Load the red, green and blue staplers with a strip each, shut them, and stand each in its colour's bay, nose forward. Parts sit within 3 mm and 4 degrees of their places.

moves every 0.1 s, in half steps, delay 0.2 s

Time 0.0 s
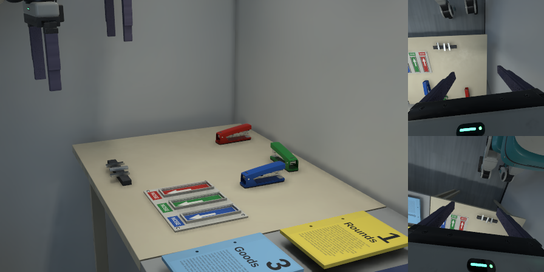C517 R416560539500600500450500587128e408489464 L439549647500600500450500587128e371508630

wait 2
R505500497500502500500
R512498492502506498500
R519496487504508499500e491508480
R524496480504512499500e486508475
R529494477507514497500e485514469
R534494471507518497500e484520463
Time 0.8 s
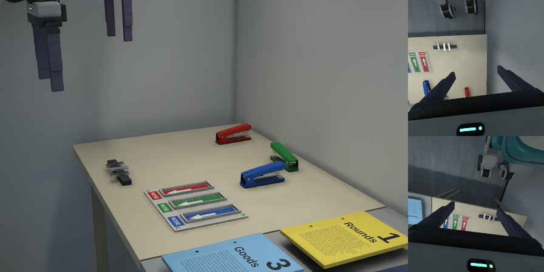C517 R419559536501600502455498589128e407490461 L439548647500600500450500587128e371508630

R537498466509520497500e483526458
R540500460511520498500e484534454
R540504458510522500500e484538454
R538510458512524502500e483544456
R536516458512522502500e486552455
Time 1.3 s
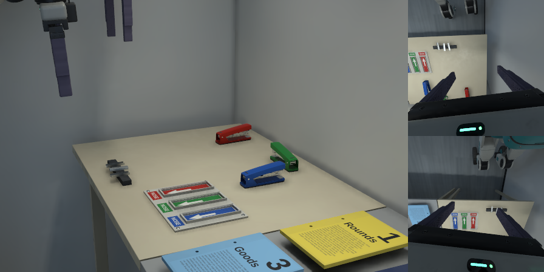C517 R429558527503599511472490595128e402497450 L439548647500600500450500587128e370508630

R534522459513520504500e489558457
R529528464513518506500e494564462
R525536474513516506500e499570469
R521546483513514508500e506576477
R517552495512510510500e513574486
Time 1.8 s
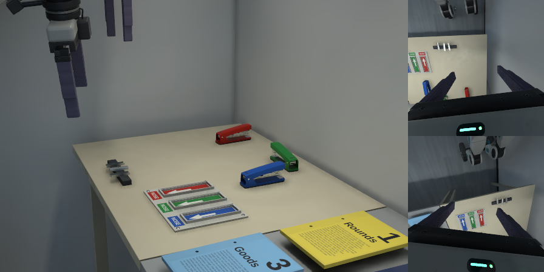C517 R439564516502597524492476597128e400513438 L439548647500600500450500587128e370508630

R513554506510506512500e521572496
R509556520508500512500e530576503
R504556533508496512500e536576515
R500554545506492509500e544572524
R495552552503488507500e547560535 Le500502498
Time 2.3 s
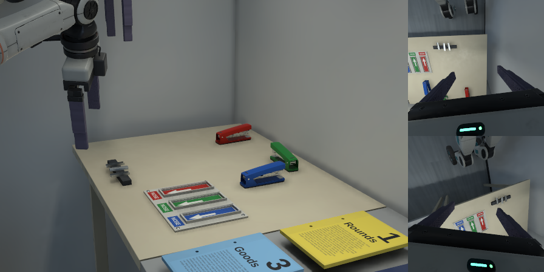C517 R442579519493593535500465593128e404535435 L439549647500600500450500587128e371508630

R491546559499486504500e551546544
R491542563495482503500e554538550
R489538563494480501500e553524554
R487534561492480497500e550516560
R488530557491480494500e546508559
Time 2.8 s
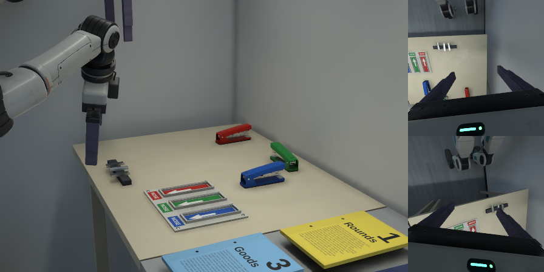C517 R440592534482593533489465593128e418550446 L439548647500600500450500587128e370508630

R491524551489480492500e544496561
R494520546488480490500e540492560
R495516538486480487500e535486555
R496514532486482485500e530476550
R499510526486486485500e525476545
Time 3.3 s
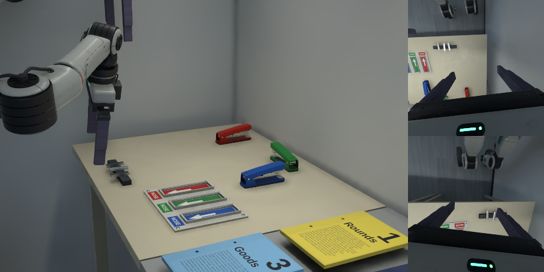C517 R438600549483597519468477592128e431552463 L439549647500600500450500587128e370508630

R504508521488486488500e521478544
R505506517488488488500e516478535
R506504511490490488500e512478533
R506502509492492490500e510480526
R507502505494494491500e507486519
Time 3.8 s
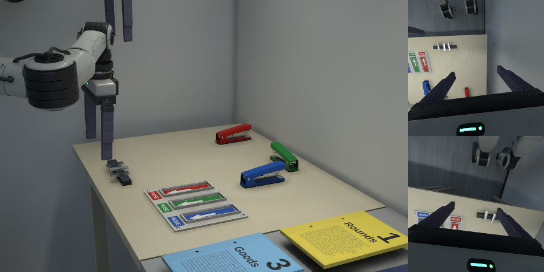C517 R438602555494600505454493589128e438545477 L439549647500600500450500587128e371508630

R504500503e504490511
R502500502498498498500
hold
hold
hold
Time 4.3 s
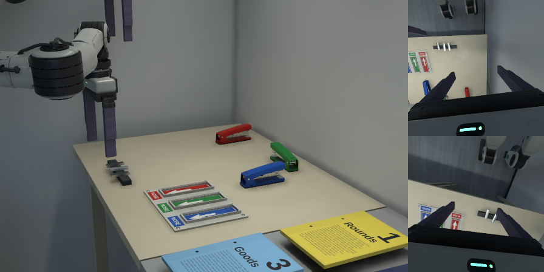C517 R440603556500600500450500587128e439542481 L439549647500600500450500587128e371509629

B500500498
B501500492
B502500483
B503500475
R500500498 L502500498 B503500467
B504500460
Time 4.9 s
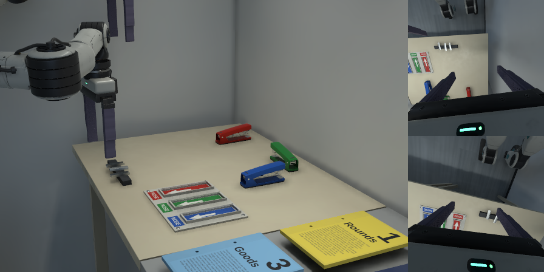C517 R440603554500600500452500588128e438542479 L441549645500600500453500588128e373509628

L500500498 B505500453
R500500498 L500500498 B506500446
B506499440
B507499436
B507500431
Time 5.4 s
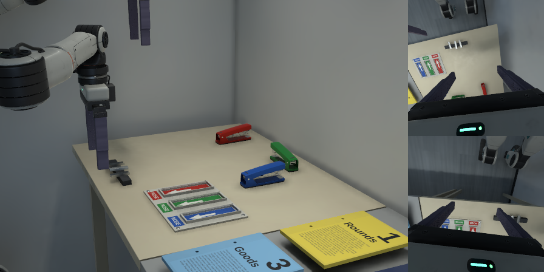C517 R442603535500600500468500595128e427542461 L458549625500600500468500595128e389509619

L502500500 B508500427
B508499424
R500500498500502500500 B508499422
B508499420
L500498500 B509500420
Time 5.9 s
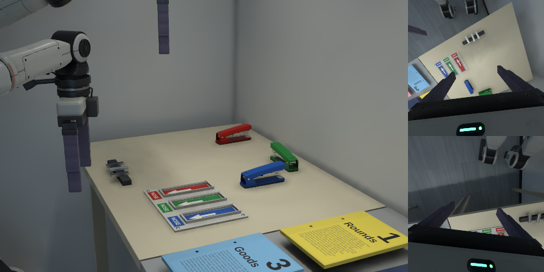C517 R438602505500600500495500600128e404542438 L478549587500600500495500600128e410510600

B509500420
B508499422
B508499424
B508500427
B507500430
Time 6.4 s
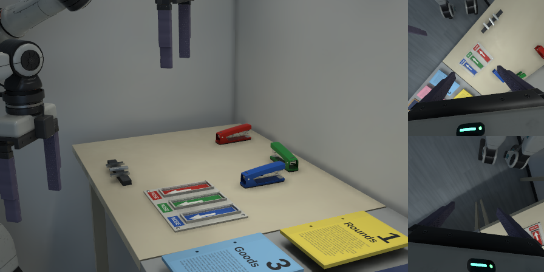C517 R423603473500600500526500596128e370542420 L487549539500600500526500597128e426510572

R501500502 B507499434
B506499440
Le503494506 B506500446
B505500452
B504500459
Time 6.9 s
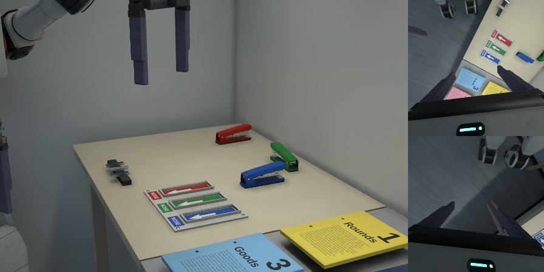C517 R404603451500600500551500586128e339542414 L482549497500600500550500586128e432510546

L500500500 B503500466
R502500501 B503500474
B502500482
R502500501500498500500 L503500502 B501500491
B503500497
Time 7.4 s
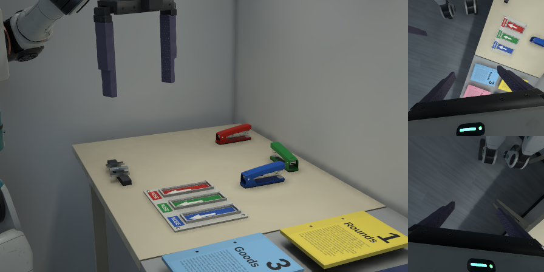C517 R391603441500600500563500578128e321542414 L475549475500600500563500578128e434509532

B512500500
B525500500
B538500500
B549500500
B556500500
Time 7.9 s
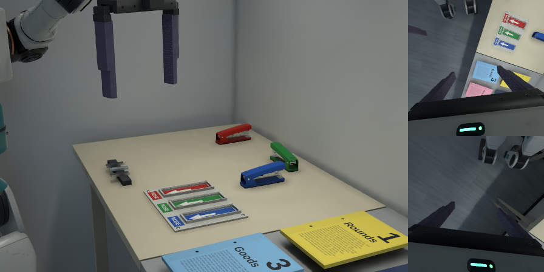C517 R393602437501600500564500577128e323542411 L478548470500600500564500577128e438508527

B559500500
B559500500
B556500500
B549500499
B539500499
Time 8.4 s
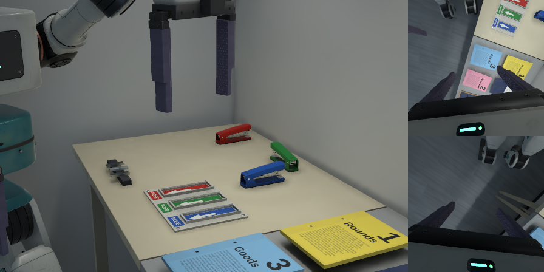C517 R417603417500600500564500577128e347542391 L502549450500600500564500577128e462508508

B527500500
B513500500
B503500502
B499500507
B500500514
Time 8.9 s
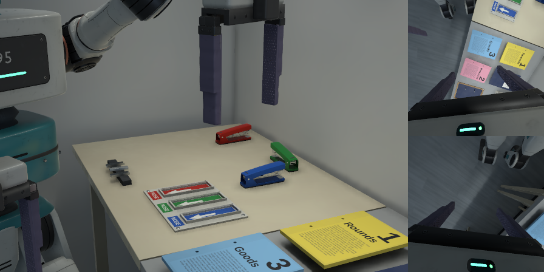C517 R432603405500600501564500577128e361542379 L517549438500600500564500577128e477508495

B502500522
R503500499 L502502501 B504500529
R502500501 L501500503 B505500535
B505500541
R502500501 B505500547
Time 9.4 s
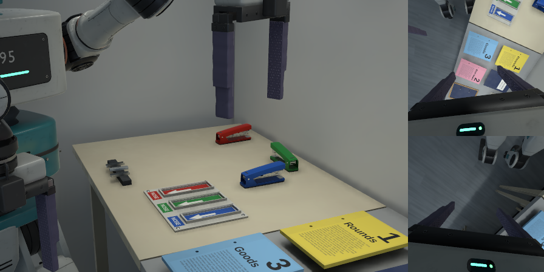C517 R439603408500600500559500581128e370542378 L522549447500600500559500581128e478508502

B506500553
L500500503 B506500558
B506501563
B507501567
B508500571
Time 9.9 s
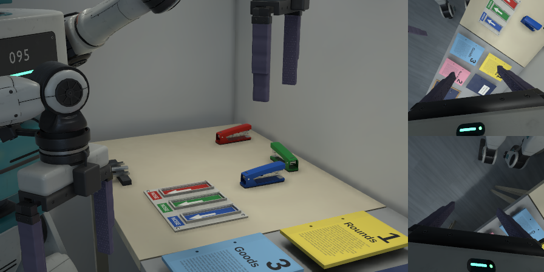C517 R460603419500600500542500591128e399542376 L534549473500600500542500591128e481507520

B508500574
L500500500 B508501577
L499500503 B508501579
R501500502 B508501580
B508501581
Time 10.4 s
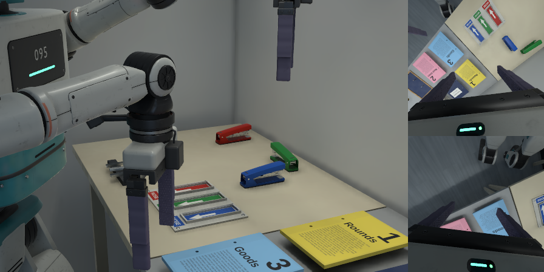C517 R486603442500600500515500599128e440542384 L542548514500600500515500599128e479507545

B508500581
B508500581
B508501580
B509501579
B508500576
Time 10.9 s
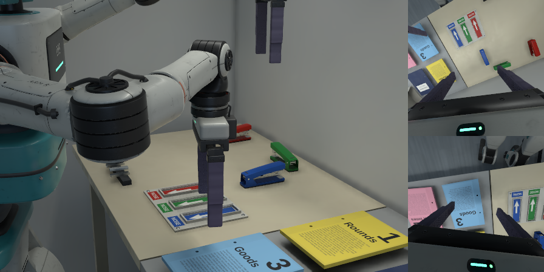C517 R507603476500600500484500599128e480542405 L537549562500600500484500599128e467507571

L500500500 B507500573
B507501570
B507501566
B507500562
L500500498 B506500557
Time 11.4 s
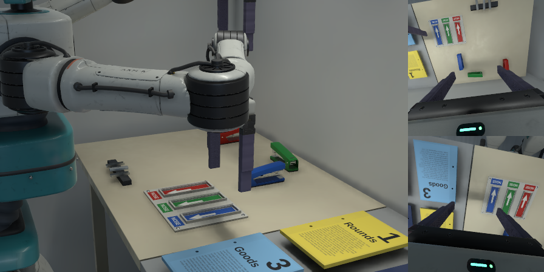C517 R515603511500600500456500590128e510542436 L520548602500600500456500590128e450507590

B505500551
B505500545
R501500498 B504500539
R501500498 B503500533
L501500498 B503500527
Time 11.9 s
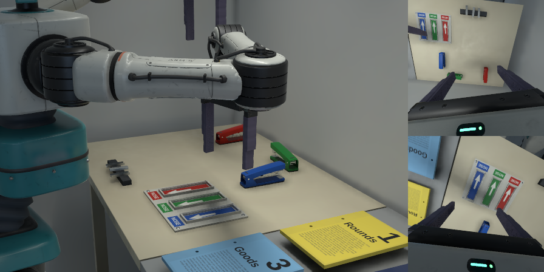C517 R515603537500600500438500578128e526542463 L500549627500600500438500578128e434507601

B502500520
B501500513
R501500498 L501500498
hold
L501500498
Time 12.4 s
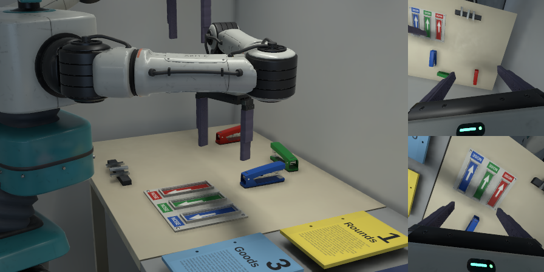C517 R513603549500600500431500572128e531542476 L490549637500600500431500572128e427507604

hold
hold
R500500500500500500460 L506522505503502497460
R500500500500500500460 L515544511507506494460
R500500500500500500460 L518564519509510489460
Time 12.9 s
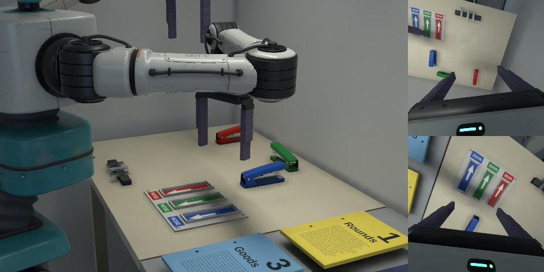C517 R513603549500600500430500572128e531542476 L490549637500600500431500572128e428508604

R500500500 L526586520511512485500
R500500500500500500460 L530596522512512483460e462520551
R500500500500500500460 L531598525512512483471e471532546
R500500500500500500473 L531598525511514481500e476530539
L531598525511514481500e482530531
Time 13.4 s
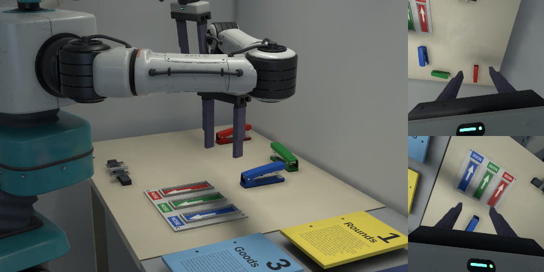C517 R513603548500600501430499572075e531542475 L496569641510599509437499578071e416507616

L529598524513514482500
L529598524513514482500
L528598526510512483500e492560527
L528594526508512482500e496564524
L522578519507510485500e498550514
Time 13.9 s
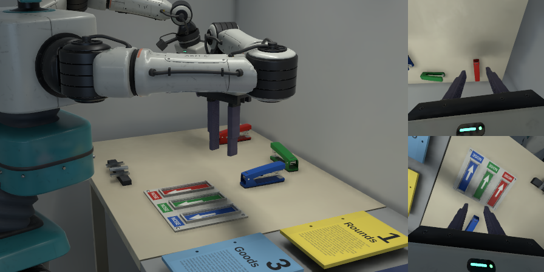C517 R513603548500600501430499572048e531542475 L504596648528594518448500586061e412517624

L512556512506506492500
L506530507
L503510503501500498500
hold
hold
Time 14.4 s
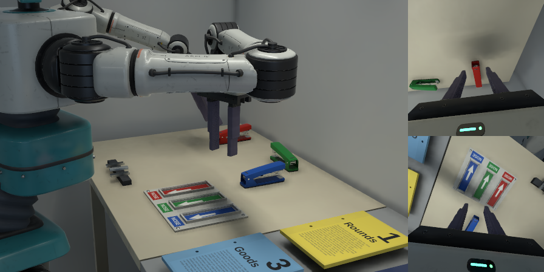C517 R513603548500600501430499572048e531542475 L509615652539590520455500589061e412529628

L507516503500500500488
L516534507
L520544509
L520544509
L518542508
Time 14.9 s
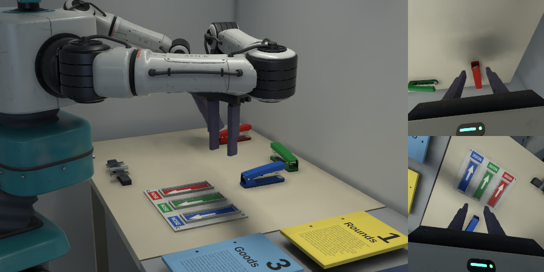C517 R513602548500600501430500572048e531542475 L511619653539590520455500589061e414533627

L516536507
L511520505
hold
L500500500
L500500500501500498460
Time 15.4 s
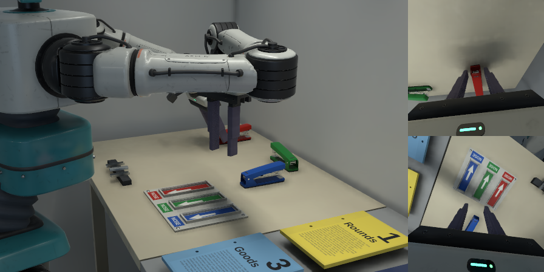C517 R513603548500600500430500572048e531542475 L515629655539590520455500589049e420543623

L499500502500500500460
L499500502500500500460
L501500498500500500460
L501500498500500500490
L501500498500500500490
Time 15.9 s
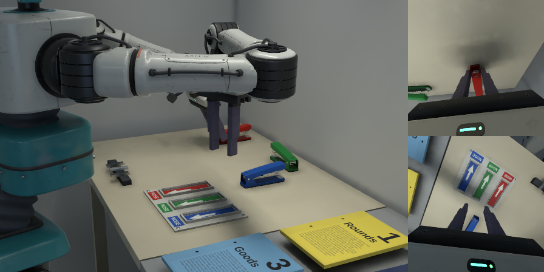C517 R513603548500600501430499572048e531542475 L515628655540590520455500589030e420543623

L500500500500500500490
hold
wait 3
L500476500500502500500
R501500503500504500490 L499450497
R500502509501522498500 L495428487500504500500
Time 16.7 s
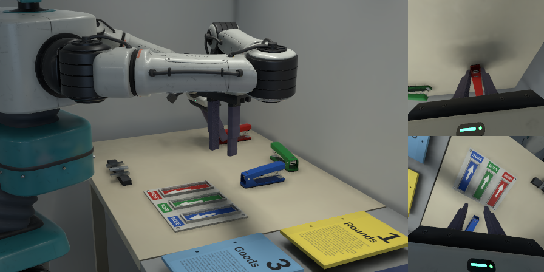C517 R513603548500600500430499572048e531542475 L515628655539590520455500589030e420543623

R500504515502542496500 L486424467500508500500
R497504521502560495500 L474448440500516500500
R497506525503570493500 L462482415500522500500e458448521
R498506528503574493500 L458500404500524500500e463454514
R498506528501576494500 L458500402500524500500
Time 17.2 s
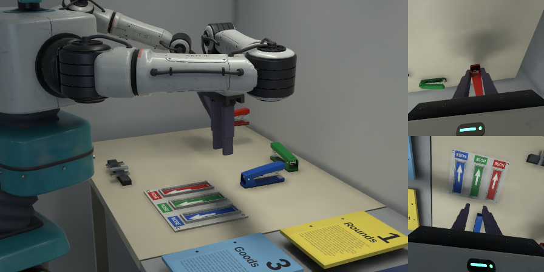C517 R513603552503600501461500592038e531542479 L511612645541590517464499593030e413530627

R498506528501576494500 L458500404497524501500
R498506528500574491500 L458500404497524501500
R499508526499574493500 L458500402500524500500
R499506526499574493500 L458500402500524500500e491474496
R498506528496574494500 L458500404497524501500e494478495
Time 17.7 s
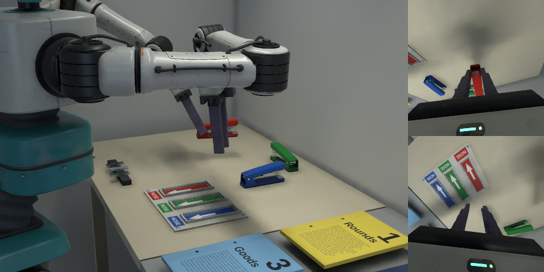C517 R512605560510599496532501595038e530542490 L499612618544589507486499599030e404519630

R498506528496574494500 L460506408497524501500e501486494
R497506527496574494500 L467532426500520500500
R497506525495574496500e483492547 L477556448500514500500
R499508526495572498500e485478544 L489558471
R500506529495572498500 L497548492e508544510
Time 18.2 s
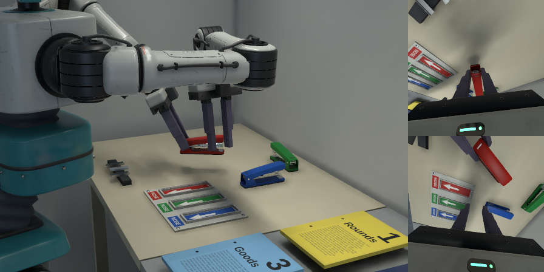C517 R512607568508598485587500550038e526543504 L489617594544590498507499600030e404515629

R498504528495572498500 L500536500e497548516
R497506525494572499500 L499528502e497540512
R499506526494570499500 L500514500e501514503
R499506526496570500500 Le500502500
R499506526495570502500
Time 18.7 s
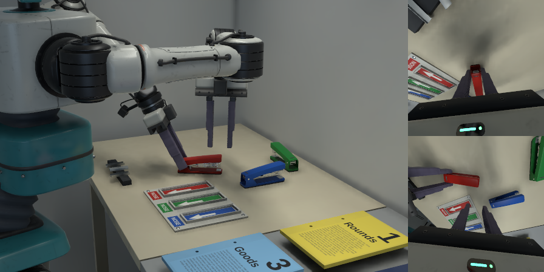C517 R512609575495597476598500481038e521542515 L488628592544590496508500600030e407526631

R497506525494570504500
R497506527497570503500
R499506526497570503500
R499508526498568505500
R499510526498568505500
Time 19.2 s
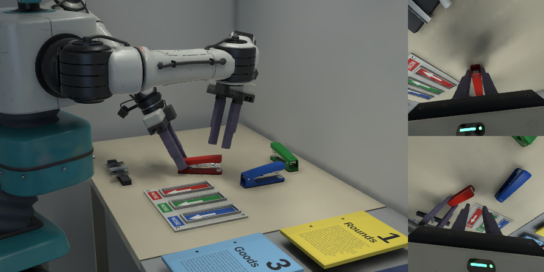C517 R511610582477595481564500423038e518545521 L488628592544590497508500600030e407527631

R500510524498568505500
R500512524500566504500
R497520521500554504500
R499524513500538504500
R499516506501520503500
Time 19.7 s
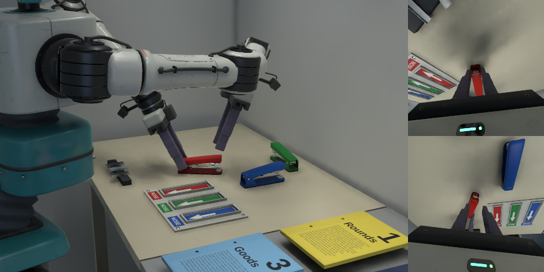C517 R511614589464593498505500400038e519548517 L488628592544590497508500600030e407527631

hold
hold
R499516502
R499532502499500497500
R500536500
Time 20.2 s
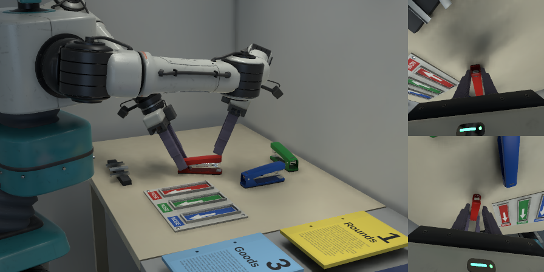C517 R511617591463593503492500400038e521551515 L488628592544590497508500600030e407527631

R500532500500502500500
R500520500
hold
hold
R502500501500500500462
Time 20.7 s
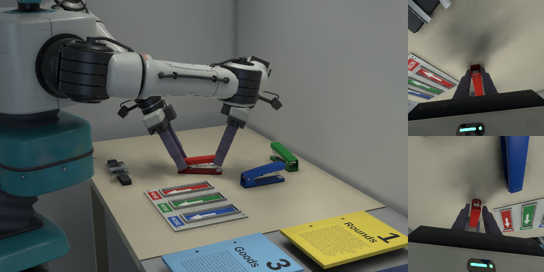C517 R510624591464593503491500400038e520555515 L488628592544590497508500600030e407527631

hold
hold
hold
R500498500 L500502500500502500500
R497492501
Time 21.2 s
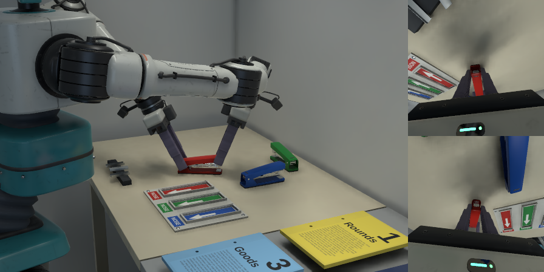C517 R511624591464593503491500400027e520555515 L488628592544590497508500600030e407527631

R497486501
R495482502
R495480502 L500502500
hold
hold
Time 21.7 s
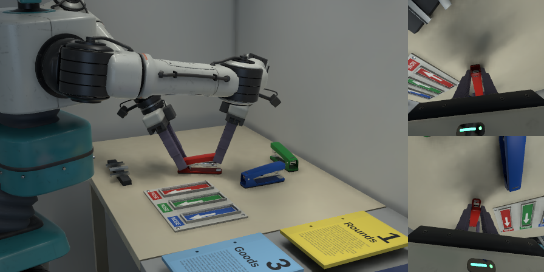C517 R510622591465594503491500400027e520554515 L488628592544589496508500600030e406527631

R498496499
hold
hold
R497492501500500504509 L501502498500500500518
R496486500501500507500
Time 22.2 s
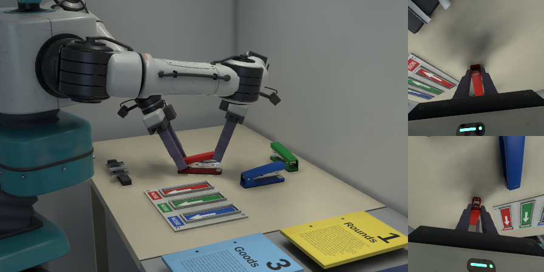C517 R510622591465594503491500400027e520553515 L488628592544590496508500600030e406526631

R488474501502500514500
R482464501502500521509
R474456499501500522500
R464456501502500521509 L499496502
R456458504501500513509 L484482502
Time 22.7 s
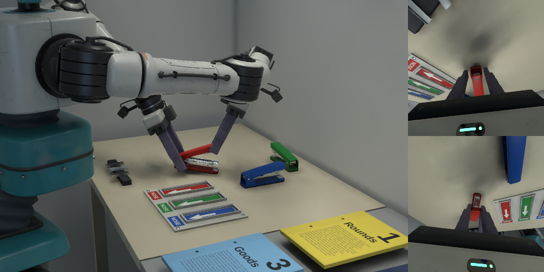C517 R507615591455589504491500400028e520552515 L488629592544590496508500600048e407527631

R450462504499500508500 L468464503
R443468505499500497500 L451442506
R441478504499500487500 L435432508501500503500
R438486505499500478500 L419444510502500510500
R438496507498500471500 L408464515503500519500
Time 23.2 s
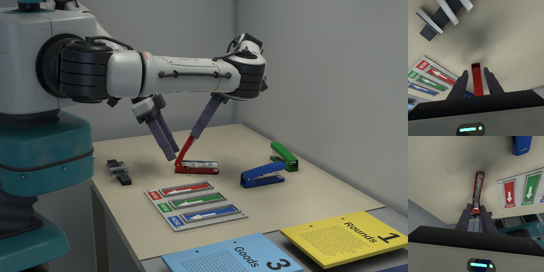C517 R493605592450587504491500400028e521550514 L479619593544590496508500600048e399521633

R438508505495500467500 L401480521502500525500
R438518505495500467500 L396486521500500529500e436494511
R438532507497500477500 L396490521501500531500
R438544507498500490500 L397490519502500529500e445504506
R445556506501500507500 L399490520502500529500e442512507
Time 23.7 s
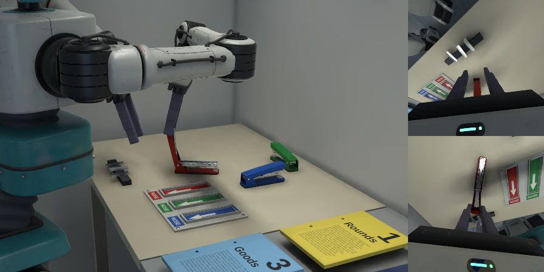C517 R476605594477597502491500400028e518543521 L453610598526596498508500600048e380512635

R452564505503500519500 L403490520502500529500e450510504
R463572503503500523500 L423492516502500525500e463512503
R472574503502500521500 L447494511501500518500e476518505
R486562502501500513500 L473498507e488514503
R495546502501500507514 L492500503500500504500
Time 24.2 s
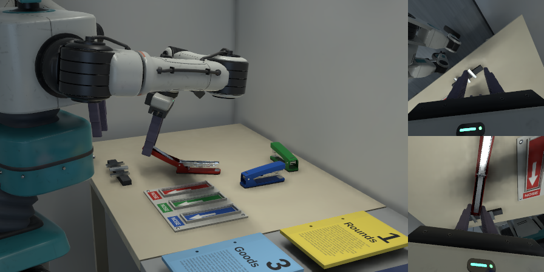C517 R462621595466594503492500400028e514552524 L428608602503600500508500600048e365515637

R497524501
L500500500502500501500
hold
hold
hold
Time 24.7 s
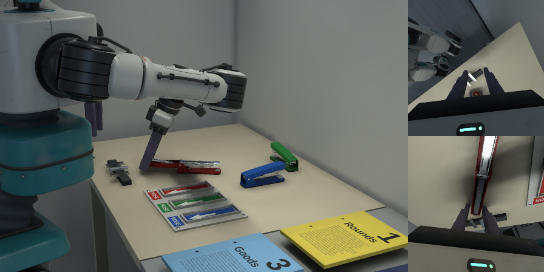C517 R460629595462592503491500400042e513560523 L426608603500600500508500600048e363517637

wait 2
R503478499501502498500 L510508493500484500497
R503452499 L521514483500468500496
R505424498502498496500 L529522474500454500500
R511408494506494496497 L532530468498446499500
R532414484522486495500 L533540471498448499497e563506497
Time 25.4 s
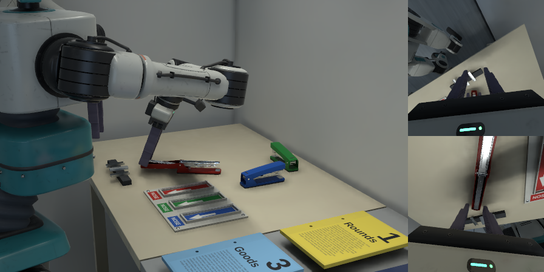C517 R460624595463593504491501400042e514557523 L428609601500600500496500600048e368516637

R550428472536476492500 L529546476500456500500
R559442465545472492500 L516542483501472498497
R562450464549470494500 L505530494499488497500
R561454466549472498497 L501516498498498499497
R561456466550474501500 L500506500500500500500
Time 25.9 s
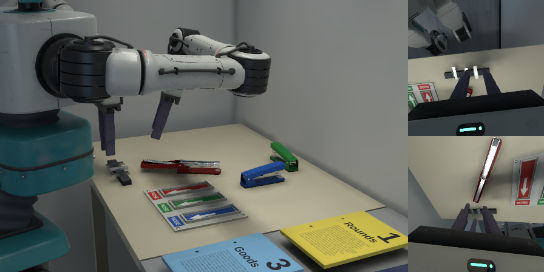C517 R471603590467592523507527404039e525548507 L436620594500600500455500589039e384519637

R562458464549474504497 L500500500500500500497
R559456465547474508500
R558458469545476512497 L499500502500500500497
R558458469544478515500
R559458467543478517500 L500500500
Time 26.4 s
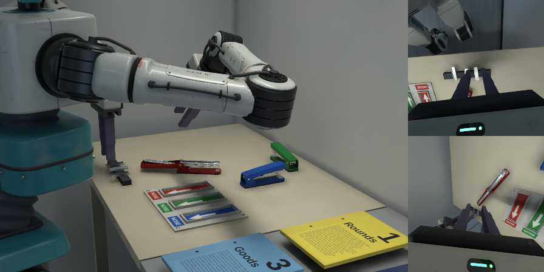C517 R488590580456572554528568432033e530554470 L436622594500600499454500589033e384520637

R558460469540478518500
R557460471538480522500
R555458470537480525500
R555458470535480529500
R553460471533482530500
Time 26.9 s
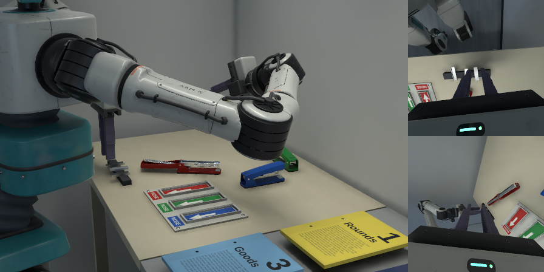C517 R505578571435538566523592470030e526561456 L436622594500600500454500589030e384520637

R544466476526484525500
R532474482520488520500
R515486491509492513500
hold
hold
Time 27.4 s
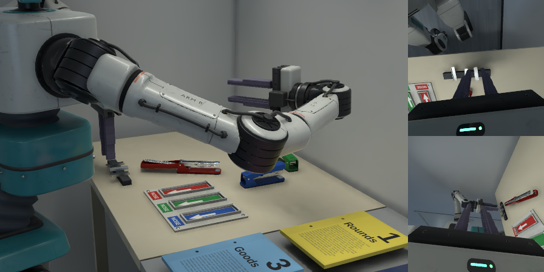C517 R518568563421502561502600499030e525569464 L436622594500600500454500589030e384520637

R500500500
R500500500
L500502500500500500497
L501516498502500501496
L501530498
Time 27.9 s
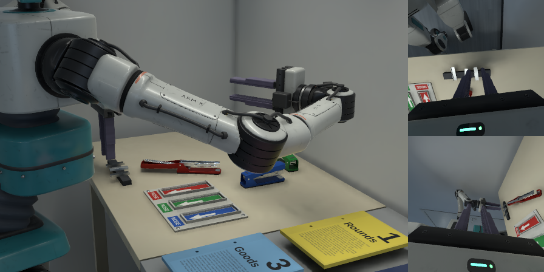C517 R519567563419500559500600500030e525569465 L436622594500600500454500589030e384520637

L501530498
L500522500501500498497
L500512500
hold
hold
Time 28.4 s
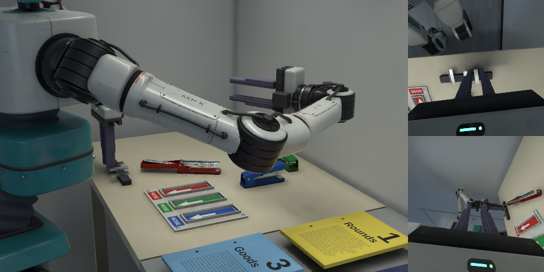C517 R519567563419500559500600500030e525569465 L436628594500600501454499589023e387524637

L500500500500502500497
hold
L500500500500500500497
hold
L500500500500500500497
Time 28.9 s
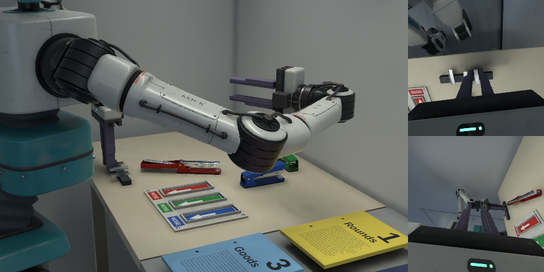C517 R519567563419500559500600500030e525569465 L436629594500600501455499589017e388524637

hold
L500500500500500500497
hold
hold
hold
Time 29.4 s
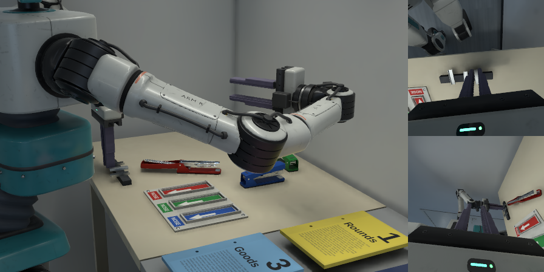C517 R519567563419500559500600500030e525569465 L436629594500600501454499589012e388524637

R483500512 L501476498498498499500
R470500524 L503450497e485468495
R464500526 L519430491500496500500e499458488
R470500522 L540420483499492502500e516458483
R483502512 L559426476499488502500e536462479
L570438470500486500500e555468470
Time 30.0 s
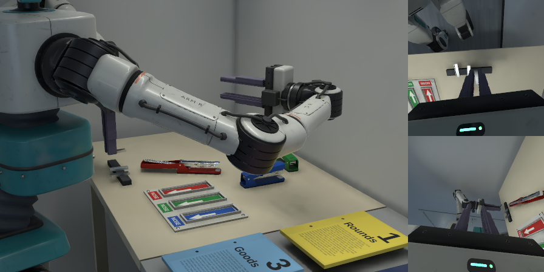C517 R512567568419500559500600500030e525570466 L439616592500600500452500588012e386518636

Re503494499 L577444466500486500500e561472466
L579444465498484499500e559476465
L580442468495484496500e550480468
R500500500 L578444467491486491500e536488474
L573448469481486485500
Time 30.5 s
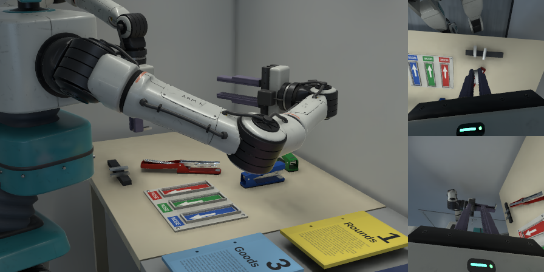C517 R511567569419500559500600500030e525570466 L459599584500600499440501580012e400509628

L567454473471486476500
L556462479467488470500
L545466483468492468500
L538472484468492468500
L535474485468492468500
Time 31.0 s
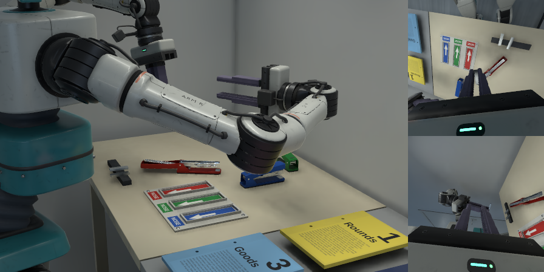C517 R511567569419500559500600500030e525570466 L478586576521595478434530569012e401511628

L534476487469494466500e452540529
L530478487469494466500
L530480487467494466500
L530480487467496466500
L530478487469496466500
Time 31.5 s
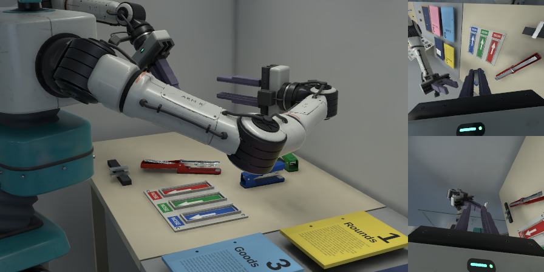C517 R511567569419500559500600500030e525570466 L487579573550574454446568549012e388522637

L531478485471494467500
L531478485472494465500
L530478487470494465500
L530478487470494465500
L529478489472494465500
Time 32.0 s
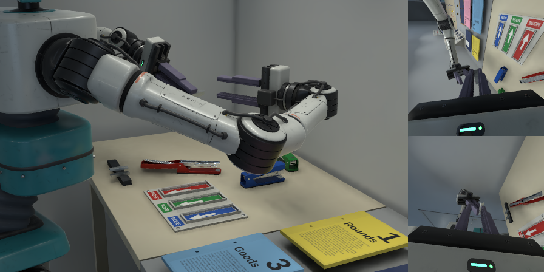C517 R511567569419500559500600500030e525570466 L496573569571538441471593524012e380541641

L527480488475494467500
L522484490478494470500
L513492495486496483500
hold
hold
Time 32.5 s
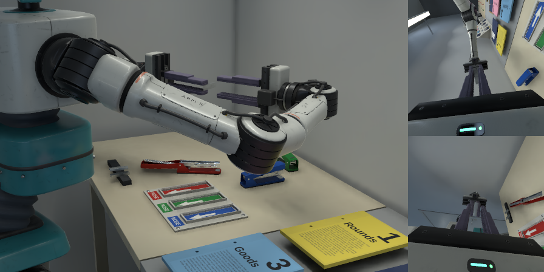C517 R511567569419500559500600500030e525570466 L503568566580501441499600500012e379572634

hold
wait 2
R490500508501500498497
R482500516501500498496
R480500515
R483500512
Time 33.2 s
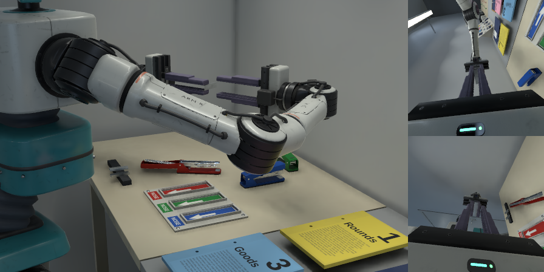C517 R510567569420500559500600500030e525570466 L503567566581500441500600500012e379576632

R490500507500500500497
hold
hold
R501500498500500500497
hold
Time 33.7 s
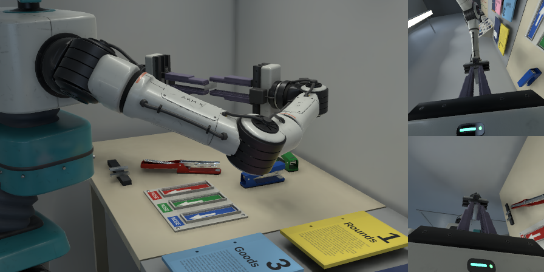C517 R507567572419500559501600500023e525570467 L503567566581500441500600500012e379576632

R500500500500500500497
hold
R500500500500500500497
hold
R500500500500500500497
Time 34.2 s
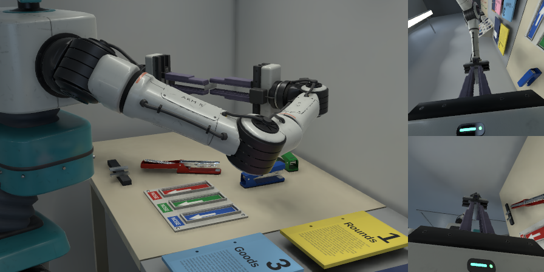C517 R507567572419500559501600500017e525570467 L503567566581500441500600500012e379576632

hold
hold
hold
L500500500500500500512
hold
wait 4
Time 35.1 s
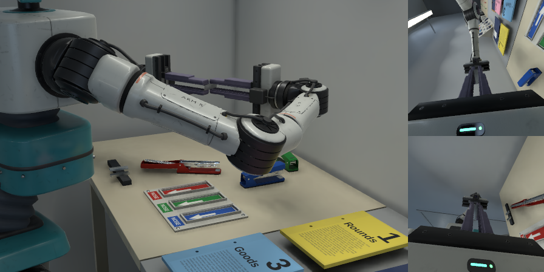C517 R507567572419500559501600500012e525570467 L503567566581500441500600500023e379576632

R511502494 L492502507503502503497
R530504483500502500500 L480510520507504508500
R537512481493508492500 L482522525515506516500
R530526496482516481500 L497534521524508524500
R525536509477522472500 L509542519532512527500e535414525
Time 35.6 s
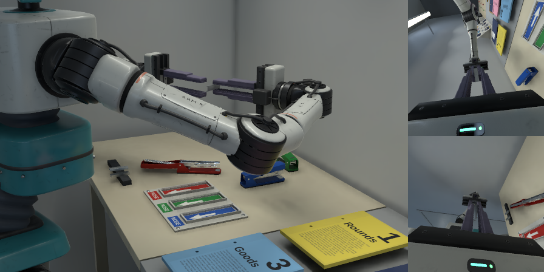C517 R510568570420500560501600500012e525570466 L501568568580504440497600502024e377574634

R519542515474526471500 L512546521535512529500e545418516
R516542518471526472500 L512546521539512526500
R514542517469526475500 L513546519542512523500
R516542518469526477500 L513546519545514518500
R515542520467526476500 L513546519548516515500
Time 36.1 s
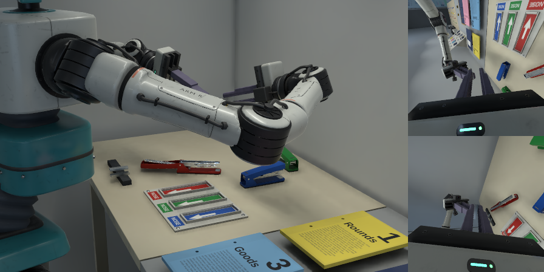C517 R516578572437532571522595476012e526562457 L502580574568540439476591533021e385554639

R515542520466526478500 L513548519550516511500
R516540518465526480500 L515548520551516508500
R516542518463526481500 L515550520552518501500
R515544520462528483500 L514550522554522498500e546460477
R515544520461528485500 L512550521555524494500
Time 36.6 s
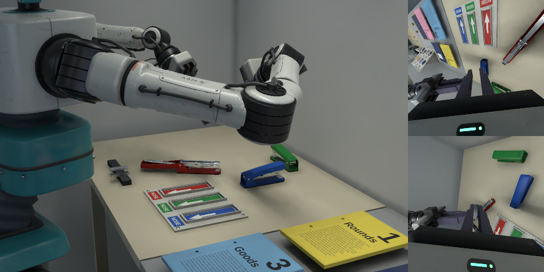C517 R521589578465565567530576442012e528554460 L506593579553573456473563573021e400541635

R516542518460528486500 L515550520555526490500
R517544521459528488500 L513558519552526486500
R517544521458528492500 L513568519548526482500
R517544521457528494500 L509568513535522485500
R517544521457528494500 L504558506519512491500
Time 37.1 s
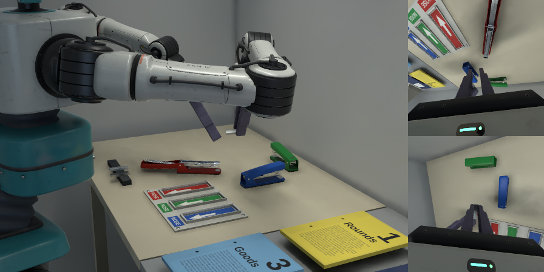C517 R525602583490590543519544412012e531549480 L510608585552584486497518598021e411534629

R514542517460526497500 L501536503
R512538517463524499500 L499516502503500499500
R509526513474518499500
R504512506
hold
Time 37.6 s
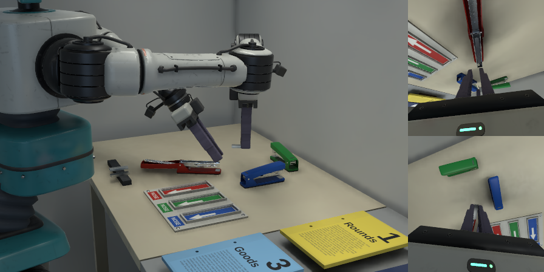C517 R529614589499600505495505400012e523546511 L512621587557582495508500600021e414539628

hold
R499500502500500500500
hold
hold
L503510497
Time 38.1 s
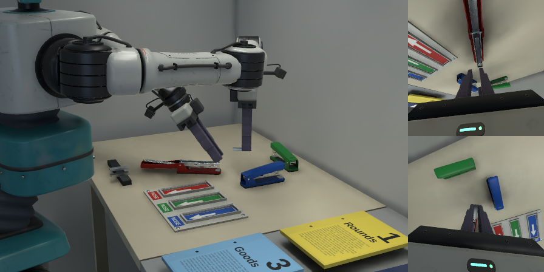C517 R530615590500600500492500400012e521546515 L512621587557582496508500600021e414539628

L503520497498502499500
L502522496
L500518500
L500512500
L497508501
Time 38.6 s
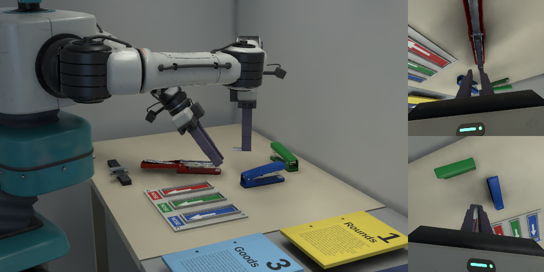C517 R530615590500600500492500400012e521546515 L512624586557582494509500600022e414542628

R500500500 L487504501
L472504503
L465506504
R497500501 L463506503
R480504500 L463506503
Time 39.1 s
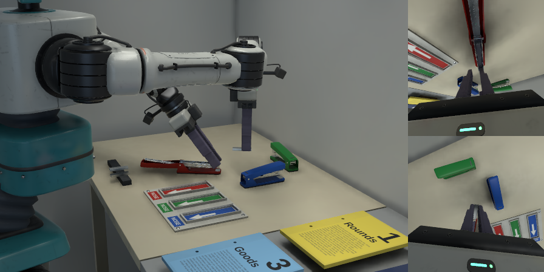C517 R530615590500600500492500400012e521546515 L510625587558581494509500600021e412542629

R460508502 L463506503
R439512503 L463506503
R425516506 L463506503
R427518507 L463508503
R440518506 L468508503
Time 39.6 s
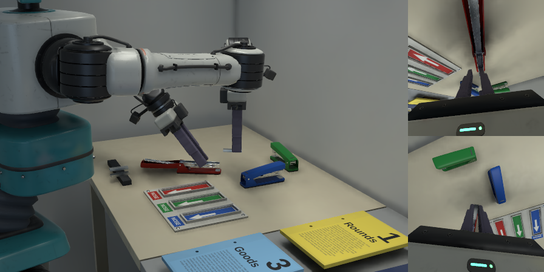C517 R521616590500600500492500400012e521547515 L501624587558581495509500600022e405542633

R462520502500502500500 L479508502
R482522501
R496514500
hold
R500500500
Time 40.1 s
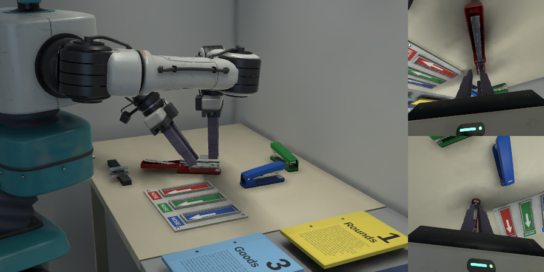C517 R507622591501600500491501400012e520550517 L495624588558581495509500600022e401542635

hold
L496508500
R499506502
R498510504497498501500
R499512502
R500508500
R500504500
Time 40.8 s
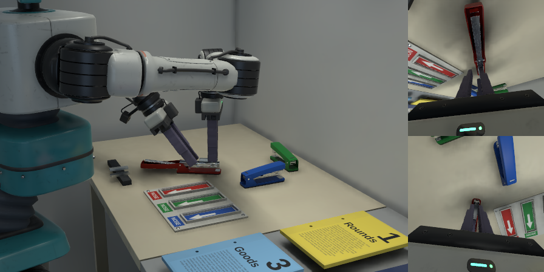C517 R507623591500600500492500400012e519551517 L495624588558581495509500600022e401542635

hold
hold
R500500500500500500510
hold
hold
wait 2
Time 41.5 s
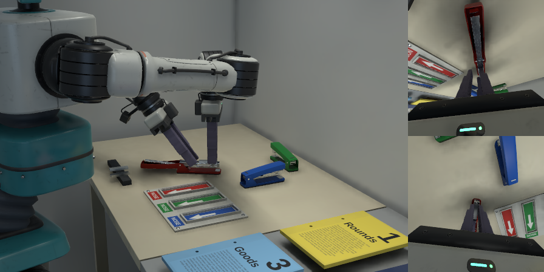C517 R507625591500600499492499400012e519551518 L495624588558581495509500600022e401542635

hold
hold
hold
R502488501502502501500 L507508499
R506478501502502505500 L518508499
R521482498503500519500 L521506498
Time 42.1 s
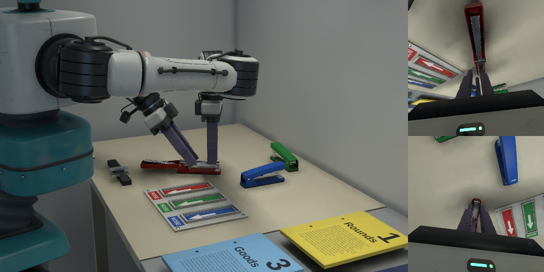C517 R507624591500600499492499400022e519551518 L495624588558581495509500600021e401542635

R530492496502500529500 L521504498
R535496496503500537500 L514500498
R534496498503500537500 L504490500
R531498499503500532500 L502476501
R525500498504500526500 L495466502499500502517
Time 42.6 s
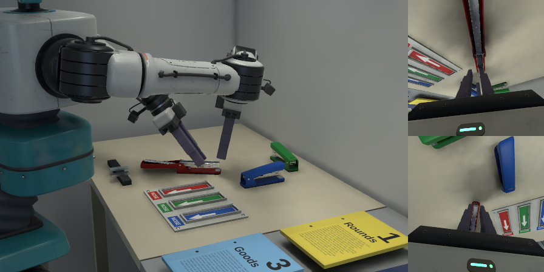C517 R514620590476597502491500400022e521552515 L500624587557582494509500600021e405541633

R514500498502500514500 L466464507500500511500
L440468512502500521500
L418482516504500526500
L406496519504500530500
L401500519503500532500e465464509
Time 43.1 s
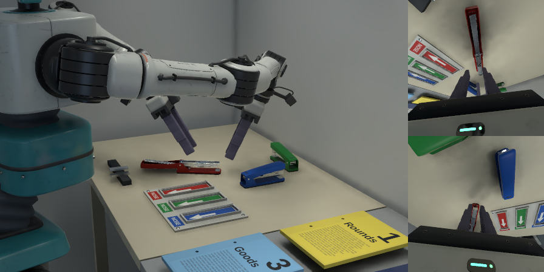C517 R518620590461592504491500400022e518554517 L491615589549587495509501600038e401533634

L402502517503500532500e468472508
L407512517502500529500e471482507
L416524517503500528500
L445534510502500521500
L476536505
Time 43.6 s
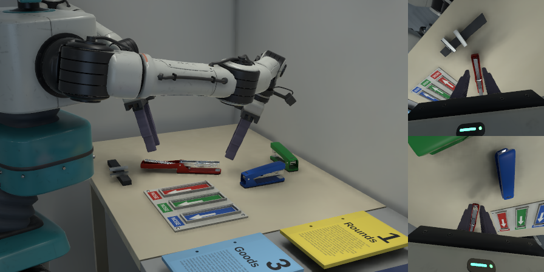C517 R518620590461592504491500400022e519554517 L465616594523597498509500600038e392525636

L493524501
hold
hold
hold
R496516500499500502497 L500520500502498501497
R488530501 L500538500502498501496
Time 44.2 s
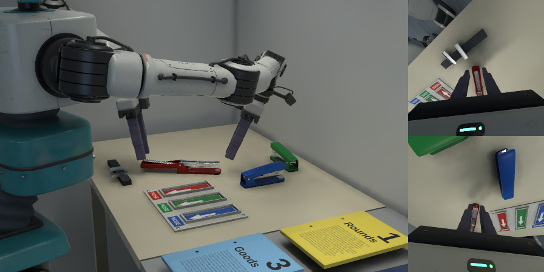C517 R518620590461592504491500400022e519554517 L460622595517598498509501600038e391527637

R487534501 L502542501
R487528499 L502534501
R494518499 L501520498
R500506500500500500497
R500500500
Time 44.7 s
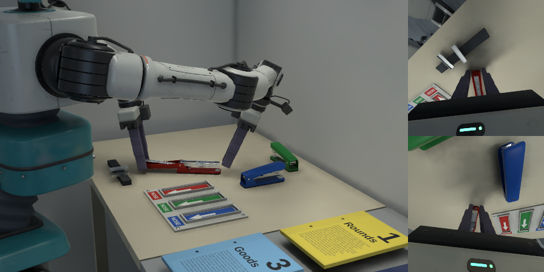C517 R516627590460592503491500400019e518558517 L460630595517599499508500600034e394532637

R498500499500500500497 L500500500500500500497
hold
L500500500500500500497
hold
L500500500500500500497
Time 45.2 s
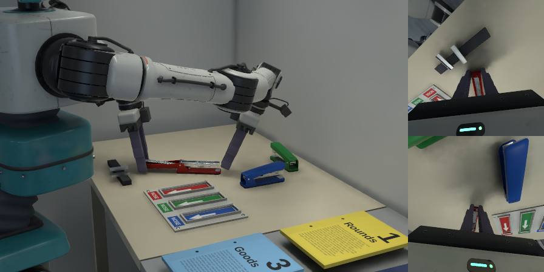C517 R515628590461592503491500400013e518558517 L460631595517599499508500600031e395532637

hold
hold
L500500500500500500496
L500500500500500500509
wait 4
L500476500500502500500
L504448502500502500509
L513430499500502500509
L526424496e504458491
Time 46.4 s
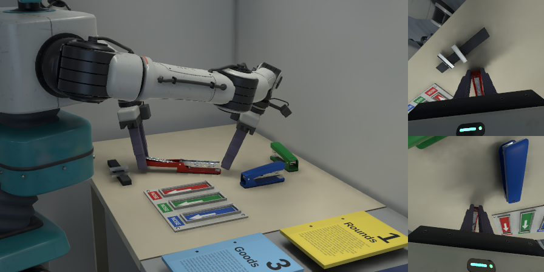C517 R515628590460592503491500400013e518558517 L460627595517599499509500600028e394531637

L542426495e517460486
L555434494e531468481
L566448495
L578460493
L585476492
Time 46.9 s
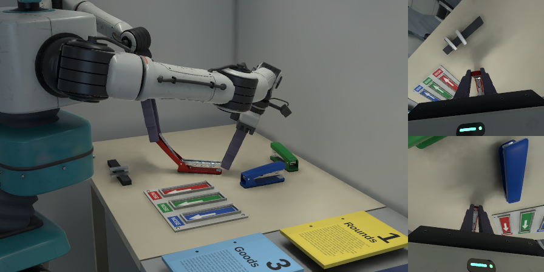C517 R515628590461592503491500400013e518558517 L471608594516599498510500600028e397521634

L585492492
L584512494500500496500
R504496502501500498525 L582528493
R513482499501500494500 L575544494
R528464497499502488500 L566558495
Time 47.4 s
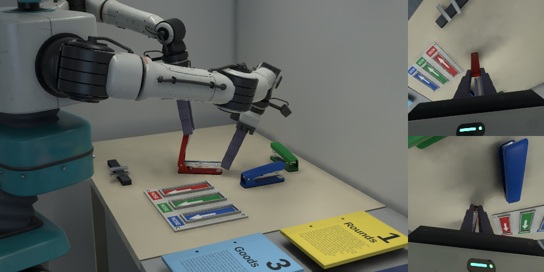C517 R515628590461592503491500400013e518558517 L494605592517599498510500600028e414522625

R546448490497500483500 L552568497
R561440481496500479500 L540570498
R571448468498500479500 L524560500
R576462453499500482500 L513548501501498498510
R576470444498500484500 L508542501501500498506
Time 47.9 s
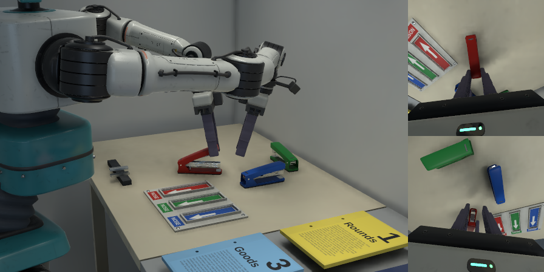C517 R527615587475597502491500400038e521550515 L509620590517598498510501600028e428535615

R576474442498500486500 L504536500500500500500
R576476442498500486500 L502520501
R576476442498500486500
R574474443498500486500
R570476446498500486500
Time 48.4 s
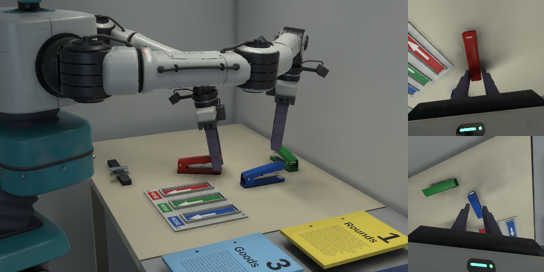C517 R549607572490599501491500400038e527544503 L511629591518598498509501600034e430541613

R554482458499500488500
R539488472499500493500
R519494487
R506498496499500497500
hold
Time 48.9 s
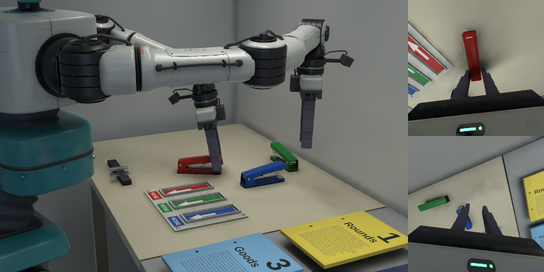C517 R564602560499600500491500400038e529540494 L511629591518598498509500600034e430541613

R500500500500500500500
hold
L502500501500500500466
hold
hold
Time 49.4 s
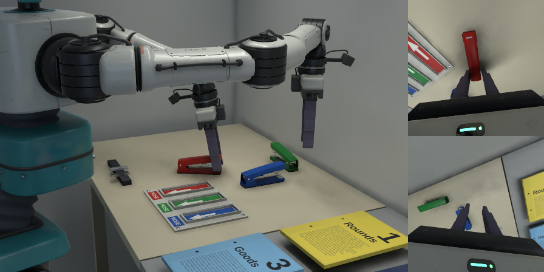C517 R564602560500600500491500400038e529540494 L511629591518598498509500600034e430541613

hold
hold
hold
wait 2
L499478497
L499452497502498501500e495464502
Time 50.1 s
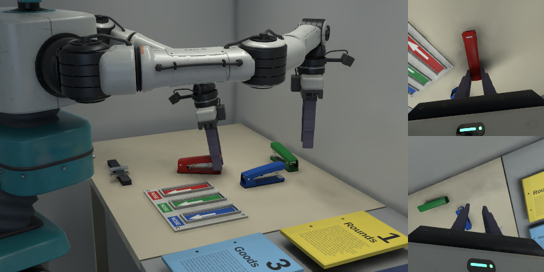C517 R564602560500600500491500400038e529540494 L511629591518598498509500600027e430541613

L499426497502496501500e496450500
L496416494500488500500e496448500
L488434488499462502500
R500500500 L480462480499438502500
L477484472500430500500
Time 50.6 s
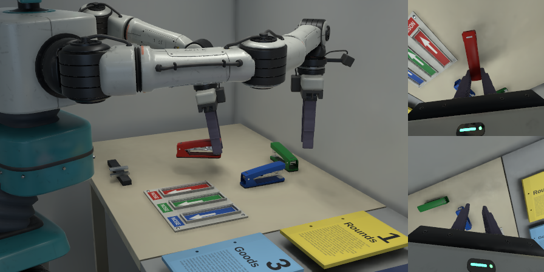C517 R564602560500600500491500400038e529540494 L511614590518598500504500600027e429531613

L477494474500428500500
L477498474499426502500
L477500474499426502500
L477500474500428500500e516480470
L477500474500428500500e515478467
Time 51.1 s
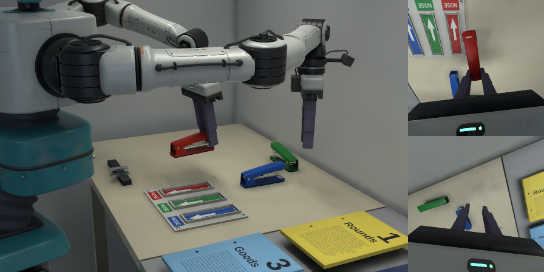C517 R564602560500600500491500400038e529540494 L505609583514598510442500582027e430523609

L477500474499426502500e514486469
L477498474499426502500
L477498474500428500500
L477500474500428500500
L477500472498426499500
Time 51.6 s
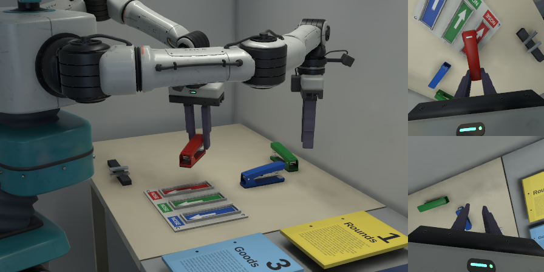C517 R564602560500600500491500400038e529540494 L498609576504598517403499524027e435519601

L478498475498426499500
L478498475500428500500
L477500474499428502500
L477500472500428500500
L477500474500426500500e500488491
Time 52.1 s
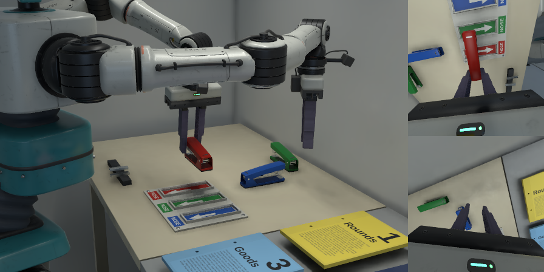C517 R564602560500600500491500400038e529540494 L492609569492598516411500455027e437518595

L477500474498426499500
L478498475498428499500
L477498474500428500500
L477500474500426500500
L477504474500426500500
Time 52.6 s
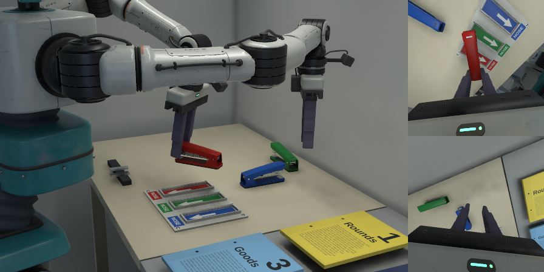C517 R564602560500600500491500400038e529540494 L486609561483598506461499408027e437515593

L478512475500428500500
L481532478500438500500e497506512
L485550484500450500500e502524516
L492554490500472500500e506538516
L497544497e507540514
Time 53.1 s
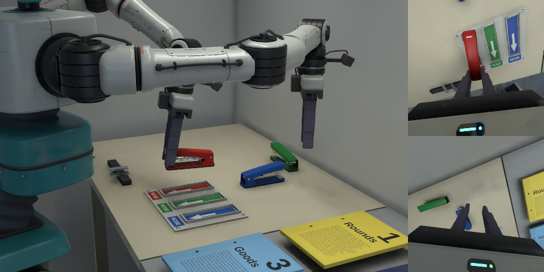C517 R564602560500600500491500400038e529540494 L479613554483598495528500404027e435513596

L500524500e503522508
Le501506503
L500498500501500498500
hold
hold
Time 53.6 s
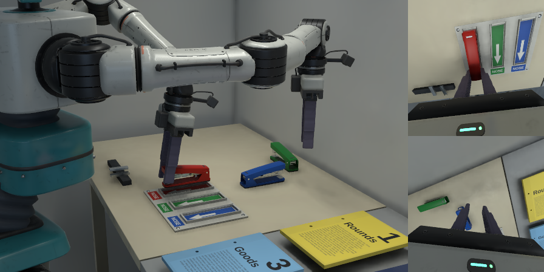C517 R564602560500600500491500400038e529540494 L478622553483598493540500408027e436521598

L503506499
L503514499
L503516499
L502514501500498500500e503518503
L500514500e501520507
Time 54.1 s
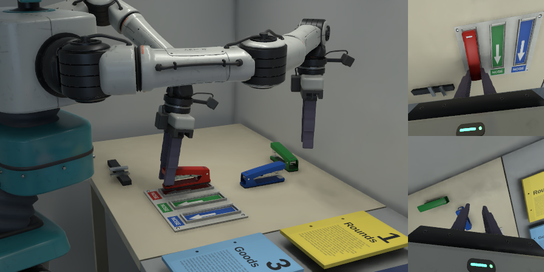C517 R564602560500600500491500400038e529540494 L478624553484598493540500408027e437522598

L500512500e500520509
L500506500
hold
hold
L500500500500500500519
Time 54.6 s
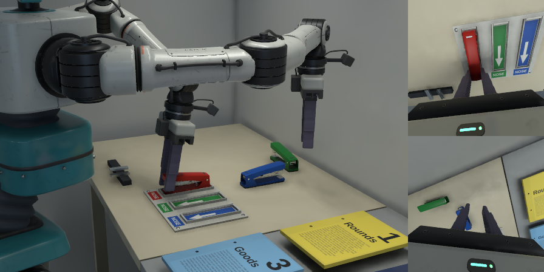C517 R564602560500600500491500400038e529540494 L479627553484598492541500409027e437526599

hold
hold
hold
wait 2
L500490500
L500474500502502501500
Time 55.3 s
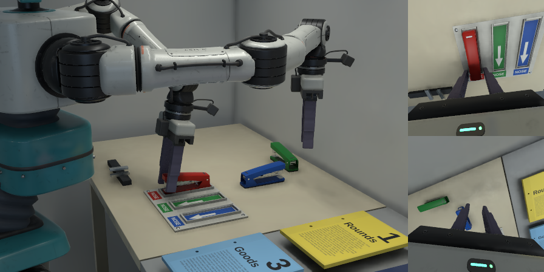C517 R564602560500600500491500400038e529540494 L479627553484598492541500409046e437526599

L500454500
L500434500
L500434500
L500450500500500500500
L498470499
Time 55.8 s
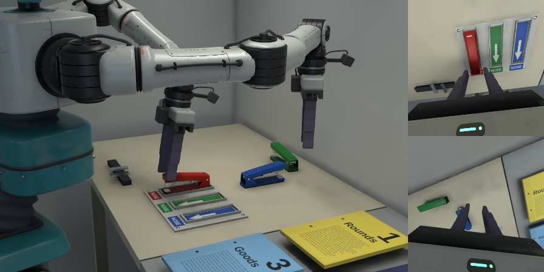C517 R564602560500600500491500400038e529540494 L479617553484598493540501408046e436520600

L500488500
hold
hold
hold
R493502501501476498522 L490500522501500498503
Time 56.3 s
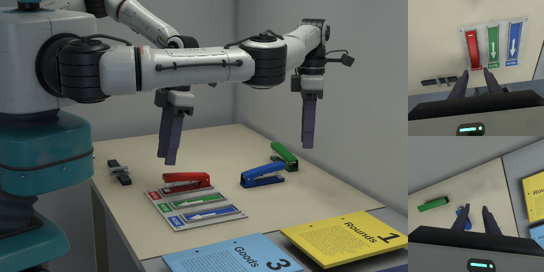C517 R564602560500600500491500400038e529540494 L479610553484598493540501408046e434516600

R486504502501452498500 L479500547
R480506506499436497500 L469498574500500496500
R477508507500428496500 L462496588501500494500
R475508506502424496500 L459496596502500495500
R475508506503422497500 L458498597504500495500
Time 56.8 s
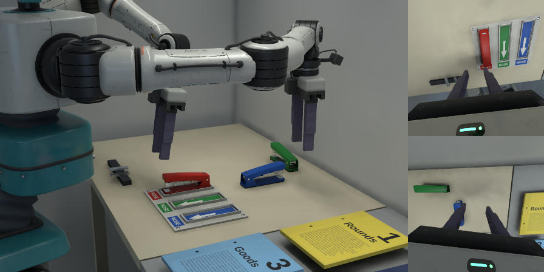C517 R561603561502600500530500404060e530540492 L473610565487599494540500408046e428514608

R477508507503422499500 L458496597504500495500
R477506507503424499500 L458496597502500495500e426488548
R474506508503424499500 L459498596502500495500
R475508506503424499500e501498487 L459498596504500495500
R477508507504424500500 L458496597504500495500
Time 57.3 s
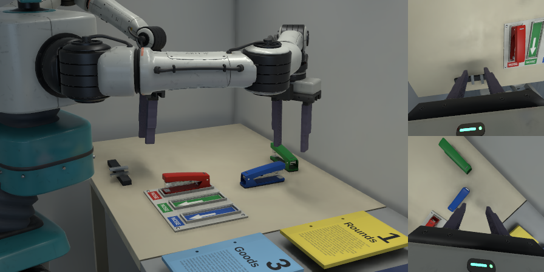C517 R554605563503600505587500450060e530542488 L462609592493600496540499408049e408511624

R477506507504422500500 L458496597502500495500
R475508506504422502500 L459498596502500495500
R477508507504424502500 L462498590504500495500
R477508507504424502500 L471496570e443524518
R475508506504424502500 L480498550503500499500
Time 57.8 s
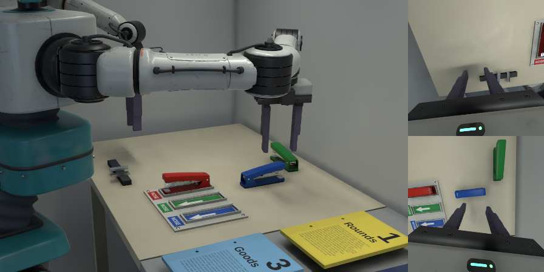C517 R548607565498600509597500523060e531543486 L450608619499600498540499408049e385512634

R477508507503424503500 L490500528
R477508507503424503500
R477508507503424503500
R477506507503424503500
R477506507500424504500
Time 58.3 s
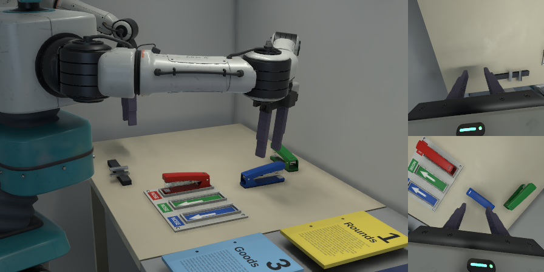C517 R541610567489599508557500582060e530545488 L446608628500600500540500408049e376516637

R475510506500424504500
R475512506500424504500
R480514506501428503500
R482518505499440502500
R487520505499456502500
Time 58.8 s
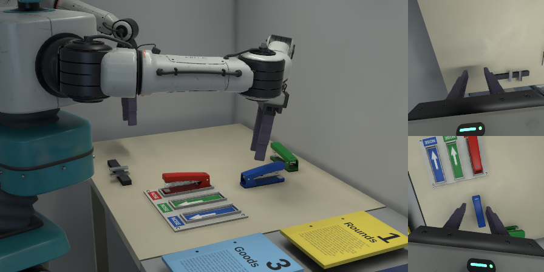C517 R534612569483598498487500599060e529546496 L446608628500600500540500408049e376516637

R493514501499478502500
R498504499500494500500
R500500500
hold
R500502500500500500487
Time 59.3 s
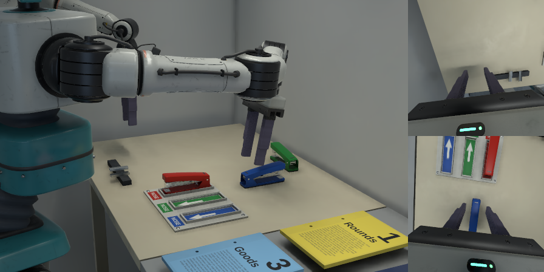C517 R532616569483598493460500592060e527548501 L446608628500600500540500408049e376516637

R498518499
R496534498500498500500
R495544498
R495546498
R493542497
R493534497
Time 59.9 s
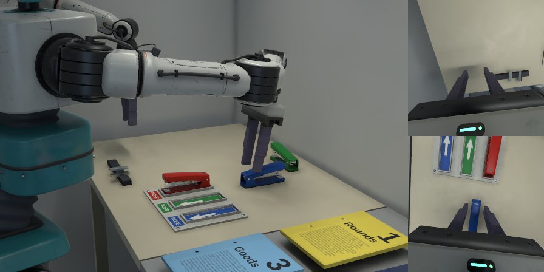C517 R531622569483598492460500591047e527551501 L446608628500600500540500408049e376516637

R496520498
hold
hold
R502498501500500500460
R502498501500500500460
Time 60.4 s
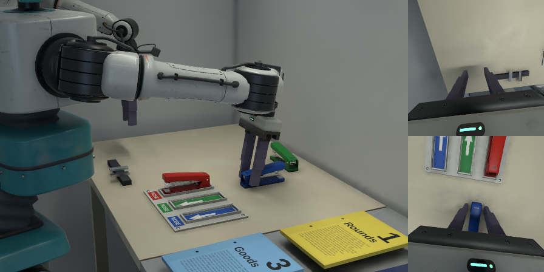C517 R530629568483598493460500591047e526554500 L446608628500600500540500408049e376516637

R500500500500500500460
hold
R500500500500500500467
hold
hold
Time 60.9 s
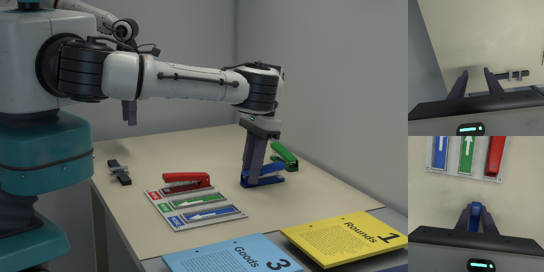C517 R530629569483598493460500591030e526554500 L446608628500600500540500408049e376516637

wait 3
R500476500
R498452499500502500500
R499436502501516498500
R498432505500532500500
R495450511500550500500
R494474513500564500500e506486483
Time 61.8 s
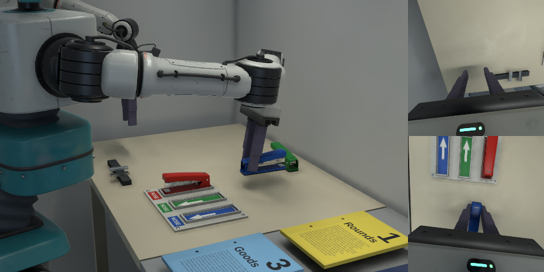C517 R530619569483598494468500595030e527551499 L446608628500600500540500408049e376516637

R493488515500572500500e506490483
R493492515500574500500
R493496515500574500500
R493498515502574501500
R493498515502572501500
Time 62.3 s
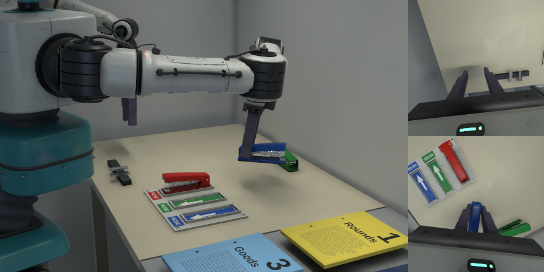C517 R528613572483598505531500595030e529547495 L446608628500600500540500408049e376516637

R496498514500572500500
R493498515500574500500
R493500515500574500500
R493500515500574500500
R493500515500574500500
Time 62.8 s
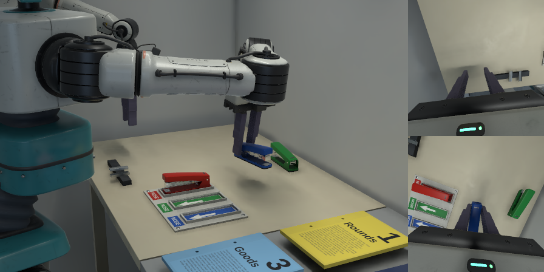C517 R526612577490598516586500552030e530547491 L446608628500600500540500408049e376516637

R493498515498574499500
R494498513498574499500
R494498513500574500500
R493500515500574500500 L503500499500496500489
R493500515500574500500e493492530 L518502490498478505500
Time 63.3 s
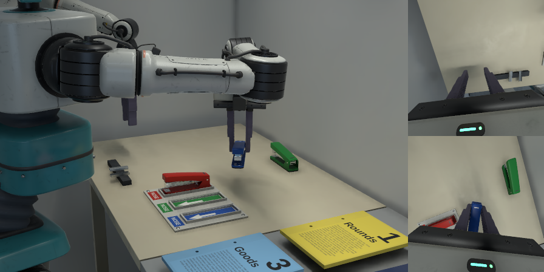C517 R525612580503598518598500483030e529547493 L446608628500600500540500408049e376516637

R493498515500574500500 L534504482493458510500
R494500513500574500500 L548504476491442511500
R493500515500574500500 L554504472488434512500
R493500515498574499500 L555504470485432513500
R493500515498572499500 L557506471483434512500
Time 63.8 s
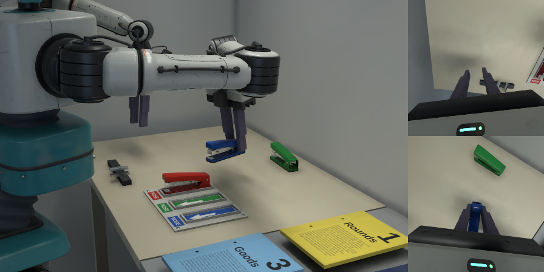C517 R523613584514598512563500422030e527546502 L455608624493600493570500428038e386516635

R493502515500572500500 L554506472483434508500
R493506515500574500500 L554506472482434505500
R493510515501574498500 L554504472481434503500e520516496
R493516515501572498500 L554506474482436501500e512510497
R495532511500560500500 L552506473481438498500
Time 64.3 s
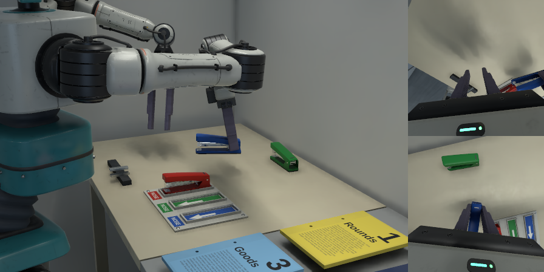C517 R521614589518598499497500400030e521547514 L470610616495596471599500485038e401522632

R496548509502544501500 L551504475483438494500
R498550505502524501500 L551504475484438493500
R497542501 L549504474484438493500
R498534499 L549504474484440491500
R500526500 L548504476487442490500
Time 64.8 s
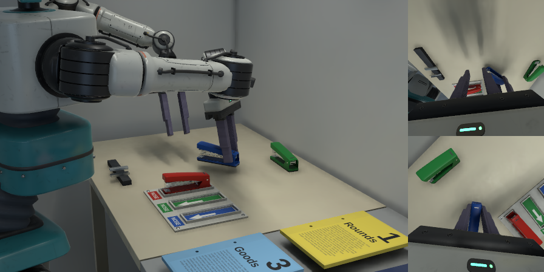C517 R520624591516598492456500410030e516552522 L485611609520589460589500545038e401525633

R500514500 L546506475488442488500
R500504500500500500500 L546508477489444486500
R500500500 L537516481492456488500
L525522487495470491500
L514516493498484495500
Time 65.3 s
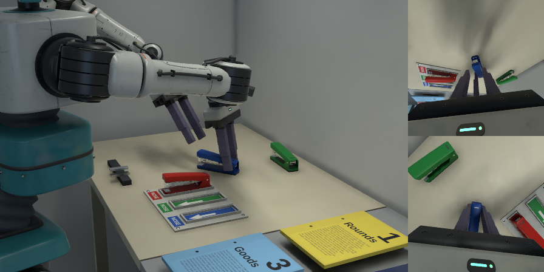C517 R520629591516598492456500410030e515555522 L498613602550581469553500585038e400521633

hold
hold
L500498500500500500500
hold
L500502500
L500516500
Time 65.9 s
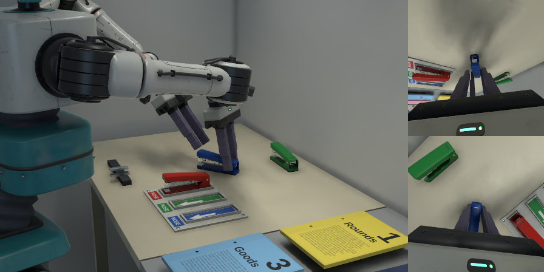C517 R520629591516598492456500410030e515555522 L500616601555579473544500590038e404518630

L500530500500502500500
L501536498
L503532499
L502520501
L500506500
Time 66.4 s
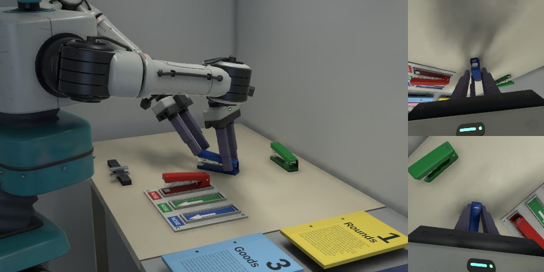C517 R520629591516598492456500410030e515555522 L500621600555579472545500589038e405522630

hold
L498498499500500500462
L500500500
hold
hold
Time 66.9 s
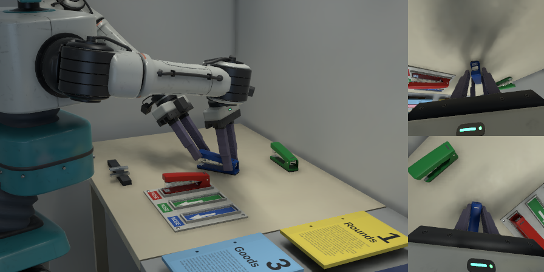C517 R520629591516598492456500410030e515555522 L501624600555579473545500590038e406524630

hold
L501494498
L503488499
L505482498
L505482498
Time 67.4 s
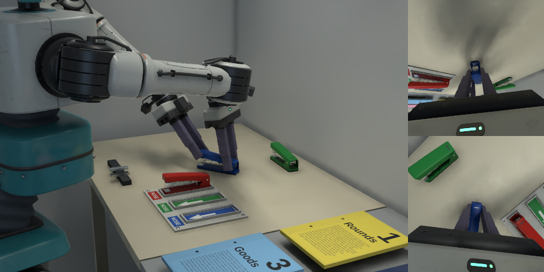C517 R520629591516598492456500410030e515555522 L500624600554579473544500590027e406523630

L505484498
hold
hold
hold
R498504499500500500518 L501494498498502495509
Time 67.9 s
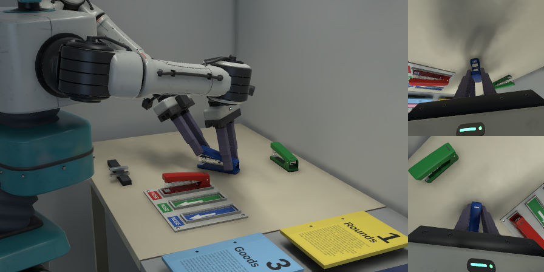C517 R520629591517598492456500410030e515555522 L501621600554580473545500590027e407521629

L503488497497502492500
L506484496495500491500
L506484496495500491509
L506488496497500492509
R500496500 L506488496497500492500
R503478497 L506486496496500494500
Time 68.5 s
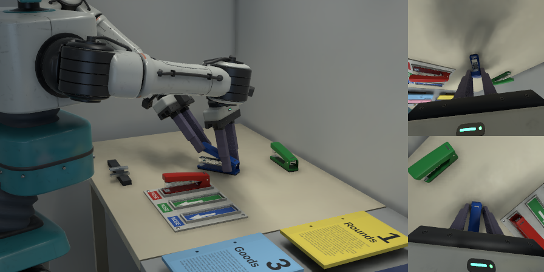C517 R520629591517598492456500410048e515555522 L502618600558576471545500589028e404522631

R507456494 L506486496496500494500
R509432489 L509484495496500494500
R510416478501500503500 L512480492495500491500
R499430449502500505500 L514478493495500491500
R486454419503502508500 L515478491495500491500
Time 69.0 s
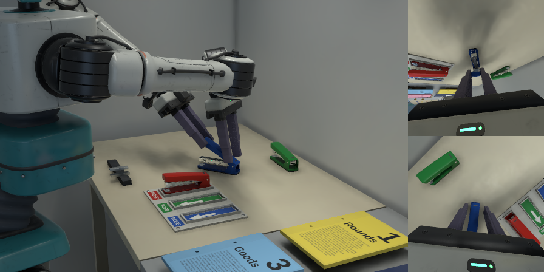C517 R521620590517598492456500410048e517551520 L504614599562572469545500589028e401524633

R482468404504502511500 L515480491495500491500
R478472402503500512500 L518478490497500492500
R478474402501500512500 L534472482
R478474402502500510500 L554466472501500503500
R480474403502500510500 L566476466509500519500
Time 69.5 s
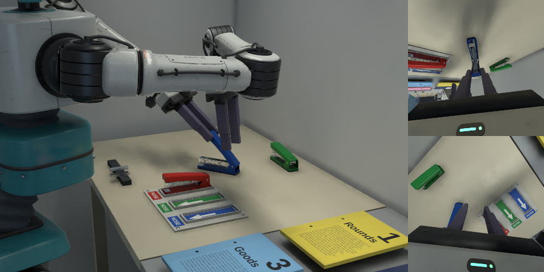C517 R518606569510599497455501410048e528547498 L509608596568565466545500589028e400526634

R480476408501500512500e506490404 L568490465516500532500
R485482427502500510500e501488424 L568508467520500538500e610476396
R489488451501500507500 L565520468519498535500e605514394
R494494475 L562534469513498524500
L559544472507500510500
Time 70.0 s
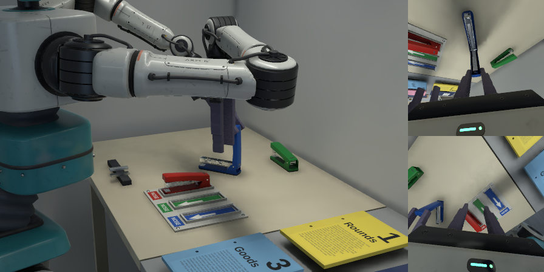C517 R513599544502600501456501410048e531545472 L526603587552581473546500589028e423517615

L551556475498500495500
L545564478490500482500
L536572483490500478500
L525574489491498481500
L513564495495498487500
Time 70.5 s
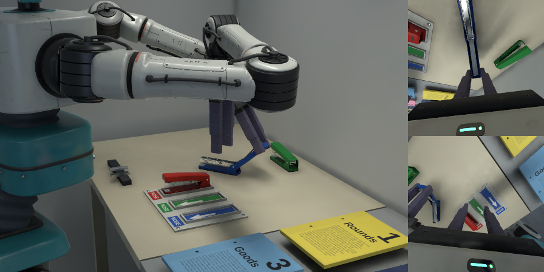C517 R512598541500600500456500410048e531544469 L542615579548584475546500589028e439534599

L506548501497500492514
L501526503
hold
hold
L499502502
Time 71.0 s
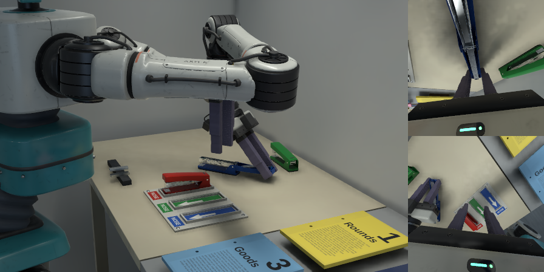C517 R512598541500600500456500410048e531544469 L546629577556577471546500589028e439547599

hold
hold
hold
R482504511500492500497 L499480502501500503500
R460508526500482500496 L499454502500498504500
R438514540500472500500 L498428504499498506500
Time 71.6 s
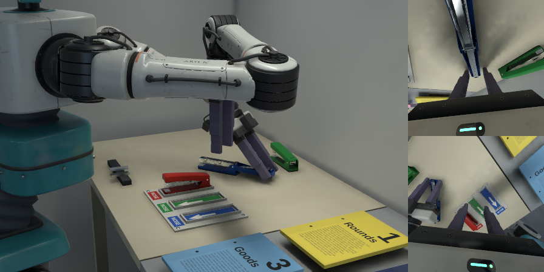C517 R512598541500600500456500410048e531544469 L546629578556577472545500589042e438547599

R423520549500468500500 L490416507495496506497
R417524553500466500497 L468424516484488517496
R414524554500464500500 L446442528472480529500
R412524555502464501497 L434458534462476536500
R412524555502464501500 L429470536458476536497
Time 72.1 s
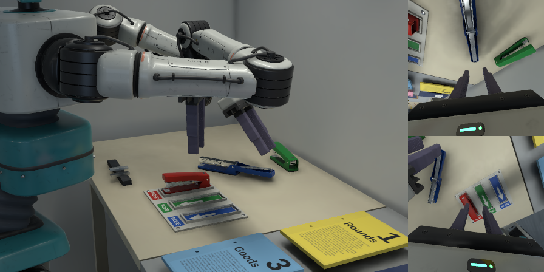C517 R495603552500600499480499402041e530547487 L542611580551581470540508591042e436533603

R414524554502464501497 L426474537455478532500
R414522554502464501500 L426474537452480529497
R414522554500466500497 L427476535451482526500
R414524554500466500500 L429476536451484522500
R421532550502466501497 L431476537451486515500
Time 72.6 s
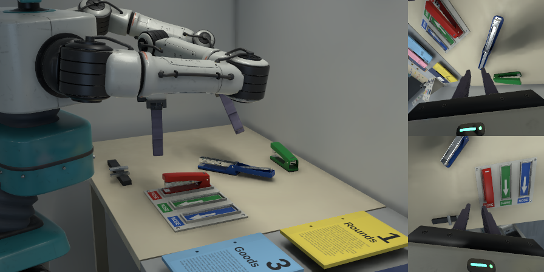C517 R470609567500600500515500401035e522551513 L523601590536577448511552585032e427531616

R429538545502470501500 L432478535451486511500
R454542530502480501500 L435478532451488506500
R479540512 L435476532453490503497
R497526503 L435478532454492499497
R500508500502500501500 L437478533456492496497
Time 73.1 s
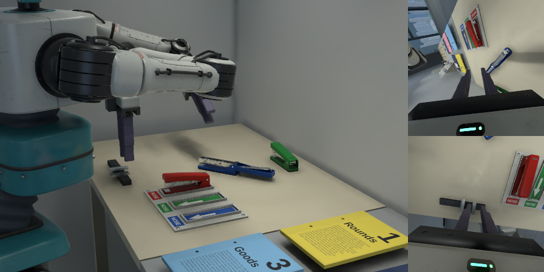C517 R450619579501600499543499410029e507555531 L504595600536551422492585552032e411540630

L440478532456492491497
L440478530459494488500
L449482525466494489500
L463486519474496489500
L480492511485498493500
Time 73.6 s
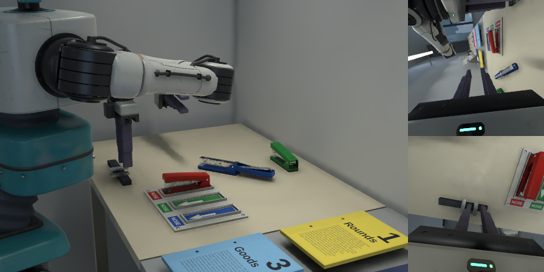C517 R450622580500600500543500410029e507557531 L487588609545513412495599512029e393552637

L494498504
hold
hold
hold
hold
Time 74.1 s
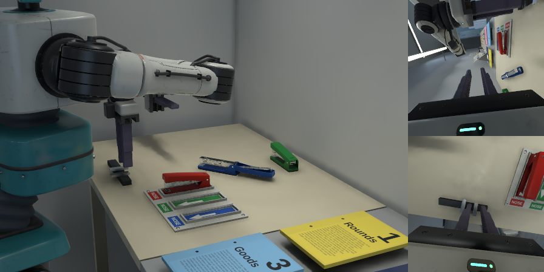C517 R450622579500600500543500410029e507557531 L481586611548500412500600499029e389557637

R500516500499500502497
R502532501499500502496
R502532501
R500522500500500500497
R500512500
hold
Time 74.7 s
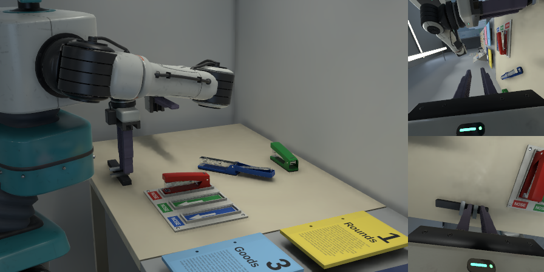C517 R450627580499600500543500410025e507560530 L481586611547500412500600500029e389557637

hold
R498500499500500500497
R500500500500500500496
R500500500500500500497
hold
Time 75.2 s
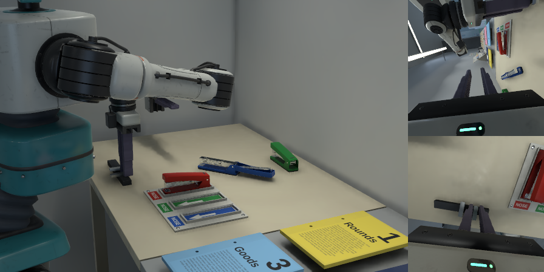C517 R450629580499600500543500410018e507560530 L481586611547500412500600500029e389557637

R500500500500500500497
hold
R500500500500500500497
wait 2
R500500500500500500496
R500500500500500500508
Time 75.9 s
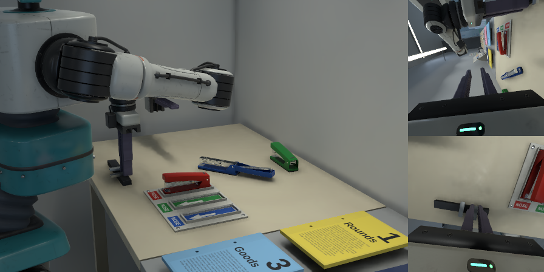C517 R450629580499600500543500410012e507560530 L481586611547500412500600500029e389557637

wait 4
R500478500
R504452502501502498500
R517432510501500498500
R535424516
R554432522507498503500
R565446527516498507500
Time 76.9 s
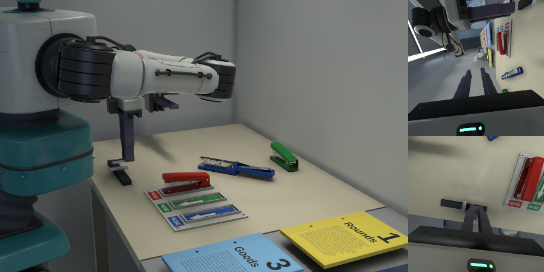C517 R453617581500600500543500410012e508556531 L481586611547500412500600500029e389557637

R561460525527498512500
R551468523536498518500
R542472519537498519500
R536476516537498519500
R533480515539500520500
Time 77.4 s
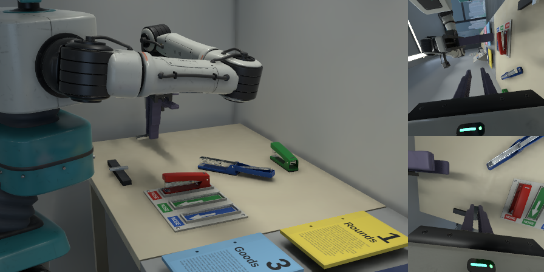C517 R468604588488597523543526414012e520552516 L481586611547500412500600500029e389557637

R533480515539500520500
R531480514539498520500
R530480516539498520500e507532407
R531480514539500520500e499528414
R529480513539500520500
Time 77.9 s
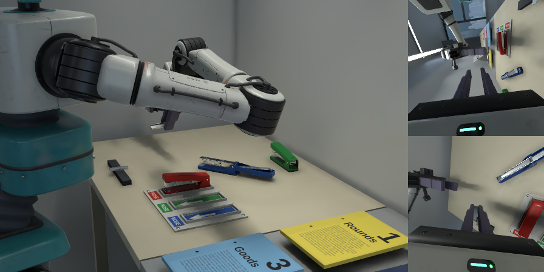C517 R477598592471577556535563431012e527561490 L481586611547500412500600500029e389557637

R529480513539498520500
R531480514538498522500
R531480514538500522500
R531480514539500520500 L502500496
R531480514539500520500 L513500477
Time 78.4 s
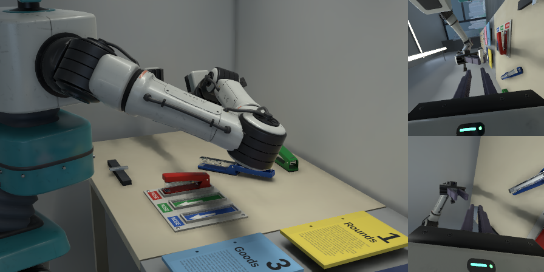C517 R486592596458545579520589460012e525570470 L481586611547500412500600500029e389556637

R530480516539498520500 L521500459501500498500
R527482514536498516500 L523498453
R522484510531500514500 L521500459
R513490506520502509500 L513500475
hold
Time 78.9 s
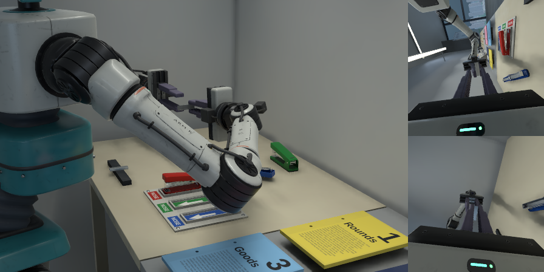C517 R494587599452507588503600494012e515588466 L486586603547500412500600500029e389556637

R500500500500500500500
hold
L500500500502500501497
L505500489
L507500479e502492501
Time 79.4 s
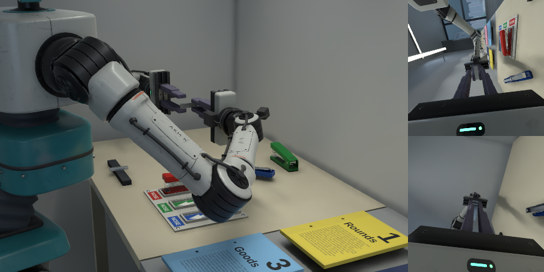C517 R495586600453500588500600500012e511593467 L487586601547500412500600500029e390556637

L508500477
L507500484500500500497
L504500491
hold
hold
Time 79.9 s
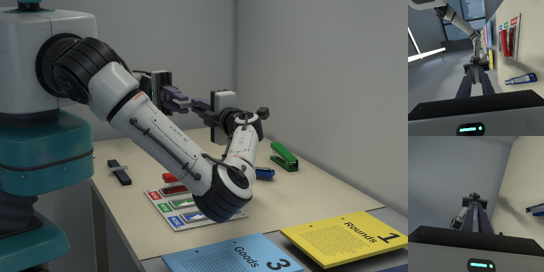C517 R495586600453500588500600500012e511593467 L489586596547501412500600501023e391555637

L500500500500500500497
L500500500500500500496
L500500500500500500497
hold
L500500500500500500497
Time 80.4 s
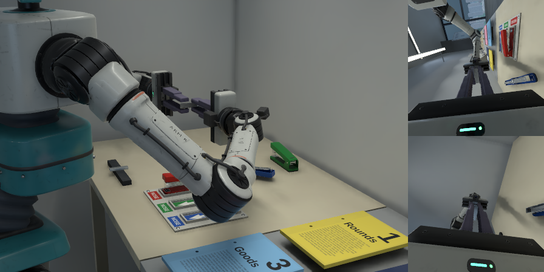C517 R495586600453500588500600500012e511593467 L489586596547501412500600501017e391555637

hold
L500500500500500500497
hold
hold
hold
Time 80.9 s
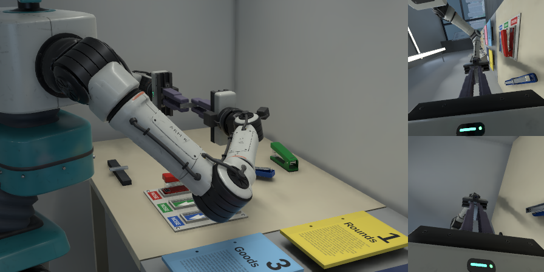C517 R495586600453500588500600500012e511593467 L489586596547500412500600501013e391555637

hold
hold
R499500502500500500512
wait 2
R500500500
R504502491496500498497 L495500511
R510506478489502495500 L487500529501502503500
R510514478480504491500 L482506536510506507500
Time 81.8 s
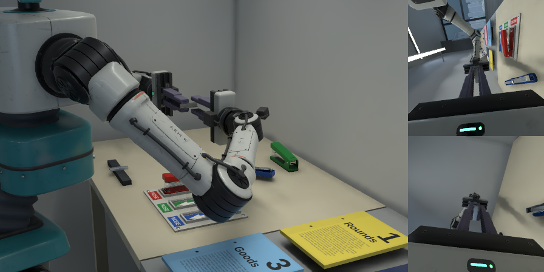C517 R495586600453501588500600499024e511593467 L489586596547500412500600501013e391555637

R506520487468508488500 L485516528524516511500
R504524495459510488500 L492522518533522515500
R503526499456510491500 L496524509537524515500
R500526500456510496500 L497526507538524513500
R499526502455512497500 L498526505537524510500
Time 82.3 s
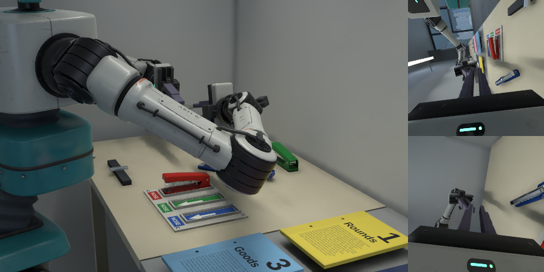C517 R497591596460529587509596472021e520578462 L485590604535522409492598520013e396550636

R501526503453512501500 L498524505538524508500
R501526503452514505500 L498524505540526509500
R499528502452516509500 L499526506541526507500
R499526502452518514500 L499526506540524503500
R499526502451518517500 L498526505541524501500
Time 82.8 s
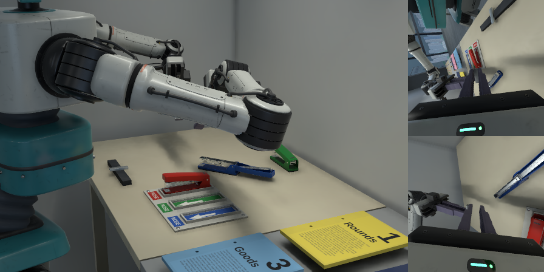C517 R497599597468564570503574433021e528563474 L484597605510557418493582556013e410541630

R497528503451518522500 L498526505542526499500
R498530504454520525500 L498526505543526497500
R499534502456524529500 L498526505542524495500
R497540501457526531500 L497526507540524494500
R498548504460526535500 L497526507541526492500e506448481
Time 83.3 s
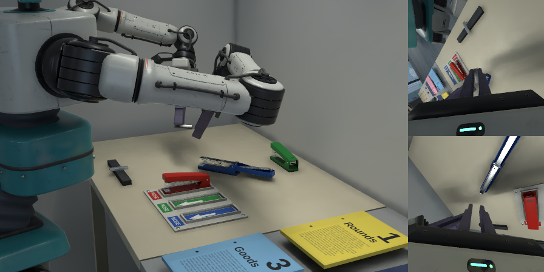C517 R497607597463583541476534409021e528558493 L484605607494584447510553584013e417530624

R498552504470522528500 L499526506542526488500
R499550502484514517500 L499526506541526488500
R500534500493506506500 L498524505537524486500
R502516501 L498522505533522486500
L498516504523516488500
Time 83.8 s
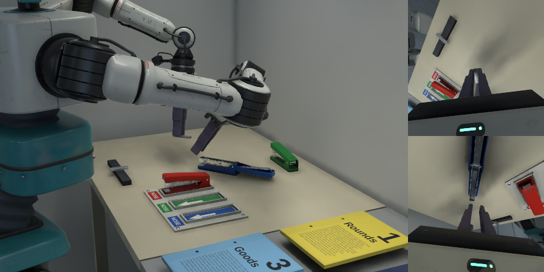C517 R496620598449582526455500411021e523562506 L483612609494599485536516592013e418516619

R500500500
L500500500503500499500
hold
hold
R500510500502500501500
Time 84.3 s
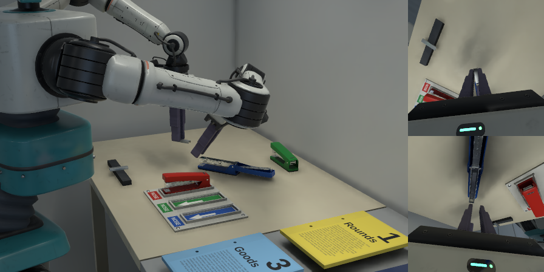C517 R496621598449582526455500411021e522563506 L483615609500600500545500589013e418510616

R499520502
R500522500
R500518500
hold
R503508499
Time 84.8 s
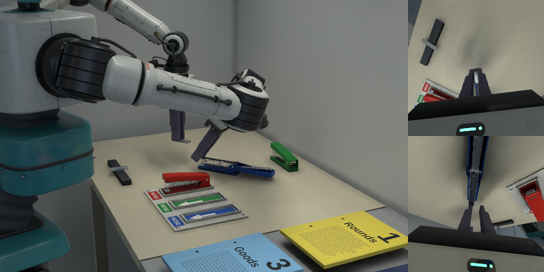C517 R496624598449582526455500411021e522564506 L483615609500600500544500590013e418510616

R511506494
R525504489
R532502484
R533502484 L503502499
R534504483 L517506492500502500500
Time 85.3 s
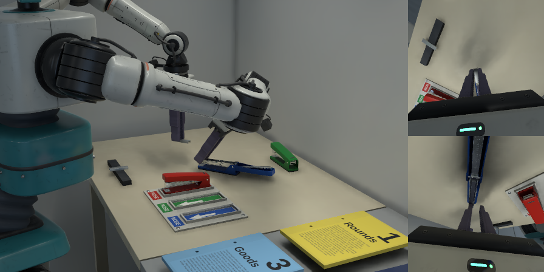C517 R499625597448581527455501411021e522565505 L483615609500600500544500590013e418510616

R533506484 L534510483
R533506484 L554514472
R534506482 L570516466
R532506484 L568518467
R528508486 L554518472500500500500
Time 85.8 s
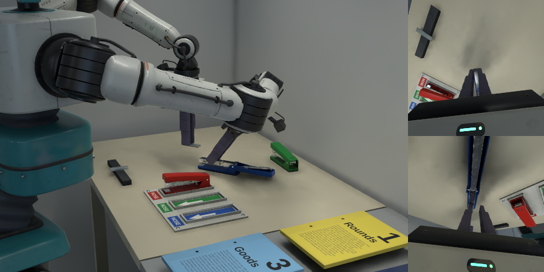C517 R507624593448581527455501411021e523564502 L492617605500600500545500589013e424514613

R518508490 L534520482
R509508495 L519522493
hold
L502504501
hold
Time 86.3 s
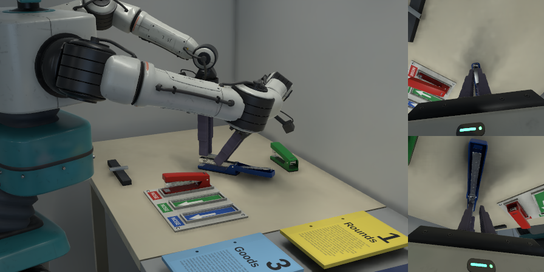C517 R512624590448581527455501411021e524563501 L502622599499600500545501589013e434524604

hold
L504506500
L504510500
L503512499e500514504
L502508501e499514508
Le500508504
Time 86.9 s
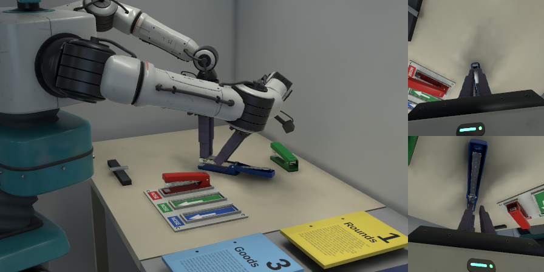C517 R512624590448581527455501411021e524563501 L503624599500600500545500589013e434526604

L500502500
hold
hold
hold
L502500501502500501509
hold
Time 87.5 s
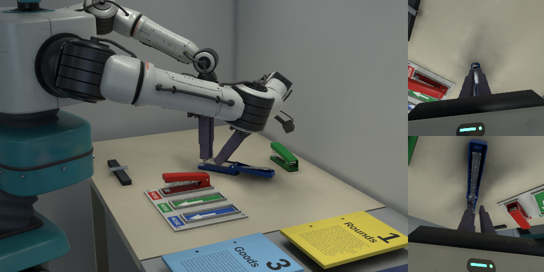C517 R512624590448581527455501411021e524563501 L503625599500600500545500589013e434527605

L500502500500500500500
L500502500
hold
hold
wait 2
R494508504 L497486503496500494500
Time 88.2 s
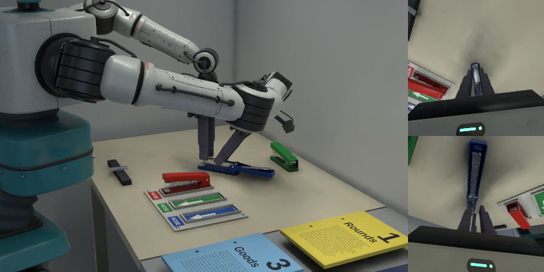C517 R512624590448581527455501411021e524563501 L503625599500600500545500589022e434527605

R483506508 L490476507491500485500
R480506511 L481482513486500474500
R481504509 L471496515481500465500
R489498506 L468500516479500460500
R495490502 L469502515479500460500
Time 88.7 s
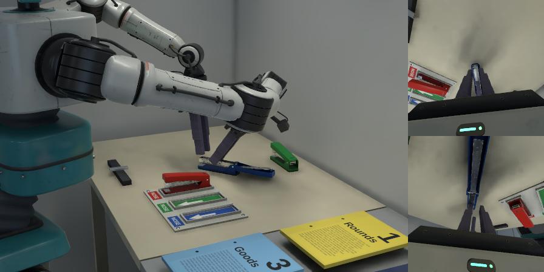C517 R508624592449581527455501411021e524563502 L500621601515599493545500589022e426521614

R497476501 L473500512480500462500
R504464500498500499517 L475500511482500468500
R529462489495500491500 L484500506489502480500
R559470476492500483500
R579482465488500477500
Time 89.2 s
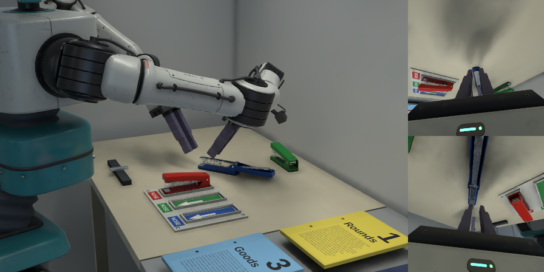C517 R508618592450583526455500411021e524561502 L492621605547585476545500589022e400523633

R589494463486500474500 L502502501
R593500465486500474500
R591504464486500474500
R586510464486500474500
R577520471488500477500
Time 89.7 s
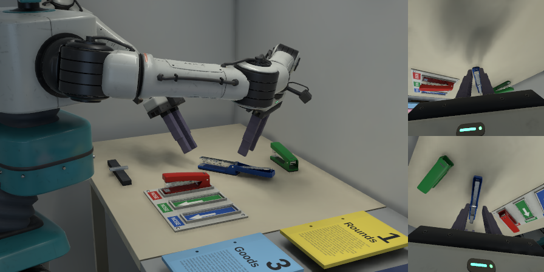C517 R531615583470594515455500411038e526552502 L492621605548584475546500589022e397524634

R548532482491500485500
R521536492497500492500
R505524498
hold
R500502500
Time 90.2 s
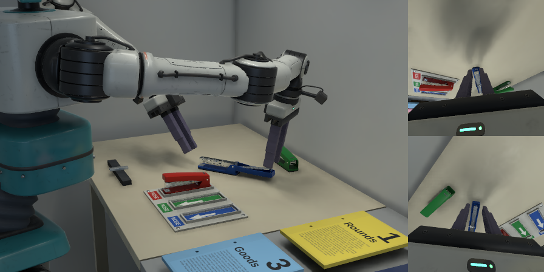C517 R545622578484598508455500411038e526551504 L492621605548584475546500589022e397524634

hold
hold
hold
R499516502498500499497 L506514496499498502497
R499534502498500499496 L513528491499498502496
R499542502 L518532490
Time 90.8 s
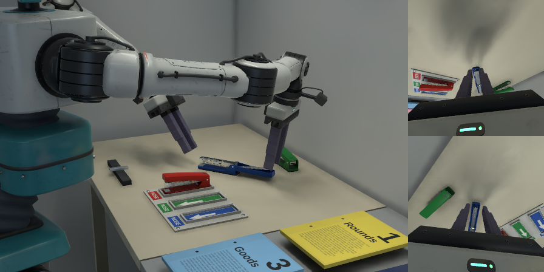C517 R545622578484598508455500411038e526551503 L492621605548584476546500589022e397524634

R500536500 L516528494
R500522500 L508516497501500498497
hold
L500498500500500500497
R500498500500500500497
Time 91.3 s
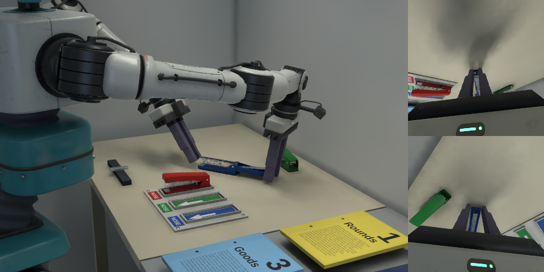C517 R545631578485599507455500411034e524555505 L496628603548584476545500589015e403528633

R500500500500500500496
hold
R500500500500500500497
hold
hold
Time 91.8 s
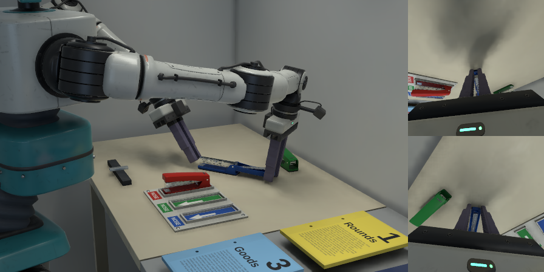C517 R545631578485599507455500411030e524555505 L496628603548584476545500589012e403528633

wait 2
R498476499
R495450502501498498500
R488430508
R477424512498500499500
R463426519498500499500
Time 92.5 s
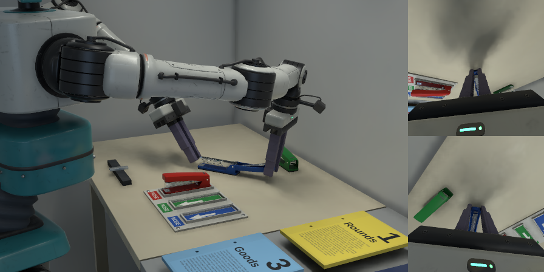C517 R545626578485599508455500411028e525553504 L496628603548584476545500589012e403528633

R451432526499500497500
R440446530499500497500
R432460533
R426478537498500499500
R423494540
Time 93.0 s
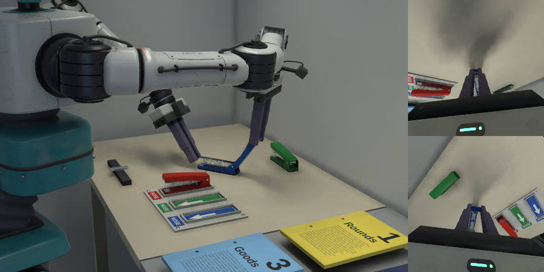C517 R534607584488599507455501411028e526544506 L496628603548584476545500589012e403528633

R424514538498500499500
R426530537498500499500 L497498501500500500526
R434546534498500499500 L489484506502500505500
R440556530 L476468513507500510500
R453564523501500498500 L463450525510500518500
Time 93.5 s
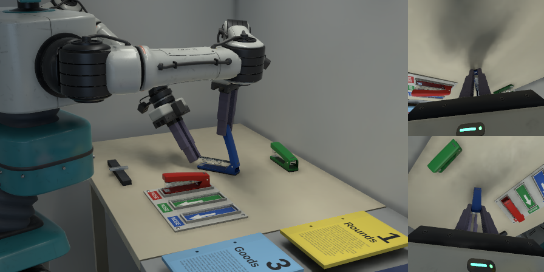C517 R513606594490599505455500411028e521543516 L495628603548584476545500589012e403528633

R466568517501500498500 L452440533511500525500
R479560512 L447446544515500531500
R490546508500500500506 L446458552519500537500
R496538505 L450466557520500539500
R495532502 L453470556518500539500
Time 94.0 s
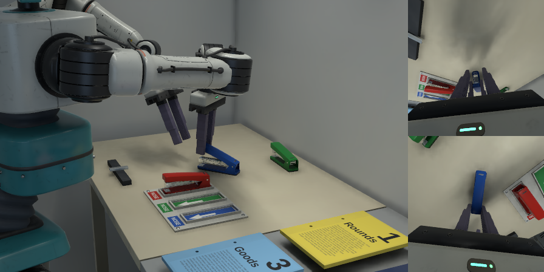C517 R500622600491599504455500410028e515551523 L484615611532594484545500589038e399514631

R497520501 L460476545515500531500
L472482533512500523500
L485490518
L496498505502500505500
hold
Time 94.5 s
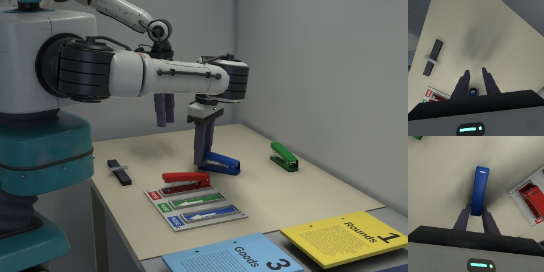C517 R499629601491599504455500411034e514555524 L473607624502600499545500590038e404507625

hold
R500500500500500500466
hold
hold
hold
hold
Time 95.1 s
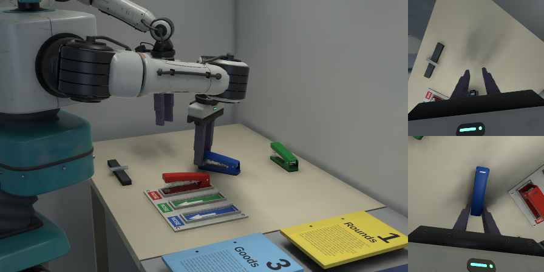C517 R499629601491599505455500411034e514554523 L472607624500600500544500590038e405507625

hold
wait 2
R500476500
R500452500
R501426498
R498414490500498500500
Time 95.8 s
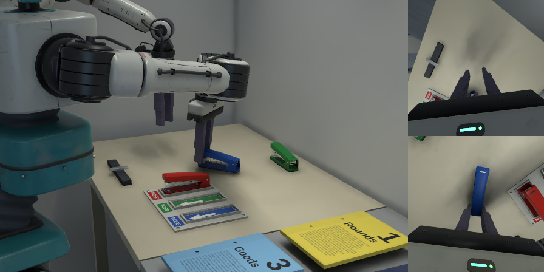C517 R499625601491599505455500411027e514554523 L472607624500600500545500590038e405507625

R497432459500488500500
R494462425500476500500
R494484407499472502500
R492496400497470501500
R491500399497468501500
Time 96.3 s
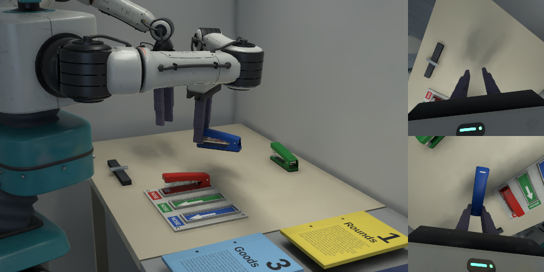C517 R499609590491599505466502406027e521546515 L472607624500600500544501590038e404507625

R491500399497468501500
R493502398497470501500
R493502398497470501500
R491500399497468501500
R491500399497468501500
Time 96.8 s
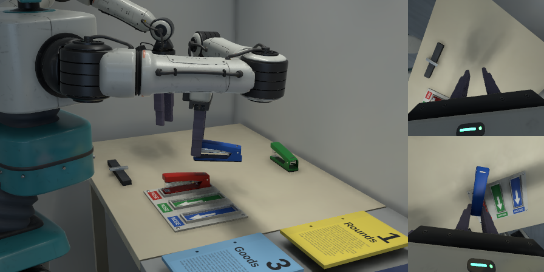C517 R497609562490599502495501400027e529546493 L472607624500600500545501590038e404507625

R492500400497468501500
R492502400498470499500
R492502400498470499500
R493508403497470501500
R493534422497476501500
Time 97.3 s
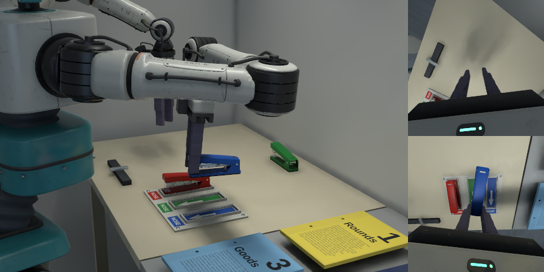C517 R495609534491600498524501403027e531546468 L472607624500600500545501590038e404507625

R495558447499484502500
R496558474500492500500
R499544493
R500522500
R500506500500500500500
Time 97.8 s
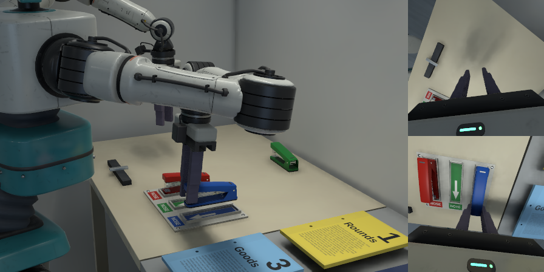C517 R493620518490599496540500408027e526549451 L472607624500600500544500590038e404507625

hold
hold
R501506503
R501514503e501500507
R501516503498500499500e504500506
R502514501
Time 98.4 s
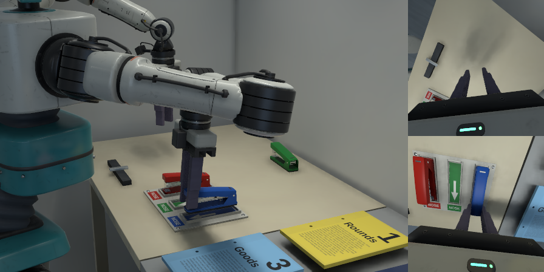C517 R493623519490599496540500408027e526550451 L472607624500600500544500590038e405507625

R500514500
R500512500
R500506500
R500502500
hold
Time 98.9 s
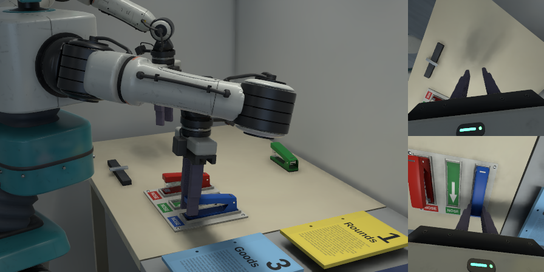C517 R494627519491599495540500408027e527551452 L472607624500600500545500590038e405507625

hold
R500500500500500500519
hold
hold
hold
hold
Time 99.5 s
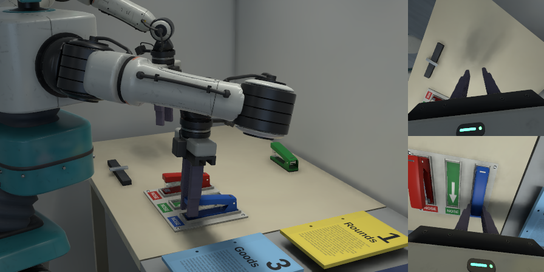C517 R494627519491600496540500408039e527551452 L472607624500600500545500590038e405507625

hold
R498490499
R499472497500498500500
R501452498
R500436500
R500436500
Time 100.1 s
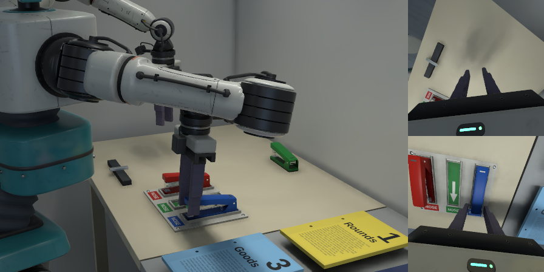C517 R493624519491600496540500409046e527550452 L472607624500600500544500590038e405507625

R500450500
R500470500
hold
hold
hold
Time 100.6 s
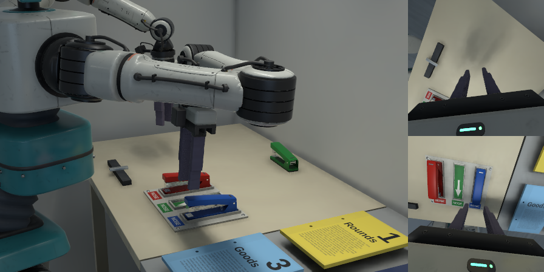C517 R494610519491600496541500409046e527545452 L472607624500600500544500590038e405507625

hold
R515500516500512504514
R535500535499524508500
R551502552498534510500
R562502563500542511500e509498528
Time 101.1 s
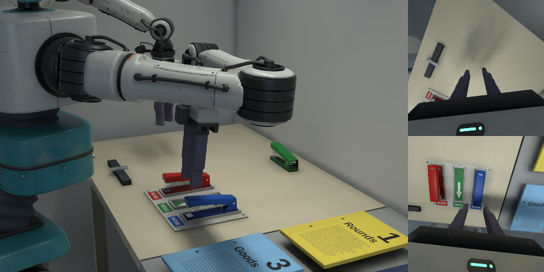C517 R496610521489599496535500406047e527545452 L472607624500600500545500590038e405507625

R568502568501546513500
R572502570501548512500
R572504570503548512500
R572504570503548512500
R571502571504548511500
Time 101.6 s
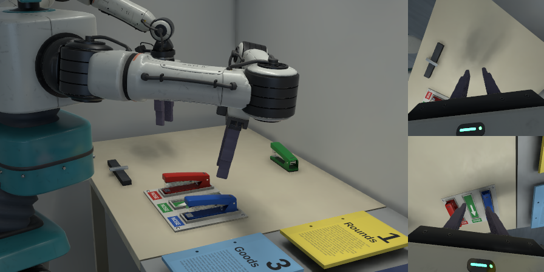C517 R514611539476597503493501400060e529546461 L472607624500600500544500590038e405507625

R571502571507546510500
R572504570508546510500
R572502570509548509500
R571502571510548507500
R571504571510548507500
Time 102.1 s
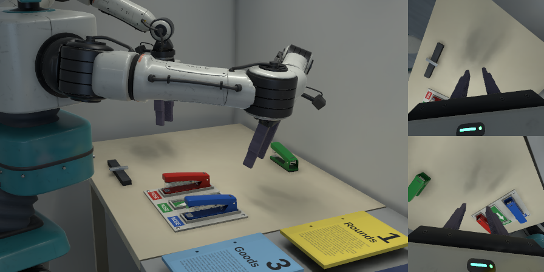C517 R534611559469593520450502413060e531549473 L472607624500600500545500590038e405507625

R572504570510548507500
R572502570513548506500
R569502571514546504500
R565504564512544503500
R551508552510534502500
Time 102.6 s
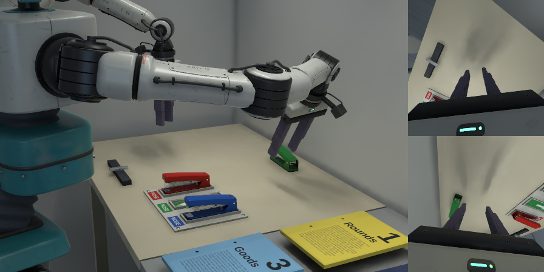C517 R553612578475587542417503445060e530552485 L472607624500600500545500590038e405507625

R534510533506522501500
R517508516503512499500
hold
hold
R500500500501500498500
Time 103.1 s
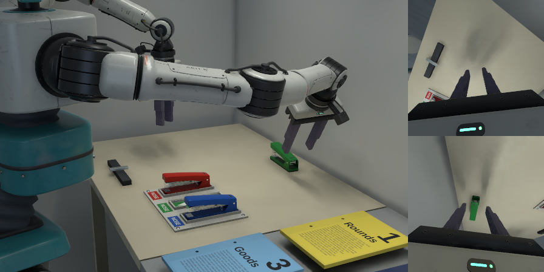C517 R563614588484584551406503465060e528554494 L472607624500600500545500590038e405507625

hold
hold
R499512508500498500488
R499526517
R496534523
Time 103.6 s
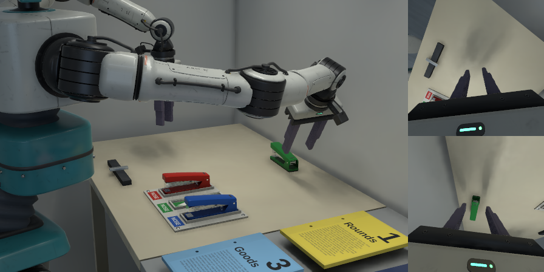C517 R563614588485584552406504465060e528554493 L472607624500600500545500590038e405507625

R495534522
R495534522500500500500
R495534520
R494530519
R495524515
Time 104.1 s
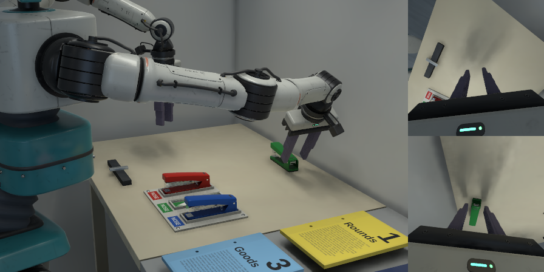C517 R562624594484584551407504464048e525557501 L472607624500600500544500590038e405507625

R499514508
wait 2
R500500500500500500460
R500500500500500500460
R500500500500500500460
hold
R500500500
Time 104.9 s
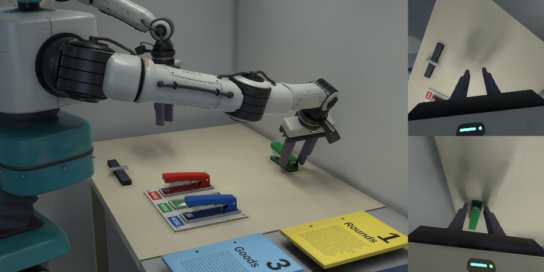C517 R561628597484584551407504465048e523560506 L472607624500600500545500590038e405507625

hold
R500500500500500500460
R500500500500500500490
R500500500500500500490
R500500500500500500490
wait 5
R500478500
R498454499
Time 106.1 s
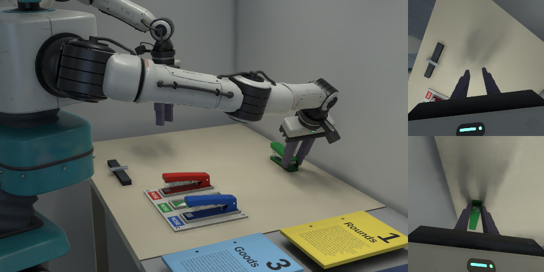C517 R561628597484584552407504465030e523560506 L472607624500600500544500590038e405507625

R489432500
R471424500502496501500
R443448496501494503500
R417480495498492504500e514490454
R403496496500490504500e511496457
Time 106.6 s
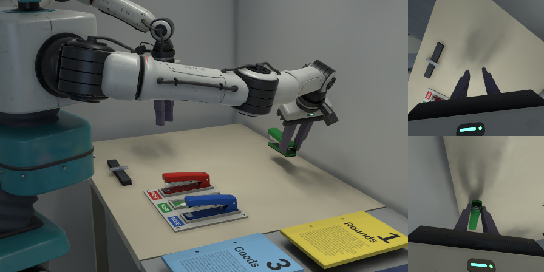C517 R558615597484584551407504464030e526554500 L472607624500600500545500590038e405507625

R401496497501490503500
R401500495500490504500
R401500495498490504500
R401502495498490504500
R408506496501490503500 L503500499501502498500
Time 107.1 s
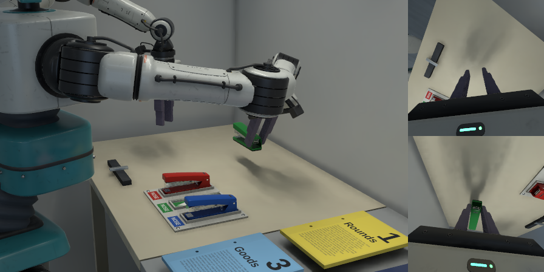C517 R533612595479584549410502457030e529553489 L472607624500600500545501590038e404507625

R430532495501492503500 L518504495497512492500
R457556498 L534508487491522485500
R480556500499498502500 L550512481488532479500
R494542499 L562512475483538475500
R500532500 L564512474480538476500
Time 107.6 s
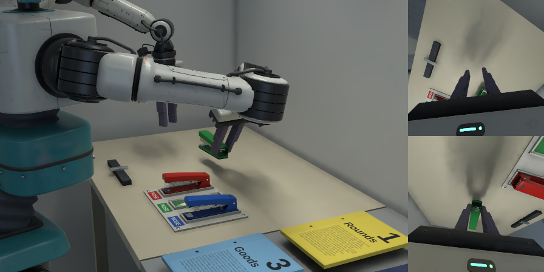C517 R512620594474584547413501451030e529556487 L476608623505600497552500585038e404510626

R500526500 L564514474479538478500
R502514501 L562518473478538481500
L559520476477536483500
L542524484484526486500
L522526490493514492500
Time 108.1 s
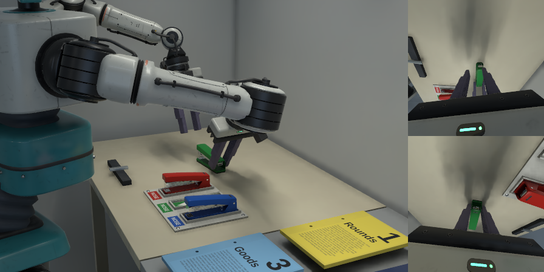C517 R511628594474584547413500450030e528560488 L494612616520594473580500560038e408526630

L509516495497504497500
hold
hold
L499516502500500500500
L501532503500502500500
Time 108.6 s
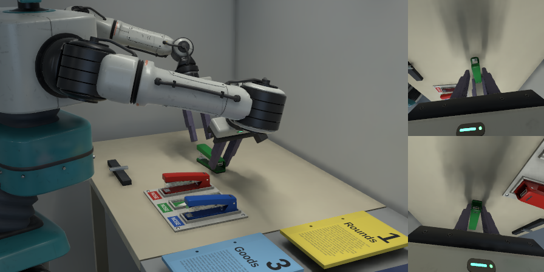C517 R511628594474584547413500450030e528560488 L500616613522590462587500550038e413536628

L502536501
L500532500
L500520500
hold
hold
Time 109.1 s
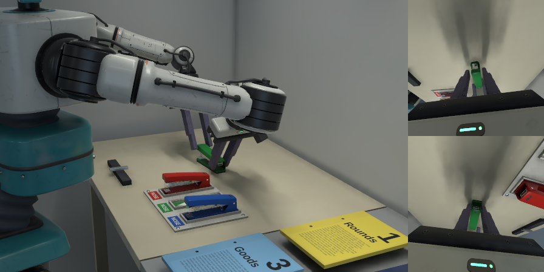C517 R511628594474584547413500450030e528560488 L500623614522590462587500549038e414540627

L500498500500500500462
hold
L500500500
hold
hold
hold
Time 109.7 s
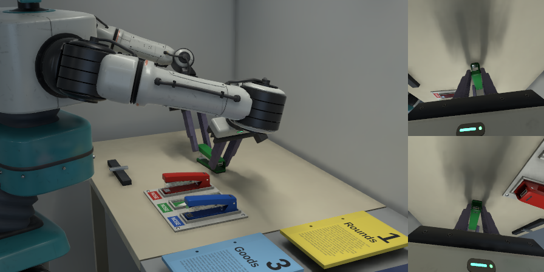C517 R511628594474584547413500450030e528560488 L500624614522590462587500549028e415541627

L500500500
L501494498
L501488498
L503484497
L504482495
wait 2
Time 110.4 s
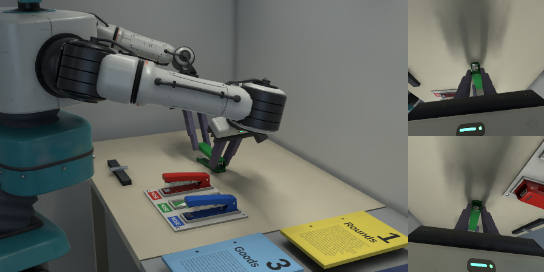C517 R511628594473584547413501450030e528560488 L500623613521591463587500549027e415540627

L500496500
hold
hold
R498504499499500502518 L503492499497500497509
L504486495496500494500
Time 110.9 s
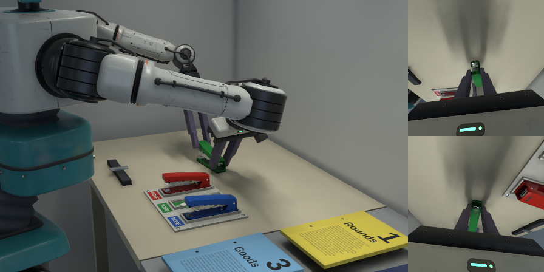C517 R511628594474584547413501450030e528560488 L500622613520591463587500549027e415539627

L507472490489500491500
L509464484483500488509
R499498502 L511462476481500489500
R501496498 L516456470483500490509
R508484486499502502500 L522456462485500493500
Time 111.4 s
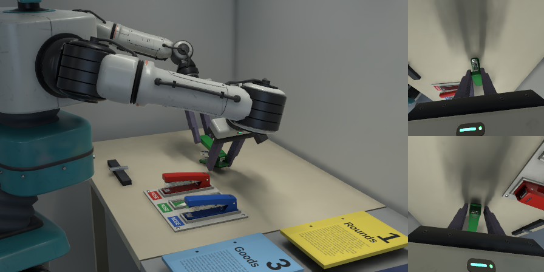C517 R511628594474584547413501450048e528560488 L501616611525587457587499549028e413538629

R516468470 L524460456493500497509
R528450453 L527468451502500501500
R533436440497500501500 L528476447512500508500
R531432435487500494500 L530486448521500512500
R525434435477498488500 L531496446528500515500
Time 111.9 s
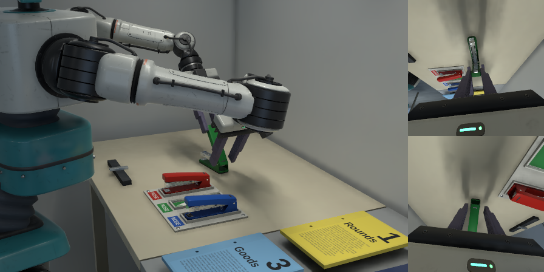C517 R514622588473584547413500451048e529557481 L508605600529581450587499549028e414536627

R521438435466498483500 L529510445532500517500
R519442434461500480500 L531520446530500516500
R518444436460500477500 L531534446521500512500
R516446439460500477500 L531546446511500505500
R513454451464500482500 L527558449495500496500
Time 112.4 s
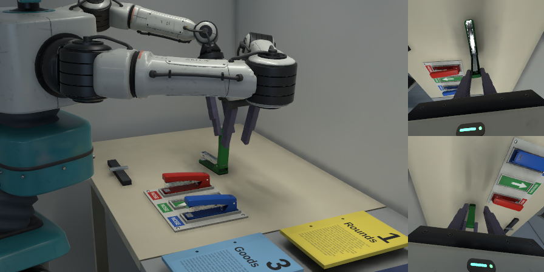C517 R521603569485595526413499451048e531543477 L516604585517594471587499549028e431527609

R511466466473500486500 L523566458484500491500
R506482481485500493500 L518572469481500489500
L515572476481500489500
L510562487488500492500
L503546497494500495514
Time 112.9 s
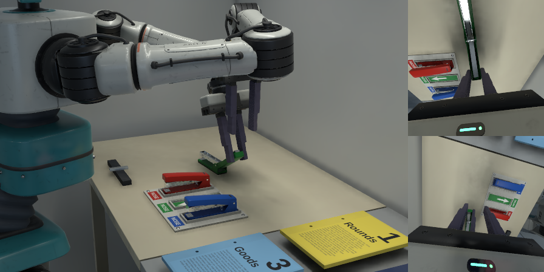C517 R525593558499600500413500451048e531534483 L523619571519592467587500549028e438539601

L502524501
L501508503
hold
hold
hold
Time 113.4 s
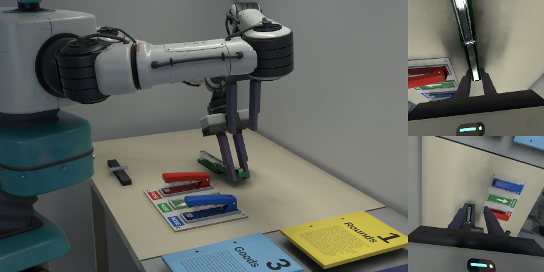C517 R525593558499600500413499451048e531534483 L525629569522589461587499549028e438547601

hold
hold
L498478499502498501500
L496456500503500503497
L483438503505510504500
L464432506505522504500
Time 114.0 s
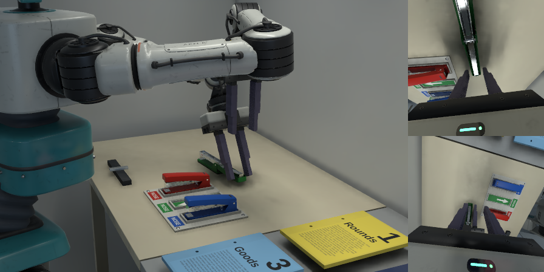C517 R525593558499600500413499451048e531534483 L525626570522590462587499549042e438546601

L435454517509540504500
L411484521513554506497
L402498522514560504500
L400502523514562502497
L399502525515562500500e465462535
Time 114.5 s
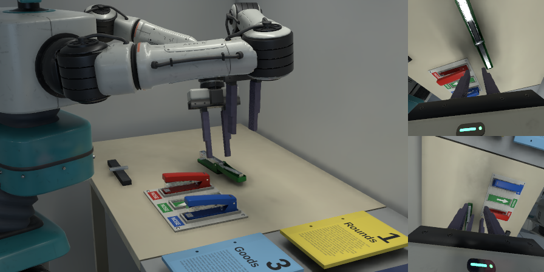C517 R525593558499600500413499451048e531534483 L508615573507594466599499517036e433534608

Re499492502 L399500525515562500497
L400500523516560498500
L400502523515560496500
L402502524513562495500
L402500524512562492500
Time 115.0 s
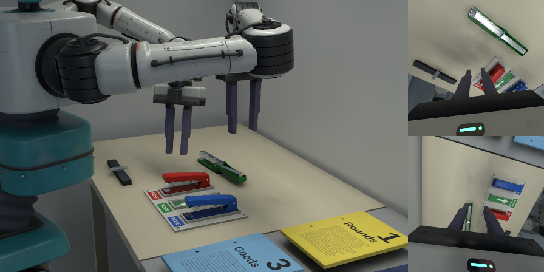C517 R525593558499600500413499451048e531533483 L480615580493598482591499459030e422523619

L401500526512560492500
L402502524510560492497
L407510522509558491497
L417520519507550490500
L447530511503532493500
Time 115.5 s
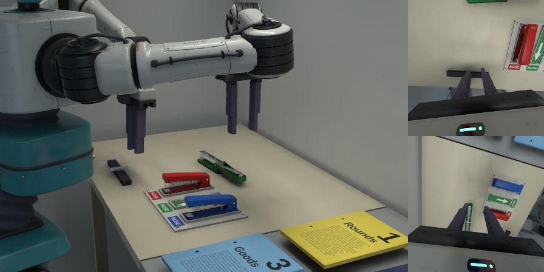C517 R525593558499600500413499451048e531533483 L453615586496600497553500415030e404515628

L476536505501514498500
L493526501
hold
L500500500500500500500
hold
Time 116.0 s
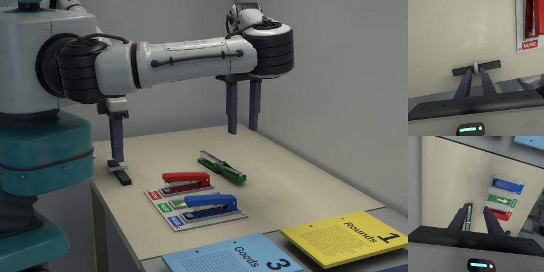C517 R525593558499600500413499451048e531533483 L443622588500600500535500406027e395517633

L500502500500500500497
L502514501500502500496
L503528499
L503528499502502501500e520510496
L502522501e515506496
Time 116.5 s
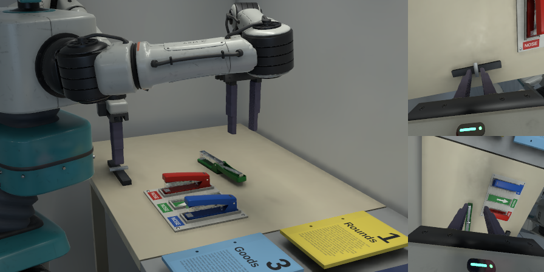C517 R525593558499600500413499451048e531533483 L443624588500600500533500406023e396518633

L500512500500500500500e504504500
hold
hold
L500498500500500500497
L500498500500500500496
hold
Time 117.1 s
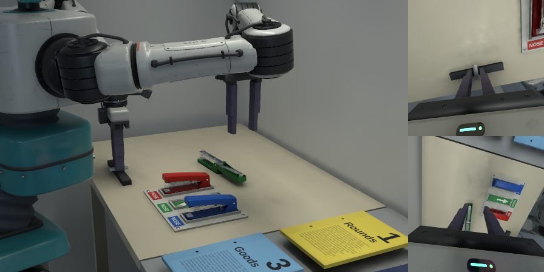C517 R525593558499600500413499451048e531533483 L443628588500600500533500406023e399520633

hold
L500500500500500500497
hold
L500500500500500500497
hold
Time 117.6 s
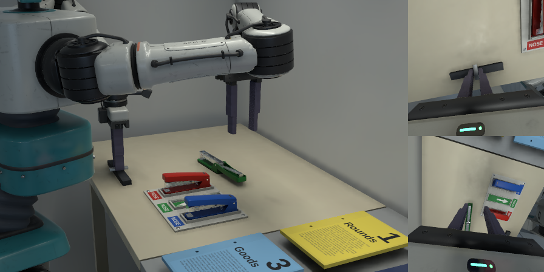C517 R525593558499600500413499451048e531533483 L443628588500600500533500406017e399520633

L500500500500500500497
hold
hold
hold
R490506517504498500497 L500478500
R479512537510498502500 L504456502500496500500
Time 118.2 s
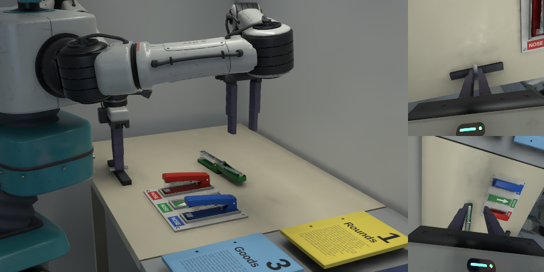C517 R525593558499600500413499451048e531533483 L443628588500600500533500406013e399520633

R470520557515500507500 L518444515500480500500
R464524571519500511500 L537442530500462500500
R460528579523500513500 L556462545500444500500
R459528580525500513497 L568488555500432500500e519496491
R458530580525500513500 L570500558500428500500
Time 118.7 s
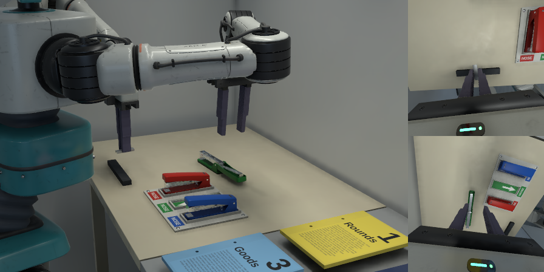C517 R517598572493599512413500450045e530536488 L449615593500600500552500415013e395514632

R457528581523500512497 L570502558500426500500
R459528582523500512500 L570502558500426500500
R459528580523500512497 L572500559501426498500
R460528579526502511500 L572500559501426498500
R460530579526502511497 L570500558503426499500
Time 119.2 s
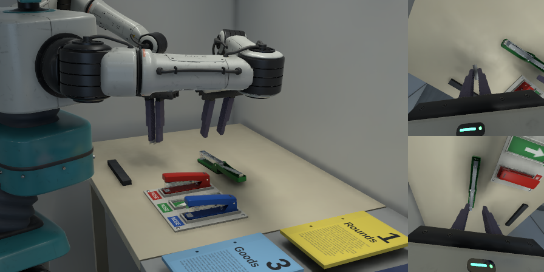C517 R505606594481593532413499450036e529545497 L469615609499600499595500470013e403516630

R462540570521500512500 L570500558503428499500
R470550557516500507497 L567500556501432498500
R483550534511500505500 L555500544501444498500
R494540513505500502497 L539498531501460498500
R499522502 L521498516503480499500
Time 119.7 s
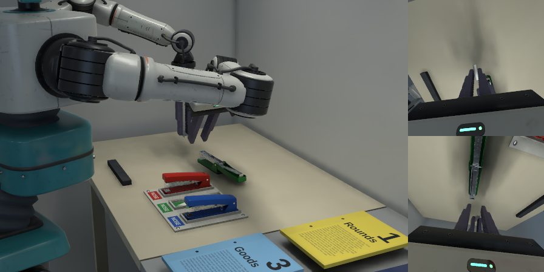C517 R495617613472583549413500451030e524557505 L488615625500600499593501537013e416523624

R501508498501502498497 L506500505
hold
R500498500500500500497
hold
R500502500
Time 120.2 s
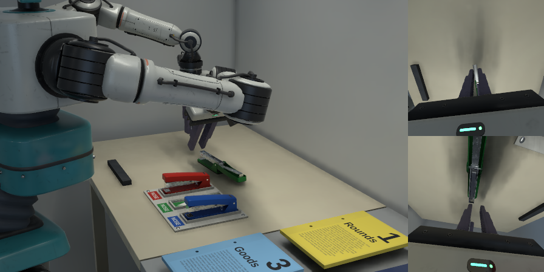C517 R495621613473582550413501451021e523561505 L492615628500600500587500549013e420526621

R502510501
R502518501499498502500
R500520500
R500518500
R501512498
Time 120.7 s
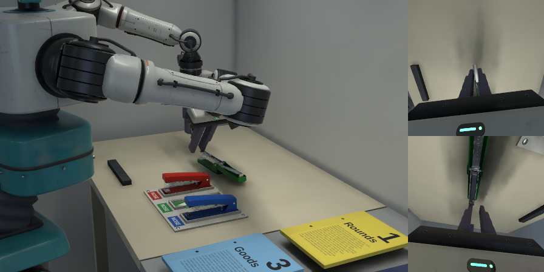C517 R495624613471582549413499450021e523562505 L492615628500600500587500549013e420526621

R502508496500500500500
R508506486e507496485
R513506475e510494478
R518504471
R518506469 L503500499
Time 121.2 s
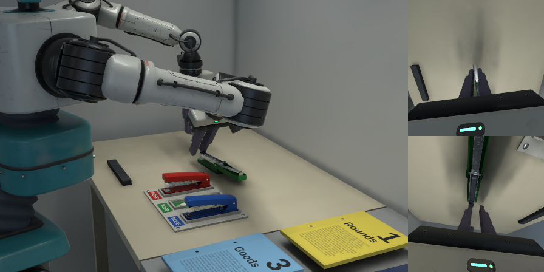C517 R496625612471582550413500450021e523562504 L492615628500600500587500549013e420526621

R519506467 L511504485
R519506467 L520508465
R519508467 L531512446
R519508467 L539516434
R518508469 L538518436
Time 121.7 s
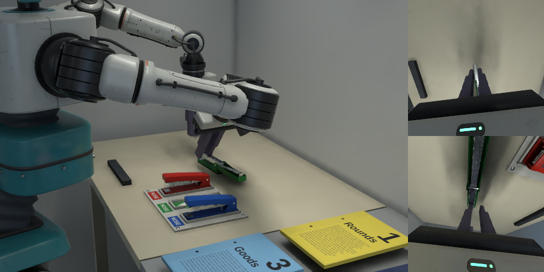C517 R501624604471581551413500450021e526562496 L495616623500600500587500549013e422526619

R517508472 L530518448
R511508481 L519520467498498499500
L509522484
L504514495
hold
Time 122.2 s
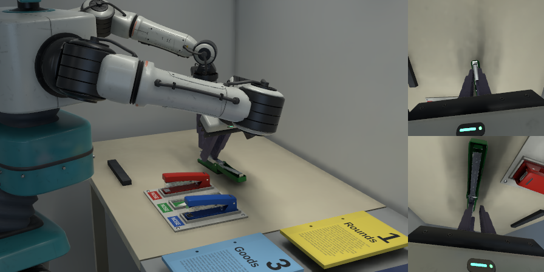C517 R504624598471581551413500450021e527561490 L503621609500600500587500550013e431531611

hold
hold
L500506500
L501512498502502501500
L502512496
L501508498
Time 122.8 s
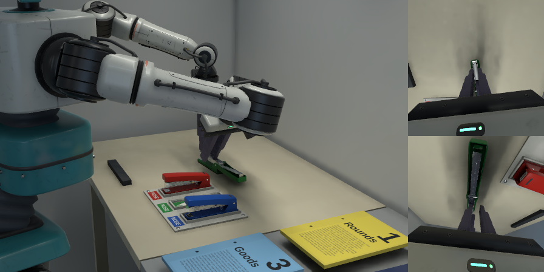C517 R504624598471581550413500450021e527561489 L503623608500600499587500550013e431532610

hold
hold
L502502501
hold
hold
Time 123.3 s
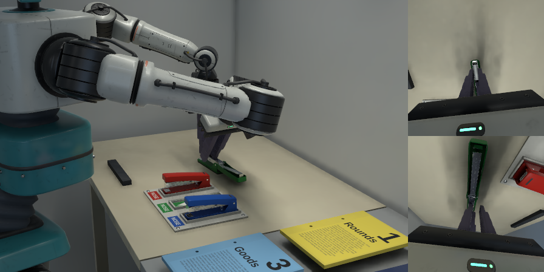C517 R504624598471581550413500450021e527561489 L503625608500600500587500549013e432533610

hold
L500500500500500500510
hold
hold
hold
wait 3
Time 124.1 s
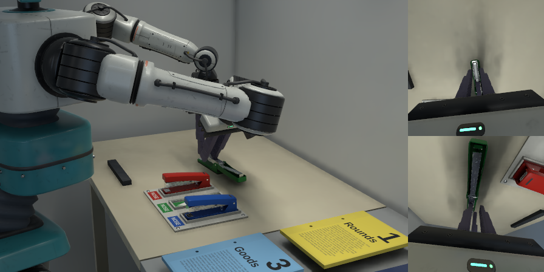C517 R504624598471581550413500450021e527561489 L503625608500600500587500549023e432533610

hold
R497508507 L498486505493498497500
R491508516 L494476513486498492500
R489506519 L488484523473500486500
R490504517 L482496529463500481500
R494500513 L481500537460500477500
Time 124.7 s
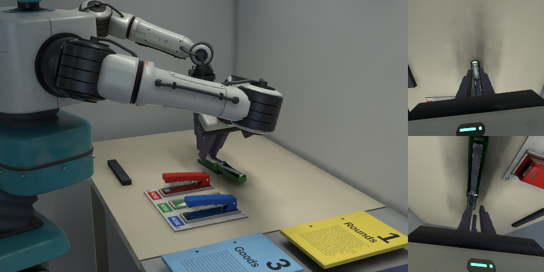C517 R503624601471581550413500450021e527561492 L502621610505600493587500550023e429531614

R498490504 L479500537460500477500
R500476500 L480502535462500478500
R502464496498500499517 L483502532467500481500
R519464473490500493500 L490500517481500489500
R537468447479500488500 L498500505
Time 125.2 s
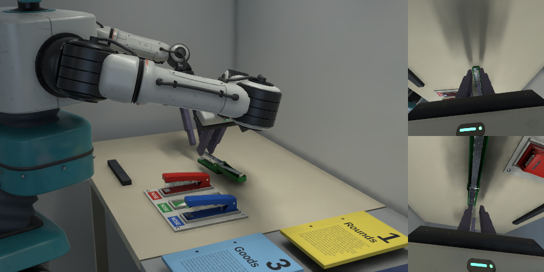C517 R501620603471582550413500450021e527560495 L496621620524587458587500550023e411542630

R550482428472500485500 L501500498
R555494422468500483500
R557500418468500483500
R557504418468500483500
R555512422468500483500
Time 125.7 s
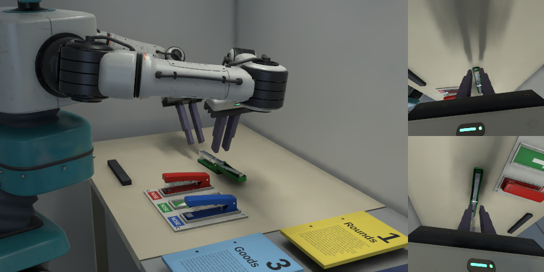C517 R513615586483594530413500451023e529551491 L496621621527584453587500549023e408546631

R549522430470500484500e502480496
R530532457481500489500
R513536482
R502524495496500498500
R501508498
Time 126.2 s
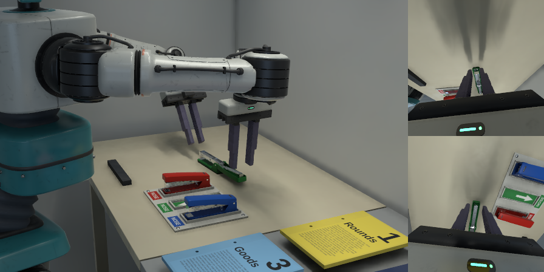C517 R525620569495600508413500451038e530546489 L496621621527584453587500550023e408546631

hold
hold
R499518502500498500497 L503514493500500500497
R498536504503498499496 L509526484500500500496
R498542504 L510532483
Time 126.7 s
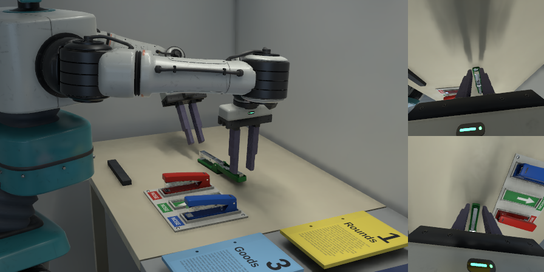C517 R525623569496600507413500451038e530547490 L496622621527584453587500550023e408546631

R499534502500500500500 L508528486
R498520499 L503516493
L501504498500500500497
hold
R500500500500500500497 L500500500500500500497
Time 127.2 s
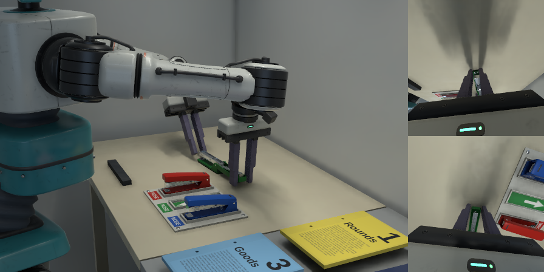C517 R525631569496600507413500450034e529551490 L498628617527584453587500549016e411549629

R502500501500500500496
hold
R500500500500500500497
hold
hold
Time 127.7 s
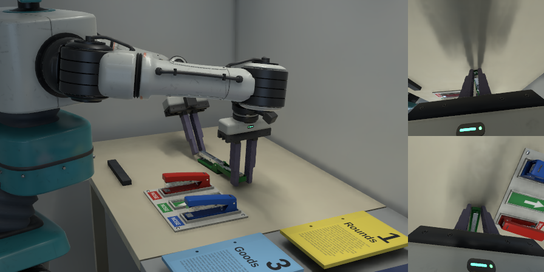C517 R525631569496600507413500450027e529551490 L498628617527584453587500549013e411549629

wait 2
R497478501
R496452505
R493430515
R487422525
R479424537
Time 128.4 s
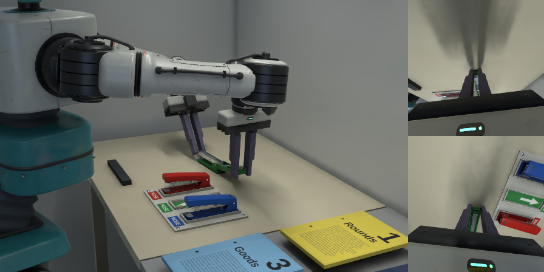C517 R525624570496600507413500450028e530549490 L498628617527584453587500549013e411549629

R472434547
R467448558502500501500
R463462567
R459476571
R457494575
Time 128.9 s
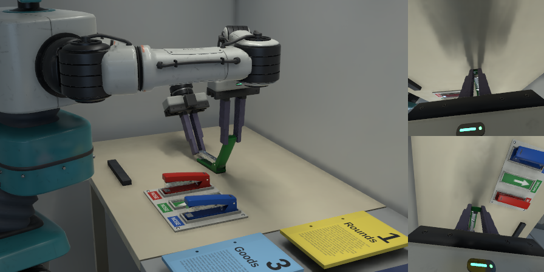C517 R518606582496600507413500450028e527541501 L498628617527584453587500549013e411549629

R459512576
R461528572 L499498502500500500526
R464544565 L494482513504498502500
R467558558 L486464527511498505500
R475568546 L474448539517500510500
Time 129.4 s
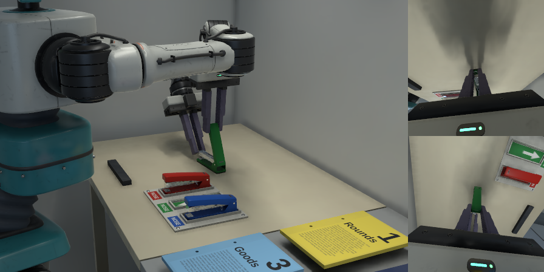C517 R506607603495600507413500450028e517540521 L497627618526584453587500550013e410549629

R482570536 L461438548522502514500e486424507
R490560522 L445442550529502518500e479420508
R497548512503502499506 L431452550535500520500e471422507
R499540506 L426460548537500521500e471428502
R500534504 L427464544536500523500
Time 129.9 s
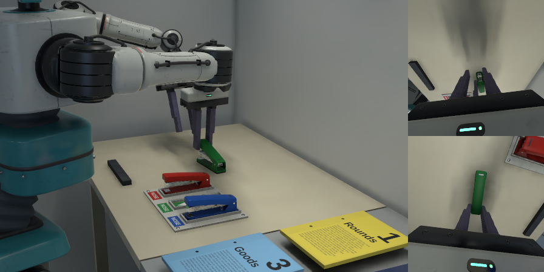C517 R500623613495600507413500450028e507548533 L486613630516595473587499550039e405533632

R498520504 L443474534529500518500
L461482524518500513500
R500500500 L479492512509500509500
L494498504
hold
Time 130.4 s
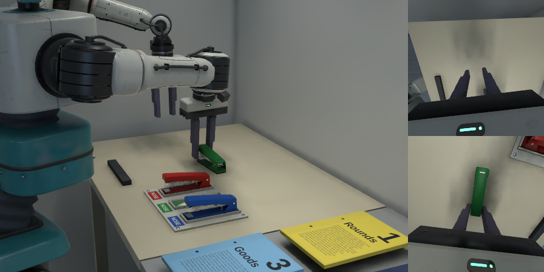C517 R499629614496600508413500451034e505552534 L471605639501600499587499550039e398517632

hold
hold
hold
R500500500500500500466
hold
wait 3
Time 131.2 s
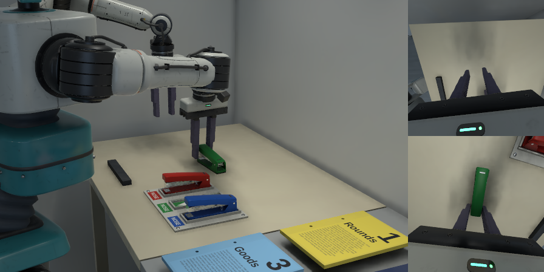C517 R499629614496600508413500451027e505552534 L471605639500600500587500550039e399517632

hold
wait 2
R502476501
R503448499497498501500
R501420494497496501500
R497410483500490500500
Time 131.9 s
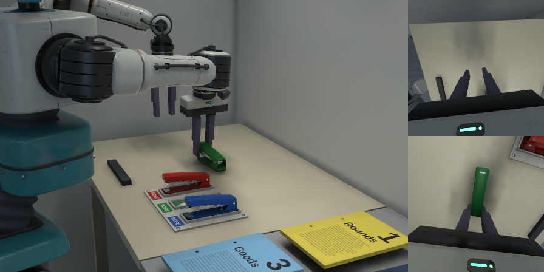C517 R500625614496600508413500451027e506551534 L471605639500600500587500550039e399517632

R493434448500472500500
R484470414497454501500
R482490398497446501500e559488423
R481498395497442501500
R480500394497442501500
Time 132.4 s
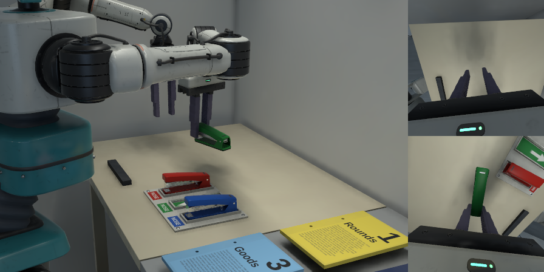C517 R497609600494600507429501430027e515542524 L471605639500600500587500550039e399517632

R480502392497442501500
R480502392497442501500
R480502394497442501500
R480500394497442501500
R482500393497442501500
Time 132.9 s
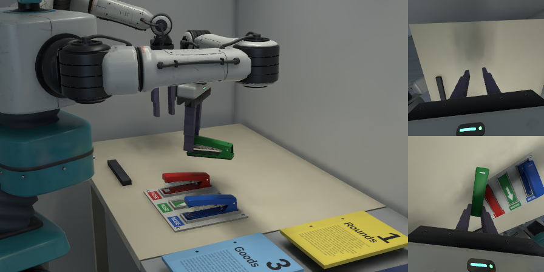C517 R492609571492600503476501403027e527542502 L471605639500600500587500550039e399517632

R482502393497442501500
R481506397497444501500
R483530416497454501500
R489556438497466501500
R493562466497482501500 L500500500
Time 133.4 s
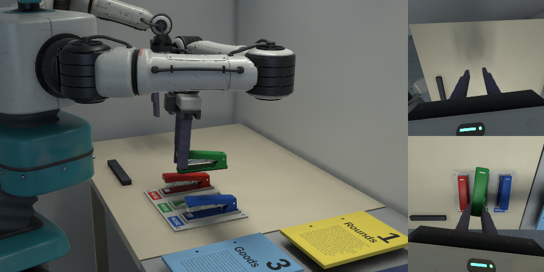C517 R488610542492600498530501404027e531542481 L471605639500600500587500550039e399517632

R498550490
R501526498
R500508500
R500500500501500498500
hold
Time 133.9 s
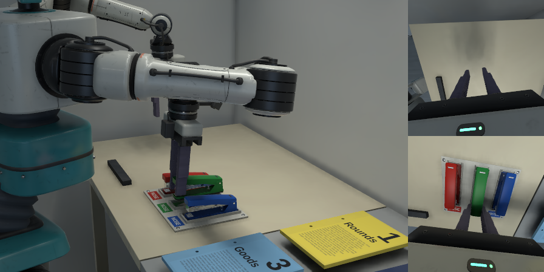C517 R486622536492600496540500409027e531549475 L471605639500600500587500550039e399517632

hold
R499506502
R499512502
R499514502
R500514500
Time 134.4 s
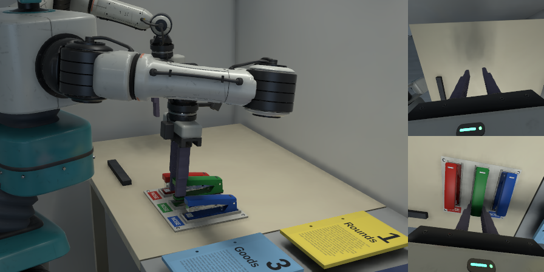C517 R486624536492600496540500409027e531549475 L471605639500600500587500550039e399517632

R500514500e500502500
R500512500e501500498
Re501500498
hold
hold
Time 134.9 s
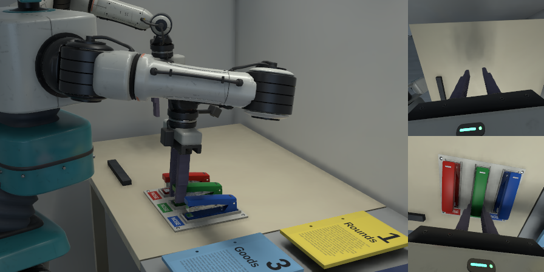C517 R486627536492600496540500409027e531550475 L471605639500600500587500550039e399517632

R500500500500500500519
hold
hold
hold
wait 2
R500488500
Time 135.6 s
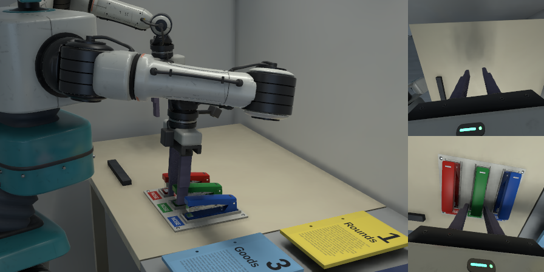C517 R486627536492600496540500409046e531550475 L471605639500600500587500550039e399517632

R500466500
R500442500
R500420500
R500406500500500500500
R500404500e501450498 Le500500500
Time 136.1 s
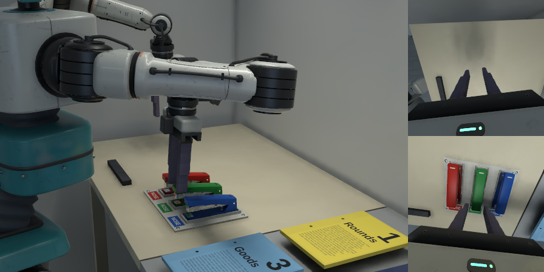C517 R486618536492600496540500408046e531547475 L471605639500600500587500550039e399517632

R500418500e501452498
R500438500e500468500
R500462500
hold
R500498500
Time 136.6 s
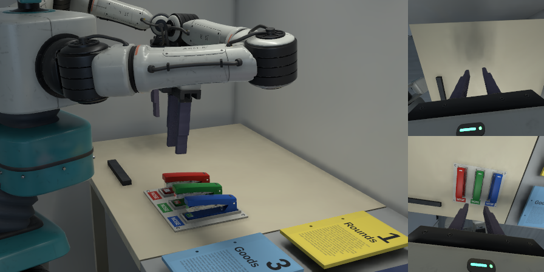C517 R486596536492600497540500408046e531536475 L471605639500600500587500550039e399517632

hold
hold
hold
R500502500
hold
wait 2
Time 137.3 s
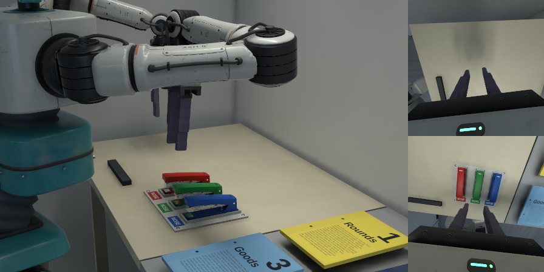C517 R486595536492600496540500409046e531535475 L471605639500600500587500550039e399517632

hold
hold
hold
hold
hold
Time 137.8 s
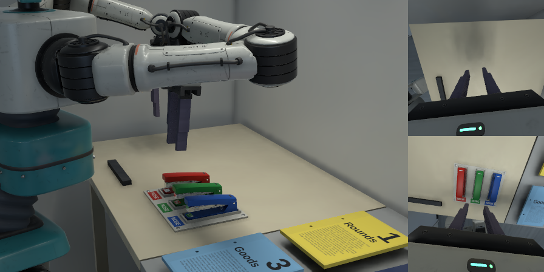C517 R486595536492600496540500409046e531535475 L471605639500600500587500550039e399517632

hold
hold
hold
hold
hold
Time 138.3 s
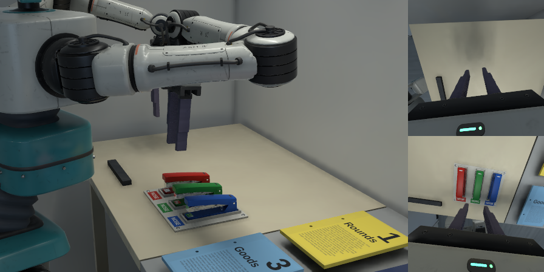C517 R486595536492600496540500409046e531535475 L471605639500600500587500550039e399517632

done
